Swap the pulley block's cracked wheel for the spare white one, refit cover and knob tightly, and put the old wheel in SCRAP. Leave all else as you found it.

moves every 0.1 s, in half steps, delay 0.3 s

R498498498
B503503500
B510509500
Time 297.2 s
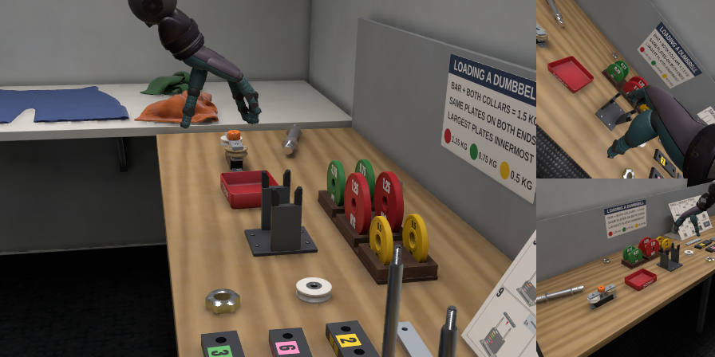C520 R480574531500600500590500544096t515488623i521606624m504606625r487607622l472604602e394465492

B520518500
B531527500
B539535501
B544540501
B547542501
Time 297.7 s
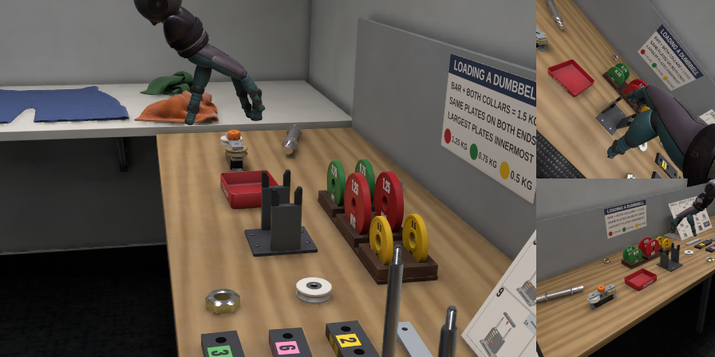C520 R484574539500600500590500544096t515488623i521606624m504606625r487607622l472604602e398465501

B548543500
B546541500
B541537501
B534531501
B526523500
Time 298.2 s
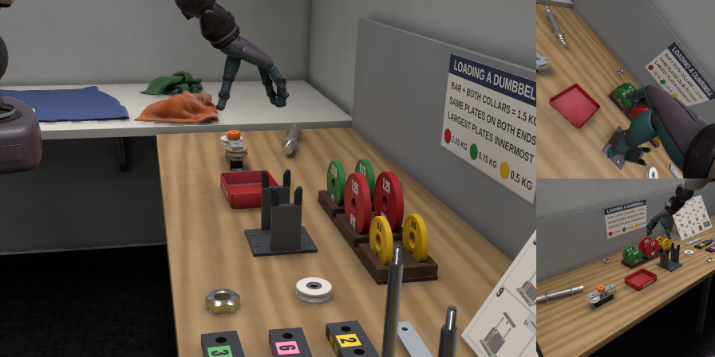C520 R496574571500600500590500544096t515488623i521606624m504606625r487607622l472604602e410465531

B516514500
hold
hold
hold
hold
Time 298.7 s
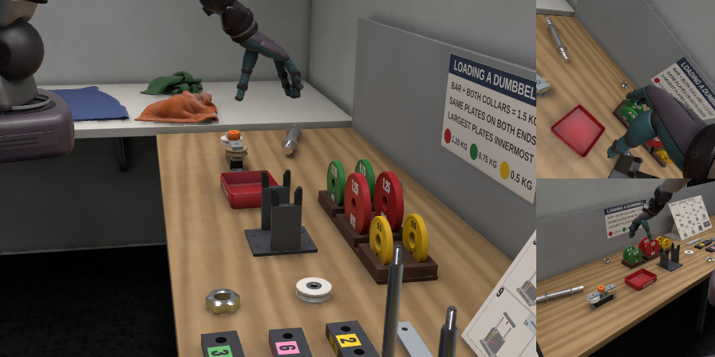C520 R502574586500600500590500545096t515488623i521606624m504606625r487607622l472604602e415465546

hold
hold
hold
hold
hold
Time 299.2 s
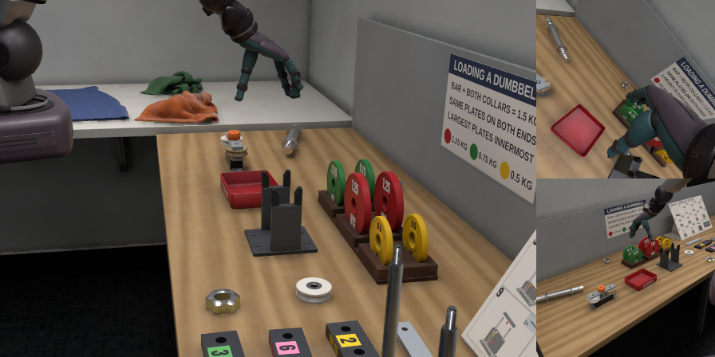C520 R502574585500600500589500545096t515488623i521606624m504606625r487607622l472604602e415465546

Rr500498500
Ri501500500m501500500r500475500l501490505
Ri502500500m502500500r501445484l504460505
Rr502440459l507438484
Ri502500500r502461446l506447457
Rr501487461l503474456
Rr501499483l500497472
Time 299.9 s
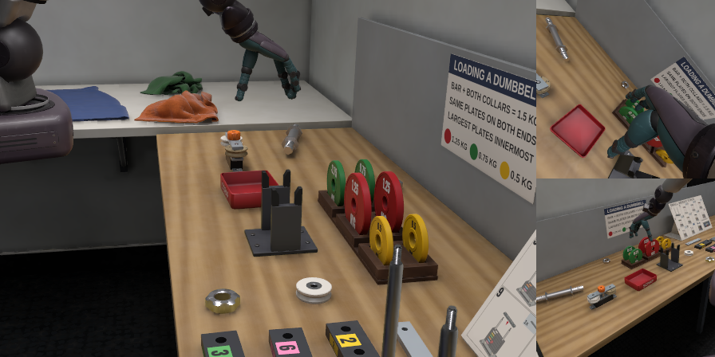C520 R502574585500600500589500545096t515488623i522605624m505606625r488565615l474578610e415465546

Rr501500496l500501493
R498500502t500506501i500491501m500493500l501501496
R496500510500502500500t500512501i500485501m500488500r500500499
R491504526500504500500t500513501i500486500m500488500
R483508552500510500500t500513500i500489500m500488500l500500499
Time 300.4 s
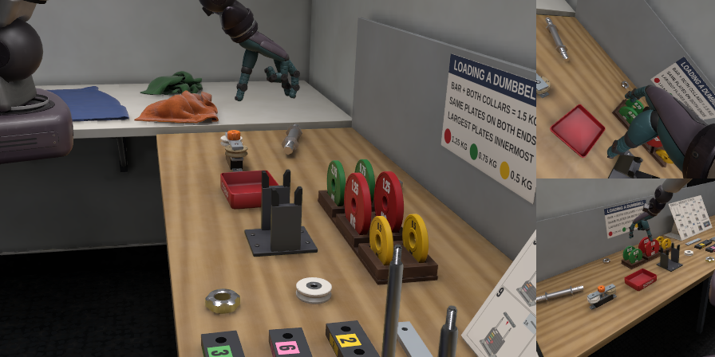C520 R502574585500600500589500545096t515488623i524605624m506606625r490540567l478539562e416465546

R476514575500516500500t500505500i500495500m500490500e490500576
R471518589500522500500t500506500i500496500m500495500e485504594
R471518593500524500500t500502500i500499500m501500500e479508603
R473520593500528500500t500511500i500496500m500497500r500500499l500500499e475512611
R471522599500530498500t500501500i500499500m500499500r499500500l500500499e469520619
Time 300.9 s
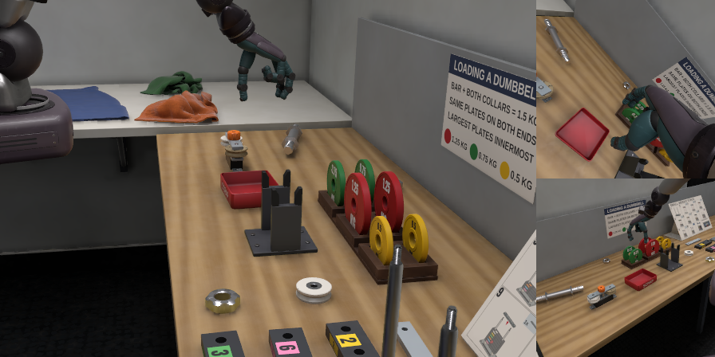C520 R500576594499600500592501539068t515504624i524587625m506588625r490540566l479539560e414465556

R469526605500534498500t500501500m500498500r500500501l501500500e462528627
R467530615500540498500t500497500i500502500r500500501l500500501e454538639
R465534623500544498500i500501500
R462540629500548498500
R462548631500548498500
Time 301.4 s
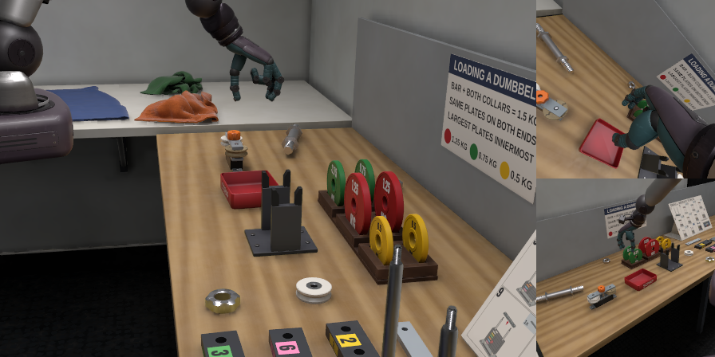C520 R494581613499600499598501521061t515509624i524584625m506586625r490540566l479539559e409469579

R462558627502546498500
R463566621502544498500
R467576605502538500500
R472582587500532500500
R480578561500524500500
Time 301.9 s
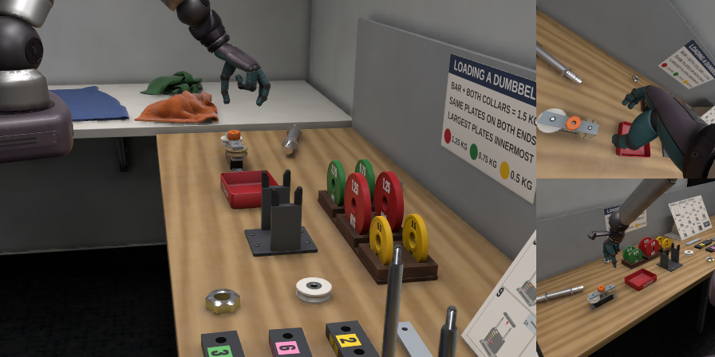C520 R488590638500600500599500489062t515508624i524585625m506586625r490540566l478539560e400484606

R487564536500516500500
R494542516
hold
hold
hold
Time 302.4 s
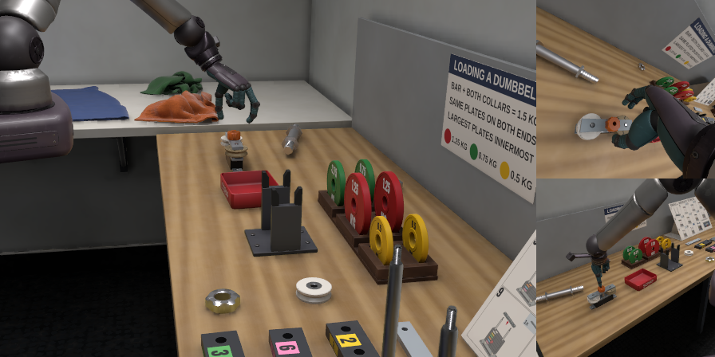C520 R483605653500600500596500470062t515508624i524585625m506586625r490540566l478539560e399498619

hold
hold
hold
R498498496
R498496494
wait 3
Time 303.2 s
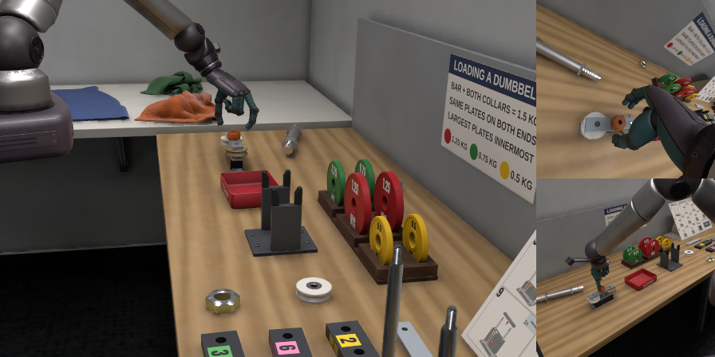C520 R483607653500600500595500470062t515508624i524585625m506586625r490540566l478539560e399499620

R498506494t500502500i500498500m500498500
R498516492t500505500i500495500m500495500
R496526490i500495500m500495500
R496530492t500505500i500495500m500495500
R498528494t500504500i500495500m500495500
R498522496t500504500i500495500m500495500
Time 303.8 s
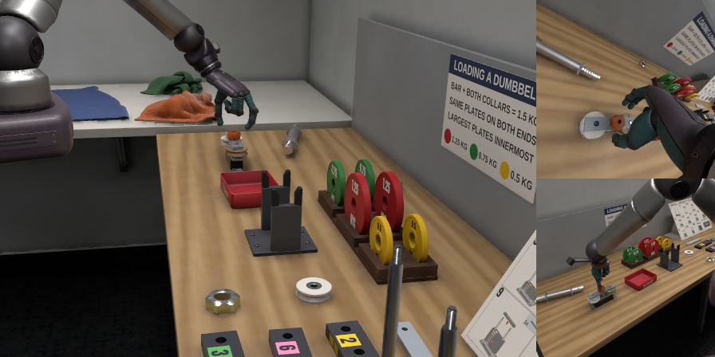C520 R483608652500600500595500470056t515511624i524582625m506583625r490540566l478539560e399500620

Rt500504500i500495500m500495500
Rt500504500i500495500m500495500
Rt500504500i500495500m500495500
Rt500504500i500495500m500495500
Rt500504500i500495500m500495500
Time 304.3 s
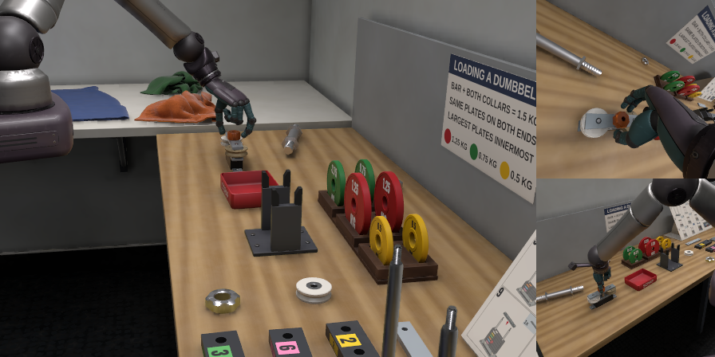C520 R483613652500600500595500470043t515517624i524575625m506575625r490540566l478539560e399502622

Rt500504500i500495500m500495500
Rt500504500i500495500m500495500
Rt500505500i500497500m500495500
Rt500501500i500499500m500499500
R498498498500494500500t501517496i499492498m500492497r500500498l501500498
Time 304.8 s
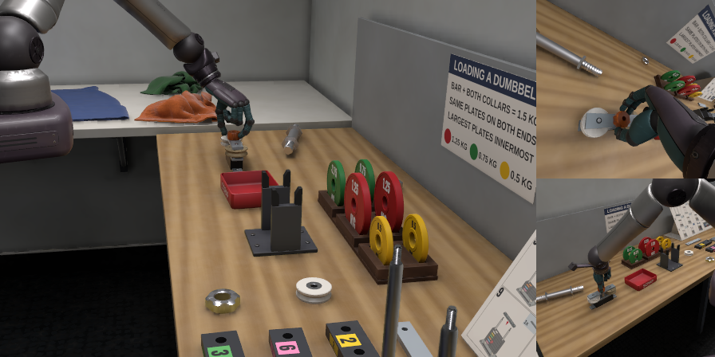C520 R483613652500600500595500470030t515523625i524567626m506568626r490540566l478539560e399502622

R500500498500456500500t503532488i498484494m499485493r500500497l501500497
R500500498500414500500t504542481i497478492m499480490
R500498496500380500500t504540482m499480490r500500497l501500497
R500498496502368500500t504541481i496479492m500479490r500500497
R498498496502376500500l501501497
R498498496502390500500r500500497
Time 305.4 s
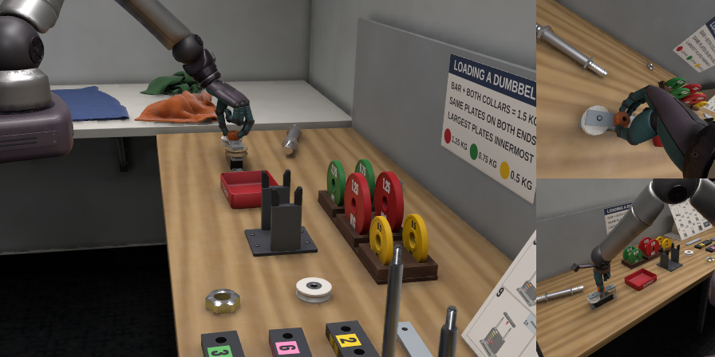C520 R483613652499600499600501495024t516526624i524565625m506565625r490540564l479539557e402497618

R498500496502404500500
R498500496502418500500r500501497l500500498e644488374
R498500496502432500500
R498502496502442500500
R498502496500448500500i497478492r500501498l500501499e649550338
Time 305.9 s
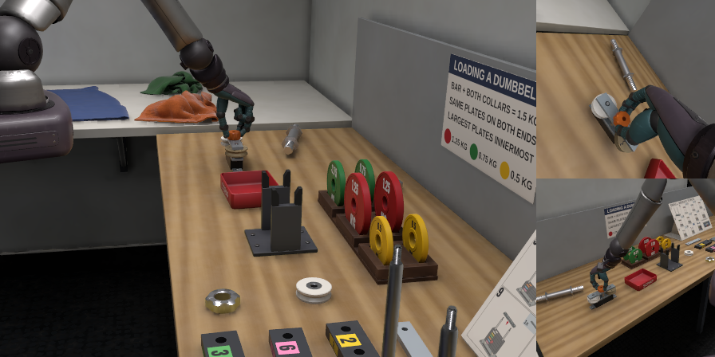C520 R483613652499600499575501566024t516526624i524565625m508566625r490540560l479540554e427489597

R498500496500452500500
R500500496502452500500
R502498496502460500500r499501499l500501499
hold
hold
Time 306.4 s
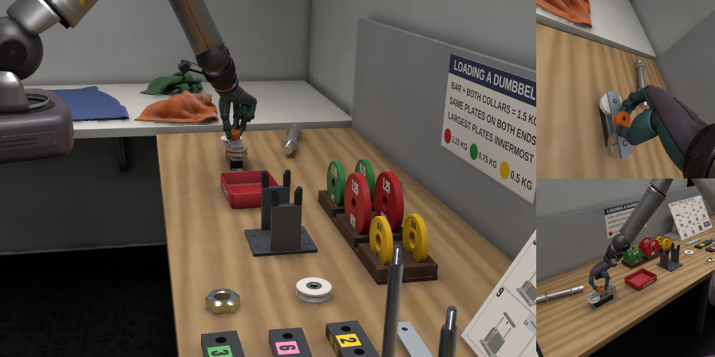C520 R482613652500600499544501590024t514527624i524565625m508566625r490541557l479541552e454497568

hold
R500498498
Rt506541481i496479492m497478490r500501499
hold
R510498506500502500500t503522493i498489497m498488496
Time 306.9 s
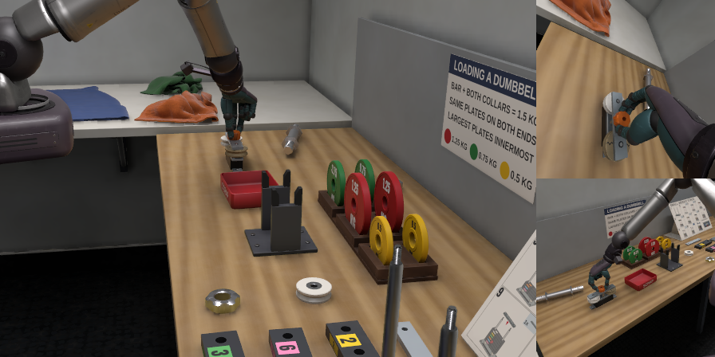C520 R483613652500600499531500595024t515526624i525564625m509566625r490542556l478542551e461505558

R529498521500506500500t499500500i500499500m500499500r500499500
R543498533502512500500t499498500i500502500m500502500
R551498541502516498500t498499499i500506500m501506500
R535500547502516500500t499499498i500512500m500512500r500499502l500499501e499514544
R513498548502516500500t502496499i500513500m499512500r500499503l501497503e488498556
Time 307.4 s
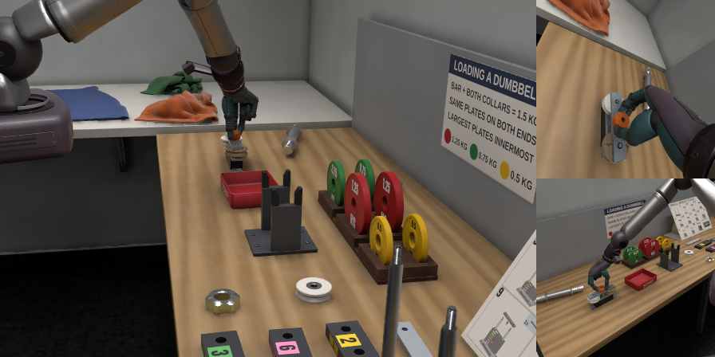C520 R485612654500600499533501594032t516517625i525564625m508565625r490542556l478542551e462507559

R491498542502516500500t504496500i499510500r500499507l500498505e476482563
R475498533500516500500t506499500m498504500l500499503e462464571
R461498521500518500500t509501501l500500502e448450575
R454498505500518500500t512499501r500500502l501500502e434438574
R454500483500518500500t513493502r500500502e426434570
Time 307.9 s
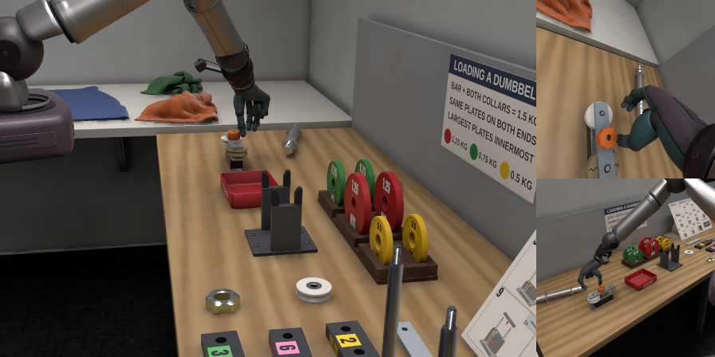C520 R490613661500600500543500590050t507514623i524579625m507579625r490540562l478539555e460507568

R469500463500518500500t510489501r500500502e422436564
R491500452500518500500t503488501r500500502l500500502e430446552
R509496452500518500500t499491500e447462536
R525496461500518500500t496493500l500500502e473480517
R537496471500516500500t495496500e498498500
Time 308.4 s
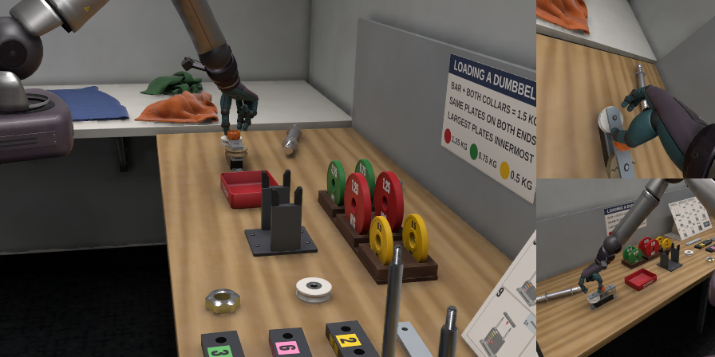C520 R483613660500600500553500585049t523515624i524579625m506579625r490540565l479539558e447495581

R542498487500516500500t493499500e516512490
R544498505500516498500t492504501e522520493
R533498523500516498500t492508501e516522506
R519498537500516498500t495512500e501518524
R501498540502516500500t499512500e481510543
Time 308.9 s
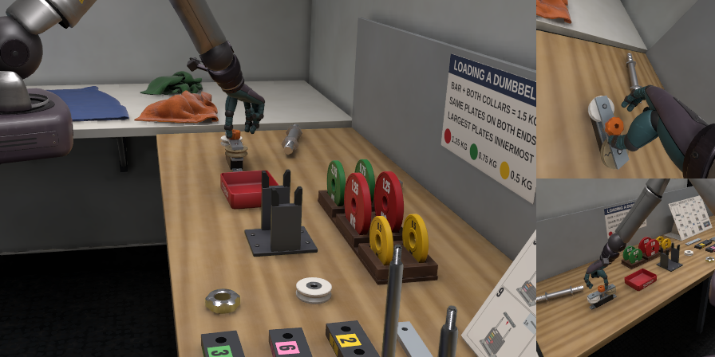C520 R490613654499600499563501578061t517503624i524579625m506579625r490540566l479539559e445493582

R483498538502516500500t503511500e462500557
R467498527502516500500t507509500
R456500511500516500500t510504501
R454500493500518500500t511497501
R461502471500518500500t510490502
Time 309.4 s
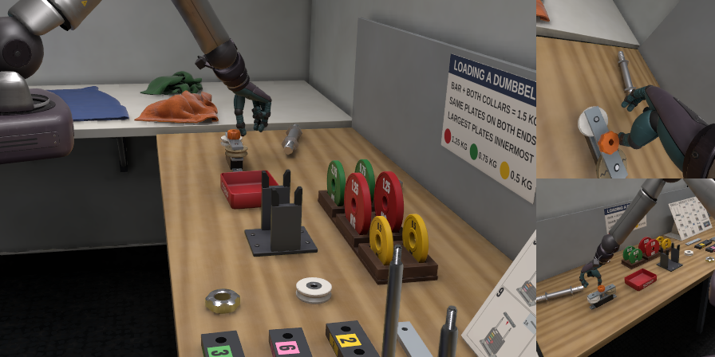C520 R492612660500600500571500571042t507522623i524579625m506579625r490540566l479539559e442495589

R479502457500518500500t506484502
R499500450500518500500t500483502
R519498453500518500500t496485501
R533500461500516500500t493489500
R543500477500516500500t492496500
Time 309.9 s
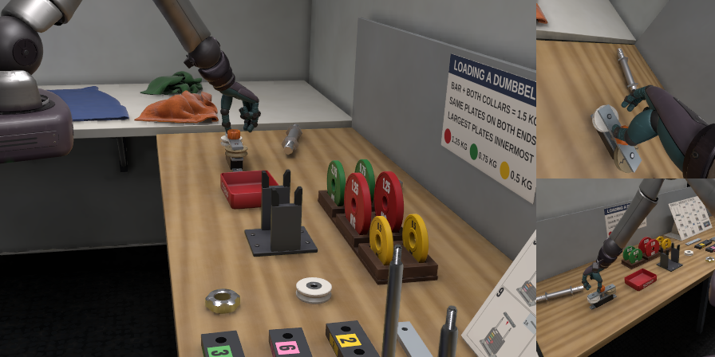C520 R485612657500600500578500562046t525518624i524579625m506579625r490540566l479539559e426490600

R544500497500516500500t491502500
R538498515500516500500t492507500
R525498529500516500500t495512500
R507498538500516500500t500514500
R487498540500516498500t505513500
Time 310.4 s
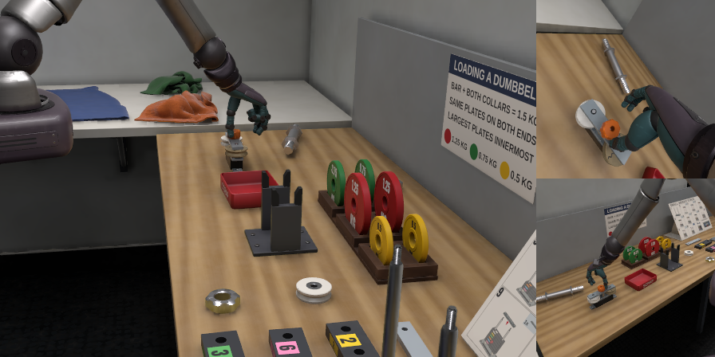C520 R493612653499600500585501553062t512502624i524579625m506579625r490540566l479539559e431492597

R469498531500516500500t507509500e475506527
R456500517500516500500t509503500e463498529
R454500497502518500500t509496501e459490525
R457502477502518500500t507490502
R469504459500518500500t503486502
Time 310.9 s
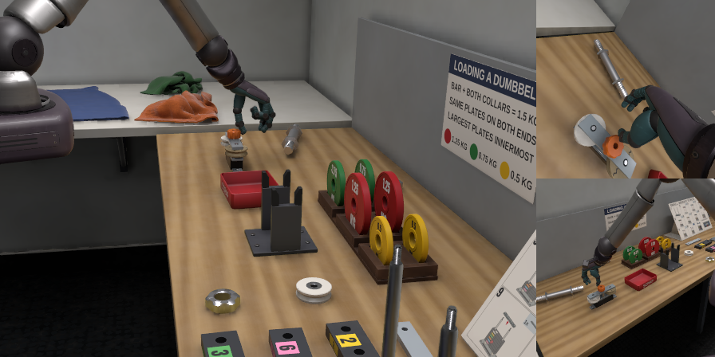C520 R492612659500600499590500544038t511526622i524579625m506579625r490540566l479539559e431493600

R487504450498516500500t498484502
R508502448498516500500t494486501
R527504453498516500500t492489501
R539502469500516500500t490497500
R542502487500516500500t490503500
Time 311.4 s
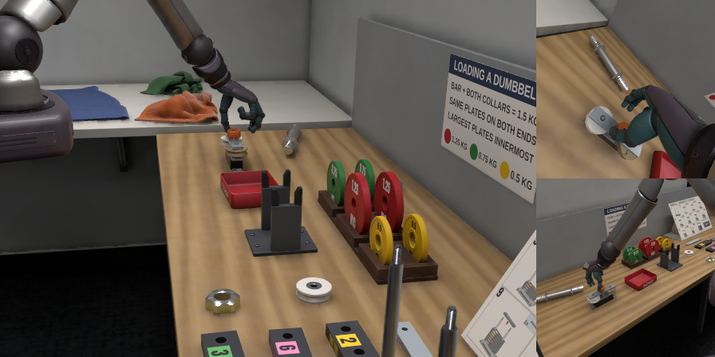C520 R487612654500600500594500533054t524510624i524579625m506579625r490540566l479539559e424490602

R538500509500516500500t494508500
R527500525500516500500t499509500
R509500534500516500500t502508500
R491500538500516500500t505506500
R473500531500516500500t507503501
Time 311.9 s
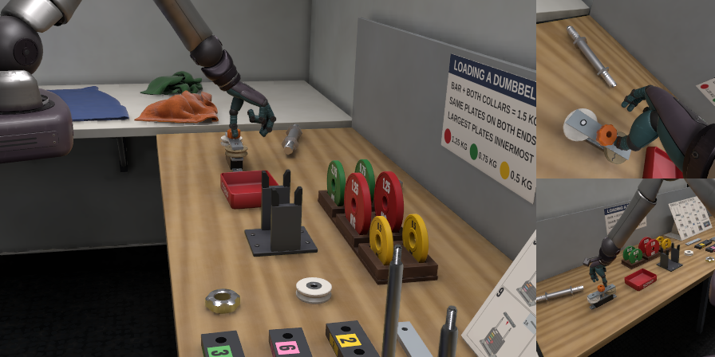C520 R495612651500600500598500522054t508510624i524579625m506579625r490540566l479539559e429493601

R459500521500516500500t508498501
R452502503500516500500t507493501
R452504483500518500500t504489501
R465504465500518500500t499487501
R481502451500516500500t496490501
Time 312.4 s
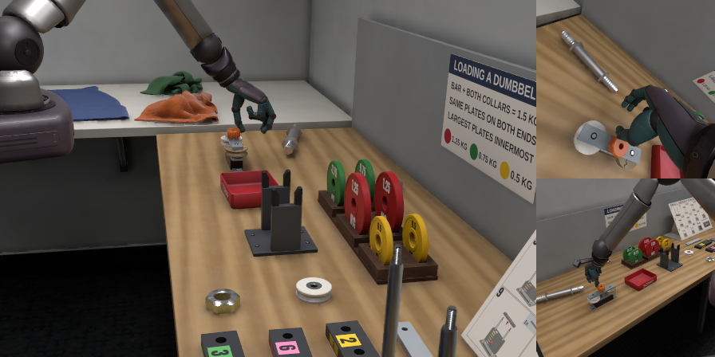C520 R491611657499600500599500511040t519524624i524579625m506579625r490540566l479539559e426494604

R501500450500516500500t495495500
R517500454500516500500t494500500
R531498467498516500500t495505500
R540498483500516500500t497508500e528514493
R538498503500516500500t500508500e530520497
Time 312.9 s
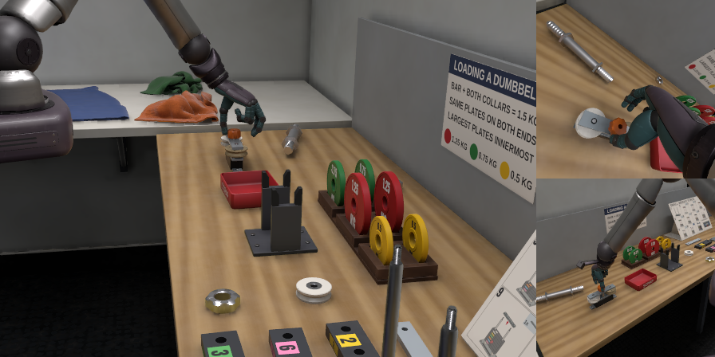C520 R488612650499600500600501500059t516505625i524579625m506579625r490540566l479539559e423492604

R529500519500516500500t503508500
R515500532500516500500t505507500
R499500538500516500500t507504500
R479500535500516500500t507499500
R463500525500516500500t506495500
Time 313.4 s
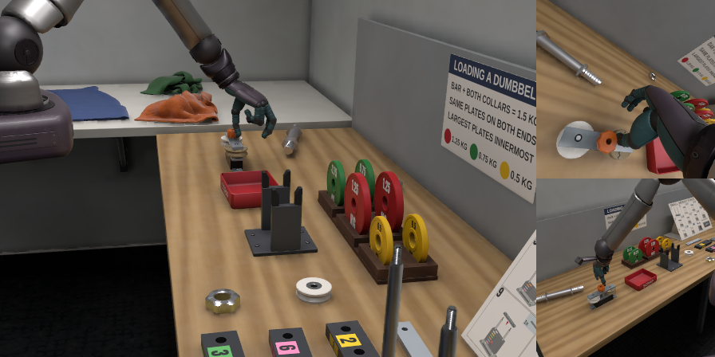C520 R495612649500600500599500489046t510518624i524579625m506579625r490540566l479539559e427495604

R454500509500518500500t503492501
R452502489500518500500t499491501
R453502481500516500500t496491501
R451502481500516500500t493493500
R456500489500512500500t493498500
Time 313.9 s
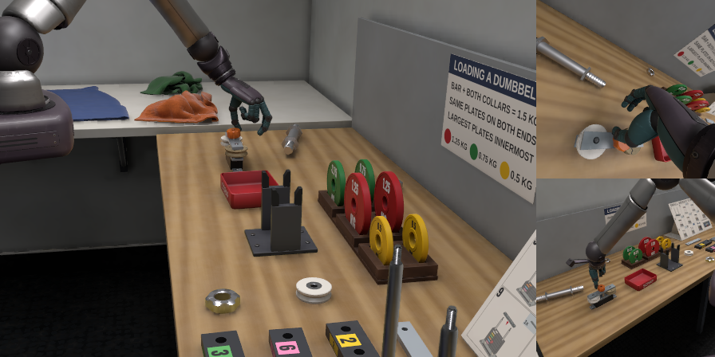C520 R490611654500600500597500477047t522517624i524579625m506579625r490540566l479539559e424496607

R470498495500508500500t496501500
Rt499503500
R494498498
hold
hold
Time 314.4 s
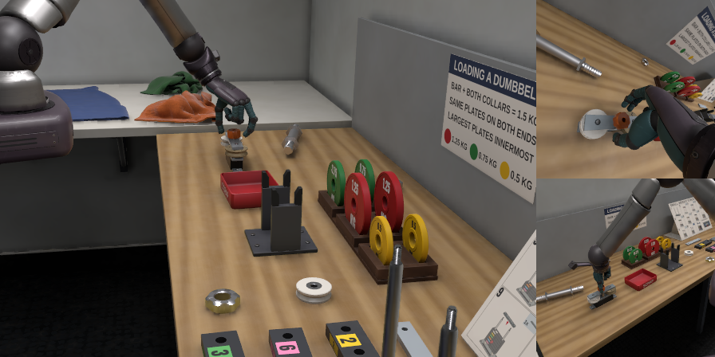C520 R483612652500600500595500470052t514512624i524579625m506579625r490540566l479539559e420495608

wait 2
R500500498t500505500i500495500m500495500
R500502498
Rt500505500i500495500
Rt500504500i500495500m500496500
Rt500504500i500495500m500496500
Rt500504500i500495500m500496500
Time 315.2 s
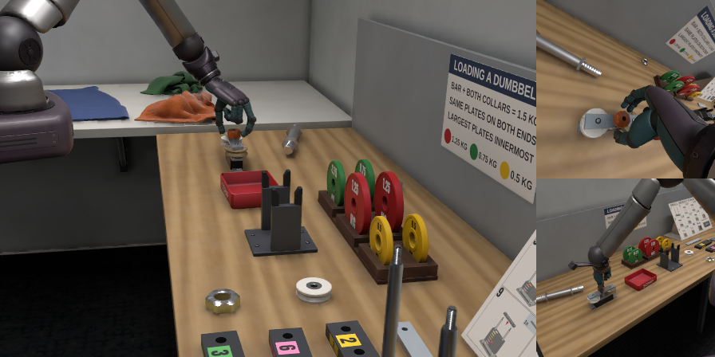C520 R483612652500600500595500470042t515517624i524575625m506575625r490540566l479539559e420495609

Rt500504500i500495500m500496500
R498500498500494500500t500504500i500495500m500496500
R500498498500456500500t500505500i500495500m500496500
R502498498500412500500t500500499i500501500m500496500e503468468
R502498498500378500500t501506498i500497499m500498499
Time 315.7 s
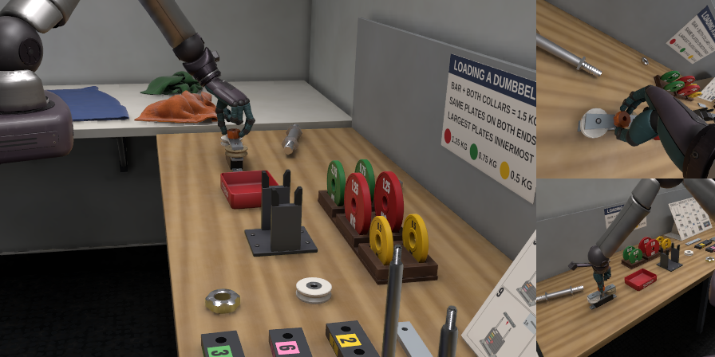C520 R483612652500600500595500470031t515523624i524568625m506569625r490540566l479539559e420495609

R498500498502366500500t502520494i499491497m500493497r500500498l500500498
R494502496500388500500t503533489i498485495m499488494r500500497l501500497e443498528
R492500494500416502500t504537486i498485495m499487494e420520560
R494498494498440502500t504536487r500500497l501501497e426530562
R498496496500452500500t503534487r500500497
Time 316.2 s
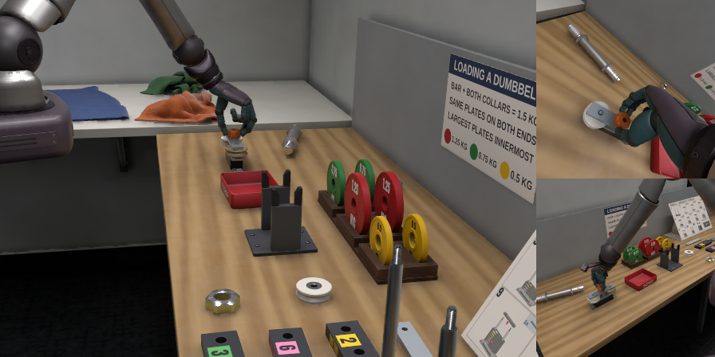C520 R483612652501600500595499532026t515523624i524563624m506565624r490540565l478539558e418490605

R500496496500456500500m500485494l500500498
R500498496502458500500i497484494r500500497l500500498
R500498496502456500500
R500496498500430500500r500501497l500501498e536514497
R500494498500400498500
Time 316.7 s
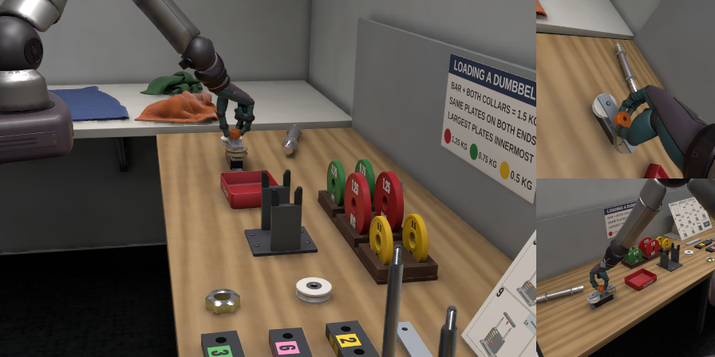C520 R483612652500600499574501567024t515526624i524565625m506566624r490540561l479540555e410494613

R502494498500372500500
R502494496502360500500t503532488r500501498l500501499
R502492496502354500500
R500492496502358500500
R500494494500392502500r499501499l500500499
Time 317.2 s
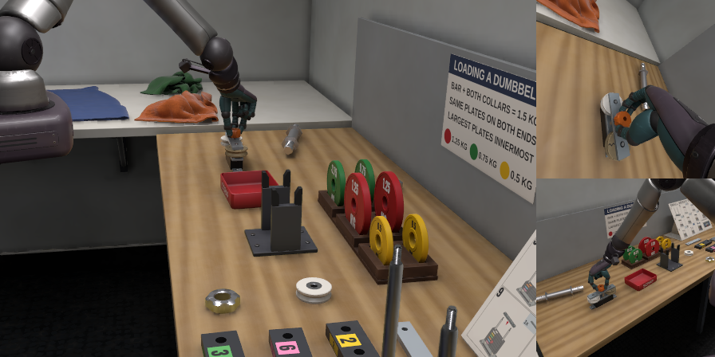C520 R482612652500600499524501597024t515526624i524565625m506566624r490541558l479541552e421498611

hold
hold
hold
hold
R500498498
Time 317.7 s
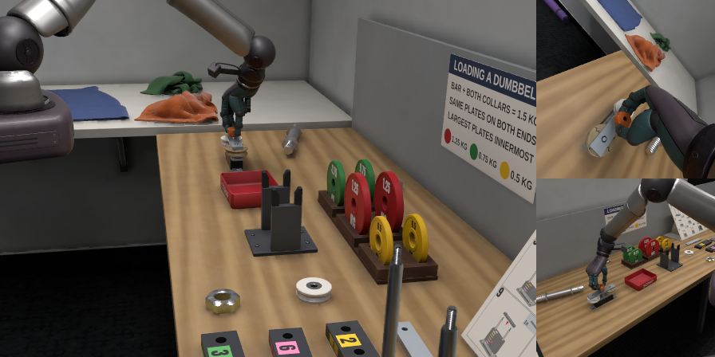C520 R483611652500600499451501587024t515526624i524564625m506566624r490542556l478541551e431507610

Rt502530489i498486495m500487495r500501500
R500492498t501522493i499490497m500491497
R500486498t500516496i499493498m500494498
R498478498t500511498i499495499m500496499
R498472500t500509498i499496499m500497499
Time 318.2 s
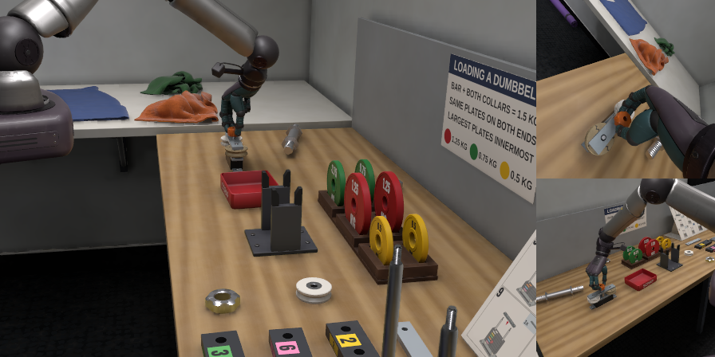C520 R483611652500600499450500587024t515526624i524565625m506566625r490543556l478541551e432507610

R494462506504510496500t500507498i499497499
R487454518510526492500t500506499m500498499
R473454541520552489500t500505499i499498499r500500501l501500501
R458464563528576487500t501504500i500498500m500498500
R452478569532590491500r500499502l501499502e420436492
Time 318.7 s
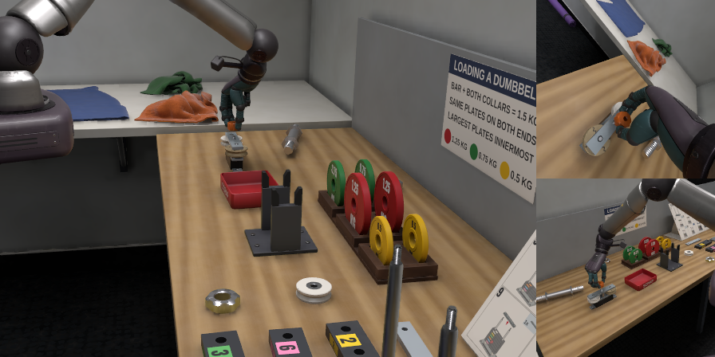C520 R482605653501600501454500589026t514525624i524565625m506567625r490543556l478541551e429503609

R456494565530594495500r500499502e434450492
R460506557528594501500t501504499m500498499r500499502l500499502
R462520555524598509500r500499502l500500502e427494528
R460534557520606517500t500503499e400522557
R460554561511614524500e382552579
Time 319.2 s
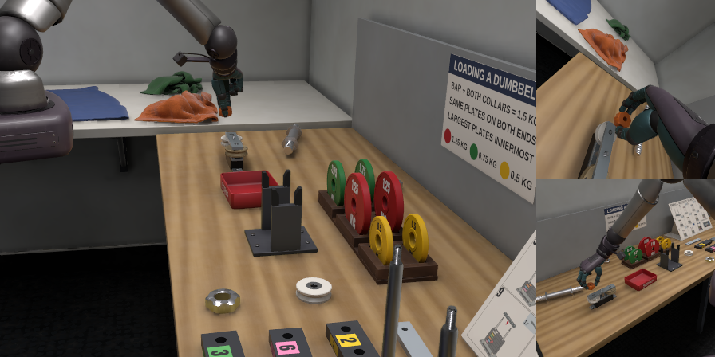C520 R475601667512598518507482598027t514524625i524566625m506567625r490542558l479540553e415491607

R462572565501622532500r500500501l501500501e376578587
R464592565491624534500
R466608563483620534500
R469608549479602525500t501504500
R477598533481578519500
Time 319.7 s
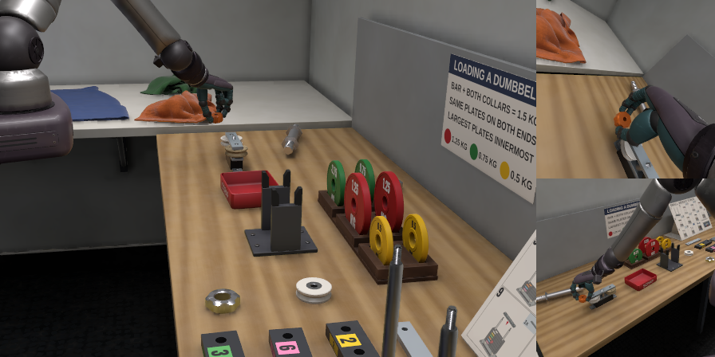C520 R469612679509599514575484564027t514524624i524565625m506567625r490541560l479540555e396499620

R486574516486548510500
R492552506
R496530500
R498518500
R498514498
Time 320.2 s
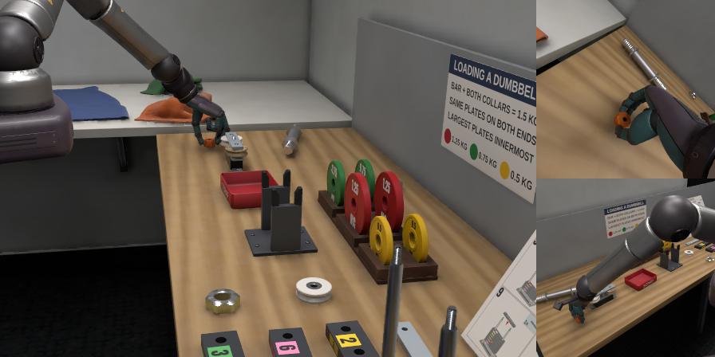C520 R464630686500600500598500519027t515524625i524565625m506567625r490541561l479540555e388520631

hold
Ri499499500m500500501r500500501
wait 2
R498508496500500500500t501502500i500499500m500499500
R500504496t501500500
R500496496t500498500i500502500m500501499
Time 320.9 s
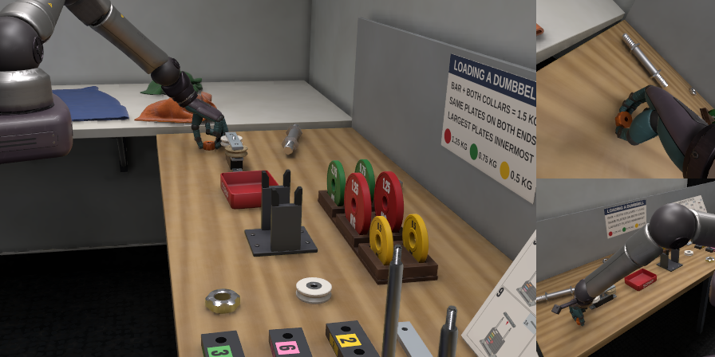C520 R464631686500600500598500518027t514524625i523565625m506567625r490541561l479540555e388522632

R500482496t500495500i500504500m500504500
R500458494t500492500i500510500m500508500l500500501
R504432488t501490500i500513500m500511501r500500502l500500502
R515406470t501493500r500499503l500499503
R525394449t501497500i500505500r500499503
R540394423r500500502l500499502
R551404403r500500502
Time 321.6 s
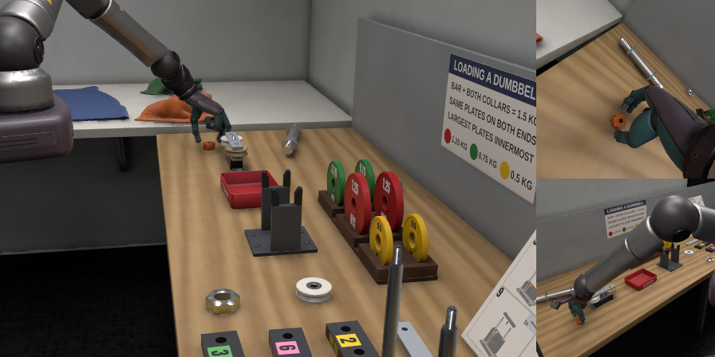C520 R465623685500600500598500518049t515514625i523578625m506578625r490541563l479540557e388515629

R561426386
R563450378
R561482380
R555510394
R538530423
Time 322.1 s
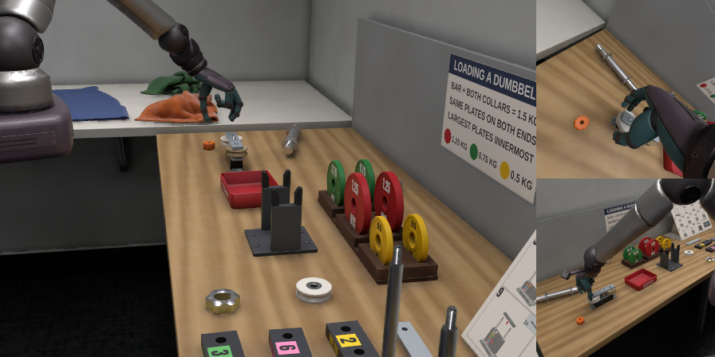C520 R475606667500600500598500518051t515514625i523580625m506580626r490541566l478539559e393497619

R523538453
R511528478
R504516490
hold
hold
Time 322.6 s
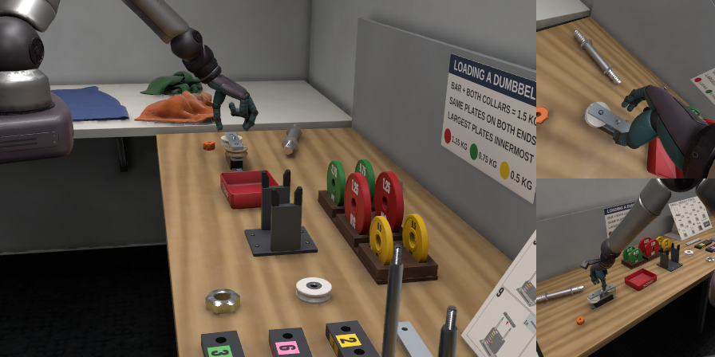C520 R483610652500600500598500518051t515514625i523580625m506580626r490541566l478539559e400495617

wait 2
R498506498t500505500i500495500m500495500
R498516498
R498526498t500505500i500495500m500495500
R498532498t500505500i500495500m500495500
R498528498t500505500i500495500m500495500
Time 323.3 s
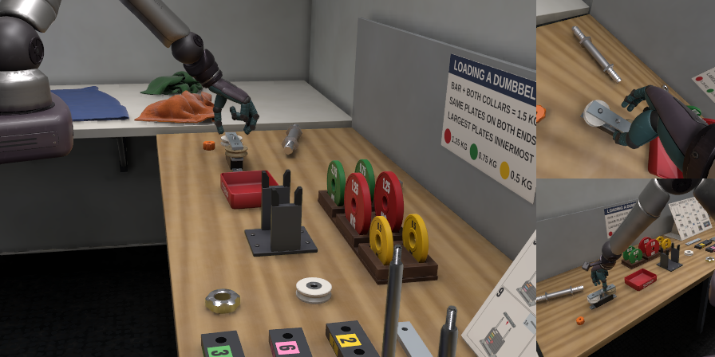C520 R483611652500600500598500518047t515516625i523577625m506577626r490541566l478539559e400497618

R498522496i500495500m500494500
R500512498t500505500i500495500m500494500
Rt500505500i500495500m500494500
R500502498t500505500i500495500m500497500
Rt500505500i500495500m500501500
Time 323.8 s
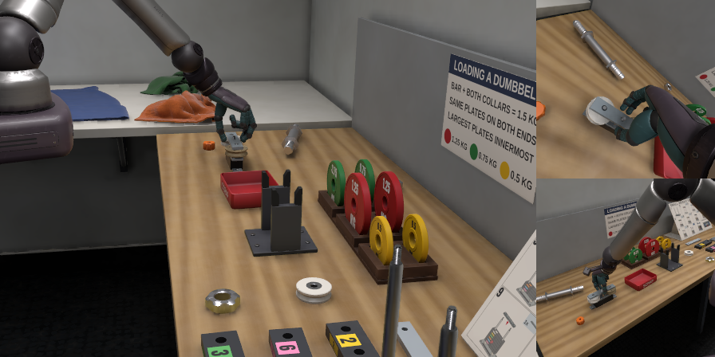C520 R483617652500600500598500518032t515522625i523570625m506569626r490541566l478539559e400500620

Rt500502499i500499499m500498499
Rt500507498i500497499m500495498r500500499
Rt501511497i499494498m500493498r500500497l501500497
R498498498t501514497i499493499m500493498
R498494498t501513497i499493498r500500497
R498490498r500500497l501501498
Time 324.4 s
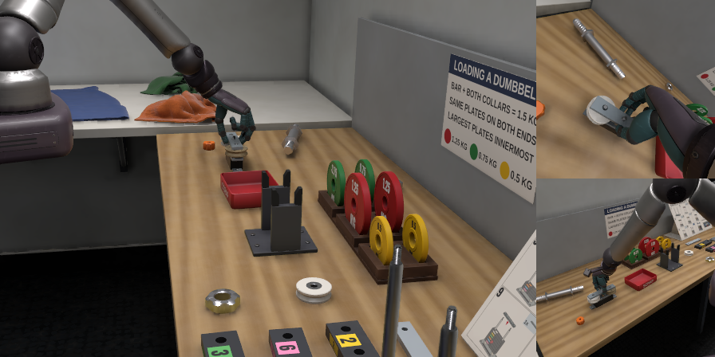C520 R483617652500600500598500518024t515527624i524566625m506566625r490541565l479539559e401501620

R498482498l501501498
R498472498r500500497l500500498
R500462498r500500497l500500498
R500458496
R508452494r500501497l500501498
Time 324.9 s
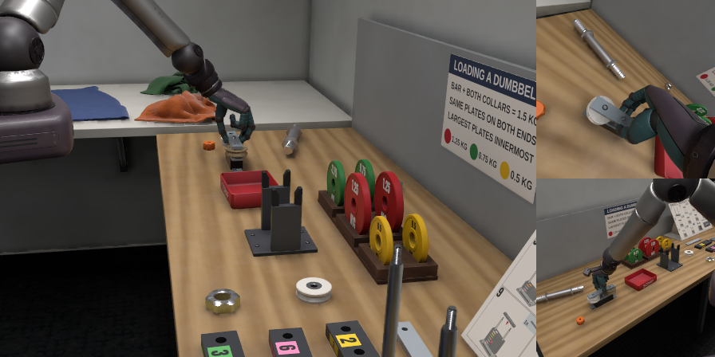C520 R483616652500600500598500518023t515527624i524565625m506566626r490540561l479540555e400499619

R518448493
R542458487
R567474480
R591500475r499501499l500501499
R603522471
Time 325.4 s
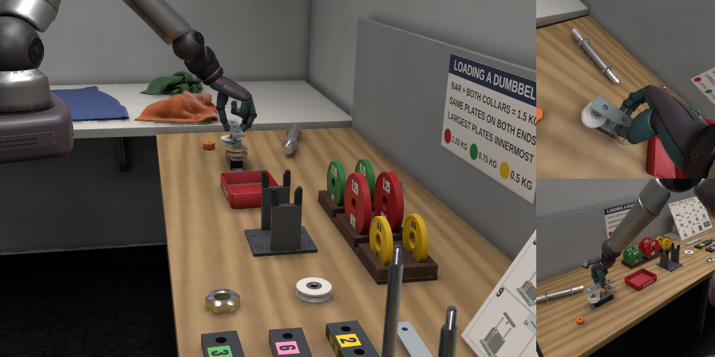C520 R485607651500600500598500518023t515527624i524565625m506565626r490541557l479541552e401494615

R605546471
R601564471
R585580474
R569588478
R544582485502502500500
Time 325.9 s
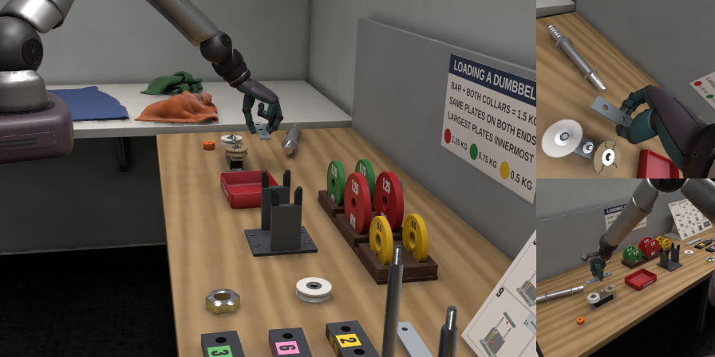C520 R504612647500600499598500518023t515527624i524565625m506565626r490542556l478542551e419499613

R526570489
R512552492
R504536496
R502522498
R500514498
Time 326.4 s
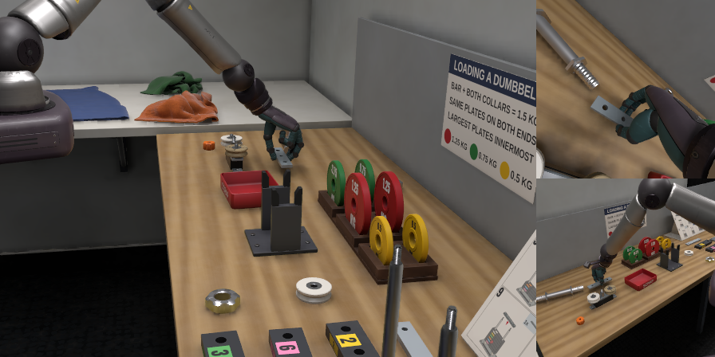C520 R513628644499600500598501517023t515527624i524565625m506565626r490542556l478542551e430512614

hold
hold
hold
R498500498t501509498i499495499m500495498r500501499
R498496498t500503499i500498499m500498499r500501500
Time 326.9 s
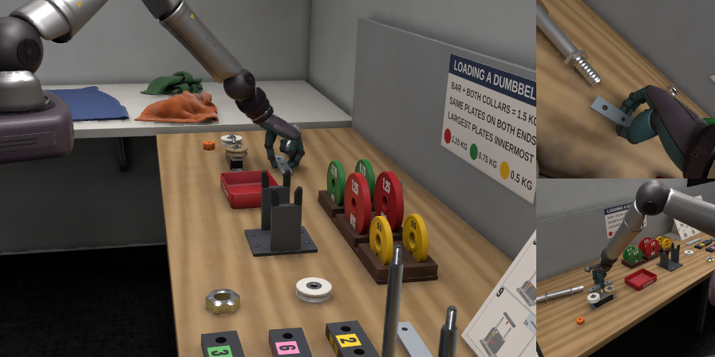C520 R514631644500600500599500517023t515527624i524565625m506565625r490542556l478542551e430515615

R498488498t500499500i500501500m500501500r500499500
R498474498t500497500i500503500m500503500r500499500
R498452498t500495500i500505500m500505500
R496432496t500484500i500517500m500517500r500500503l500499504
R488408496t500475500i500526500m500526500r500499504l500499503
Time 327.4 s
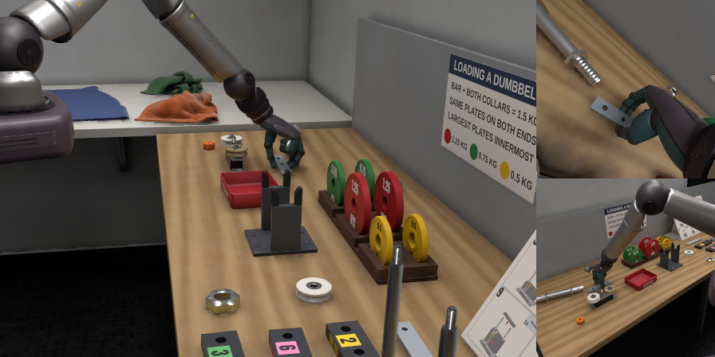C520 R514630644500600500599500517026t515525625i524567625m506567626r490542556l478542551e430514615

R476390495i500521500r500499508l501498506
R454388493l500499503
R432400490t500496500l500500503
R406434487i500501500r500500502l500500502
R388470485r500500502
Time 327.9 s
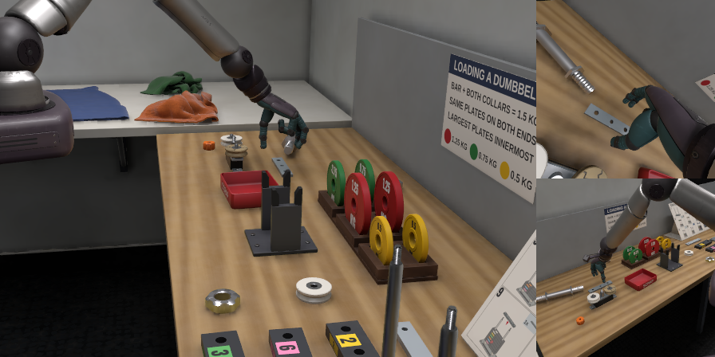C520 R511613644500600500599500517078t515500625i524593625m506593626r490540563l478539557e425500610

R386510485
R396534487l501500501
R422544490
R448542493
R474526493
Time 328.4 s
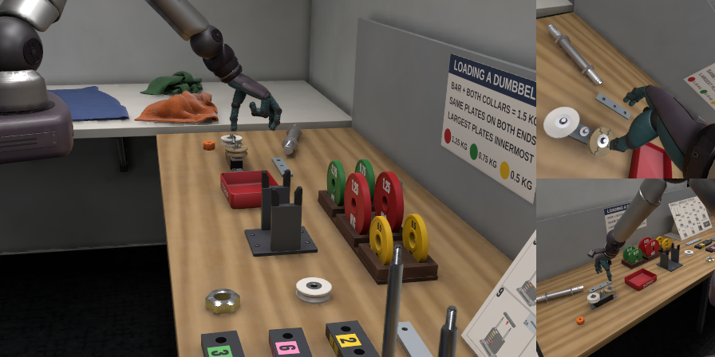C520 R491607641500600500599500517080t515499625i524594625m506594625r490540566l478539559e408491611

R488514496
hold
hold
hold
R500508496t500503500i500495500m500495500
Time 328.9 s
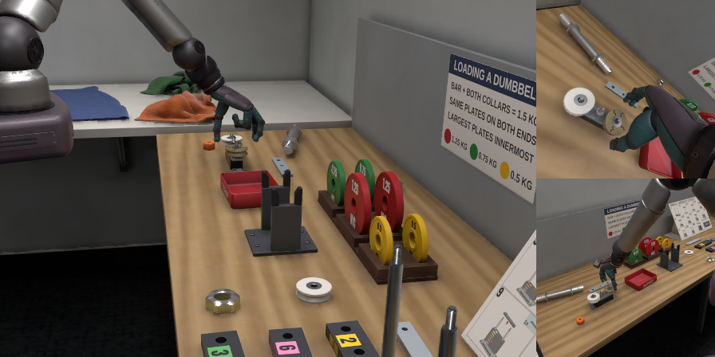C520 R485613641500600500599500517080t515499625i524594625m506594625r490540566l479540559e403494615

R500520496
R500532496i500495500m500495500
R500536498t500502500i500495500m500495500
R500532498t500503500i500495500m500495500
R498524498i500495500m500495500
R498516498i500495500m500495500
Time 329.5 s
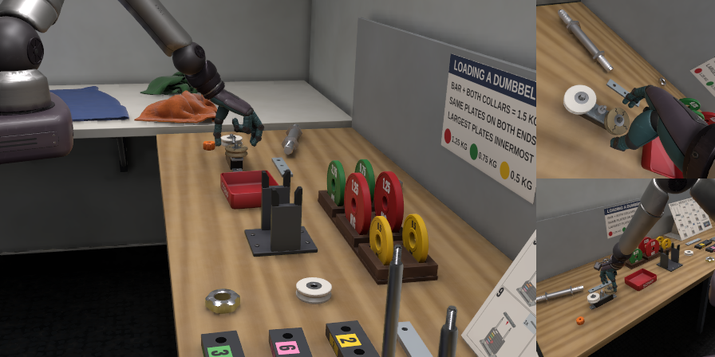C520 R485617641500600500599500517070t515502625i524588625m506588625r490540566l479540559e404497617

Rt500503500i500495500m500495500
Ri500495500m500495500
Ri500495500m500495500
Rt500503500i500501500m500499500
Ri500501500
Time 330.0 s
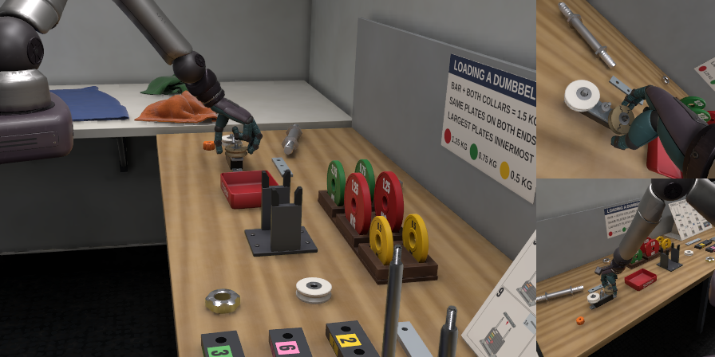C520 R485620641500600500599500517059t515506625i524581625m506581626r490540566l479540559e404500619

Rt500503500m500501500
Rt500503500
Rt500504500
hold
R500494498t500504500
R500488498t500500499i500499500m500499500
R500476498t500512498i499493499m500493498r500500498l500500499
R500466496t501523496i499487499m500487497r500500497l500500497
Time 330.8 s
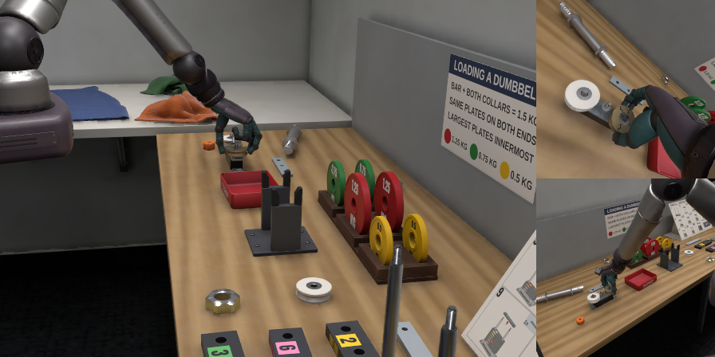C520 R485620641500600500599500517054t515512625i524581625m506581626r490540566l479540559e404500619

R498456496t502532493i499484497m500484495
R498448496m500485496r500500497
R490446488t503533492i498483497m499483496r500500497l501501498
R483444476l501501498
R467446455r500500497l501501498
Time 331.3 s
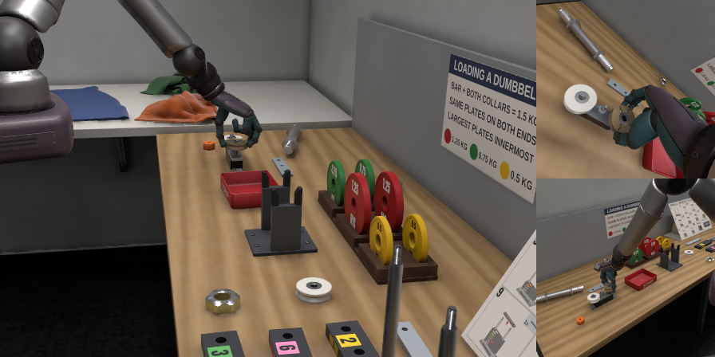C520 R485614641500600500599500517049t515514624i524579625m506579625r490540563l479540556e403495616

R454452437l500500498
R446474428r500501497l500500498
R446500426
R452540435r500501498l500501498
R460570445
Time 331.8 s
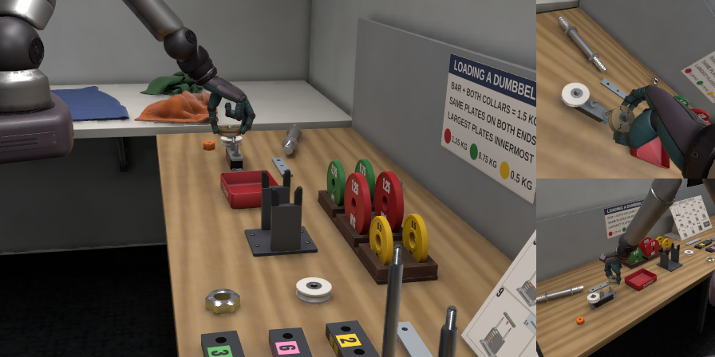C520 R479605632500600500599500517049t515514624i524579625m505578625r490540559l479541553e397486608

R469594459r500501498
R479602471e510584570
R489594482e512584564
R494578488
R496556494
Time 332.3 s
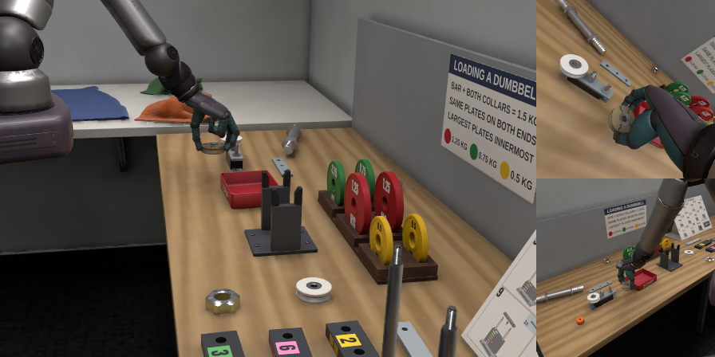C520 R471618623500600500599500517049t515514624i524579625m505578625r490542556l478542551e396492615

R498538496
R498524498
R500516498
hold
hold
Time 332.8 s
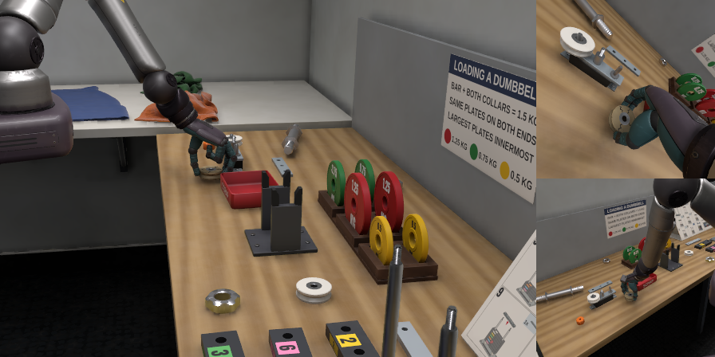C520 R470630621500600500599500517049t515514624i524579625m505578625r490542556l478542551e398503622

hold
R498498498t502525495i499487498m500488497r500501500
R498494498t501509499i500496499m500496499
R500486498t500499500i500501500m500501500r500499500
R500474496t500497500i500503500m500503500r500499500
R500454494500498500500t500495500i500505500m500505500
R502434492t500484499i500517500m500517500r500500503l500499501
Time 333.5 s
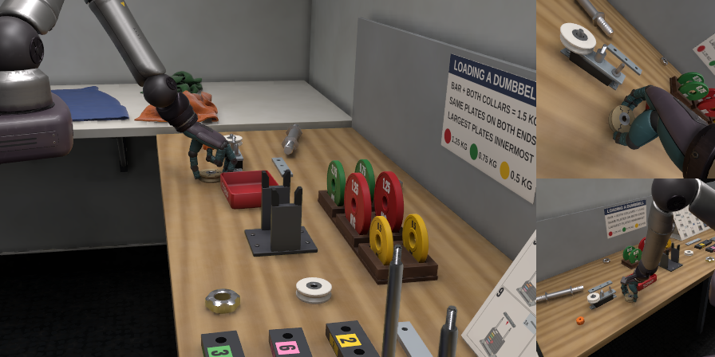C520 R470630622500600500599500517051t515513624i524579625m505579625r490543556l478542551e398504623

R507408480500496500500t500487500i500513500m501513500r500499504l500498505
R511390466500494500500t500492500i500508500r500499507l500499504
R518380446500492500500t500499500l500499503
R524380431500490500500t500501500i500499500r499500504l500500502
R530388413500490500500t500501500
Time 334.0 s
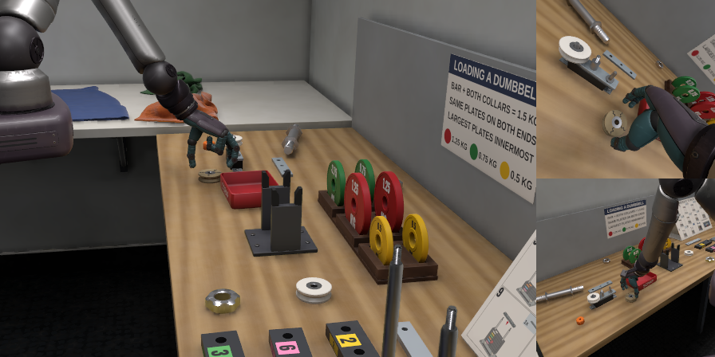C520 R471619620500600500598500519081t515499624i524594625m506594626r491541560l478540554e397491614

R535398403500490500500r500500502l500500502
R535416401500490500500
R535432405500490500500l501500502
R530446413500492500500
R528456425500494500500
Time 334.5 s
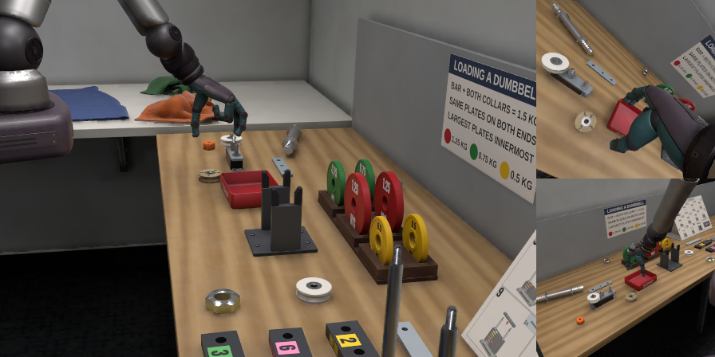C520 R476597606500600500597500525080t515499624i524594625m506594625r490540565l478540557e403471586

R522466437500494500500l500499501
R520474445
R517478448500496500500
R517478450500496500500
R517480448500494500500
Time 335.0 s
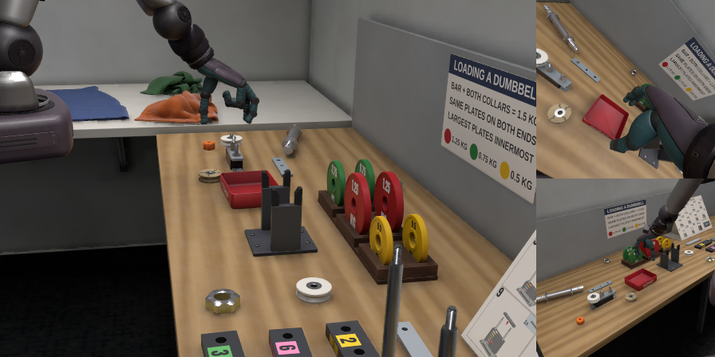C520 R482588591499600500595501530080t515499624i524594625m506594625r490540566l479539559e408464563

R520480447
R520482445500494498500
R520482445
R520484447500494500500
R522484437500494500500
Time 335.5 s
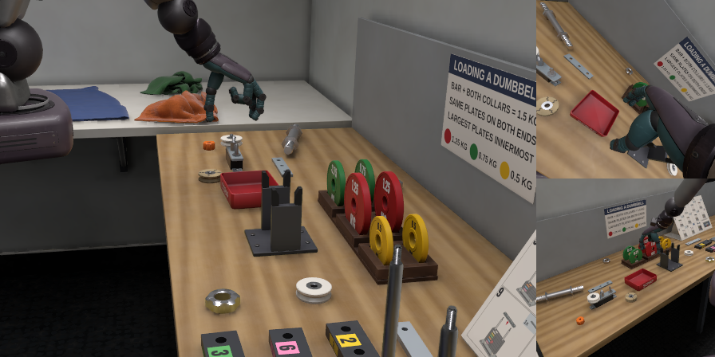C520 R486584581499600500594501533080t515499624i524594625m506594625r490540566l478539560e410464547

R528484425502492500500e501518394
R533482409502492500500e497524388
R539482395502490500500
R543484379500488500500
R548488367500486498500
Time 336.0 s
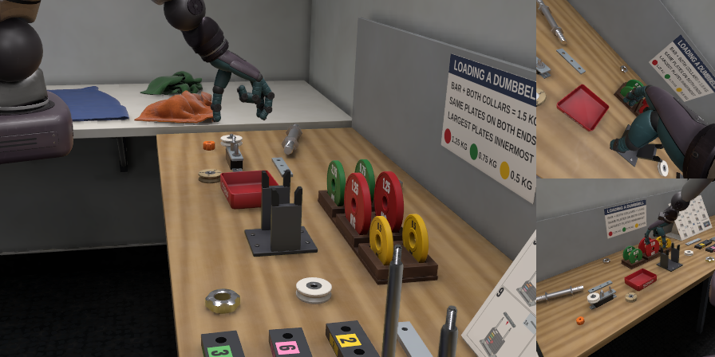C520 R490581569500600499593501537080t515499624i524594625m506594625r490540566l478539560e410466528

R550494359500486498500
R550502359500486498500
R550510359500486500500
R548518361500486500500
R548526363500486500500
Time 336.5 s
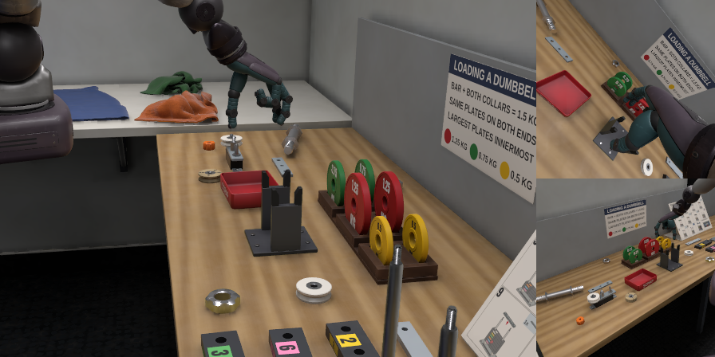C520 R500579545500600500589500545080t515499624i524594625m506594625r490540566l478539560e409478500

R548534367500488500500e507606408
R548544369500488500500e512608420
R546556373500488500500e522610433
R543566377500488500500e524610443
R541578385500488500500
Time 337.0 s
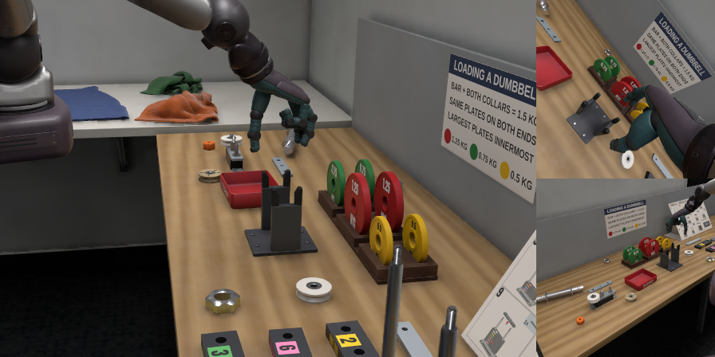C520 R510583518500600500585500553080t515499624i524594625m506594625r490540566l478539560e410498480

R537590395498490500500
R533604409498490500500
R526614423498492498500
R522618441500492498500
R513616458500494498500
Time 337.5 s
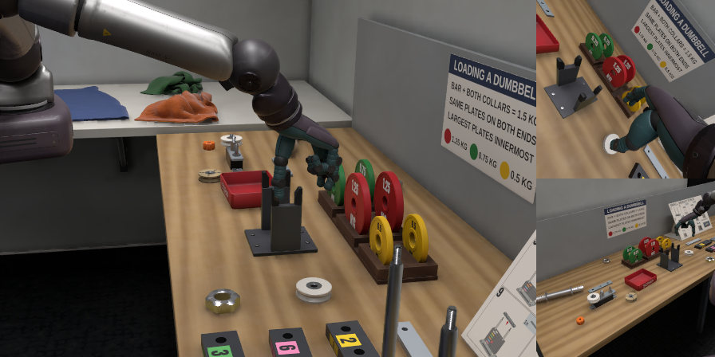C520 R518598494499600500580500560080t515499624i524594625m506594625r490540566l478539560e416520471

R507598476500494500500e520582495
R502574488498496500500
R500544496
R500522500
hold
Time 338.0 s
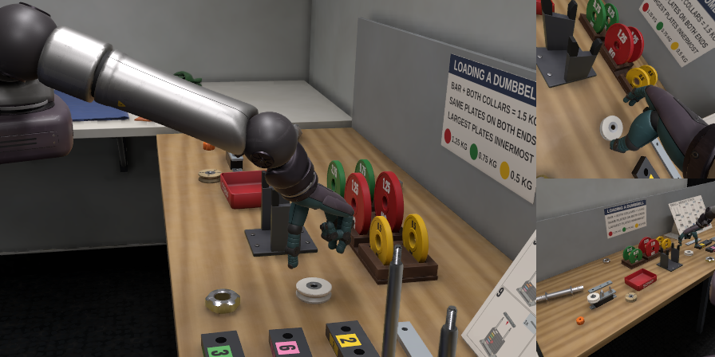C520 R522620484500600501577500564080t515499624i524594625m506594625r490540566l478539560e421538469

hold
hold
hold
hold
R498498502
R498498504
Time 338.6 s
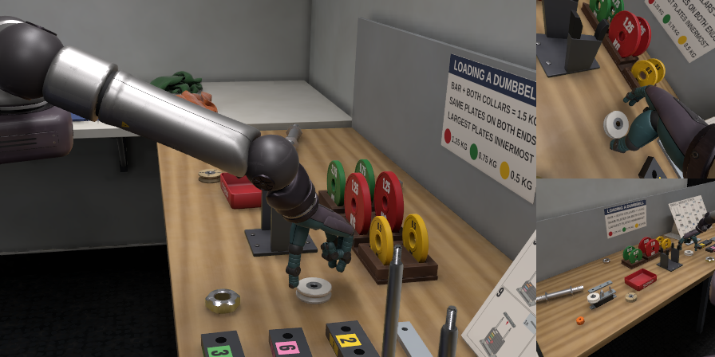C520 R522624484500600500577500564080t515499624i524594625m506594625r490540566l478539560e422540469

hold
R498498504
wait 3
R496506496t500505500i500495500m500495500
R494516492
R494526490t500505500i500495500m500495500
R494530492t500505500i500495500m500495500
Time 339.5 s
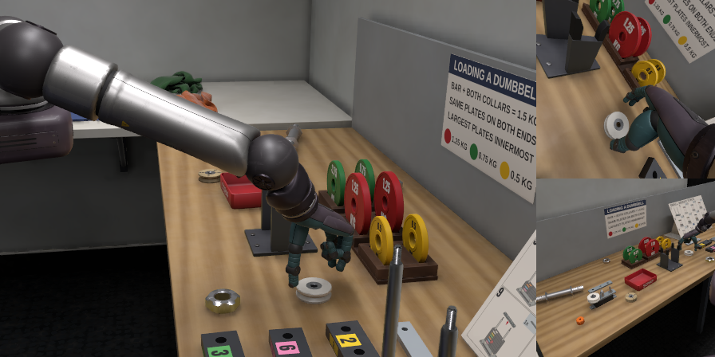C520 R522624484500600500576500564078t515500624i524593625m506594625r490540566l478539560e422539469

R496528496t500505500i500495500m500495500
R498522500t500505500i500495500m500495500
Rt500505500i500495500m500495500
Rt500505500i500495500m500495500
Rt500505500i500495500m500495500
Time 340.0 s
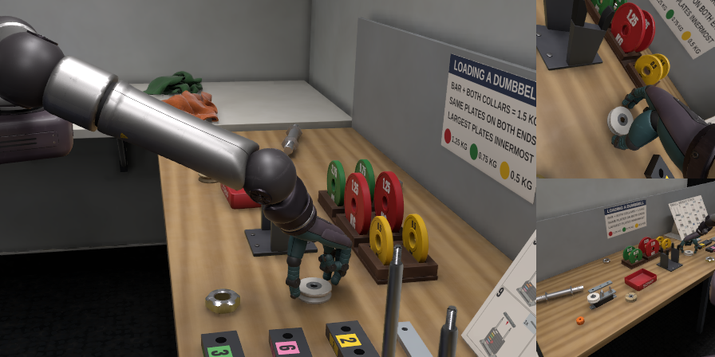C520 R522629483500600500577500564062t515508624i524584625m506585625r490540566l478539560e422543469

Rt500504500i500495500m500495500
Rt500499500i499500500m500498500
Rt501511499i499495500m500495499r500500499l500501499
Rt502524496i499490498m500490497r500500497l501500497
Rt503534493i499485498m500486496l501501497
R498494500t502532493i499485497r500500497
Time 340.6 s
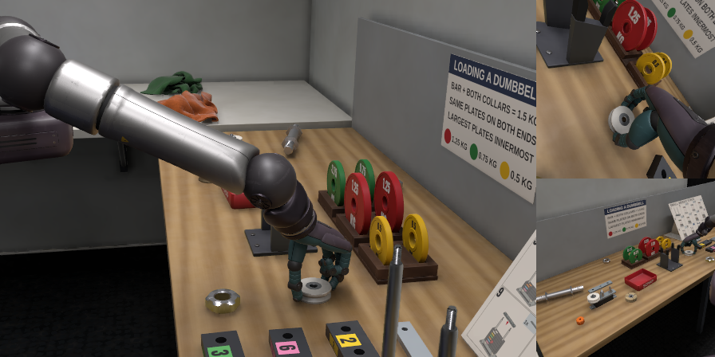C520 R522630483500600500577500564054t515511624i523579625m506579626r490540566l478539560e422544469

R498488500t502533492i499483497m500484496r500500497l501500498
R498478500l500500498
R498468502r500500497l500500498
R498450504
R498430508500502500500r500500497l500501498
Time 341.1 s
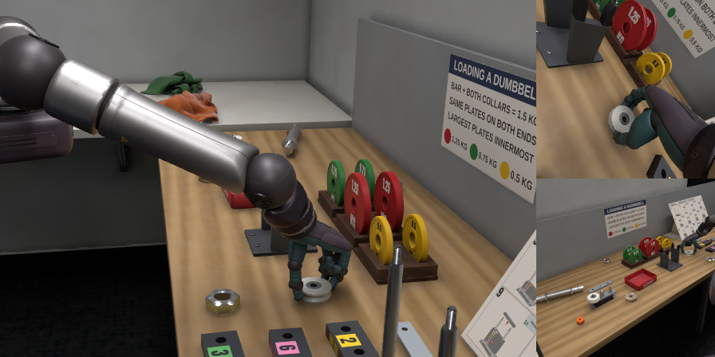C520 R522630482500600500577500564049t514514624i524579625m507579625r490540561l479539556e422543469

R493406522500504500500
R489386536500506500500e476418503
R484378558500508500500t504532492r499501498l500501498
R480376573500508500500
R477386591500508500500
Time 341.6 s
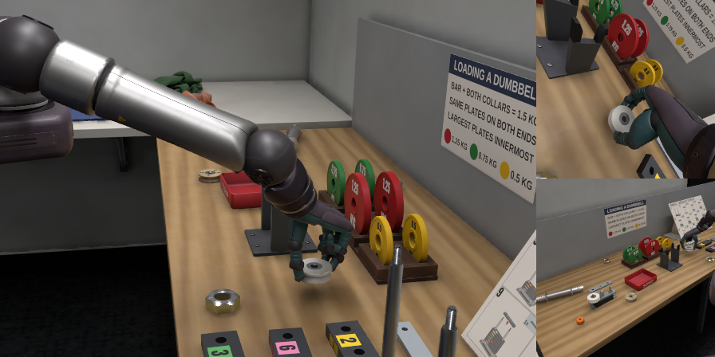C520 R521618484500600500577500563049t514514624i525579625m507579625r491540558l479540553e420532469

R473394603500510500500i498482497r500502499
R471406613500510500500
R469414619500510500500
R468424625502510500500
R468432631502512500500e490404564
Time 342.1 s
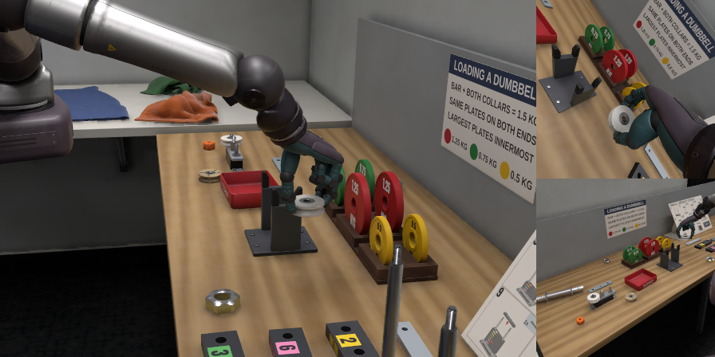C520 R518595500500600500581500559049t515514624i525579625m507579625r490542556l478541551e415511474

R466440633502512500500
R466446637500512500500
R464452639500512500500
R464456641500512500500
R464462641500514500500
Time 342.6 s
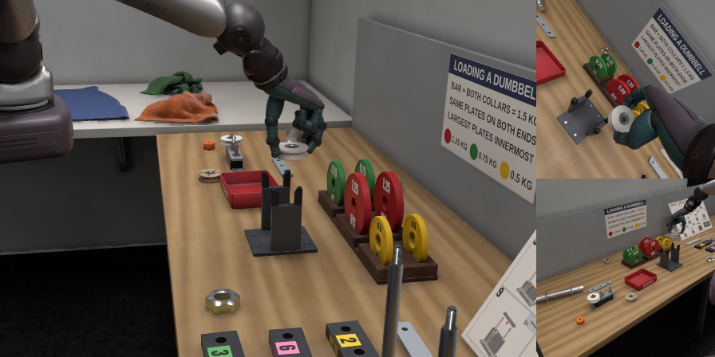C520 R512581525500600500585500552049t515514624i525578625m507579625r490543556l478541551e413491487

R464468641500514500500
R464474643500514500500
R464478643500512500500
R464484645502512500500
R464488643502514500500e494460630
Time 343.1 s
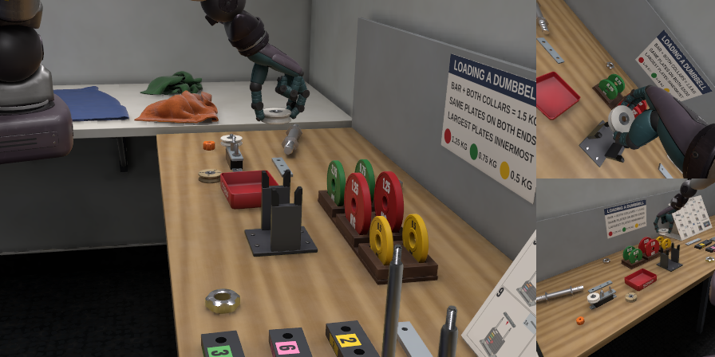C520 R506574552500600500590500544049t515514624i525578625m507579625r490543556l478541551e413473511

R464494641500514500500e495470624
R464498639500514498500e497480616
R464504639500512498500e501488608
R464510639502512498500
R464520639502512500500t505532492m499484496
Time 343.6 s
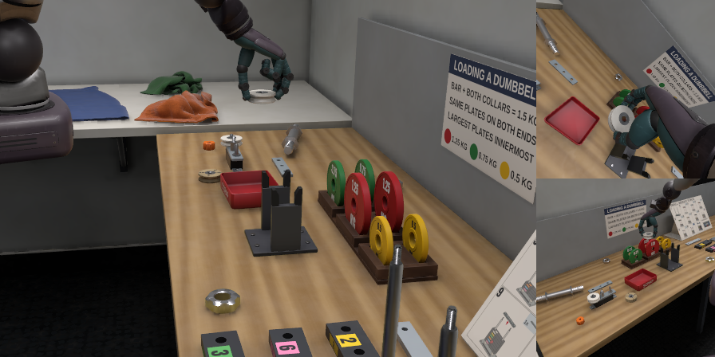C520 R499572581499600500593501536049t515514624i525578625m507579625r490543556l478541551e413465537

R466528641502512500500
R466540639500512500500
R466550635500510498500
R466562629500510498500e541536601
R467576621500510498500t502533492
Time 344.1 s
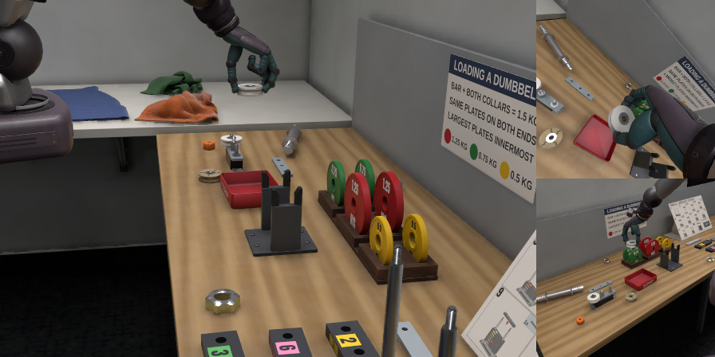C520 R492575608499600500596501528049t517514624i524579625m506578625r490543556l478541551e416466556

R471592607502510500500
R475606593502510500500
R480614571
R485614550500506500500
R491596528t501533492e528560573
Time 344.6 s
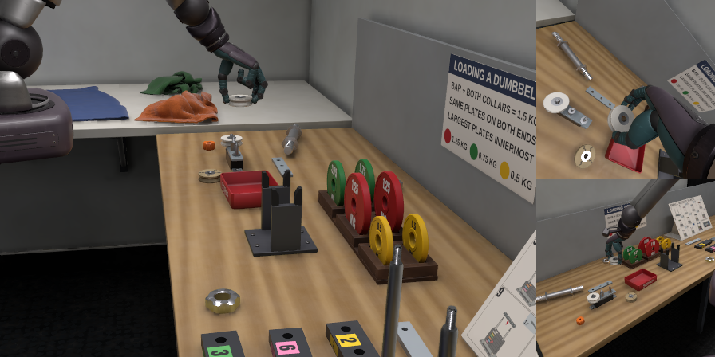C520 R487590632500600500598500522049t517514624i524579625m506578625r490543556l478541551e425475577

R494574512500504500500e521546551
R498544504e513530530
Re508516516
hold
hold
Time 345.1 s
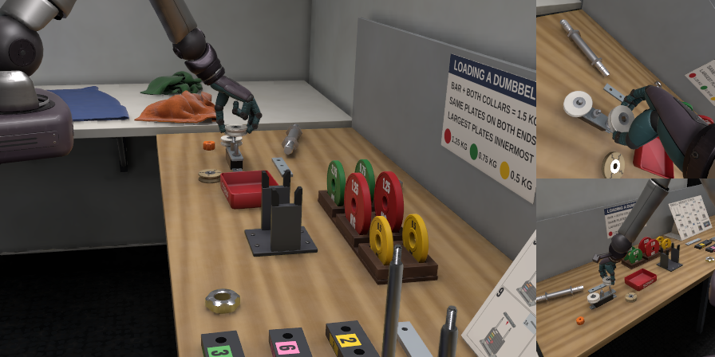C520 R485609641499600499598501518049t516514624i524578625m506578625r490543556l478541551e430486591

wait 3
R498498496
R500498494
hold
R500498494
hold
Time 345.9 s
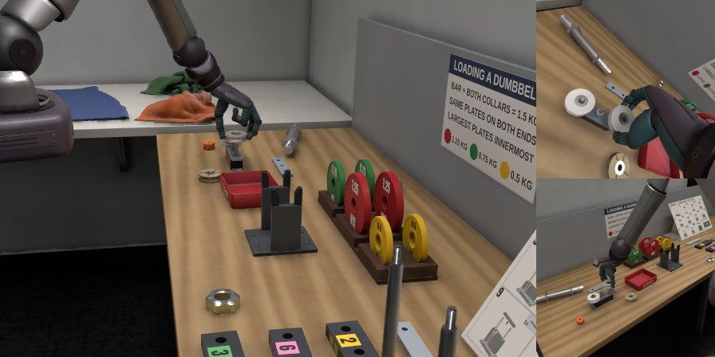C520 R484611641499600500598501518049t516514624i524578625m506578625r490543556l478541551e430486592

hold
R498498498
hold
Rt501533492
R500502498
R502508498
R502516498
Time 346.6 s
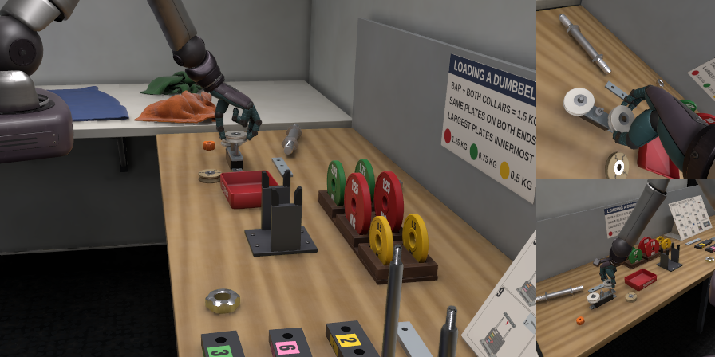C520 R485611641499600500598501518049t515514624i524578625m506578625r490543556l478541551e430486592

R500522498
R498528498
R498530498
R500532496
R500528496
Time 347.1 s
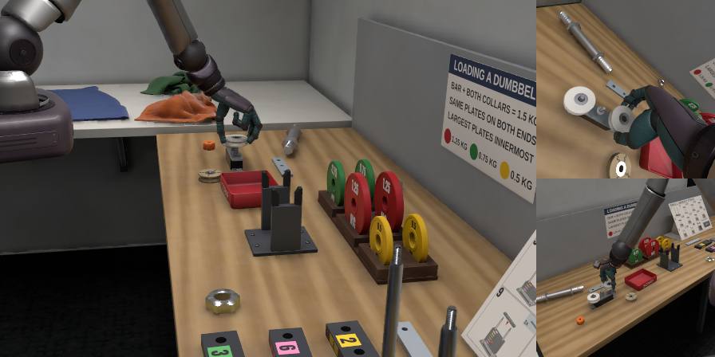C520 R485615641499600500598501518049t514514624i524578625m506579625r490543556l478541551e431488594

R500520498
R498512498
hold
Rt504532492i497482497
hold
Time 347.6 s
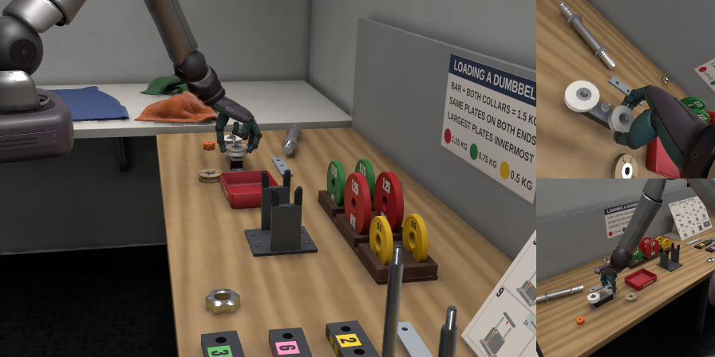C520 R485620641499600500598501518049t514514624i524578625m506579625r490543556l478541551e432492597

hold
R500498498t502520497i499489499m500490498
R500494498t500504500i500498500m500498500
R500486498t499498500i501502500m500502500
R500474498t499497500i500504500m500504500
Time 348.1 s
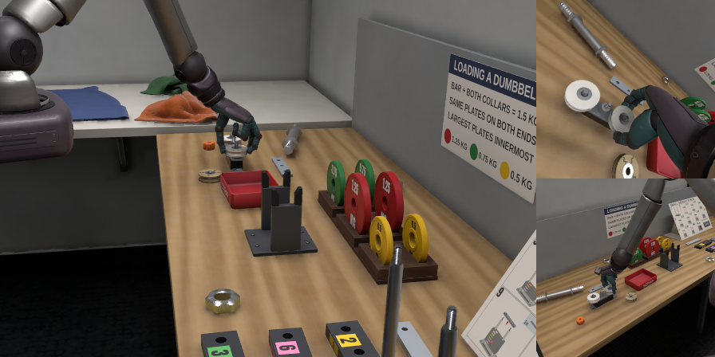C520 R485620641499600500598501518050t515514624i523579626m506579625r490543556l478541551e432492597

R500456498t500493500i500508500m500508500r500499501l500499501
R506440498t500484499i500516499m500516499r500497503l501498503
R520424499t501488500i500511500m500511500r500498506l500498505
R538416499t501494500
R562426502r500500503l500500502
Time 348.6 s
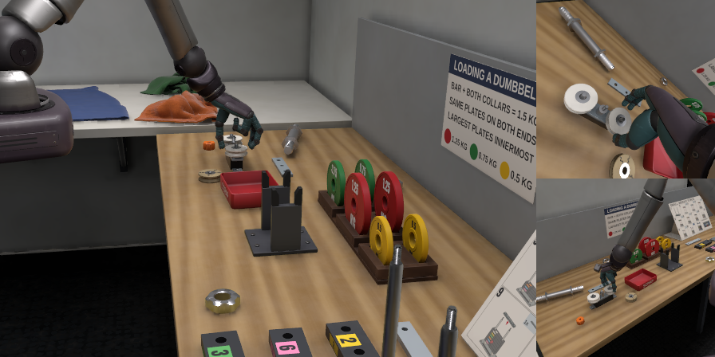C520 R485615641499600500598501518068t514505625i524588626m506588626r490541557l478540552e431488594

R580450504r500500502l501500502
R596490507t500501500r500500502e557534480
R604526507r500500502e568558496
R598562507r500500502l500500502e570576514
R584586504r500500502e563586528
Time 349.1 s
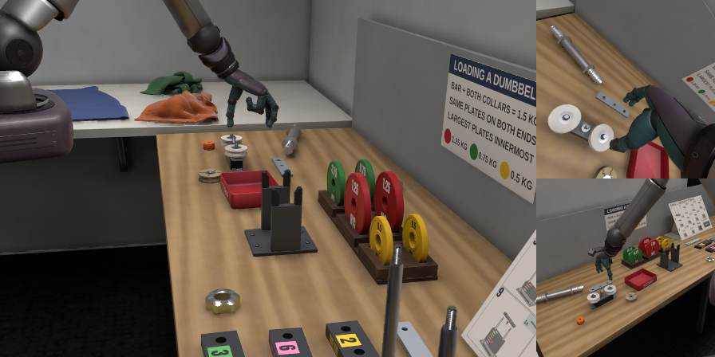C520 R497603642499600499598501517080t515499625i524594626m506594626r490540563l479539557e435486586

R560598504502500498500r500500502l500500502e551586537
R538598501e537578539
R520582499
R508560498
R502534498
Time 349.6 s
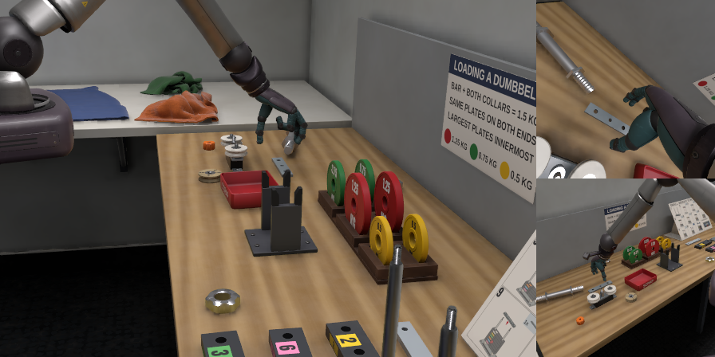C520 R513619643499600500598501518079t515500625i524594626m506594626r490540566l478539559e447501590

hold
hold
hold
hold
hold
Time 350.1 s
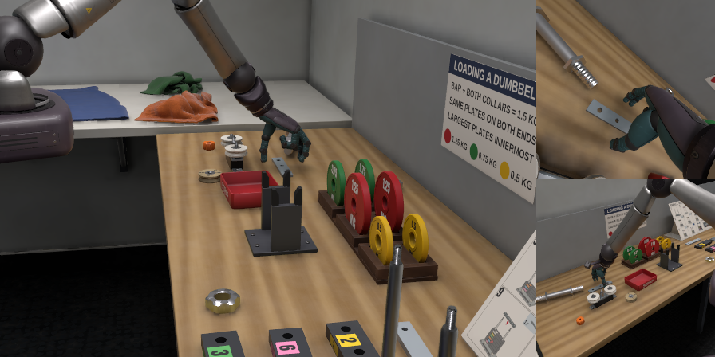C520 R514626643500600500598500518079t515500625i524594626m506594626r490540566l479539560e448507594

Rt500499500i499502500m500494499
Rt500495500i496506500m499476492
Rt500491499i494509499m499455471
Rt500490499i493509498m500458455
Rm501476459
Rt500496499
Rm501499492
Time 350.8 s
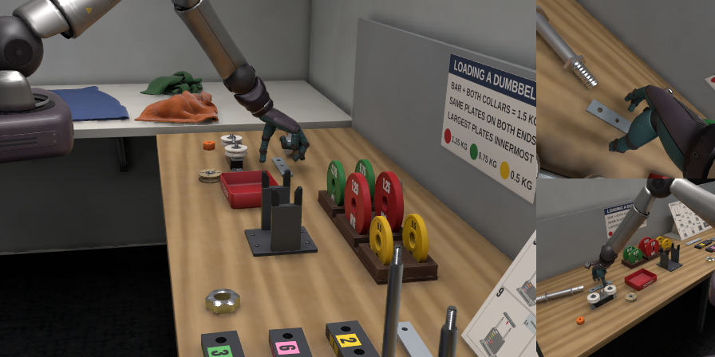C520 R514627643500600500598500518072t515493624i519602625m505558608r490540566l479539560e448507594

hold
Rt500510502i500495502
R500504498t500516500i499489501
R500510498t500516498i500489501
R498520498t500511494i500487496
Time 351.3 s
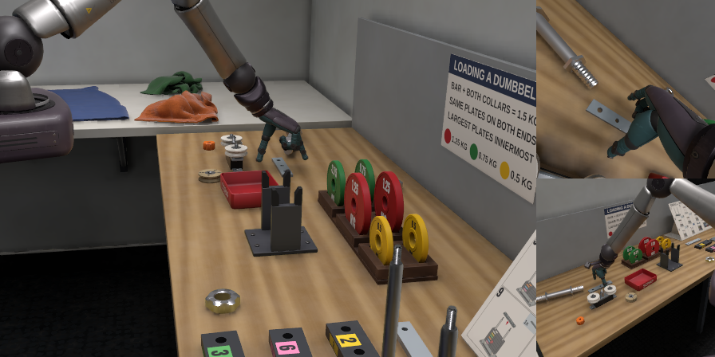C520 R514627643500600500598500518070t515489623i516605624m506544575r490540566l479539560e448507594

R498524498t500511487i500488489
R498530498t501510485i501486483
R498532496t501510488i501489486
R498532496i500497493
R498526498i500497498
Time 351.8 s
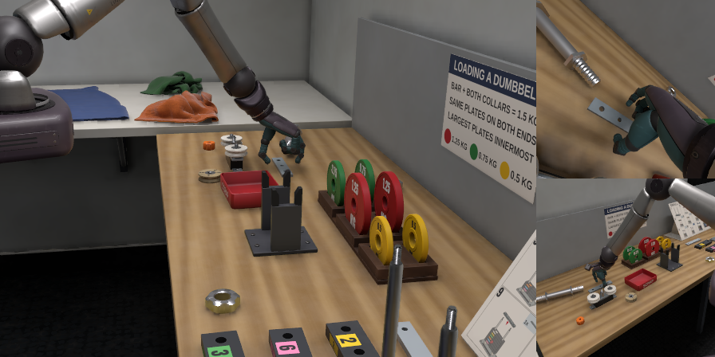C520 R514630644500600500598500518035t516513612i515582615m506544575r490540566l479539560e448509596

R500520498t500502499i500497499m500500499
R500514498t500504499i501494498m500500497r500500498l500500498
Rt500501500i500499500m500500499r499500500l501500500
Rt500499501i500501501m500500501r500500501
Rl500500501
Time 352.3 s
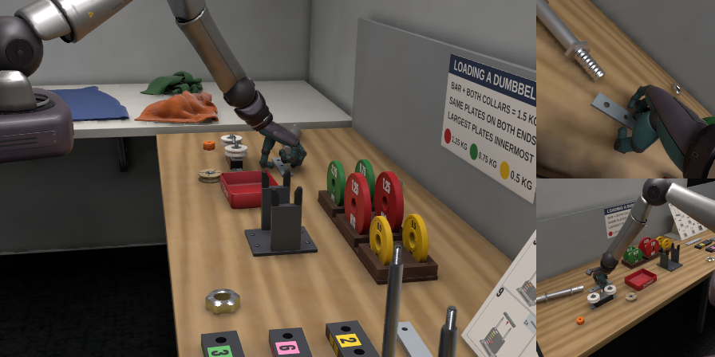C520 R514636643500600500598500517024t516520606i517574607m506544574r490540565l478539559e448513599

Ri499503502
Rt500498500
Ri499503501
Rt501505500i501496501
Rt501511500i501489501
hold
Rt500507500i501489500
Rt500498499i500500499m500500499r500500499
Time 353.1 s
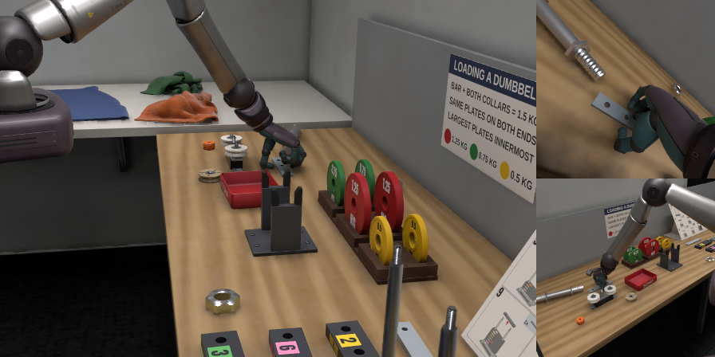C520 R514636643500600500598500518022t517521606i517572607m506544575r490540566l478539560e448513599

Rt500502498i501496497m500500497r500500497l501500498
R496504496t500507496i501493495
Rm500500497r500500497l501501497
Rt501510497i502489497m500500497r500500497
R498496496i502488496m500500497r500500497l501500497
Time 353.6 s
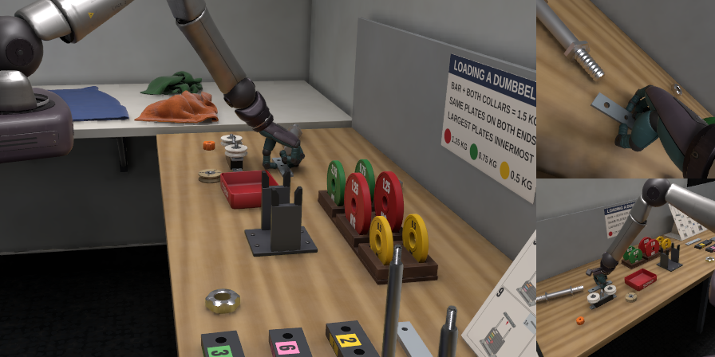C520 R514636643500600500598500517014t517526606i518565607m507544573r490540565l479539559e448514599

R498490496m500500497r500500497l500500498
R498482498m500500497r500500497l500500498
R500474498
R500464498m500500497r500501497l500501498
R500460498
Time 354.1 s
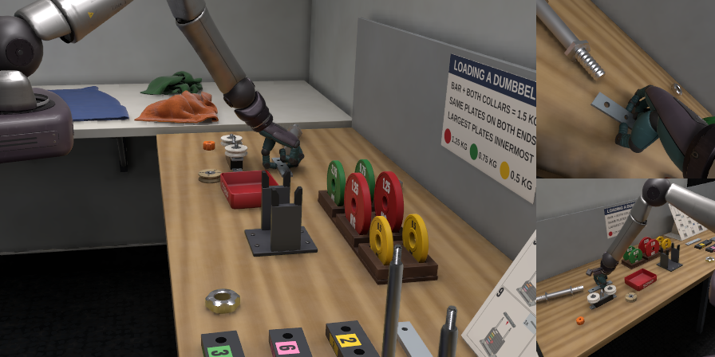C520 R514636643500600500598500518013t517527607i518565608m507544568r490540560l479540555e448513599

R496446498t500510495m500500497l500501498
R490430500
R472408503m500501498r499501499l500501499e481436463
R454394509e469424463
R426392516e453418469
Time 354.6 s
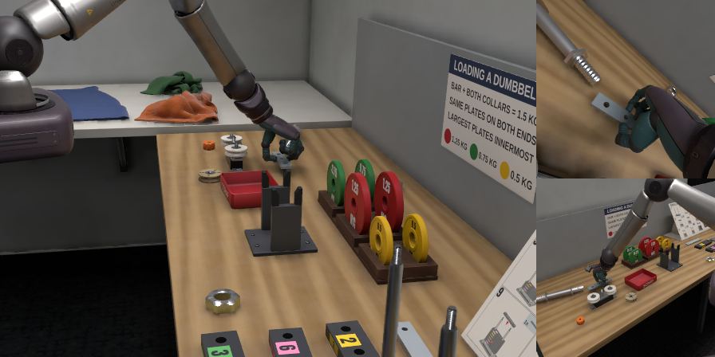C520 R514628643500600500598500518013t518527607i517565608m507544564r491541557l479541552e447507595

R405400521r500502499l500500499
R387426527
R381454529
R391494525
R411526518
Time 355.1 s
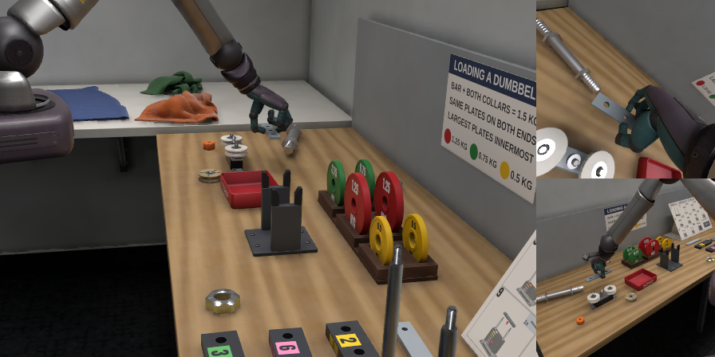C520 R502609646500600500598500517013t518527607i517565608m507545563r490543556l478542551e437491590

R444544510
R468544505
R486530502
hold
hold
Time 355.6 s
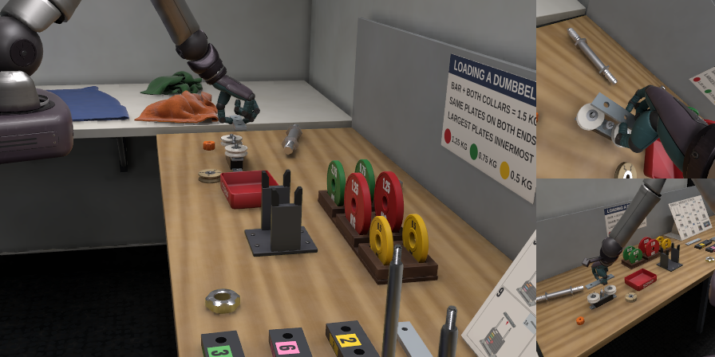C520 R484610651500600500598500518013t518527607i517565608m507545563r490543556l478542551e429489596

hold
hold
R498500498500498500500
R498504498
R498508498
R498514498500498500500e510512506
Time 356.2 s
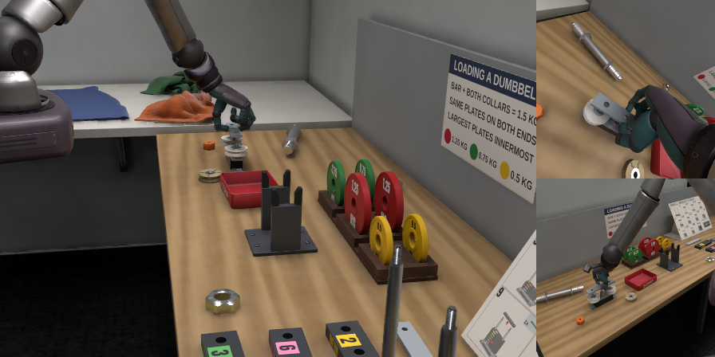C520 R483614651500600500598500518013t518527607i517565608m507545563r490543556l478542551e429491598

R500520498
R500526498
R500526498
R498522498
R498516498
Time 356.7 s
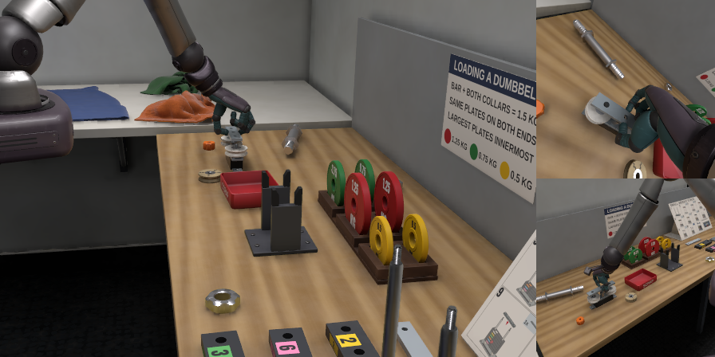C520 R483617651500600500598500519013t518527607i517565608m507545563r490543556l478542551e431493599

R500510498
hold
hold
hold
Rt500505498i501494498
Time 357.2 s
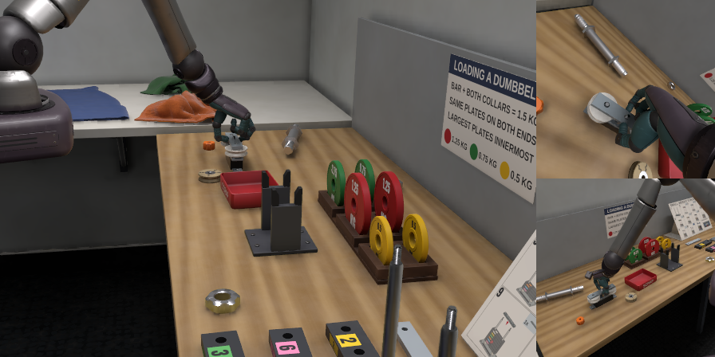C520 R483621651500600500598500519013t517527607i517565608m507545563r490543556l478542551e431495601

R498496496t499500500i500499500
R498486496t500498500i500502500
R498476498t500495500i500504500
R498458500500498500500t499490500i499511499m500499503r500499502l500499501
R494442506500496500500t498490500i499512499m500499507r500496504l501498505
R487430520500492500500t499494500i499508499m500498507r500499505l500499504
R477428535500490500500m500499507r500499503l501498504
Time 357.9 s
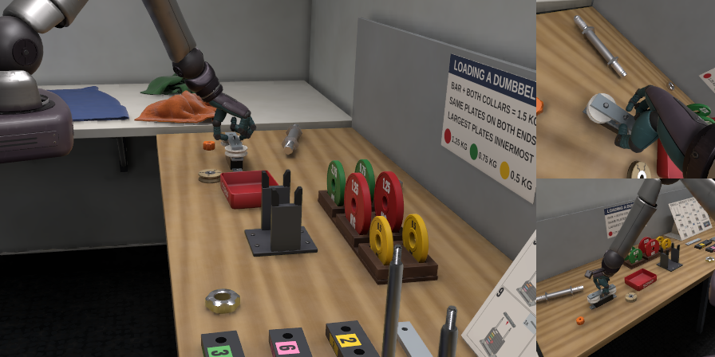C520 R483618651500600500598500519020t517522607i517570608m507545563r490543556l478541551e430493600

R466442559500486500500m500500505r500500506l501499504
R454462583500482500500r500499505l501499504
R445494598500480500500l500501503e497524530
R441520604500478500500m500500501r500500502l500500502
R439544602500478500500
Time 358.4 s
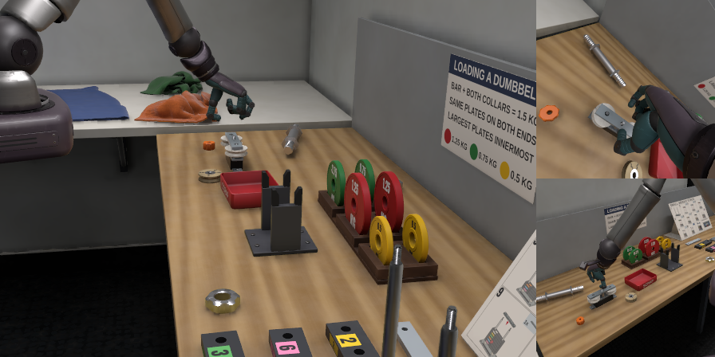C520 R478606660500600500596500526030t516516607i516578607m507543573r490540564l479539558e428488596

R443560596502478500500
R450570583502482500500
R462572565502484500500
R475562541
R485548524
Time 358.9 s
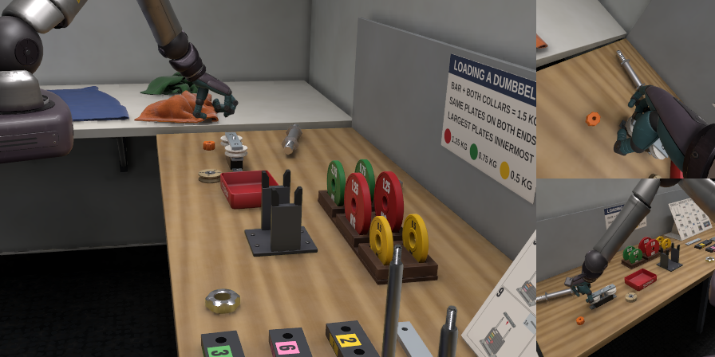C520 R467614680500600499592500540030t516516607i516578607m507543574r490540566l479539560e427498607

R492530510502496500500
hold
hold
R500498498500500500500
R500498496
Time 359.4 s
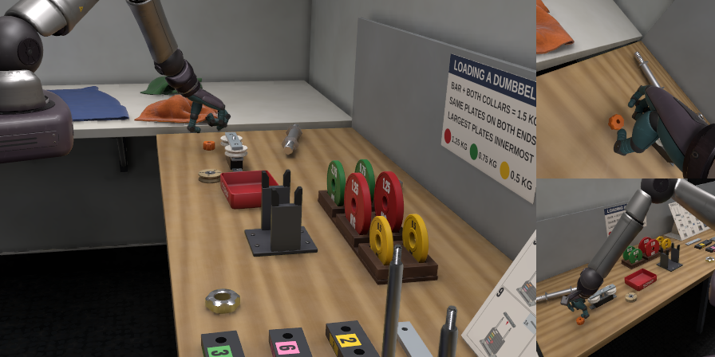C520 R464624686500600500589500545030t516516607i516578607m507543574r490540566l479539560e426506613

hold
Ri500500501
Rt501499504i500503506m499500505
Rt502492512i501512514m499505522
R498498498t501482516i502522516m498528544
Rt497476512i504523510m499552544
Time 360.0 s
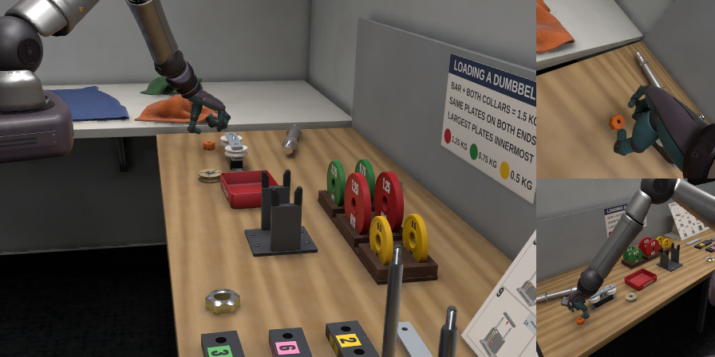C520 R464624686500600500589500545030t516516608i516579609m506543575r490540566l479539560e426506613

Rt499481505i505511504m498552528
Rt498489500i506505500m503539508
Rm502518500
Rm502508499
Rt500508502i501493501m501494500
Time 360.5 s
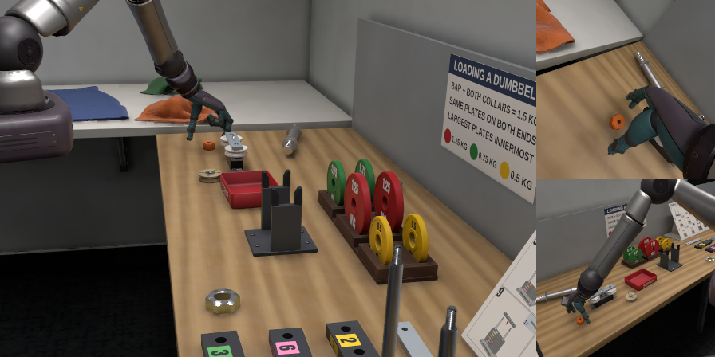C520 R464624686500600500589500545096t516489624i522604625m504598626r490540566l479539560e426506613

R500506496t500515502i500486501m500488500
R500514496i500486500m500488500
R500524496t500509500i500489500m500489500e506520508
R498530496i500489500m500488500e506522510
R498528496i500487500m500488500
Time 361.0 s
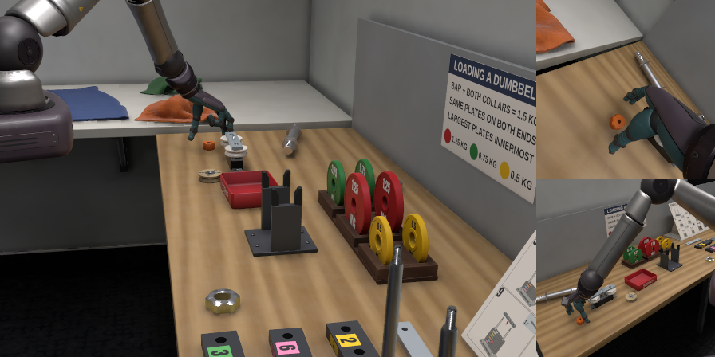C520 R464625685500600500589500545079t515499625i524592626m506595625r490540566l479539560e426506614

R500520496t500502498i500489500m500488500
Rt500509500i500488500m500488500
R498504498t500511500i500488500m500488500
R498500498t500511500i500488500m500488500
Rt500510500i500488500m500487500
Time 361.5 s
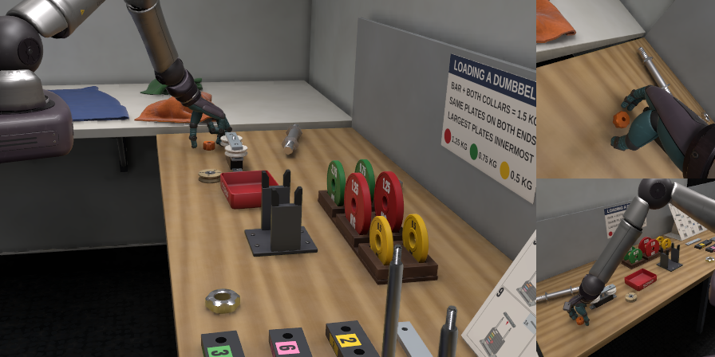C520 R464630685500600500589500545054t515507625i524575626m506577626r490540566l479539560e427510615

Rt500511500i500494500m500494500
Rt500511500i500495500m500494500
Rt500506499i499496499m500496499
Rt502518495i498489496m499489495r500500498l500501498
R500494498t503531490i497483493m499484492r500500497l501500497
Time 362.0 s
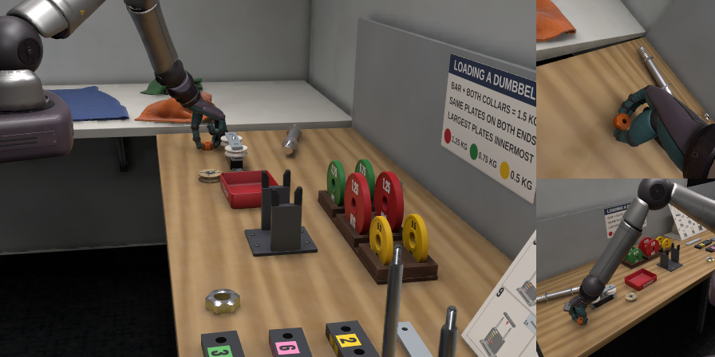C520 R464630685500600500589500545028t515520625i524562626m506564626r490540566l479539560e427510615

R500488498t504535488i497482493m499483491l501501497
R500478498t504536487i497481493m499481491r500500497l501501497
R498468496r500500497
R500454494500498500500l500500498
R506438486500494500500r500500497l500500498
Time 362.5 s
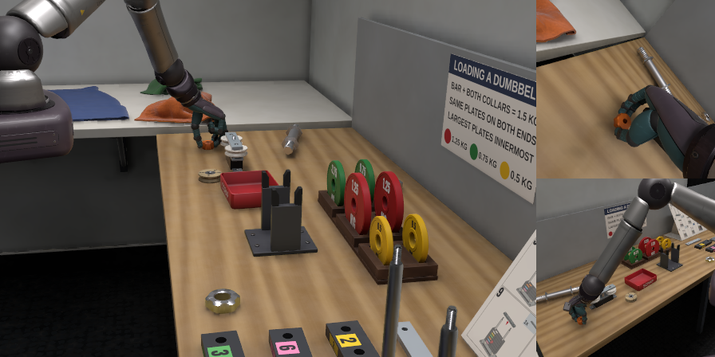C520 R464629685500600500589500545024t515522624i524560625m505562625r490540563l479540556e427509615

R517420466500490500500
R530410443500484500500t504536487m502483492r500501497l500501498
R542412421500480500500
R553422403500476500500e525426405
R559440392500474500500i495482492r499501498l500501498e527436405
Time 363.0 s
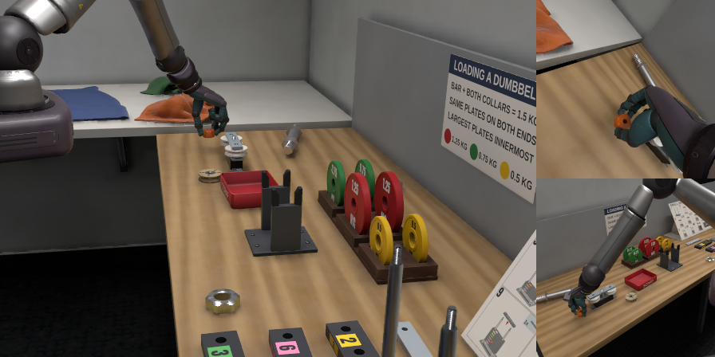C520 R466617682500600500587500549023t515521624i525559626m504561625r490541559l479540553e427499608

R561456386500474500500e527448409
R559480388500478500500e524464427
R553500399500482500500
R538516427500488500500
R523524453500492500500
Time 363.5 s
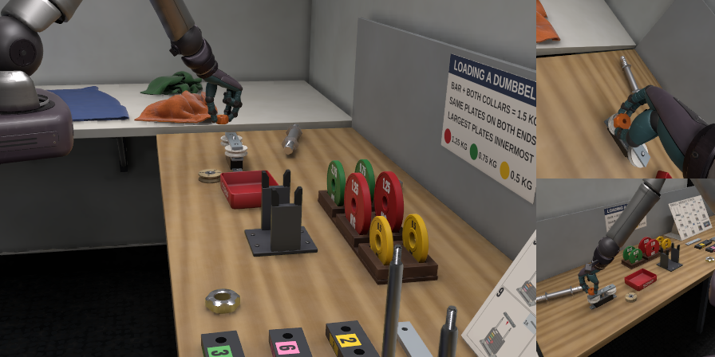C520 R478605662500600500578500562024t515521624i524559626m506561626r490542556l478542551e432487590

R509520476e510508500
Re506506502
R500504494
hold
hold
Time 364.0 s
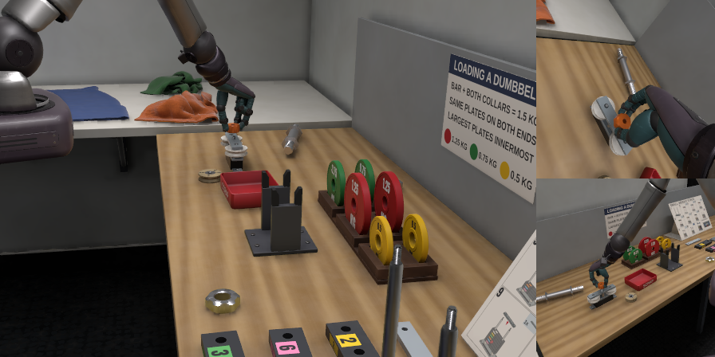C520 R483609652500600500574500567024t515521624i524559626m506561626r490542556l478542551e434486587

hold
R500502502
R502506506
R502512506
R500516502
R500516500
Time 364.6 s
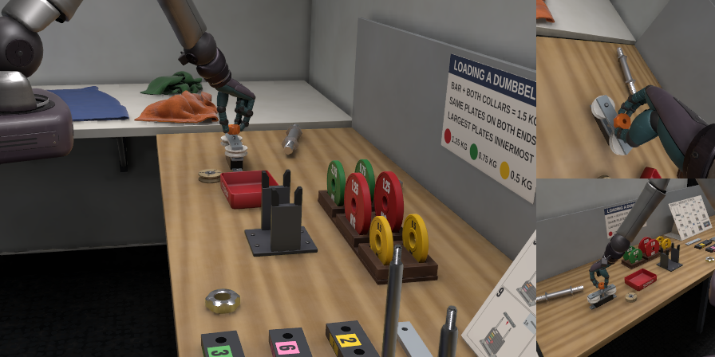C520 R483610652500600500574500567024t515521624i524559626m506561626r490542556l478542551e435487588

R500514498500506500500
R502510498502538500500
R502504496502576500500
R504504494500606500500
R502504492500622500500
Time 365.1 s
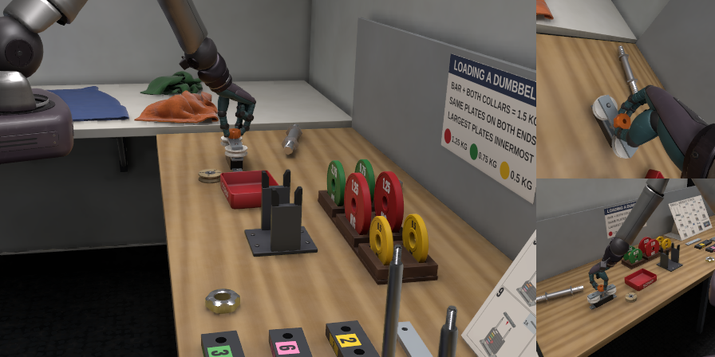C520 R483612653500600500577500564024t515521624i524559625m506561626r490542556l478542551e437489588

R502504490498628500500
R498502490498622500500
R496502492498590502500
hold
R494504494500522500500
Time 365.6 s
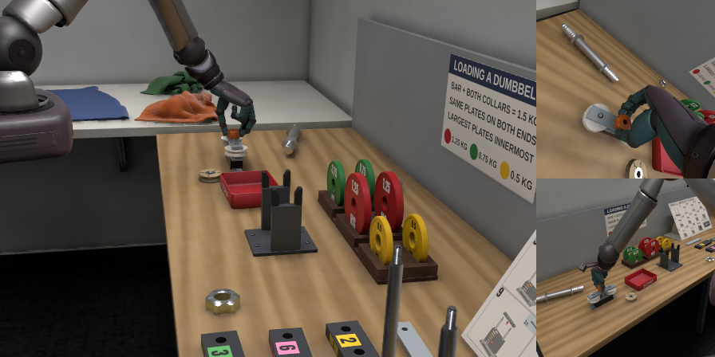C520 R484612653500600500600500492024t514520624i523558625m506560625r490542556l478542551e433494598

R496502496500508500500
R496502496
hold
R500502498500498500500t504529492i498487495m499487494r500501500
R516500504500486500500t501510498i499495498m500495498
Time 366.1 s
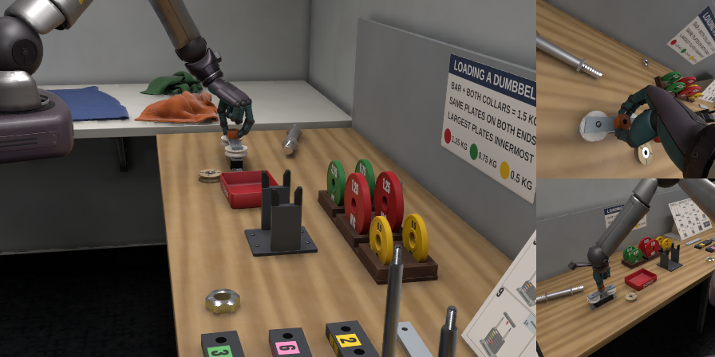C520 R484612652500600500595500470024t514520624i523558625m506560625r490542556l478542551e433497601

R534496513500470500500t500499500i500501500m500501500r500499500
R545494519500456500500t500497500i500504500m501503500r500499500
R551494521500450498500t502498500i500507501m500507501
R548496507500448498500t502495499i500520500m500519500r500500503l500498504
R540498493500448500500t500499499i500518500r500499504l500499503
R529498481500448500500t498501500r500499507l501498506e525486461
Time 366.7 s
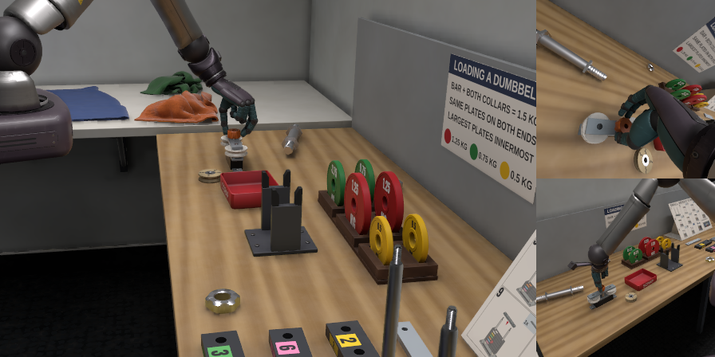C520 R488612655499600500599501485036t514510625i524560625m506562625r490541556l478542551e435497599

R517498472500448500500t494506500l501499504e519482459
R503498468500446498500t490507500r500500504l500500503e511478460
R487500466500446498500t487505500r500500502l500500502
R475500469498444500500t483501500r500500502l500500502
R461502477498444500500t480492501r500500502
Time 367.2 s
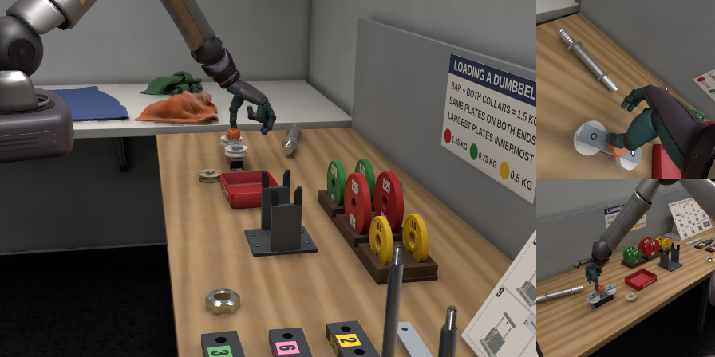C520 R494612656499600500598501519055t530509624i524579625m506580625r490540563l479539557e438495593

R450508495498444502500t479482502
R444508516500444502500t481474502
R453506535500444500500t491477500
R469502543500446500500t497486499
R485500542500450500500t505496501
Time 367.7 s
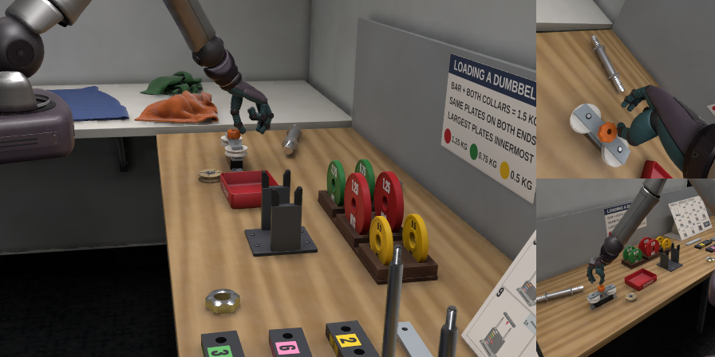C520 R490611652500600500586500552044t508520623i524579625m506580625r490540566l478539559e438490589

R497500540500452500500t511508502
R507500532502452500500t512512502
R517498528502450500500t511517501
R528498515502450500500t505519500
R532496499502448500500t499518499
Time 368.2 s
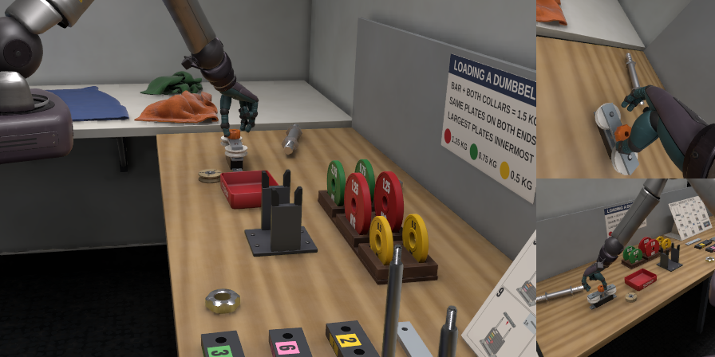C520 R484613660500600499562501578064t510500624i524579625m506580625r490540566l478539559e446495583

R527494481502448500500t495511499
R515494466502448500500t493504500
R499496460502448500500t493497501
R483498458502446500500t494491501
R467500463502446500500t496487502
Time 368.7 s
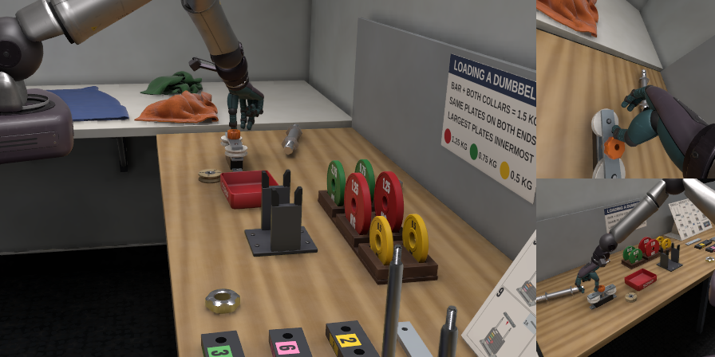C520 R488613663500600499533501595038t520526623i524579625m506580625r490540566l478539559e466515561

R453502471502446500500t499483502e522578445
R442502484500448502500t504483502e517574468
R438502496500448502500t508488501e512564486
R446502513500448502500t510495501e510562508
R453502523500448502500t509501500e507558526
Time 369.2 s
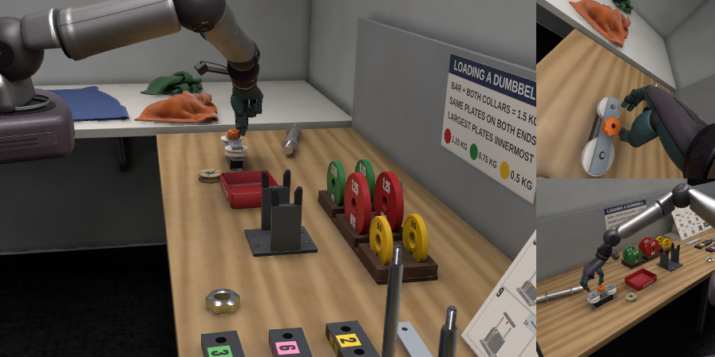C520 R485612657501600500498500600048t506516624i524579625m506580625r490540566l478539559e471530547

R467502529500446500500t507506500e505556540
R481502531500448500500t504510500e503554552
R497502528500446500500t499513500e500556560
R511502520500448500500t495513500
R522502505500446500500t493509500
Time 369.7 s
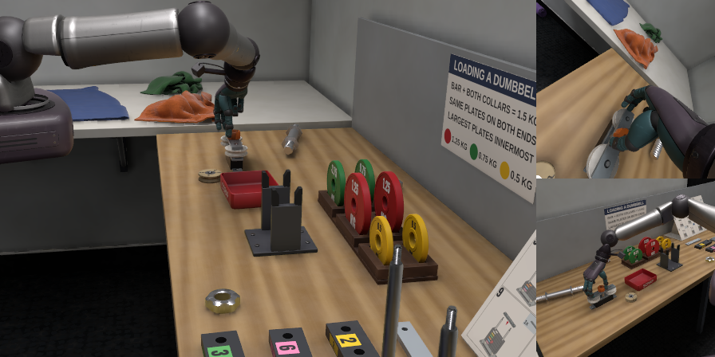C520 R476612659500600500463500593062t522503624i524579625m506580625r490540566l478539559e473541552

R526502489500446500500t491502501
R525502471500446500500t489496501
R519502457498446500500t488490501
R508504446498448500500t491485501
R494502442498448500500t497483501
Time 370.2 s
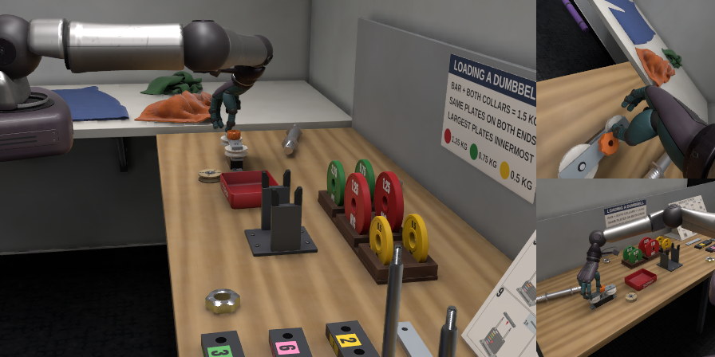C520 R478612663500600500433500574037t520527623i524579625m506580625r490540566l478539559e472548561

R478502445498448500500t504485501e500510502
R465502453498448500500t508491501
R481500459498448502500t509497501
R511500464498448502500t509502501
R534500483500448500500t507505501
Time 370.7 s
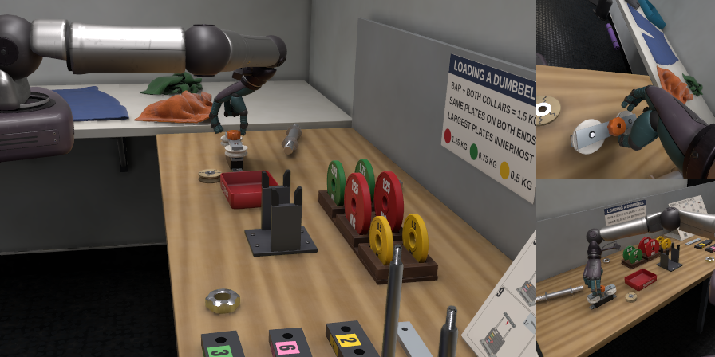C520 R478613653501600500411500546056t506509623i524579625m506580625r490540566l478539559e472549562

R540500509500448500500t502506500
R527498523500460500500t500506500
R513498520
hold
Rt499501500
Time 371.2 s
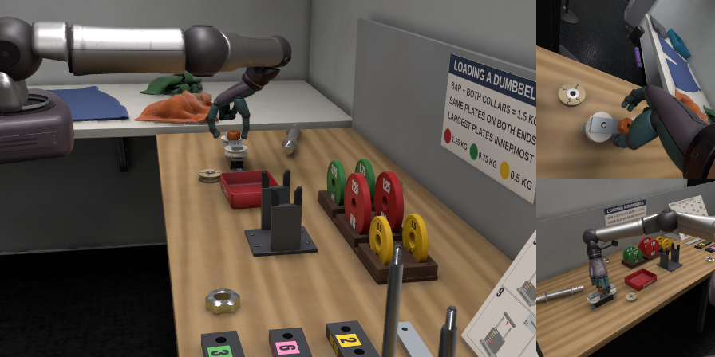C520 R481613650500600501401500513054t516511625i524579625m506580625r490540566l478539559e469550574

R500498498500498500500
hold
hold
Rt500502500i500498500m500498500
R498500496t500505500i500495500m500495500
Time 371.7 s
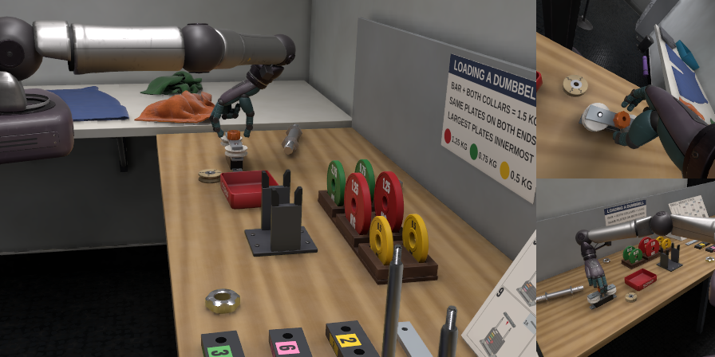C520 R482613652500600500400500505050t515514624i524579625m506580625r490540566l478539559e468550578

hold
Rt500505500i500495500m500495500
Rt500504500i500496500m500495500
Rt500504500i500496500m500495500
Rt500504500i500496500m500495500
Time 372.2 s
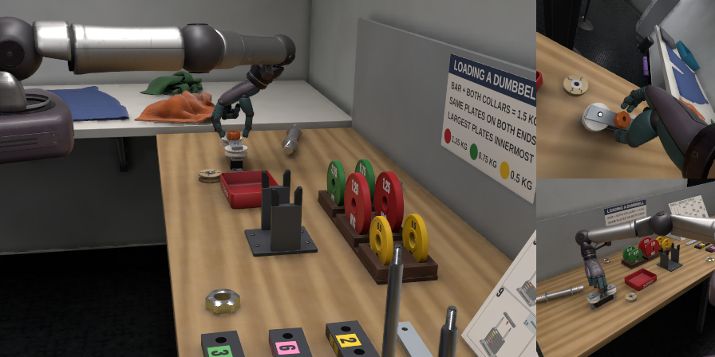C520 R482613652500600500400500505041t515519624i524574625m506575625r490540566l478539559e468550578

R500498498500508500500t500504500i500496500m500495500
R500498498500542498500t500505500i500496500m500495500
R500498498500584498500t500505500i500496500m500498500e529506401
R500498496500618500500t500501500i499500500
R498498498502634500500t502516496i499492498m500492497r500500499l501500499
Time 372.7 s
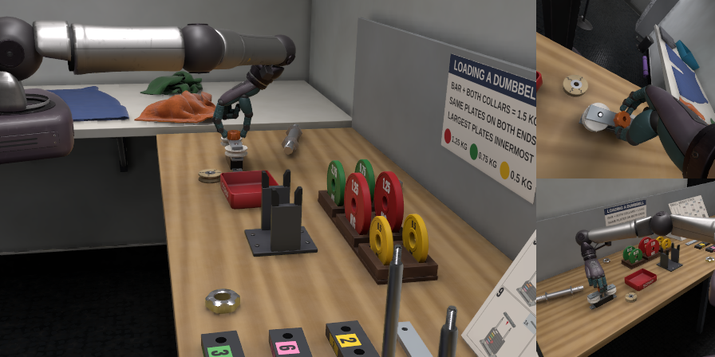C520 R482613652500600500401500510029t515524625i524568625m506568626r490540566l478539559e468550576

R498498498502640500500t504531488i498485495m500484493r500500497l501500497
R498498498502642500500t505541481i497478492m499478490e506444372
R498496498504634502500t505539482r500500497
R496496498504626502500t505539481i497477492m499478490r500500497l500500498
R496496498504610500500l501501498
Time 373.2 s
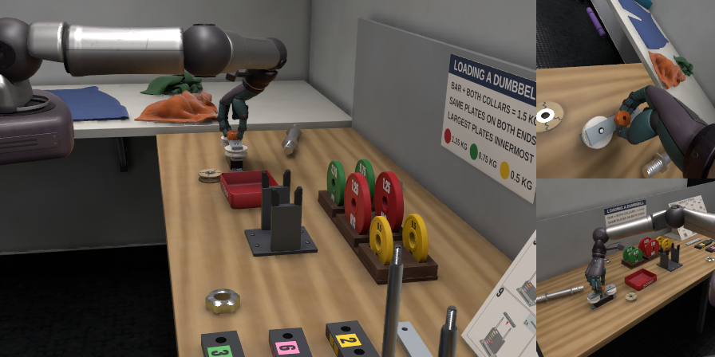C520 R483613652501600498442503582025t515528624i524568625m506567625r490540564l479539557e473546550

R496498498504594500500t505539481r500500497l501501498
R496498498502580500500r500500497l500501498
R496498498502572500500e431338604
R496500498502566500500r500501497l500500498
R496500498502556500500
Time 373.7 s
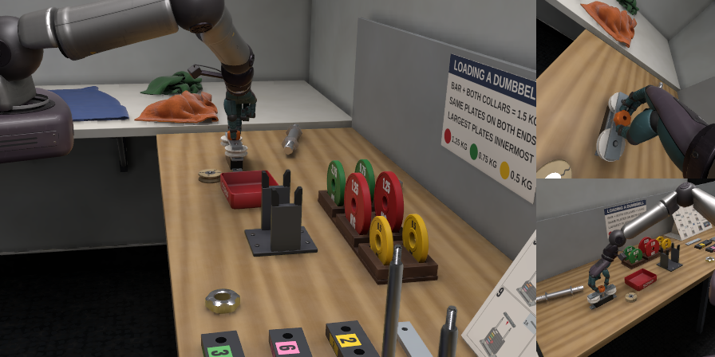C520 R483614652500600499513501599024t515528624i524567625m505566625r490540560l479540554e469519548

R496500498500546500500l500501498
R496500498500540502500
R498498498500536502500r499501499
R500496498500536500500
R500496498500536498500
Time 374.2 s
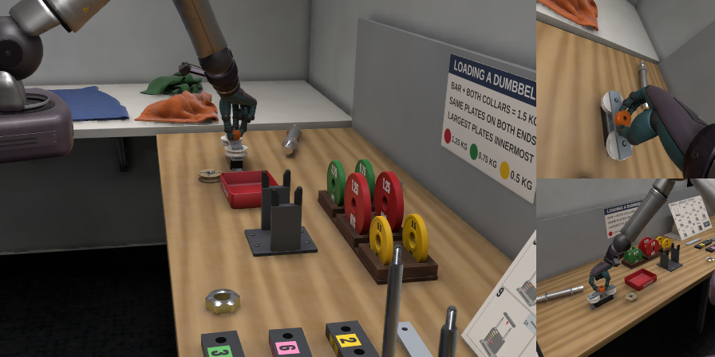C520 R482614652500600500548500588024t514528624i524567625m505567625r490541557l478541551e448493577

R500496498498536498500t507539482r500502499
R498498500498544498500
R498498498498564500500
R498496498500586500500
R498496498500608500500
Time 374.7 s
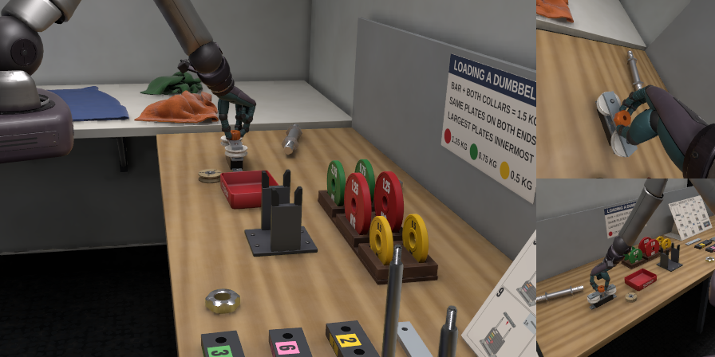C520 R483613652499600500568500573024t514528624i524567625m505566625r490543556l478542551e427489598

R500496498500624498500
R500496500498634498500e410558575
R498496500498638498500
R498496498498640498500
R498496498500640500500
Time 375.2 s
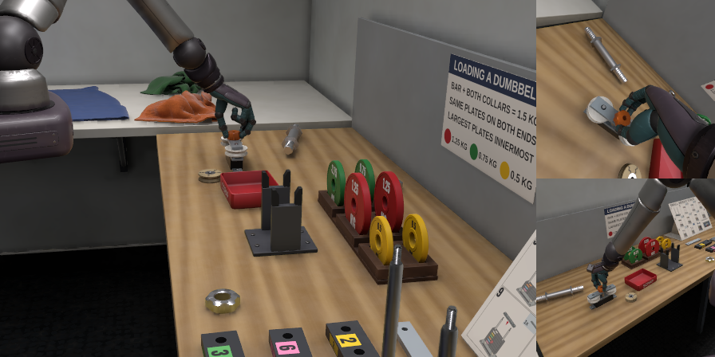C520 R483613652499600500599501511024t515527624i524567625m505566625r490543556l478542551e404496616

R498496498500642500500m500481491
R500496498500642500500
R498496498498642500500
R498496496498640502500
R498496496500610502500t511540481m500479490
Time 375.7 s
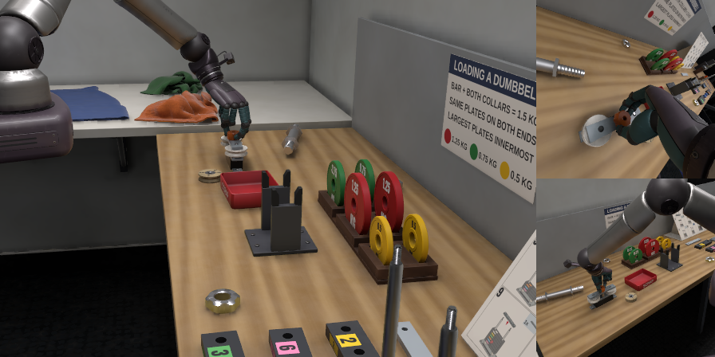C520 R483613652500600501566500425024t513527624i524566625m505566625r490543556l478542551e404511625

R496496494500568502500
R494496494500532502500t516540481m498477489
hold
hold
Rt513541480m501480490
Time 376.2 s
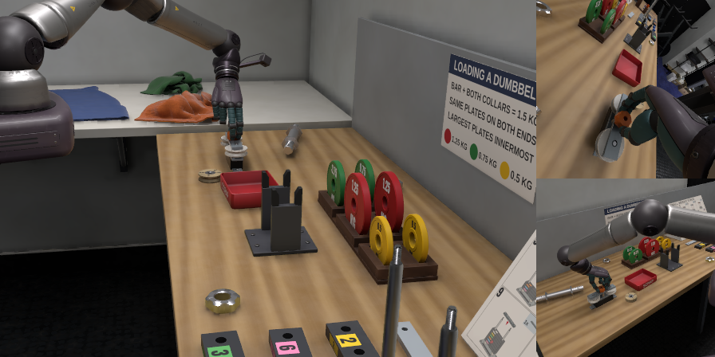C520 R483614652501600500505500400023t509528624i525565625m507567625r490543556l478542551e417525626

Rt512537484i496480493m501483492
R498494496t505518495i498491497m500492497
R500494496500498500500t499500500i500501500m498500500
R498494496500468500500t499498500i501502500m499502500
R498494498500426500500t499496500i500504500m499504500
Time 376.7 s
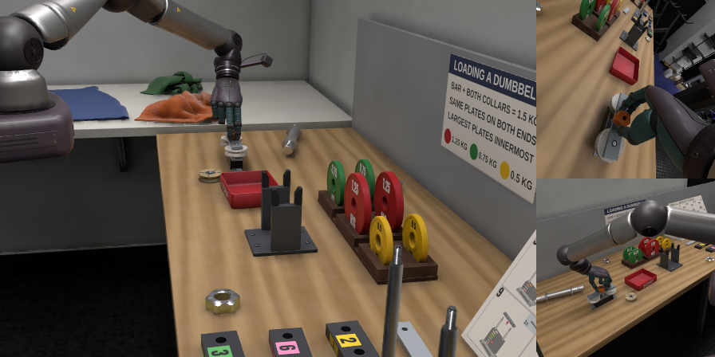C520 R483613652500600500504500400024t513527624i524566625m505565625r490543556l478542551e418525626

R498496498500386500500t501489499i500512499m500512499r500499502l500499501
R500496498500364500500t502489500i499511500m501510500r500498506l501498505e418404486
R500498496500354500500t502494500i499506500m502506500r500498504l500499504
R498498496500352500500t502500500i499500500r500497504l500499503
R496500498498350500500t501502500i500498500r500498504l500500502
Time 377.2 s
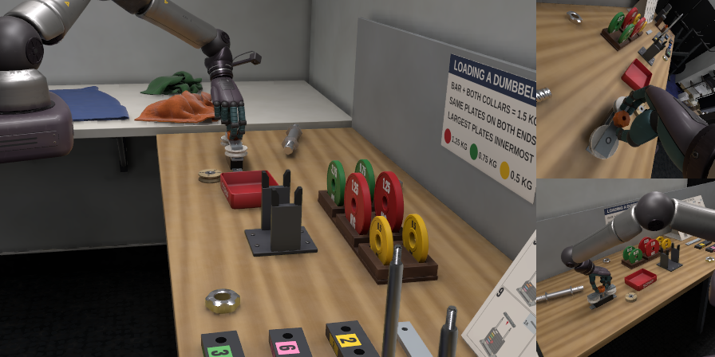C520 R483613652500600501549500413045t513517624i524577625m504576625r490542558l478541552e408515626

R494500500498350500500
R494500500500350500500l501500502
R494500498500350500500r500500502
R494500498502360500500l500500502
R494498498502376500500r500501501l500500502
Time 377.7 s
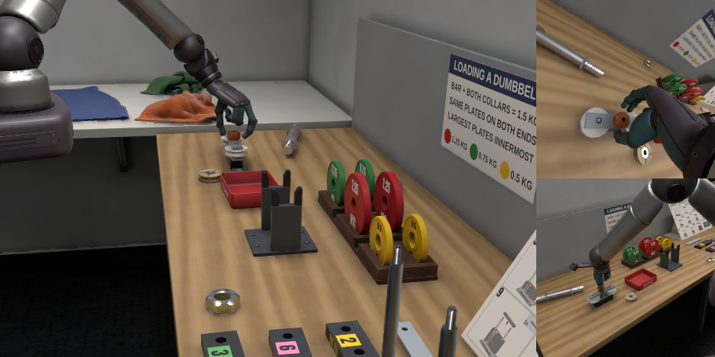C520 R483613652499600499600501494045t515516624i524577625m506577625r490539564l478540557e403498618

R494498498504390500500r500501501e643466384
R496494500504410500500
R496494500504430500500l501499501e615492395
R498492500504448498500
R498494500504458498500e574508424
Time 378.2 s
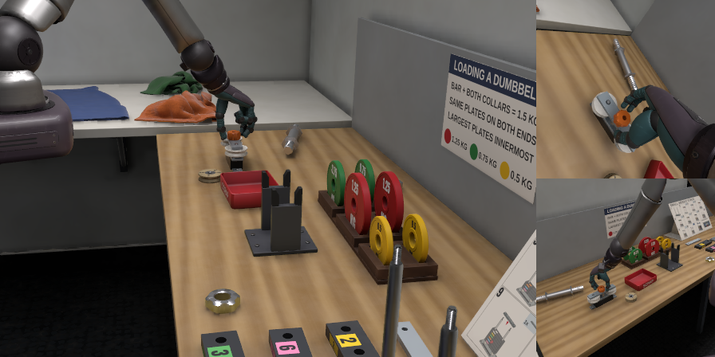C520 R483614651499600498573502569045t515516624i524577625m506577625r490540566l478540559e426489599

R498496500502462500500e556510446
R500496498502464500500
R500498496500464500500
R498500496500464500500
R498500498500452500500
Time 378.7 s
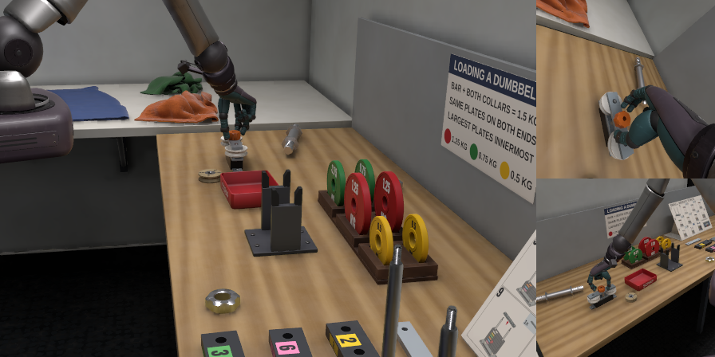C520 R483613652500600500548500588045t515516624i524577625m506577625r490540566l479539560e439490586

R498498500500422500500
R500498498500390500500
R498498494500368500500
R498500492498358502500
R498500490498354502500
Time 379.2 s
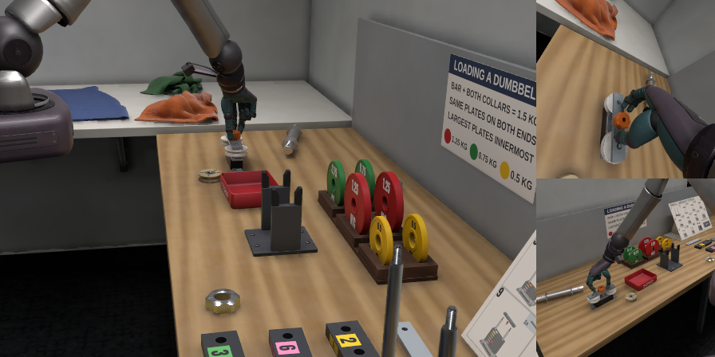C520 R483613653501600500508500600045t515516624i524577625m506577625r490540566l479539560e441493588

R500500492498354500500
R502500492500354500500e518614567
R500498492500354500500e498622588
R498498496498352502500e481630592
R494496500498368502500
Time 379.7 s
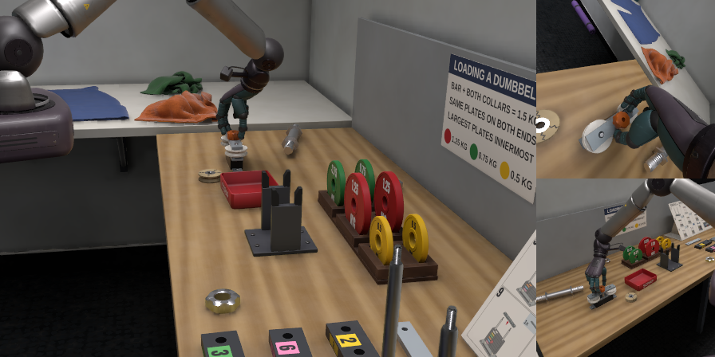C520 R483613652501600500422501562045t515516624i524577625m506577625r490540566l479539560e448510596

R494498500498410502500
hold
hold
R498498498
hold
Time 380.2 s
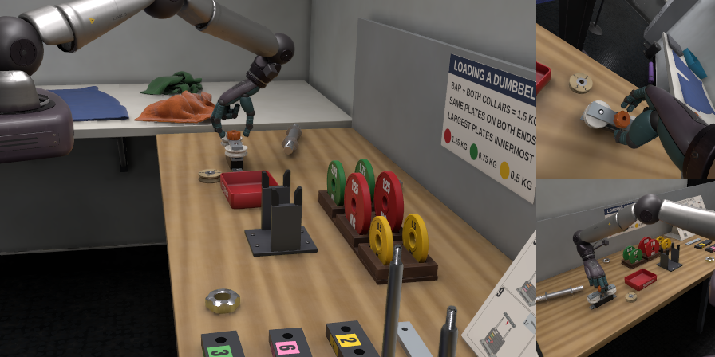C520 R483613652500600500401500490045t515516624i524577625m506577625r490540566l479539560e445528609

hold
Rt500505500i500495500m500495500
R498500498e496508508
Ri500495500m500495500
Rt500504500i500495500m500495500
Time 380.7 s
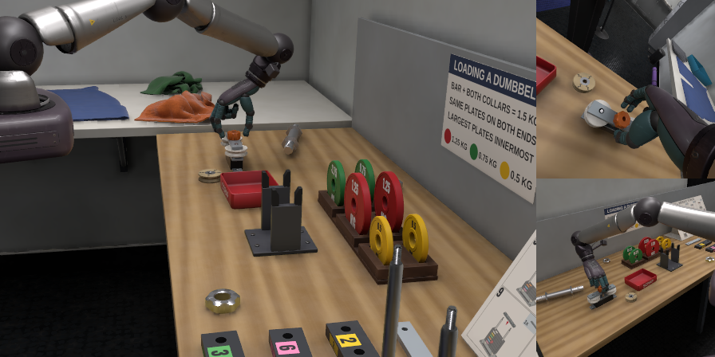C520 R483613652500600500401500488044t515517624i524576625m506576625r490540566l479539560e445528609

Ri500495500m500495500
R498498498502506500500t500504500i500495500m500495500
R498498498502538500500t500504500i500495500m500495500
R500498498502576500500t500499500i500495500m500495500e498450484
R500498496500606500500t501507499i499496499m500497499
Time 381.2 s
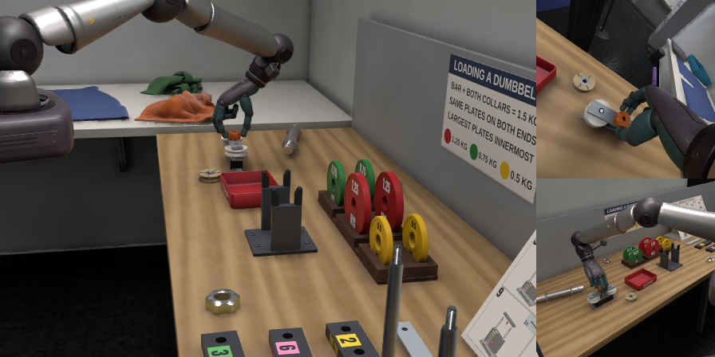C520 R482613652500600500401500489030t515523624i524568625m506568625r490540566l479539560e445529610

R500498496500622500500t504524493i498490496m500490495r500500498l500500498
R500498496500626500500t507539485i497483494m499484492r500500497l500500497
R500498498502628500500t511542481i497481493m499480490l501500497
R500496500502628500500t513542482i496481493m499477490r500500497l501501497e465410473
R502496500500630498500t516541481i496482493m499477489r500500497
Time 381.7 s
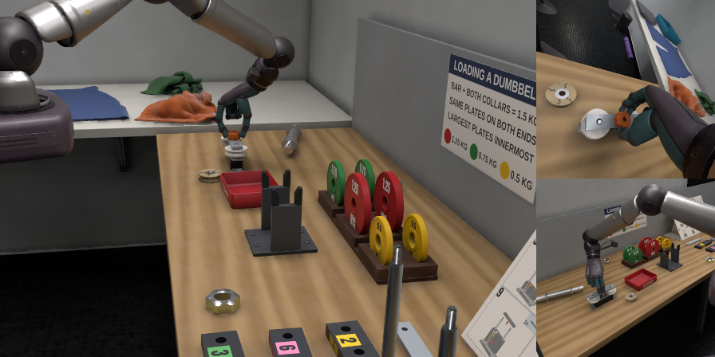C520 R482613652500600499413500550025t509525623i524564625m506567625r490540564l479539558e443515606

R504496500500630498500t519541482m498476489l500500498
R506496502500632498500t523541481r500500497l500500498
R508496500500632498500t527541481i496486494m496475488l500500498
R510494498500626498500t530541480m494475487r500501497l500501498
R510494494498594498500
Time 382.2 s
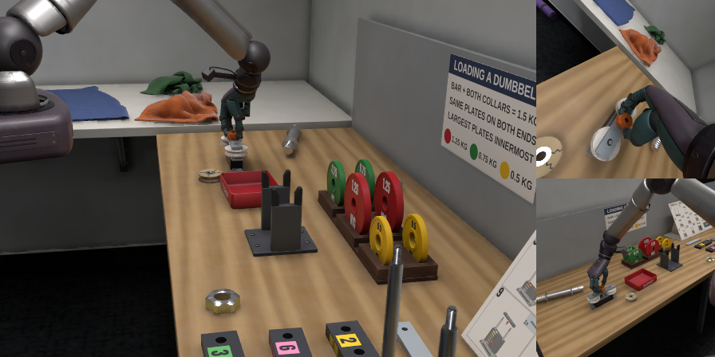C520 R481614652499600500481500598019t498528621i525558624m511567625r490540560l479539555e434499602

R510494492498558498500m495474486l500501498
Ri496488494m503479490r499501498
hold
Rm502477490r500501499l500501499
Rt535537483i496487494m501476488r500502499
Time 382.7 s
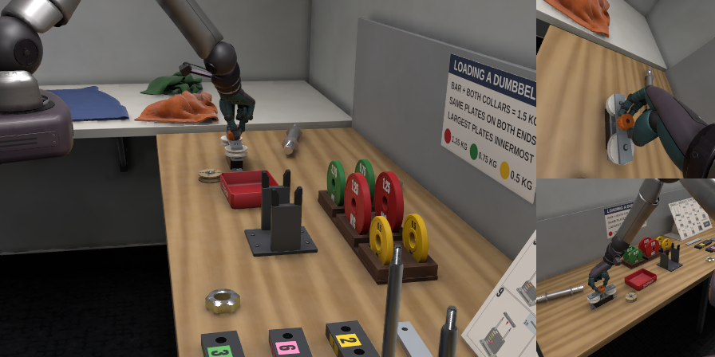C520 R481614653498600500535500594014t493532619i524556623m503566624r490541557l479541552e427492602

Rt526530490i497489495m499480491r500501500
R508490492t510509499i498496498m496492497
R506488494t498498500i499500500m495500500r500499500l500499501
R508478492t499496500i499502500m498502500r500499500
R510468492498504496500t501494500i500504500m499504500
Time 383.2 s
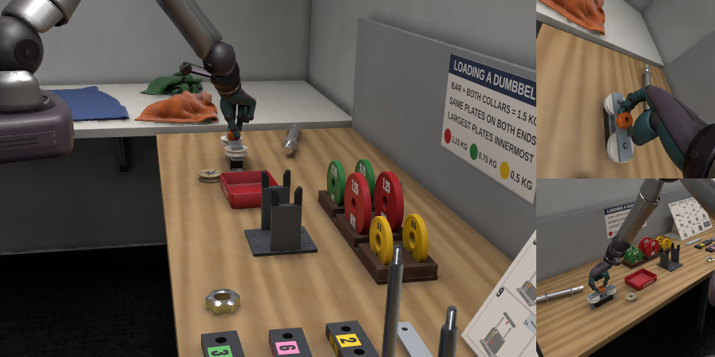C520 R481614653498600501538500593014t494534619i526558623m507567625r490542556l478542551e427492602

R508450492498506496500t511480503i500517501m499515499r500499504l500500502
R504434494500510498500t513471504i497529500m500528499l501499506
R494410488500518498500t514474504i498534499m501525499r500499507
R489392478500528498500t512485502i497519500m501511500l500499502
R481384459500538498500t509494501i499505500m501499500r500500504l500500502
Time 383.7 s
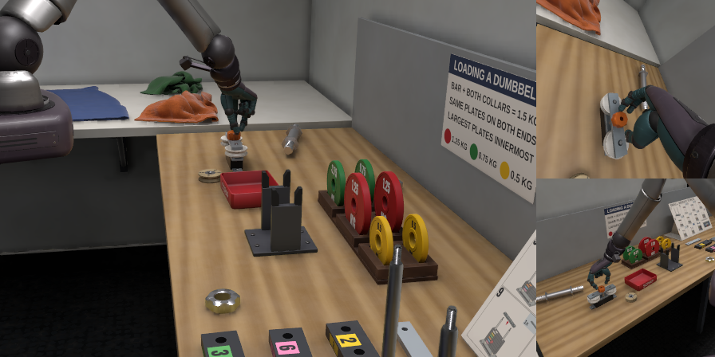C520 R483607651499600500541500591050t501515622i526577625m505584626r490541559l478540554e423488600

R474390441500544500500r500500502
R468420423500546500500t503500500i500498500r500500502
R464452413500546500500l501500501
R466492417500542500500i500499500
R472522427500538500500l500500501
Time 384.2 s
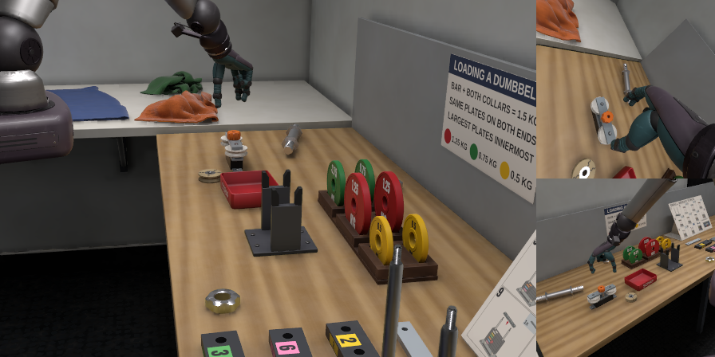C520 R479587643500600500562500578080t514500624i524595625m506594625r490540565l478540558e406475592

R476540437500534500500l500499501
R477550447498530502500
R481552457498528502500e497514528
R485554468498524502500e474530565
R489552474500524500500e460542585
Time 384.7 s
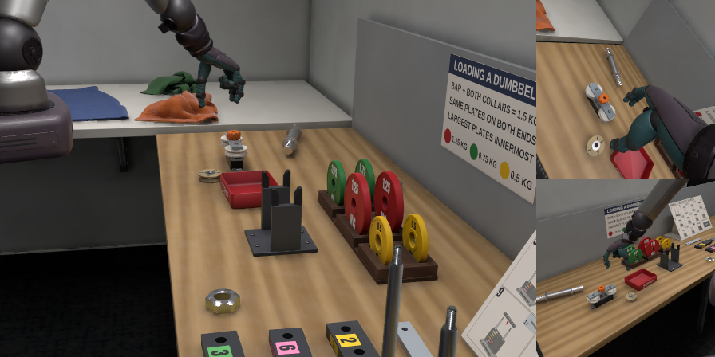C520 R474590630500600500580500560079t514500624i524594625m506594625r490540566l478539559e402471586

R491550476500522498500e460548585
R491564476500528498500e459568601
R491590474500534498500e457598623
R493610478500538500500e458622631
R495614482500534498500e465632621
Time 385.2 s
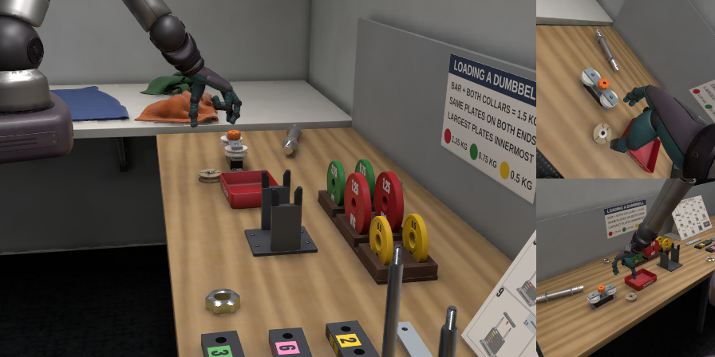C520 R471601625499600500589501545079t514500624i524594625m506594625r490540566l479539559e397478600

R498596488502528498500e473614591
R498574490502518498500e482588564
R500546494502512500500e489558538
R498524496500506500500e493530518
hold
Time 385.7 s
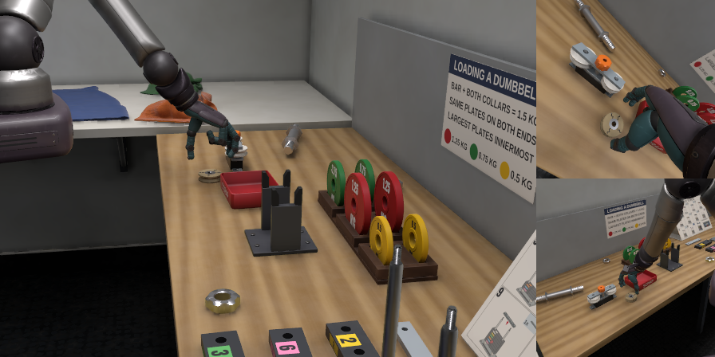C520 R470621622500600500597500525079t514500624i524594625m506594625r490540566l479539559e391500622

R498502498
hold
hold
R498508496t501505500i500494500m500495500
R498516496
R498526494t500505500i500494500m500495500
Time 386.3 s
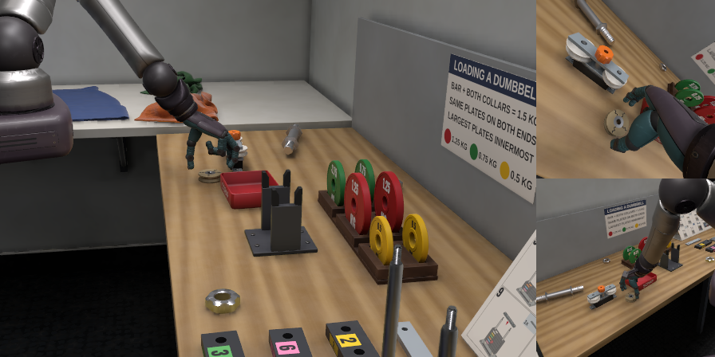C520 R470624622500600500597500523079t514500624i524594625m506594625r490540566l479539559e390504624

R498530496t500505500i500494500m500495500
R498528496t500505500i500494500m500495500
R498522498t500505500i500494500m500495500
Rt500505500i500495500m500495500
Rt500505500i500495500m500495500
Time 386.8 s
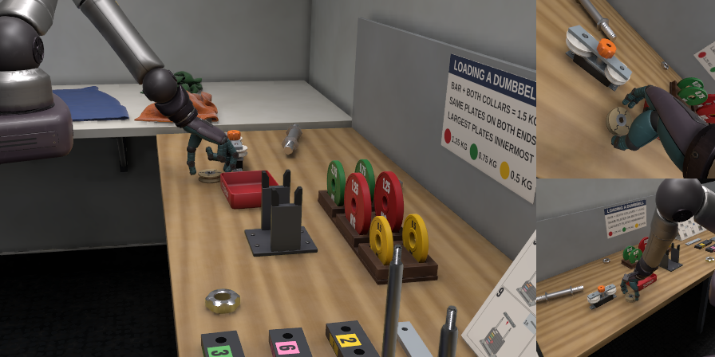C520 R470629621500600500597500523063t515508624i524584625m506586625r490540566l479539559e390509627

Rt500504500i500495500m500495500
Rt500499500i500500501m500495500
Ri500501500m500495500
Rt501507500i500497500m500498500
Rt501521498i499490499m500493498r500501498l500501498
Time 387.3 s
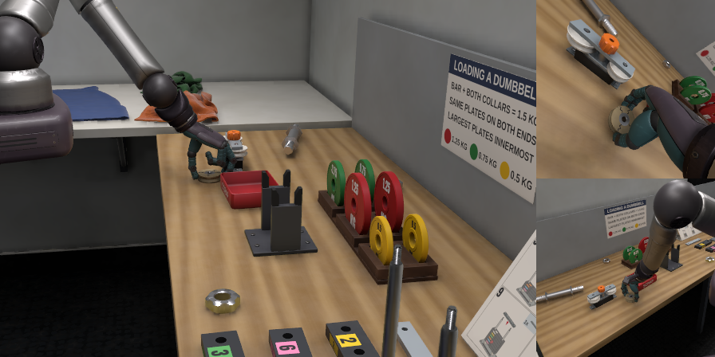C520 R470630621500600500597500523053t515511624i524579625m506579626r490540566l479539559e389511628

Rt502532494i499485498m500488497r500500497l501500497
R500494498t502533493i498484497m500486496l501501497
R500488498t503533492i498482496m500484495r500500497l501501497
R500480498m500483495r500500497
R500470496500498500500l500500498
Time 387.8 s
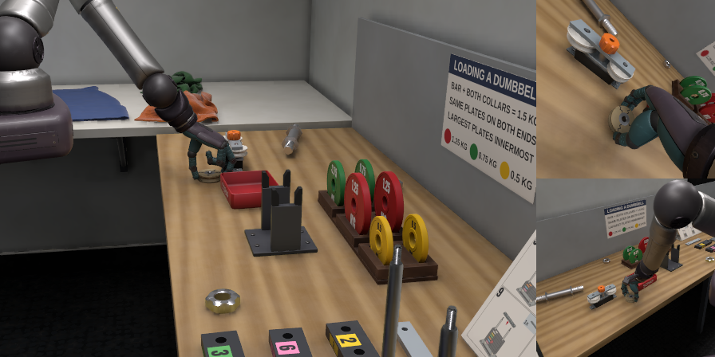C520 R470630621500600500597500523050t515514624i524578626m506578625r490540563l479539557e390511627

R502454494500484500500t503533492r500500497l500500498
R508438486500464500500e521444469
R525426471500434500500r500501497l500501498e555442460
R541424451500406500500e593450455
R554438433500384500500e635474454
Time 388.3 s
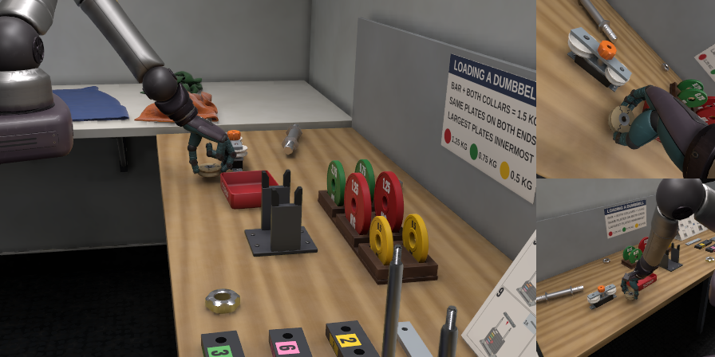C520 R470624621500600500595500530049t515514625i524578625m506578625r490540559l479540553e391505624

R562456420502372500500i498483497r499501498l500501499e661504455
R567476412502366502500e677534453
R569494406502366502500e680558449
R567510406500376502500r500502499l500500499
R563524410500390502500
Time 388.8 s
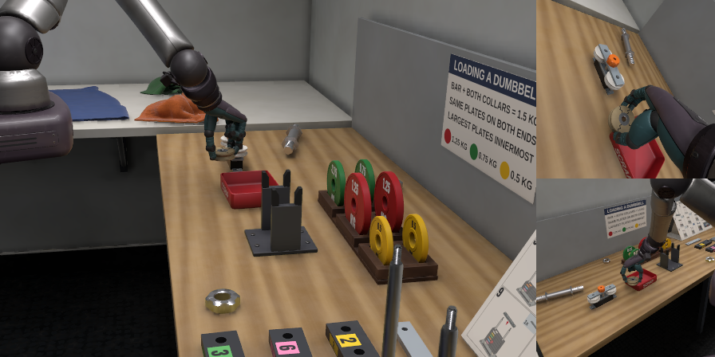C520 R481613610501600499550500586049t515514625i524578625m506578625r490542556l478542552e415501616

R548532429502416502500
R531532451502444502500
R517522474502470502500
hold
hold
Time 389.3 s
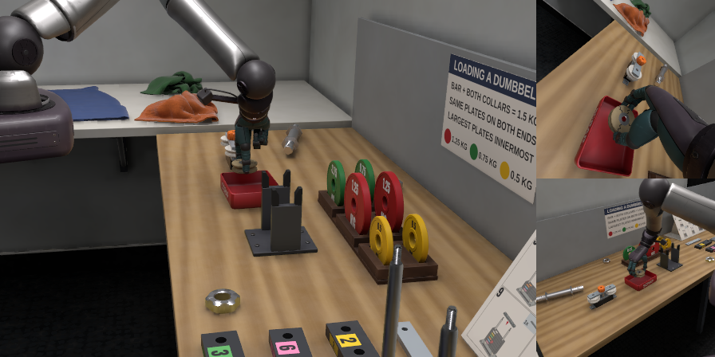C520 R492617595500600500483500599049t515514625i524578625m506578625r490543556l478542551e441514607

hold
hold
R498510496
R498522494
R498536492
R498544492
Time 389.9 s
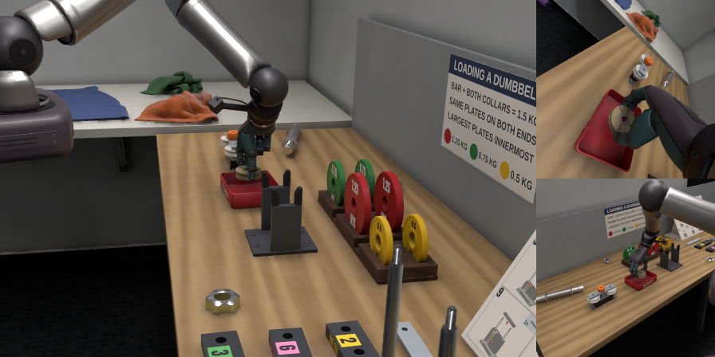C520 R493619594500600500477500597049t515514625i524578625m506578625r490543556l478542551e444516605

R498544494
R498540496
R498530496
R498520498
hold
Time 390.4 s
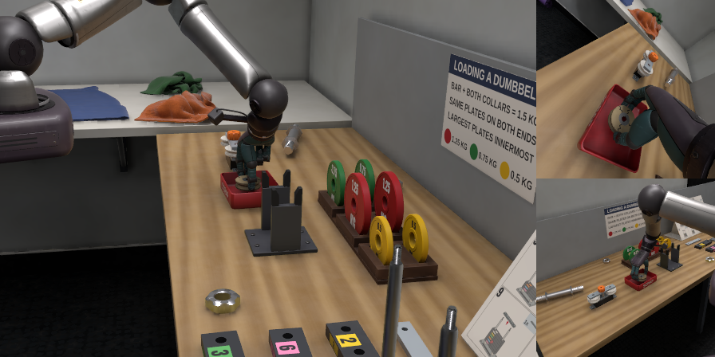C520 R493626593500600500477500597049t515514625i524578625m506578625r490543556l478542551e447521605

hold
hold
Rt502517498i499491499m500492499
R500496498t500501500i500500501m500499500
R500486498t500498500i500502500m500502500
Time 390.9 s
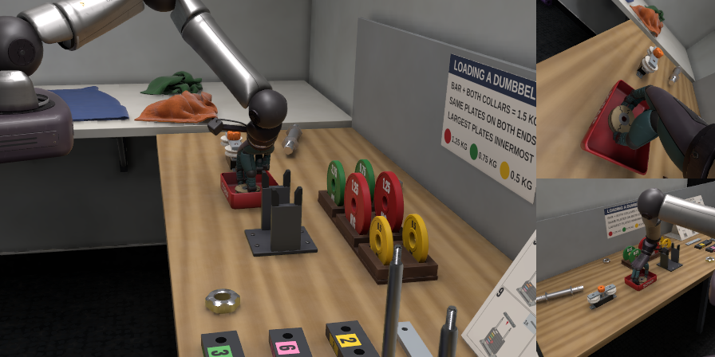C520 R493629592500600500477500597049t515513625i524578625m506578625r490543556l478542551e447523605

R498474498t500496500i500504500m500504500
R498456498t500491499i500510499m500510499r500499502l500499501e484478506
R498440498t500488499i500513499m500513499r500496504l501498505
R496424498t500492500i500508500m500509500r500499505l500499504
R492410496t500497500r500499503l501498504
R486392494t501501500r500501505l501499504
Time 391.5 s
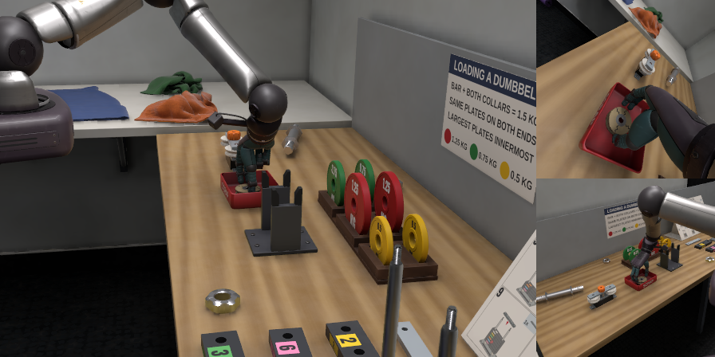C520 R493624593500600500477500597069t515504624i524588625m506588625r490542557l478541552e445519605

R478382489m500499500l501499504
R476384487
R474394487r500500502
R478418489l500500501
R482442491r500499501e472468499
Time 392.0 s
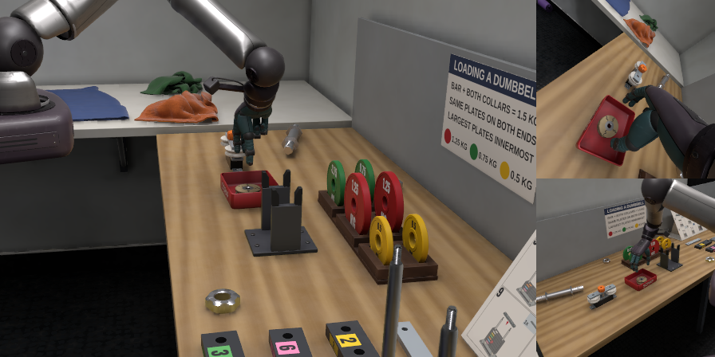C520 R490604592500600500477500597074t515502624i524591626m506592625r490541564l479539559e438506604

R490468494r500499501
R494484496
hold
hold
hold
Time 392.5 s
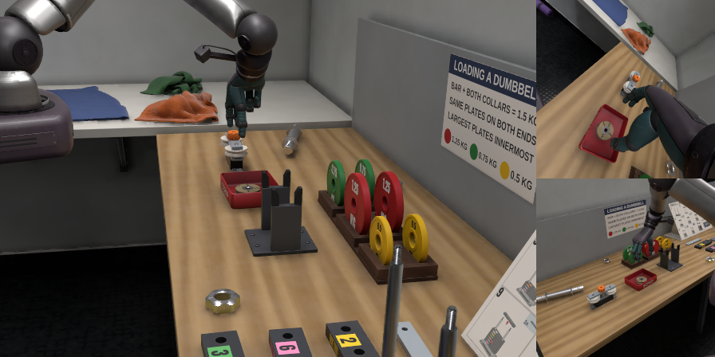C520 R487592590500600500477500597074t515502624i524591626m506591625r490540566l479539560e432499604

hold
hold
hold
hold
hold
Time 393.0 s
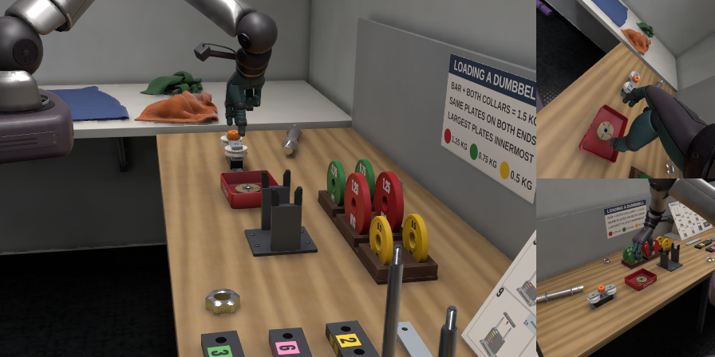C520 R487592590500600500477500597074t515502624i524591626m506591625r490540566l479539560e432499604

hold
hold
hold
hold
hold
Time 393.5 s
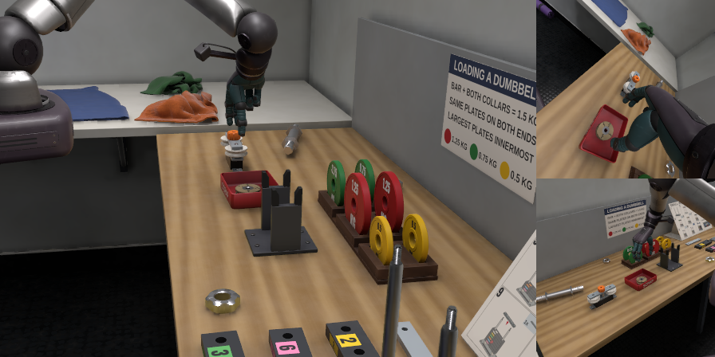C520 R487592590500600500477500597074t515502624i524591626m506591625r490540566l479539560e432499604

done
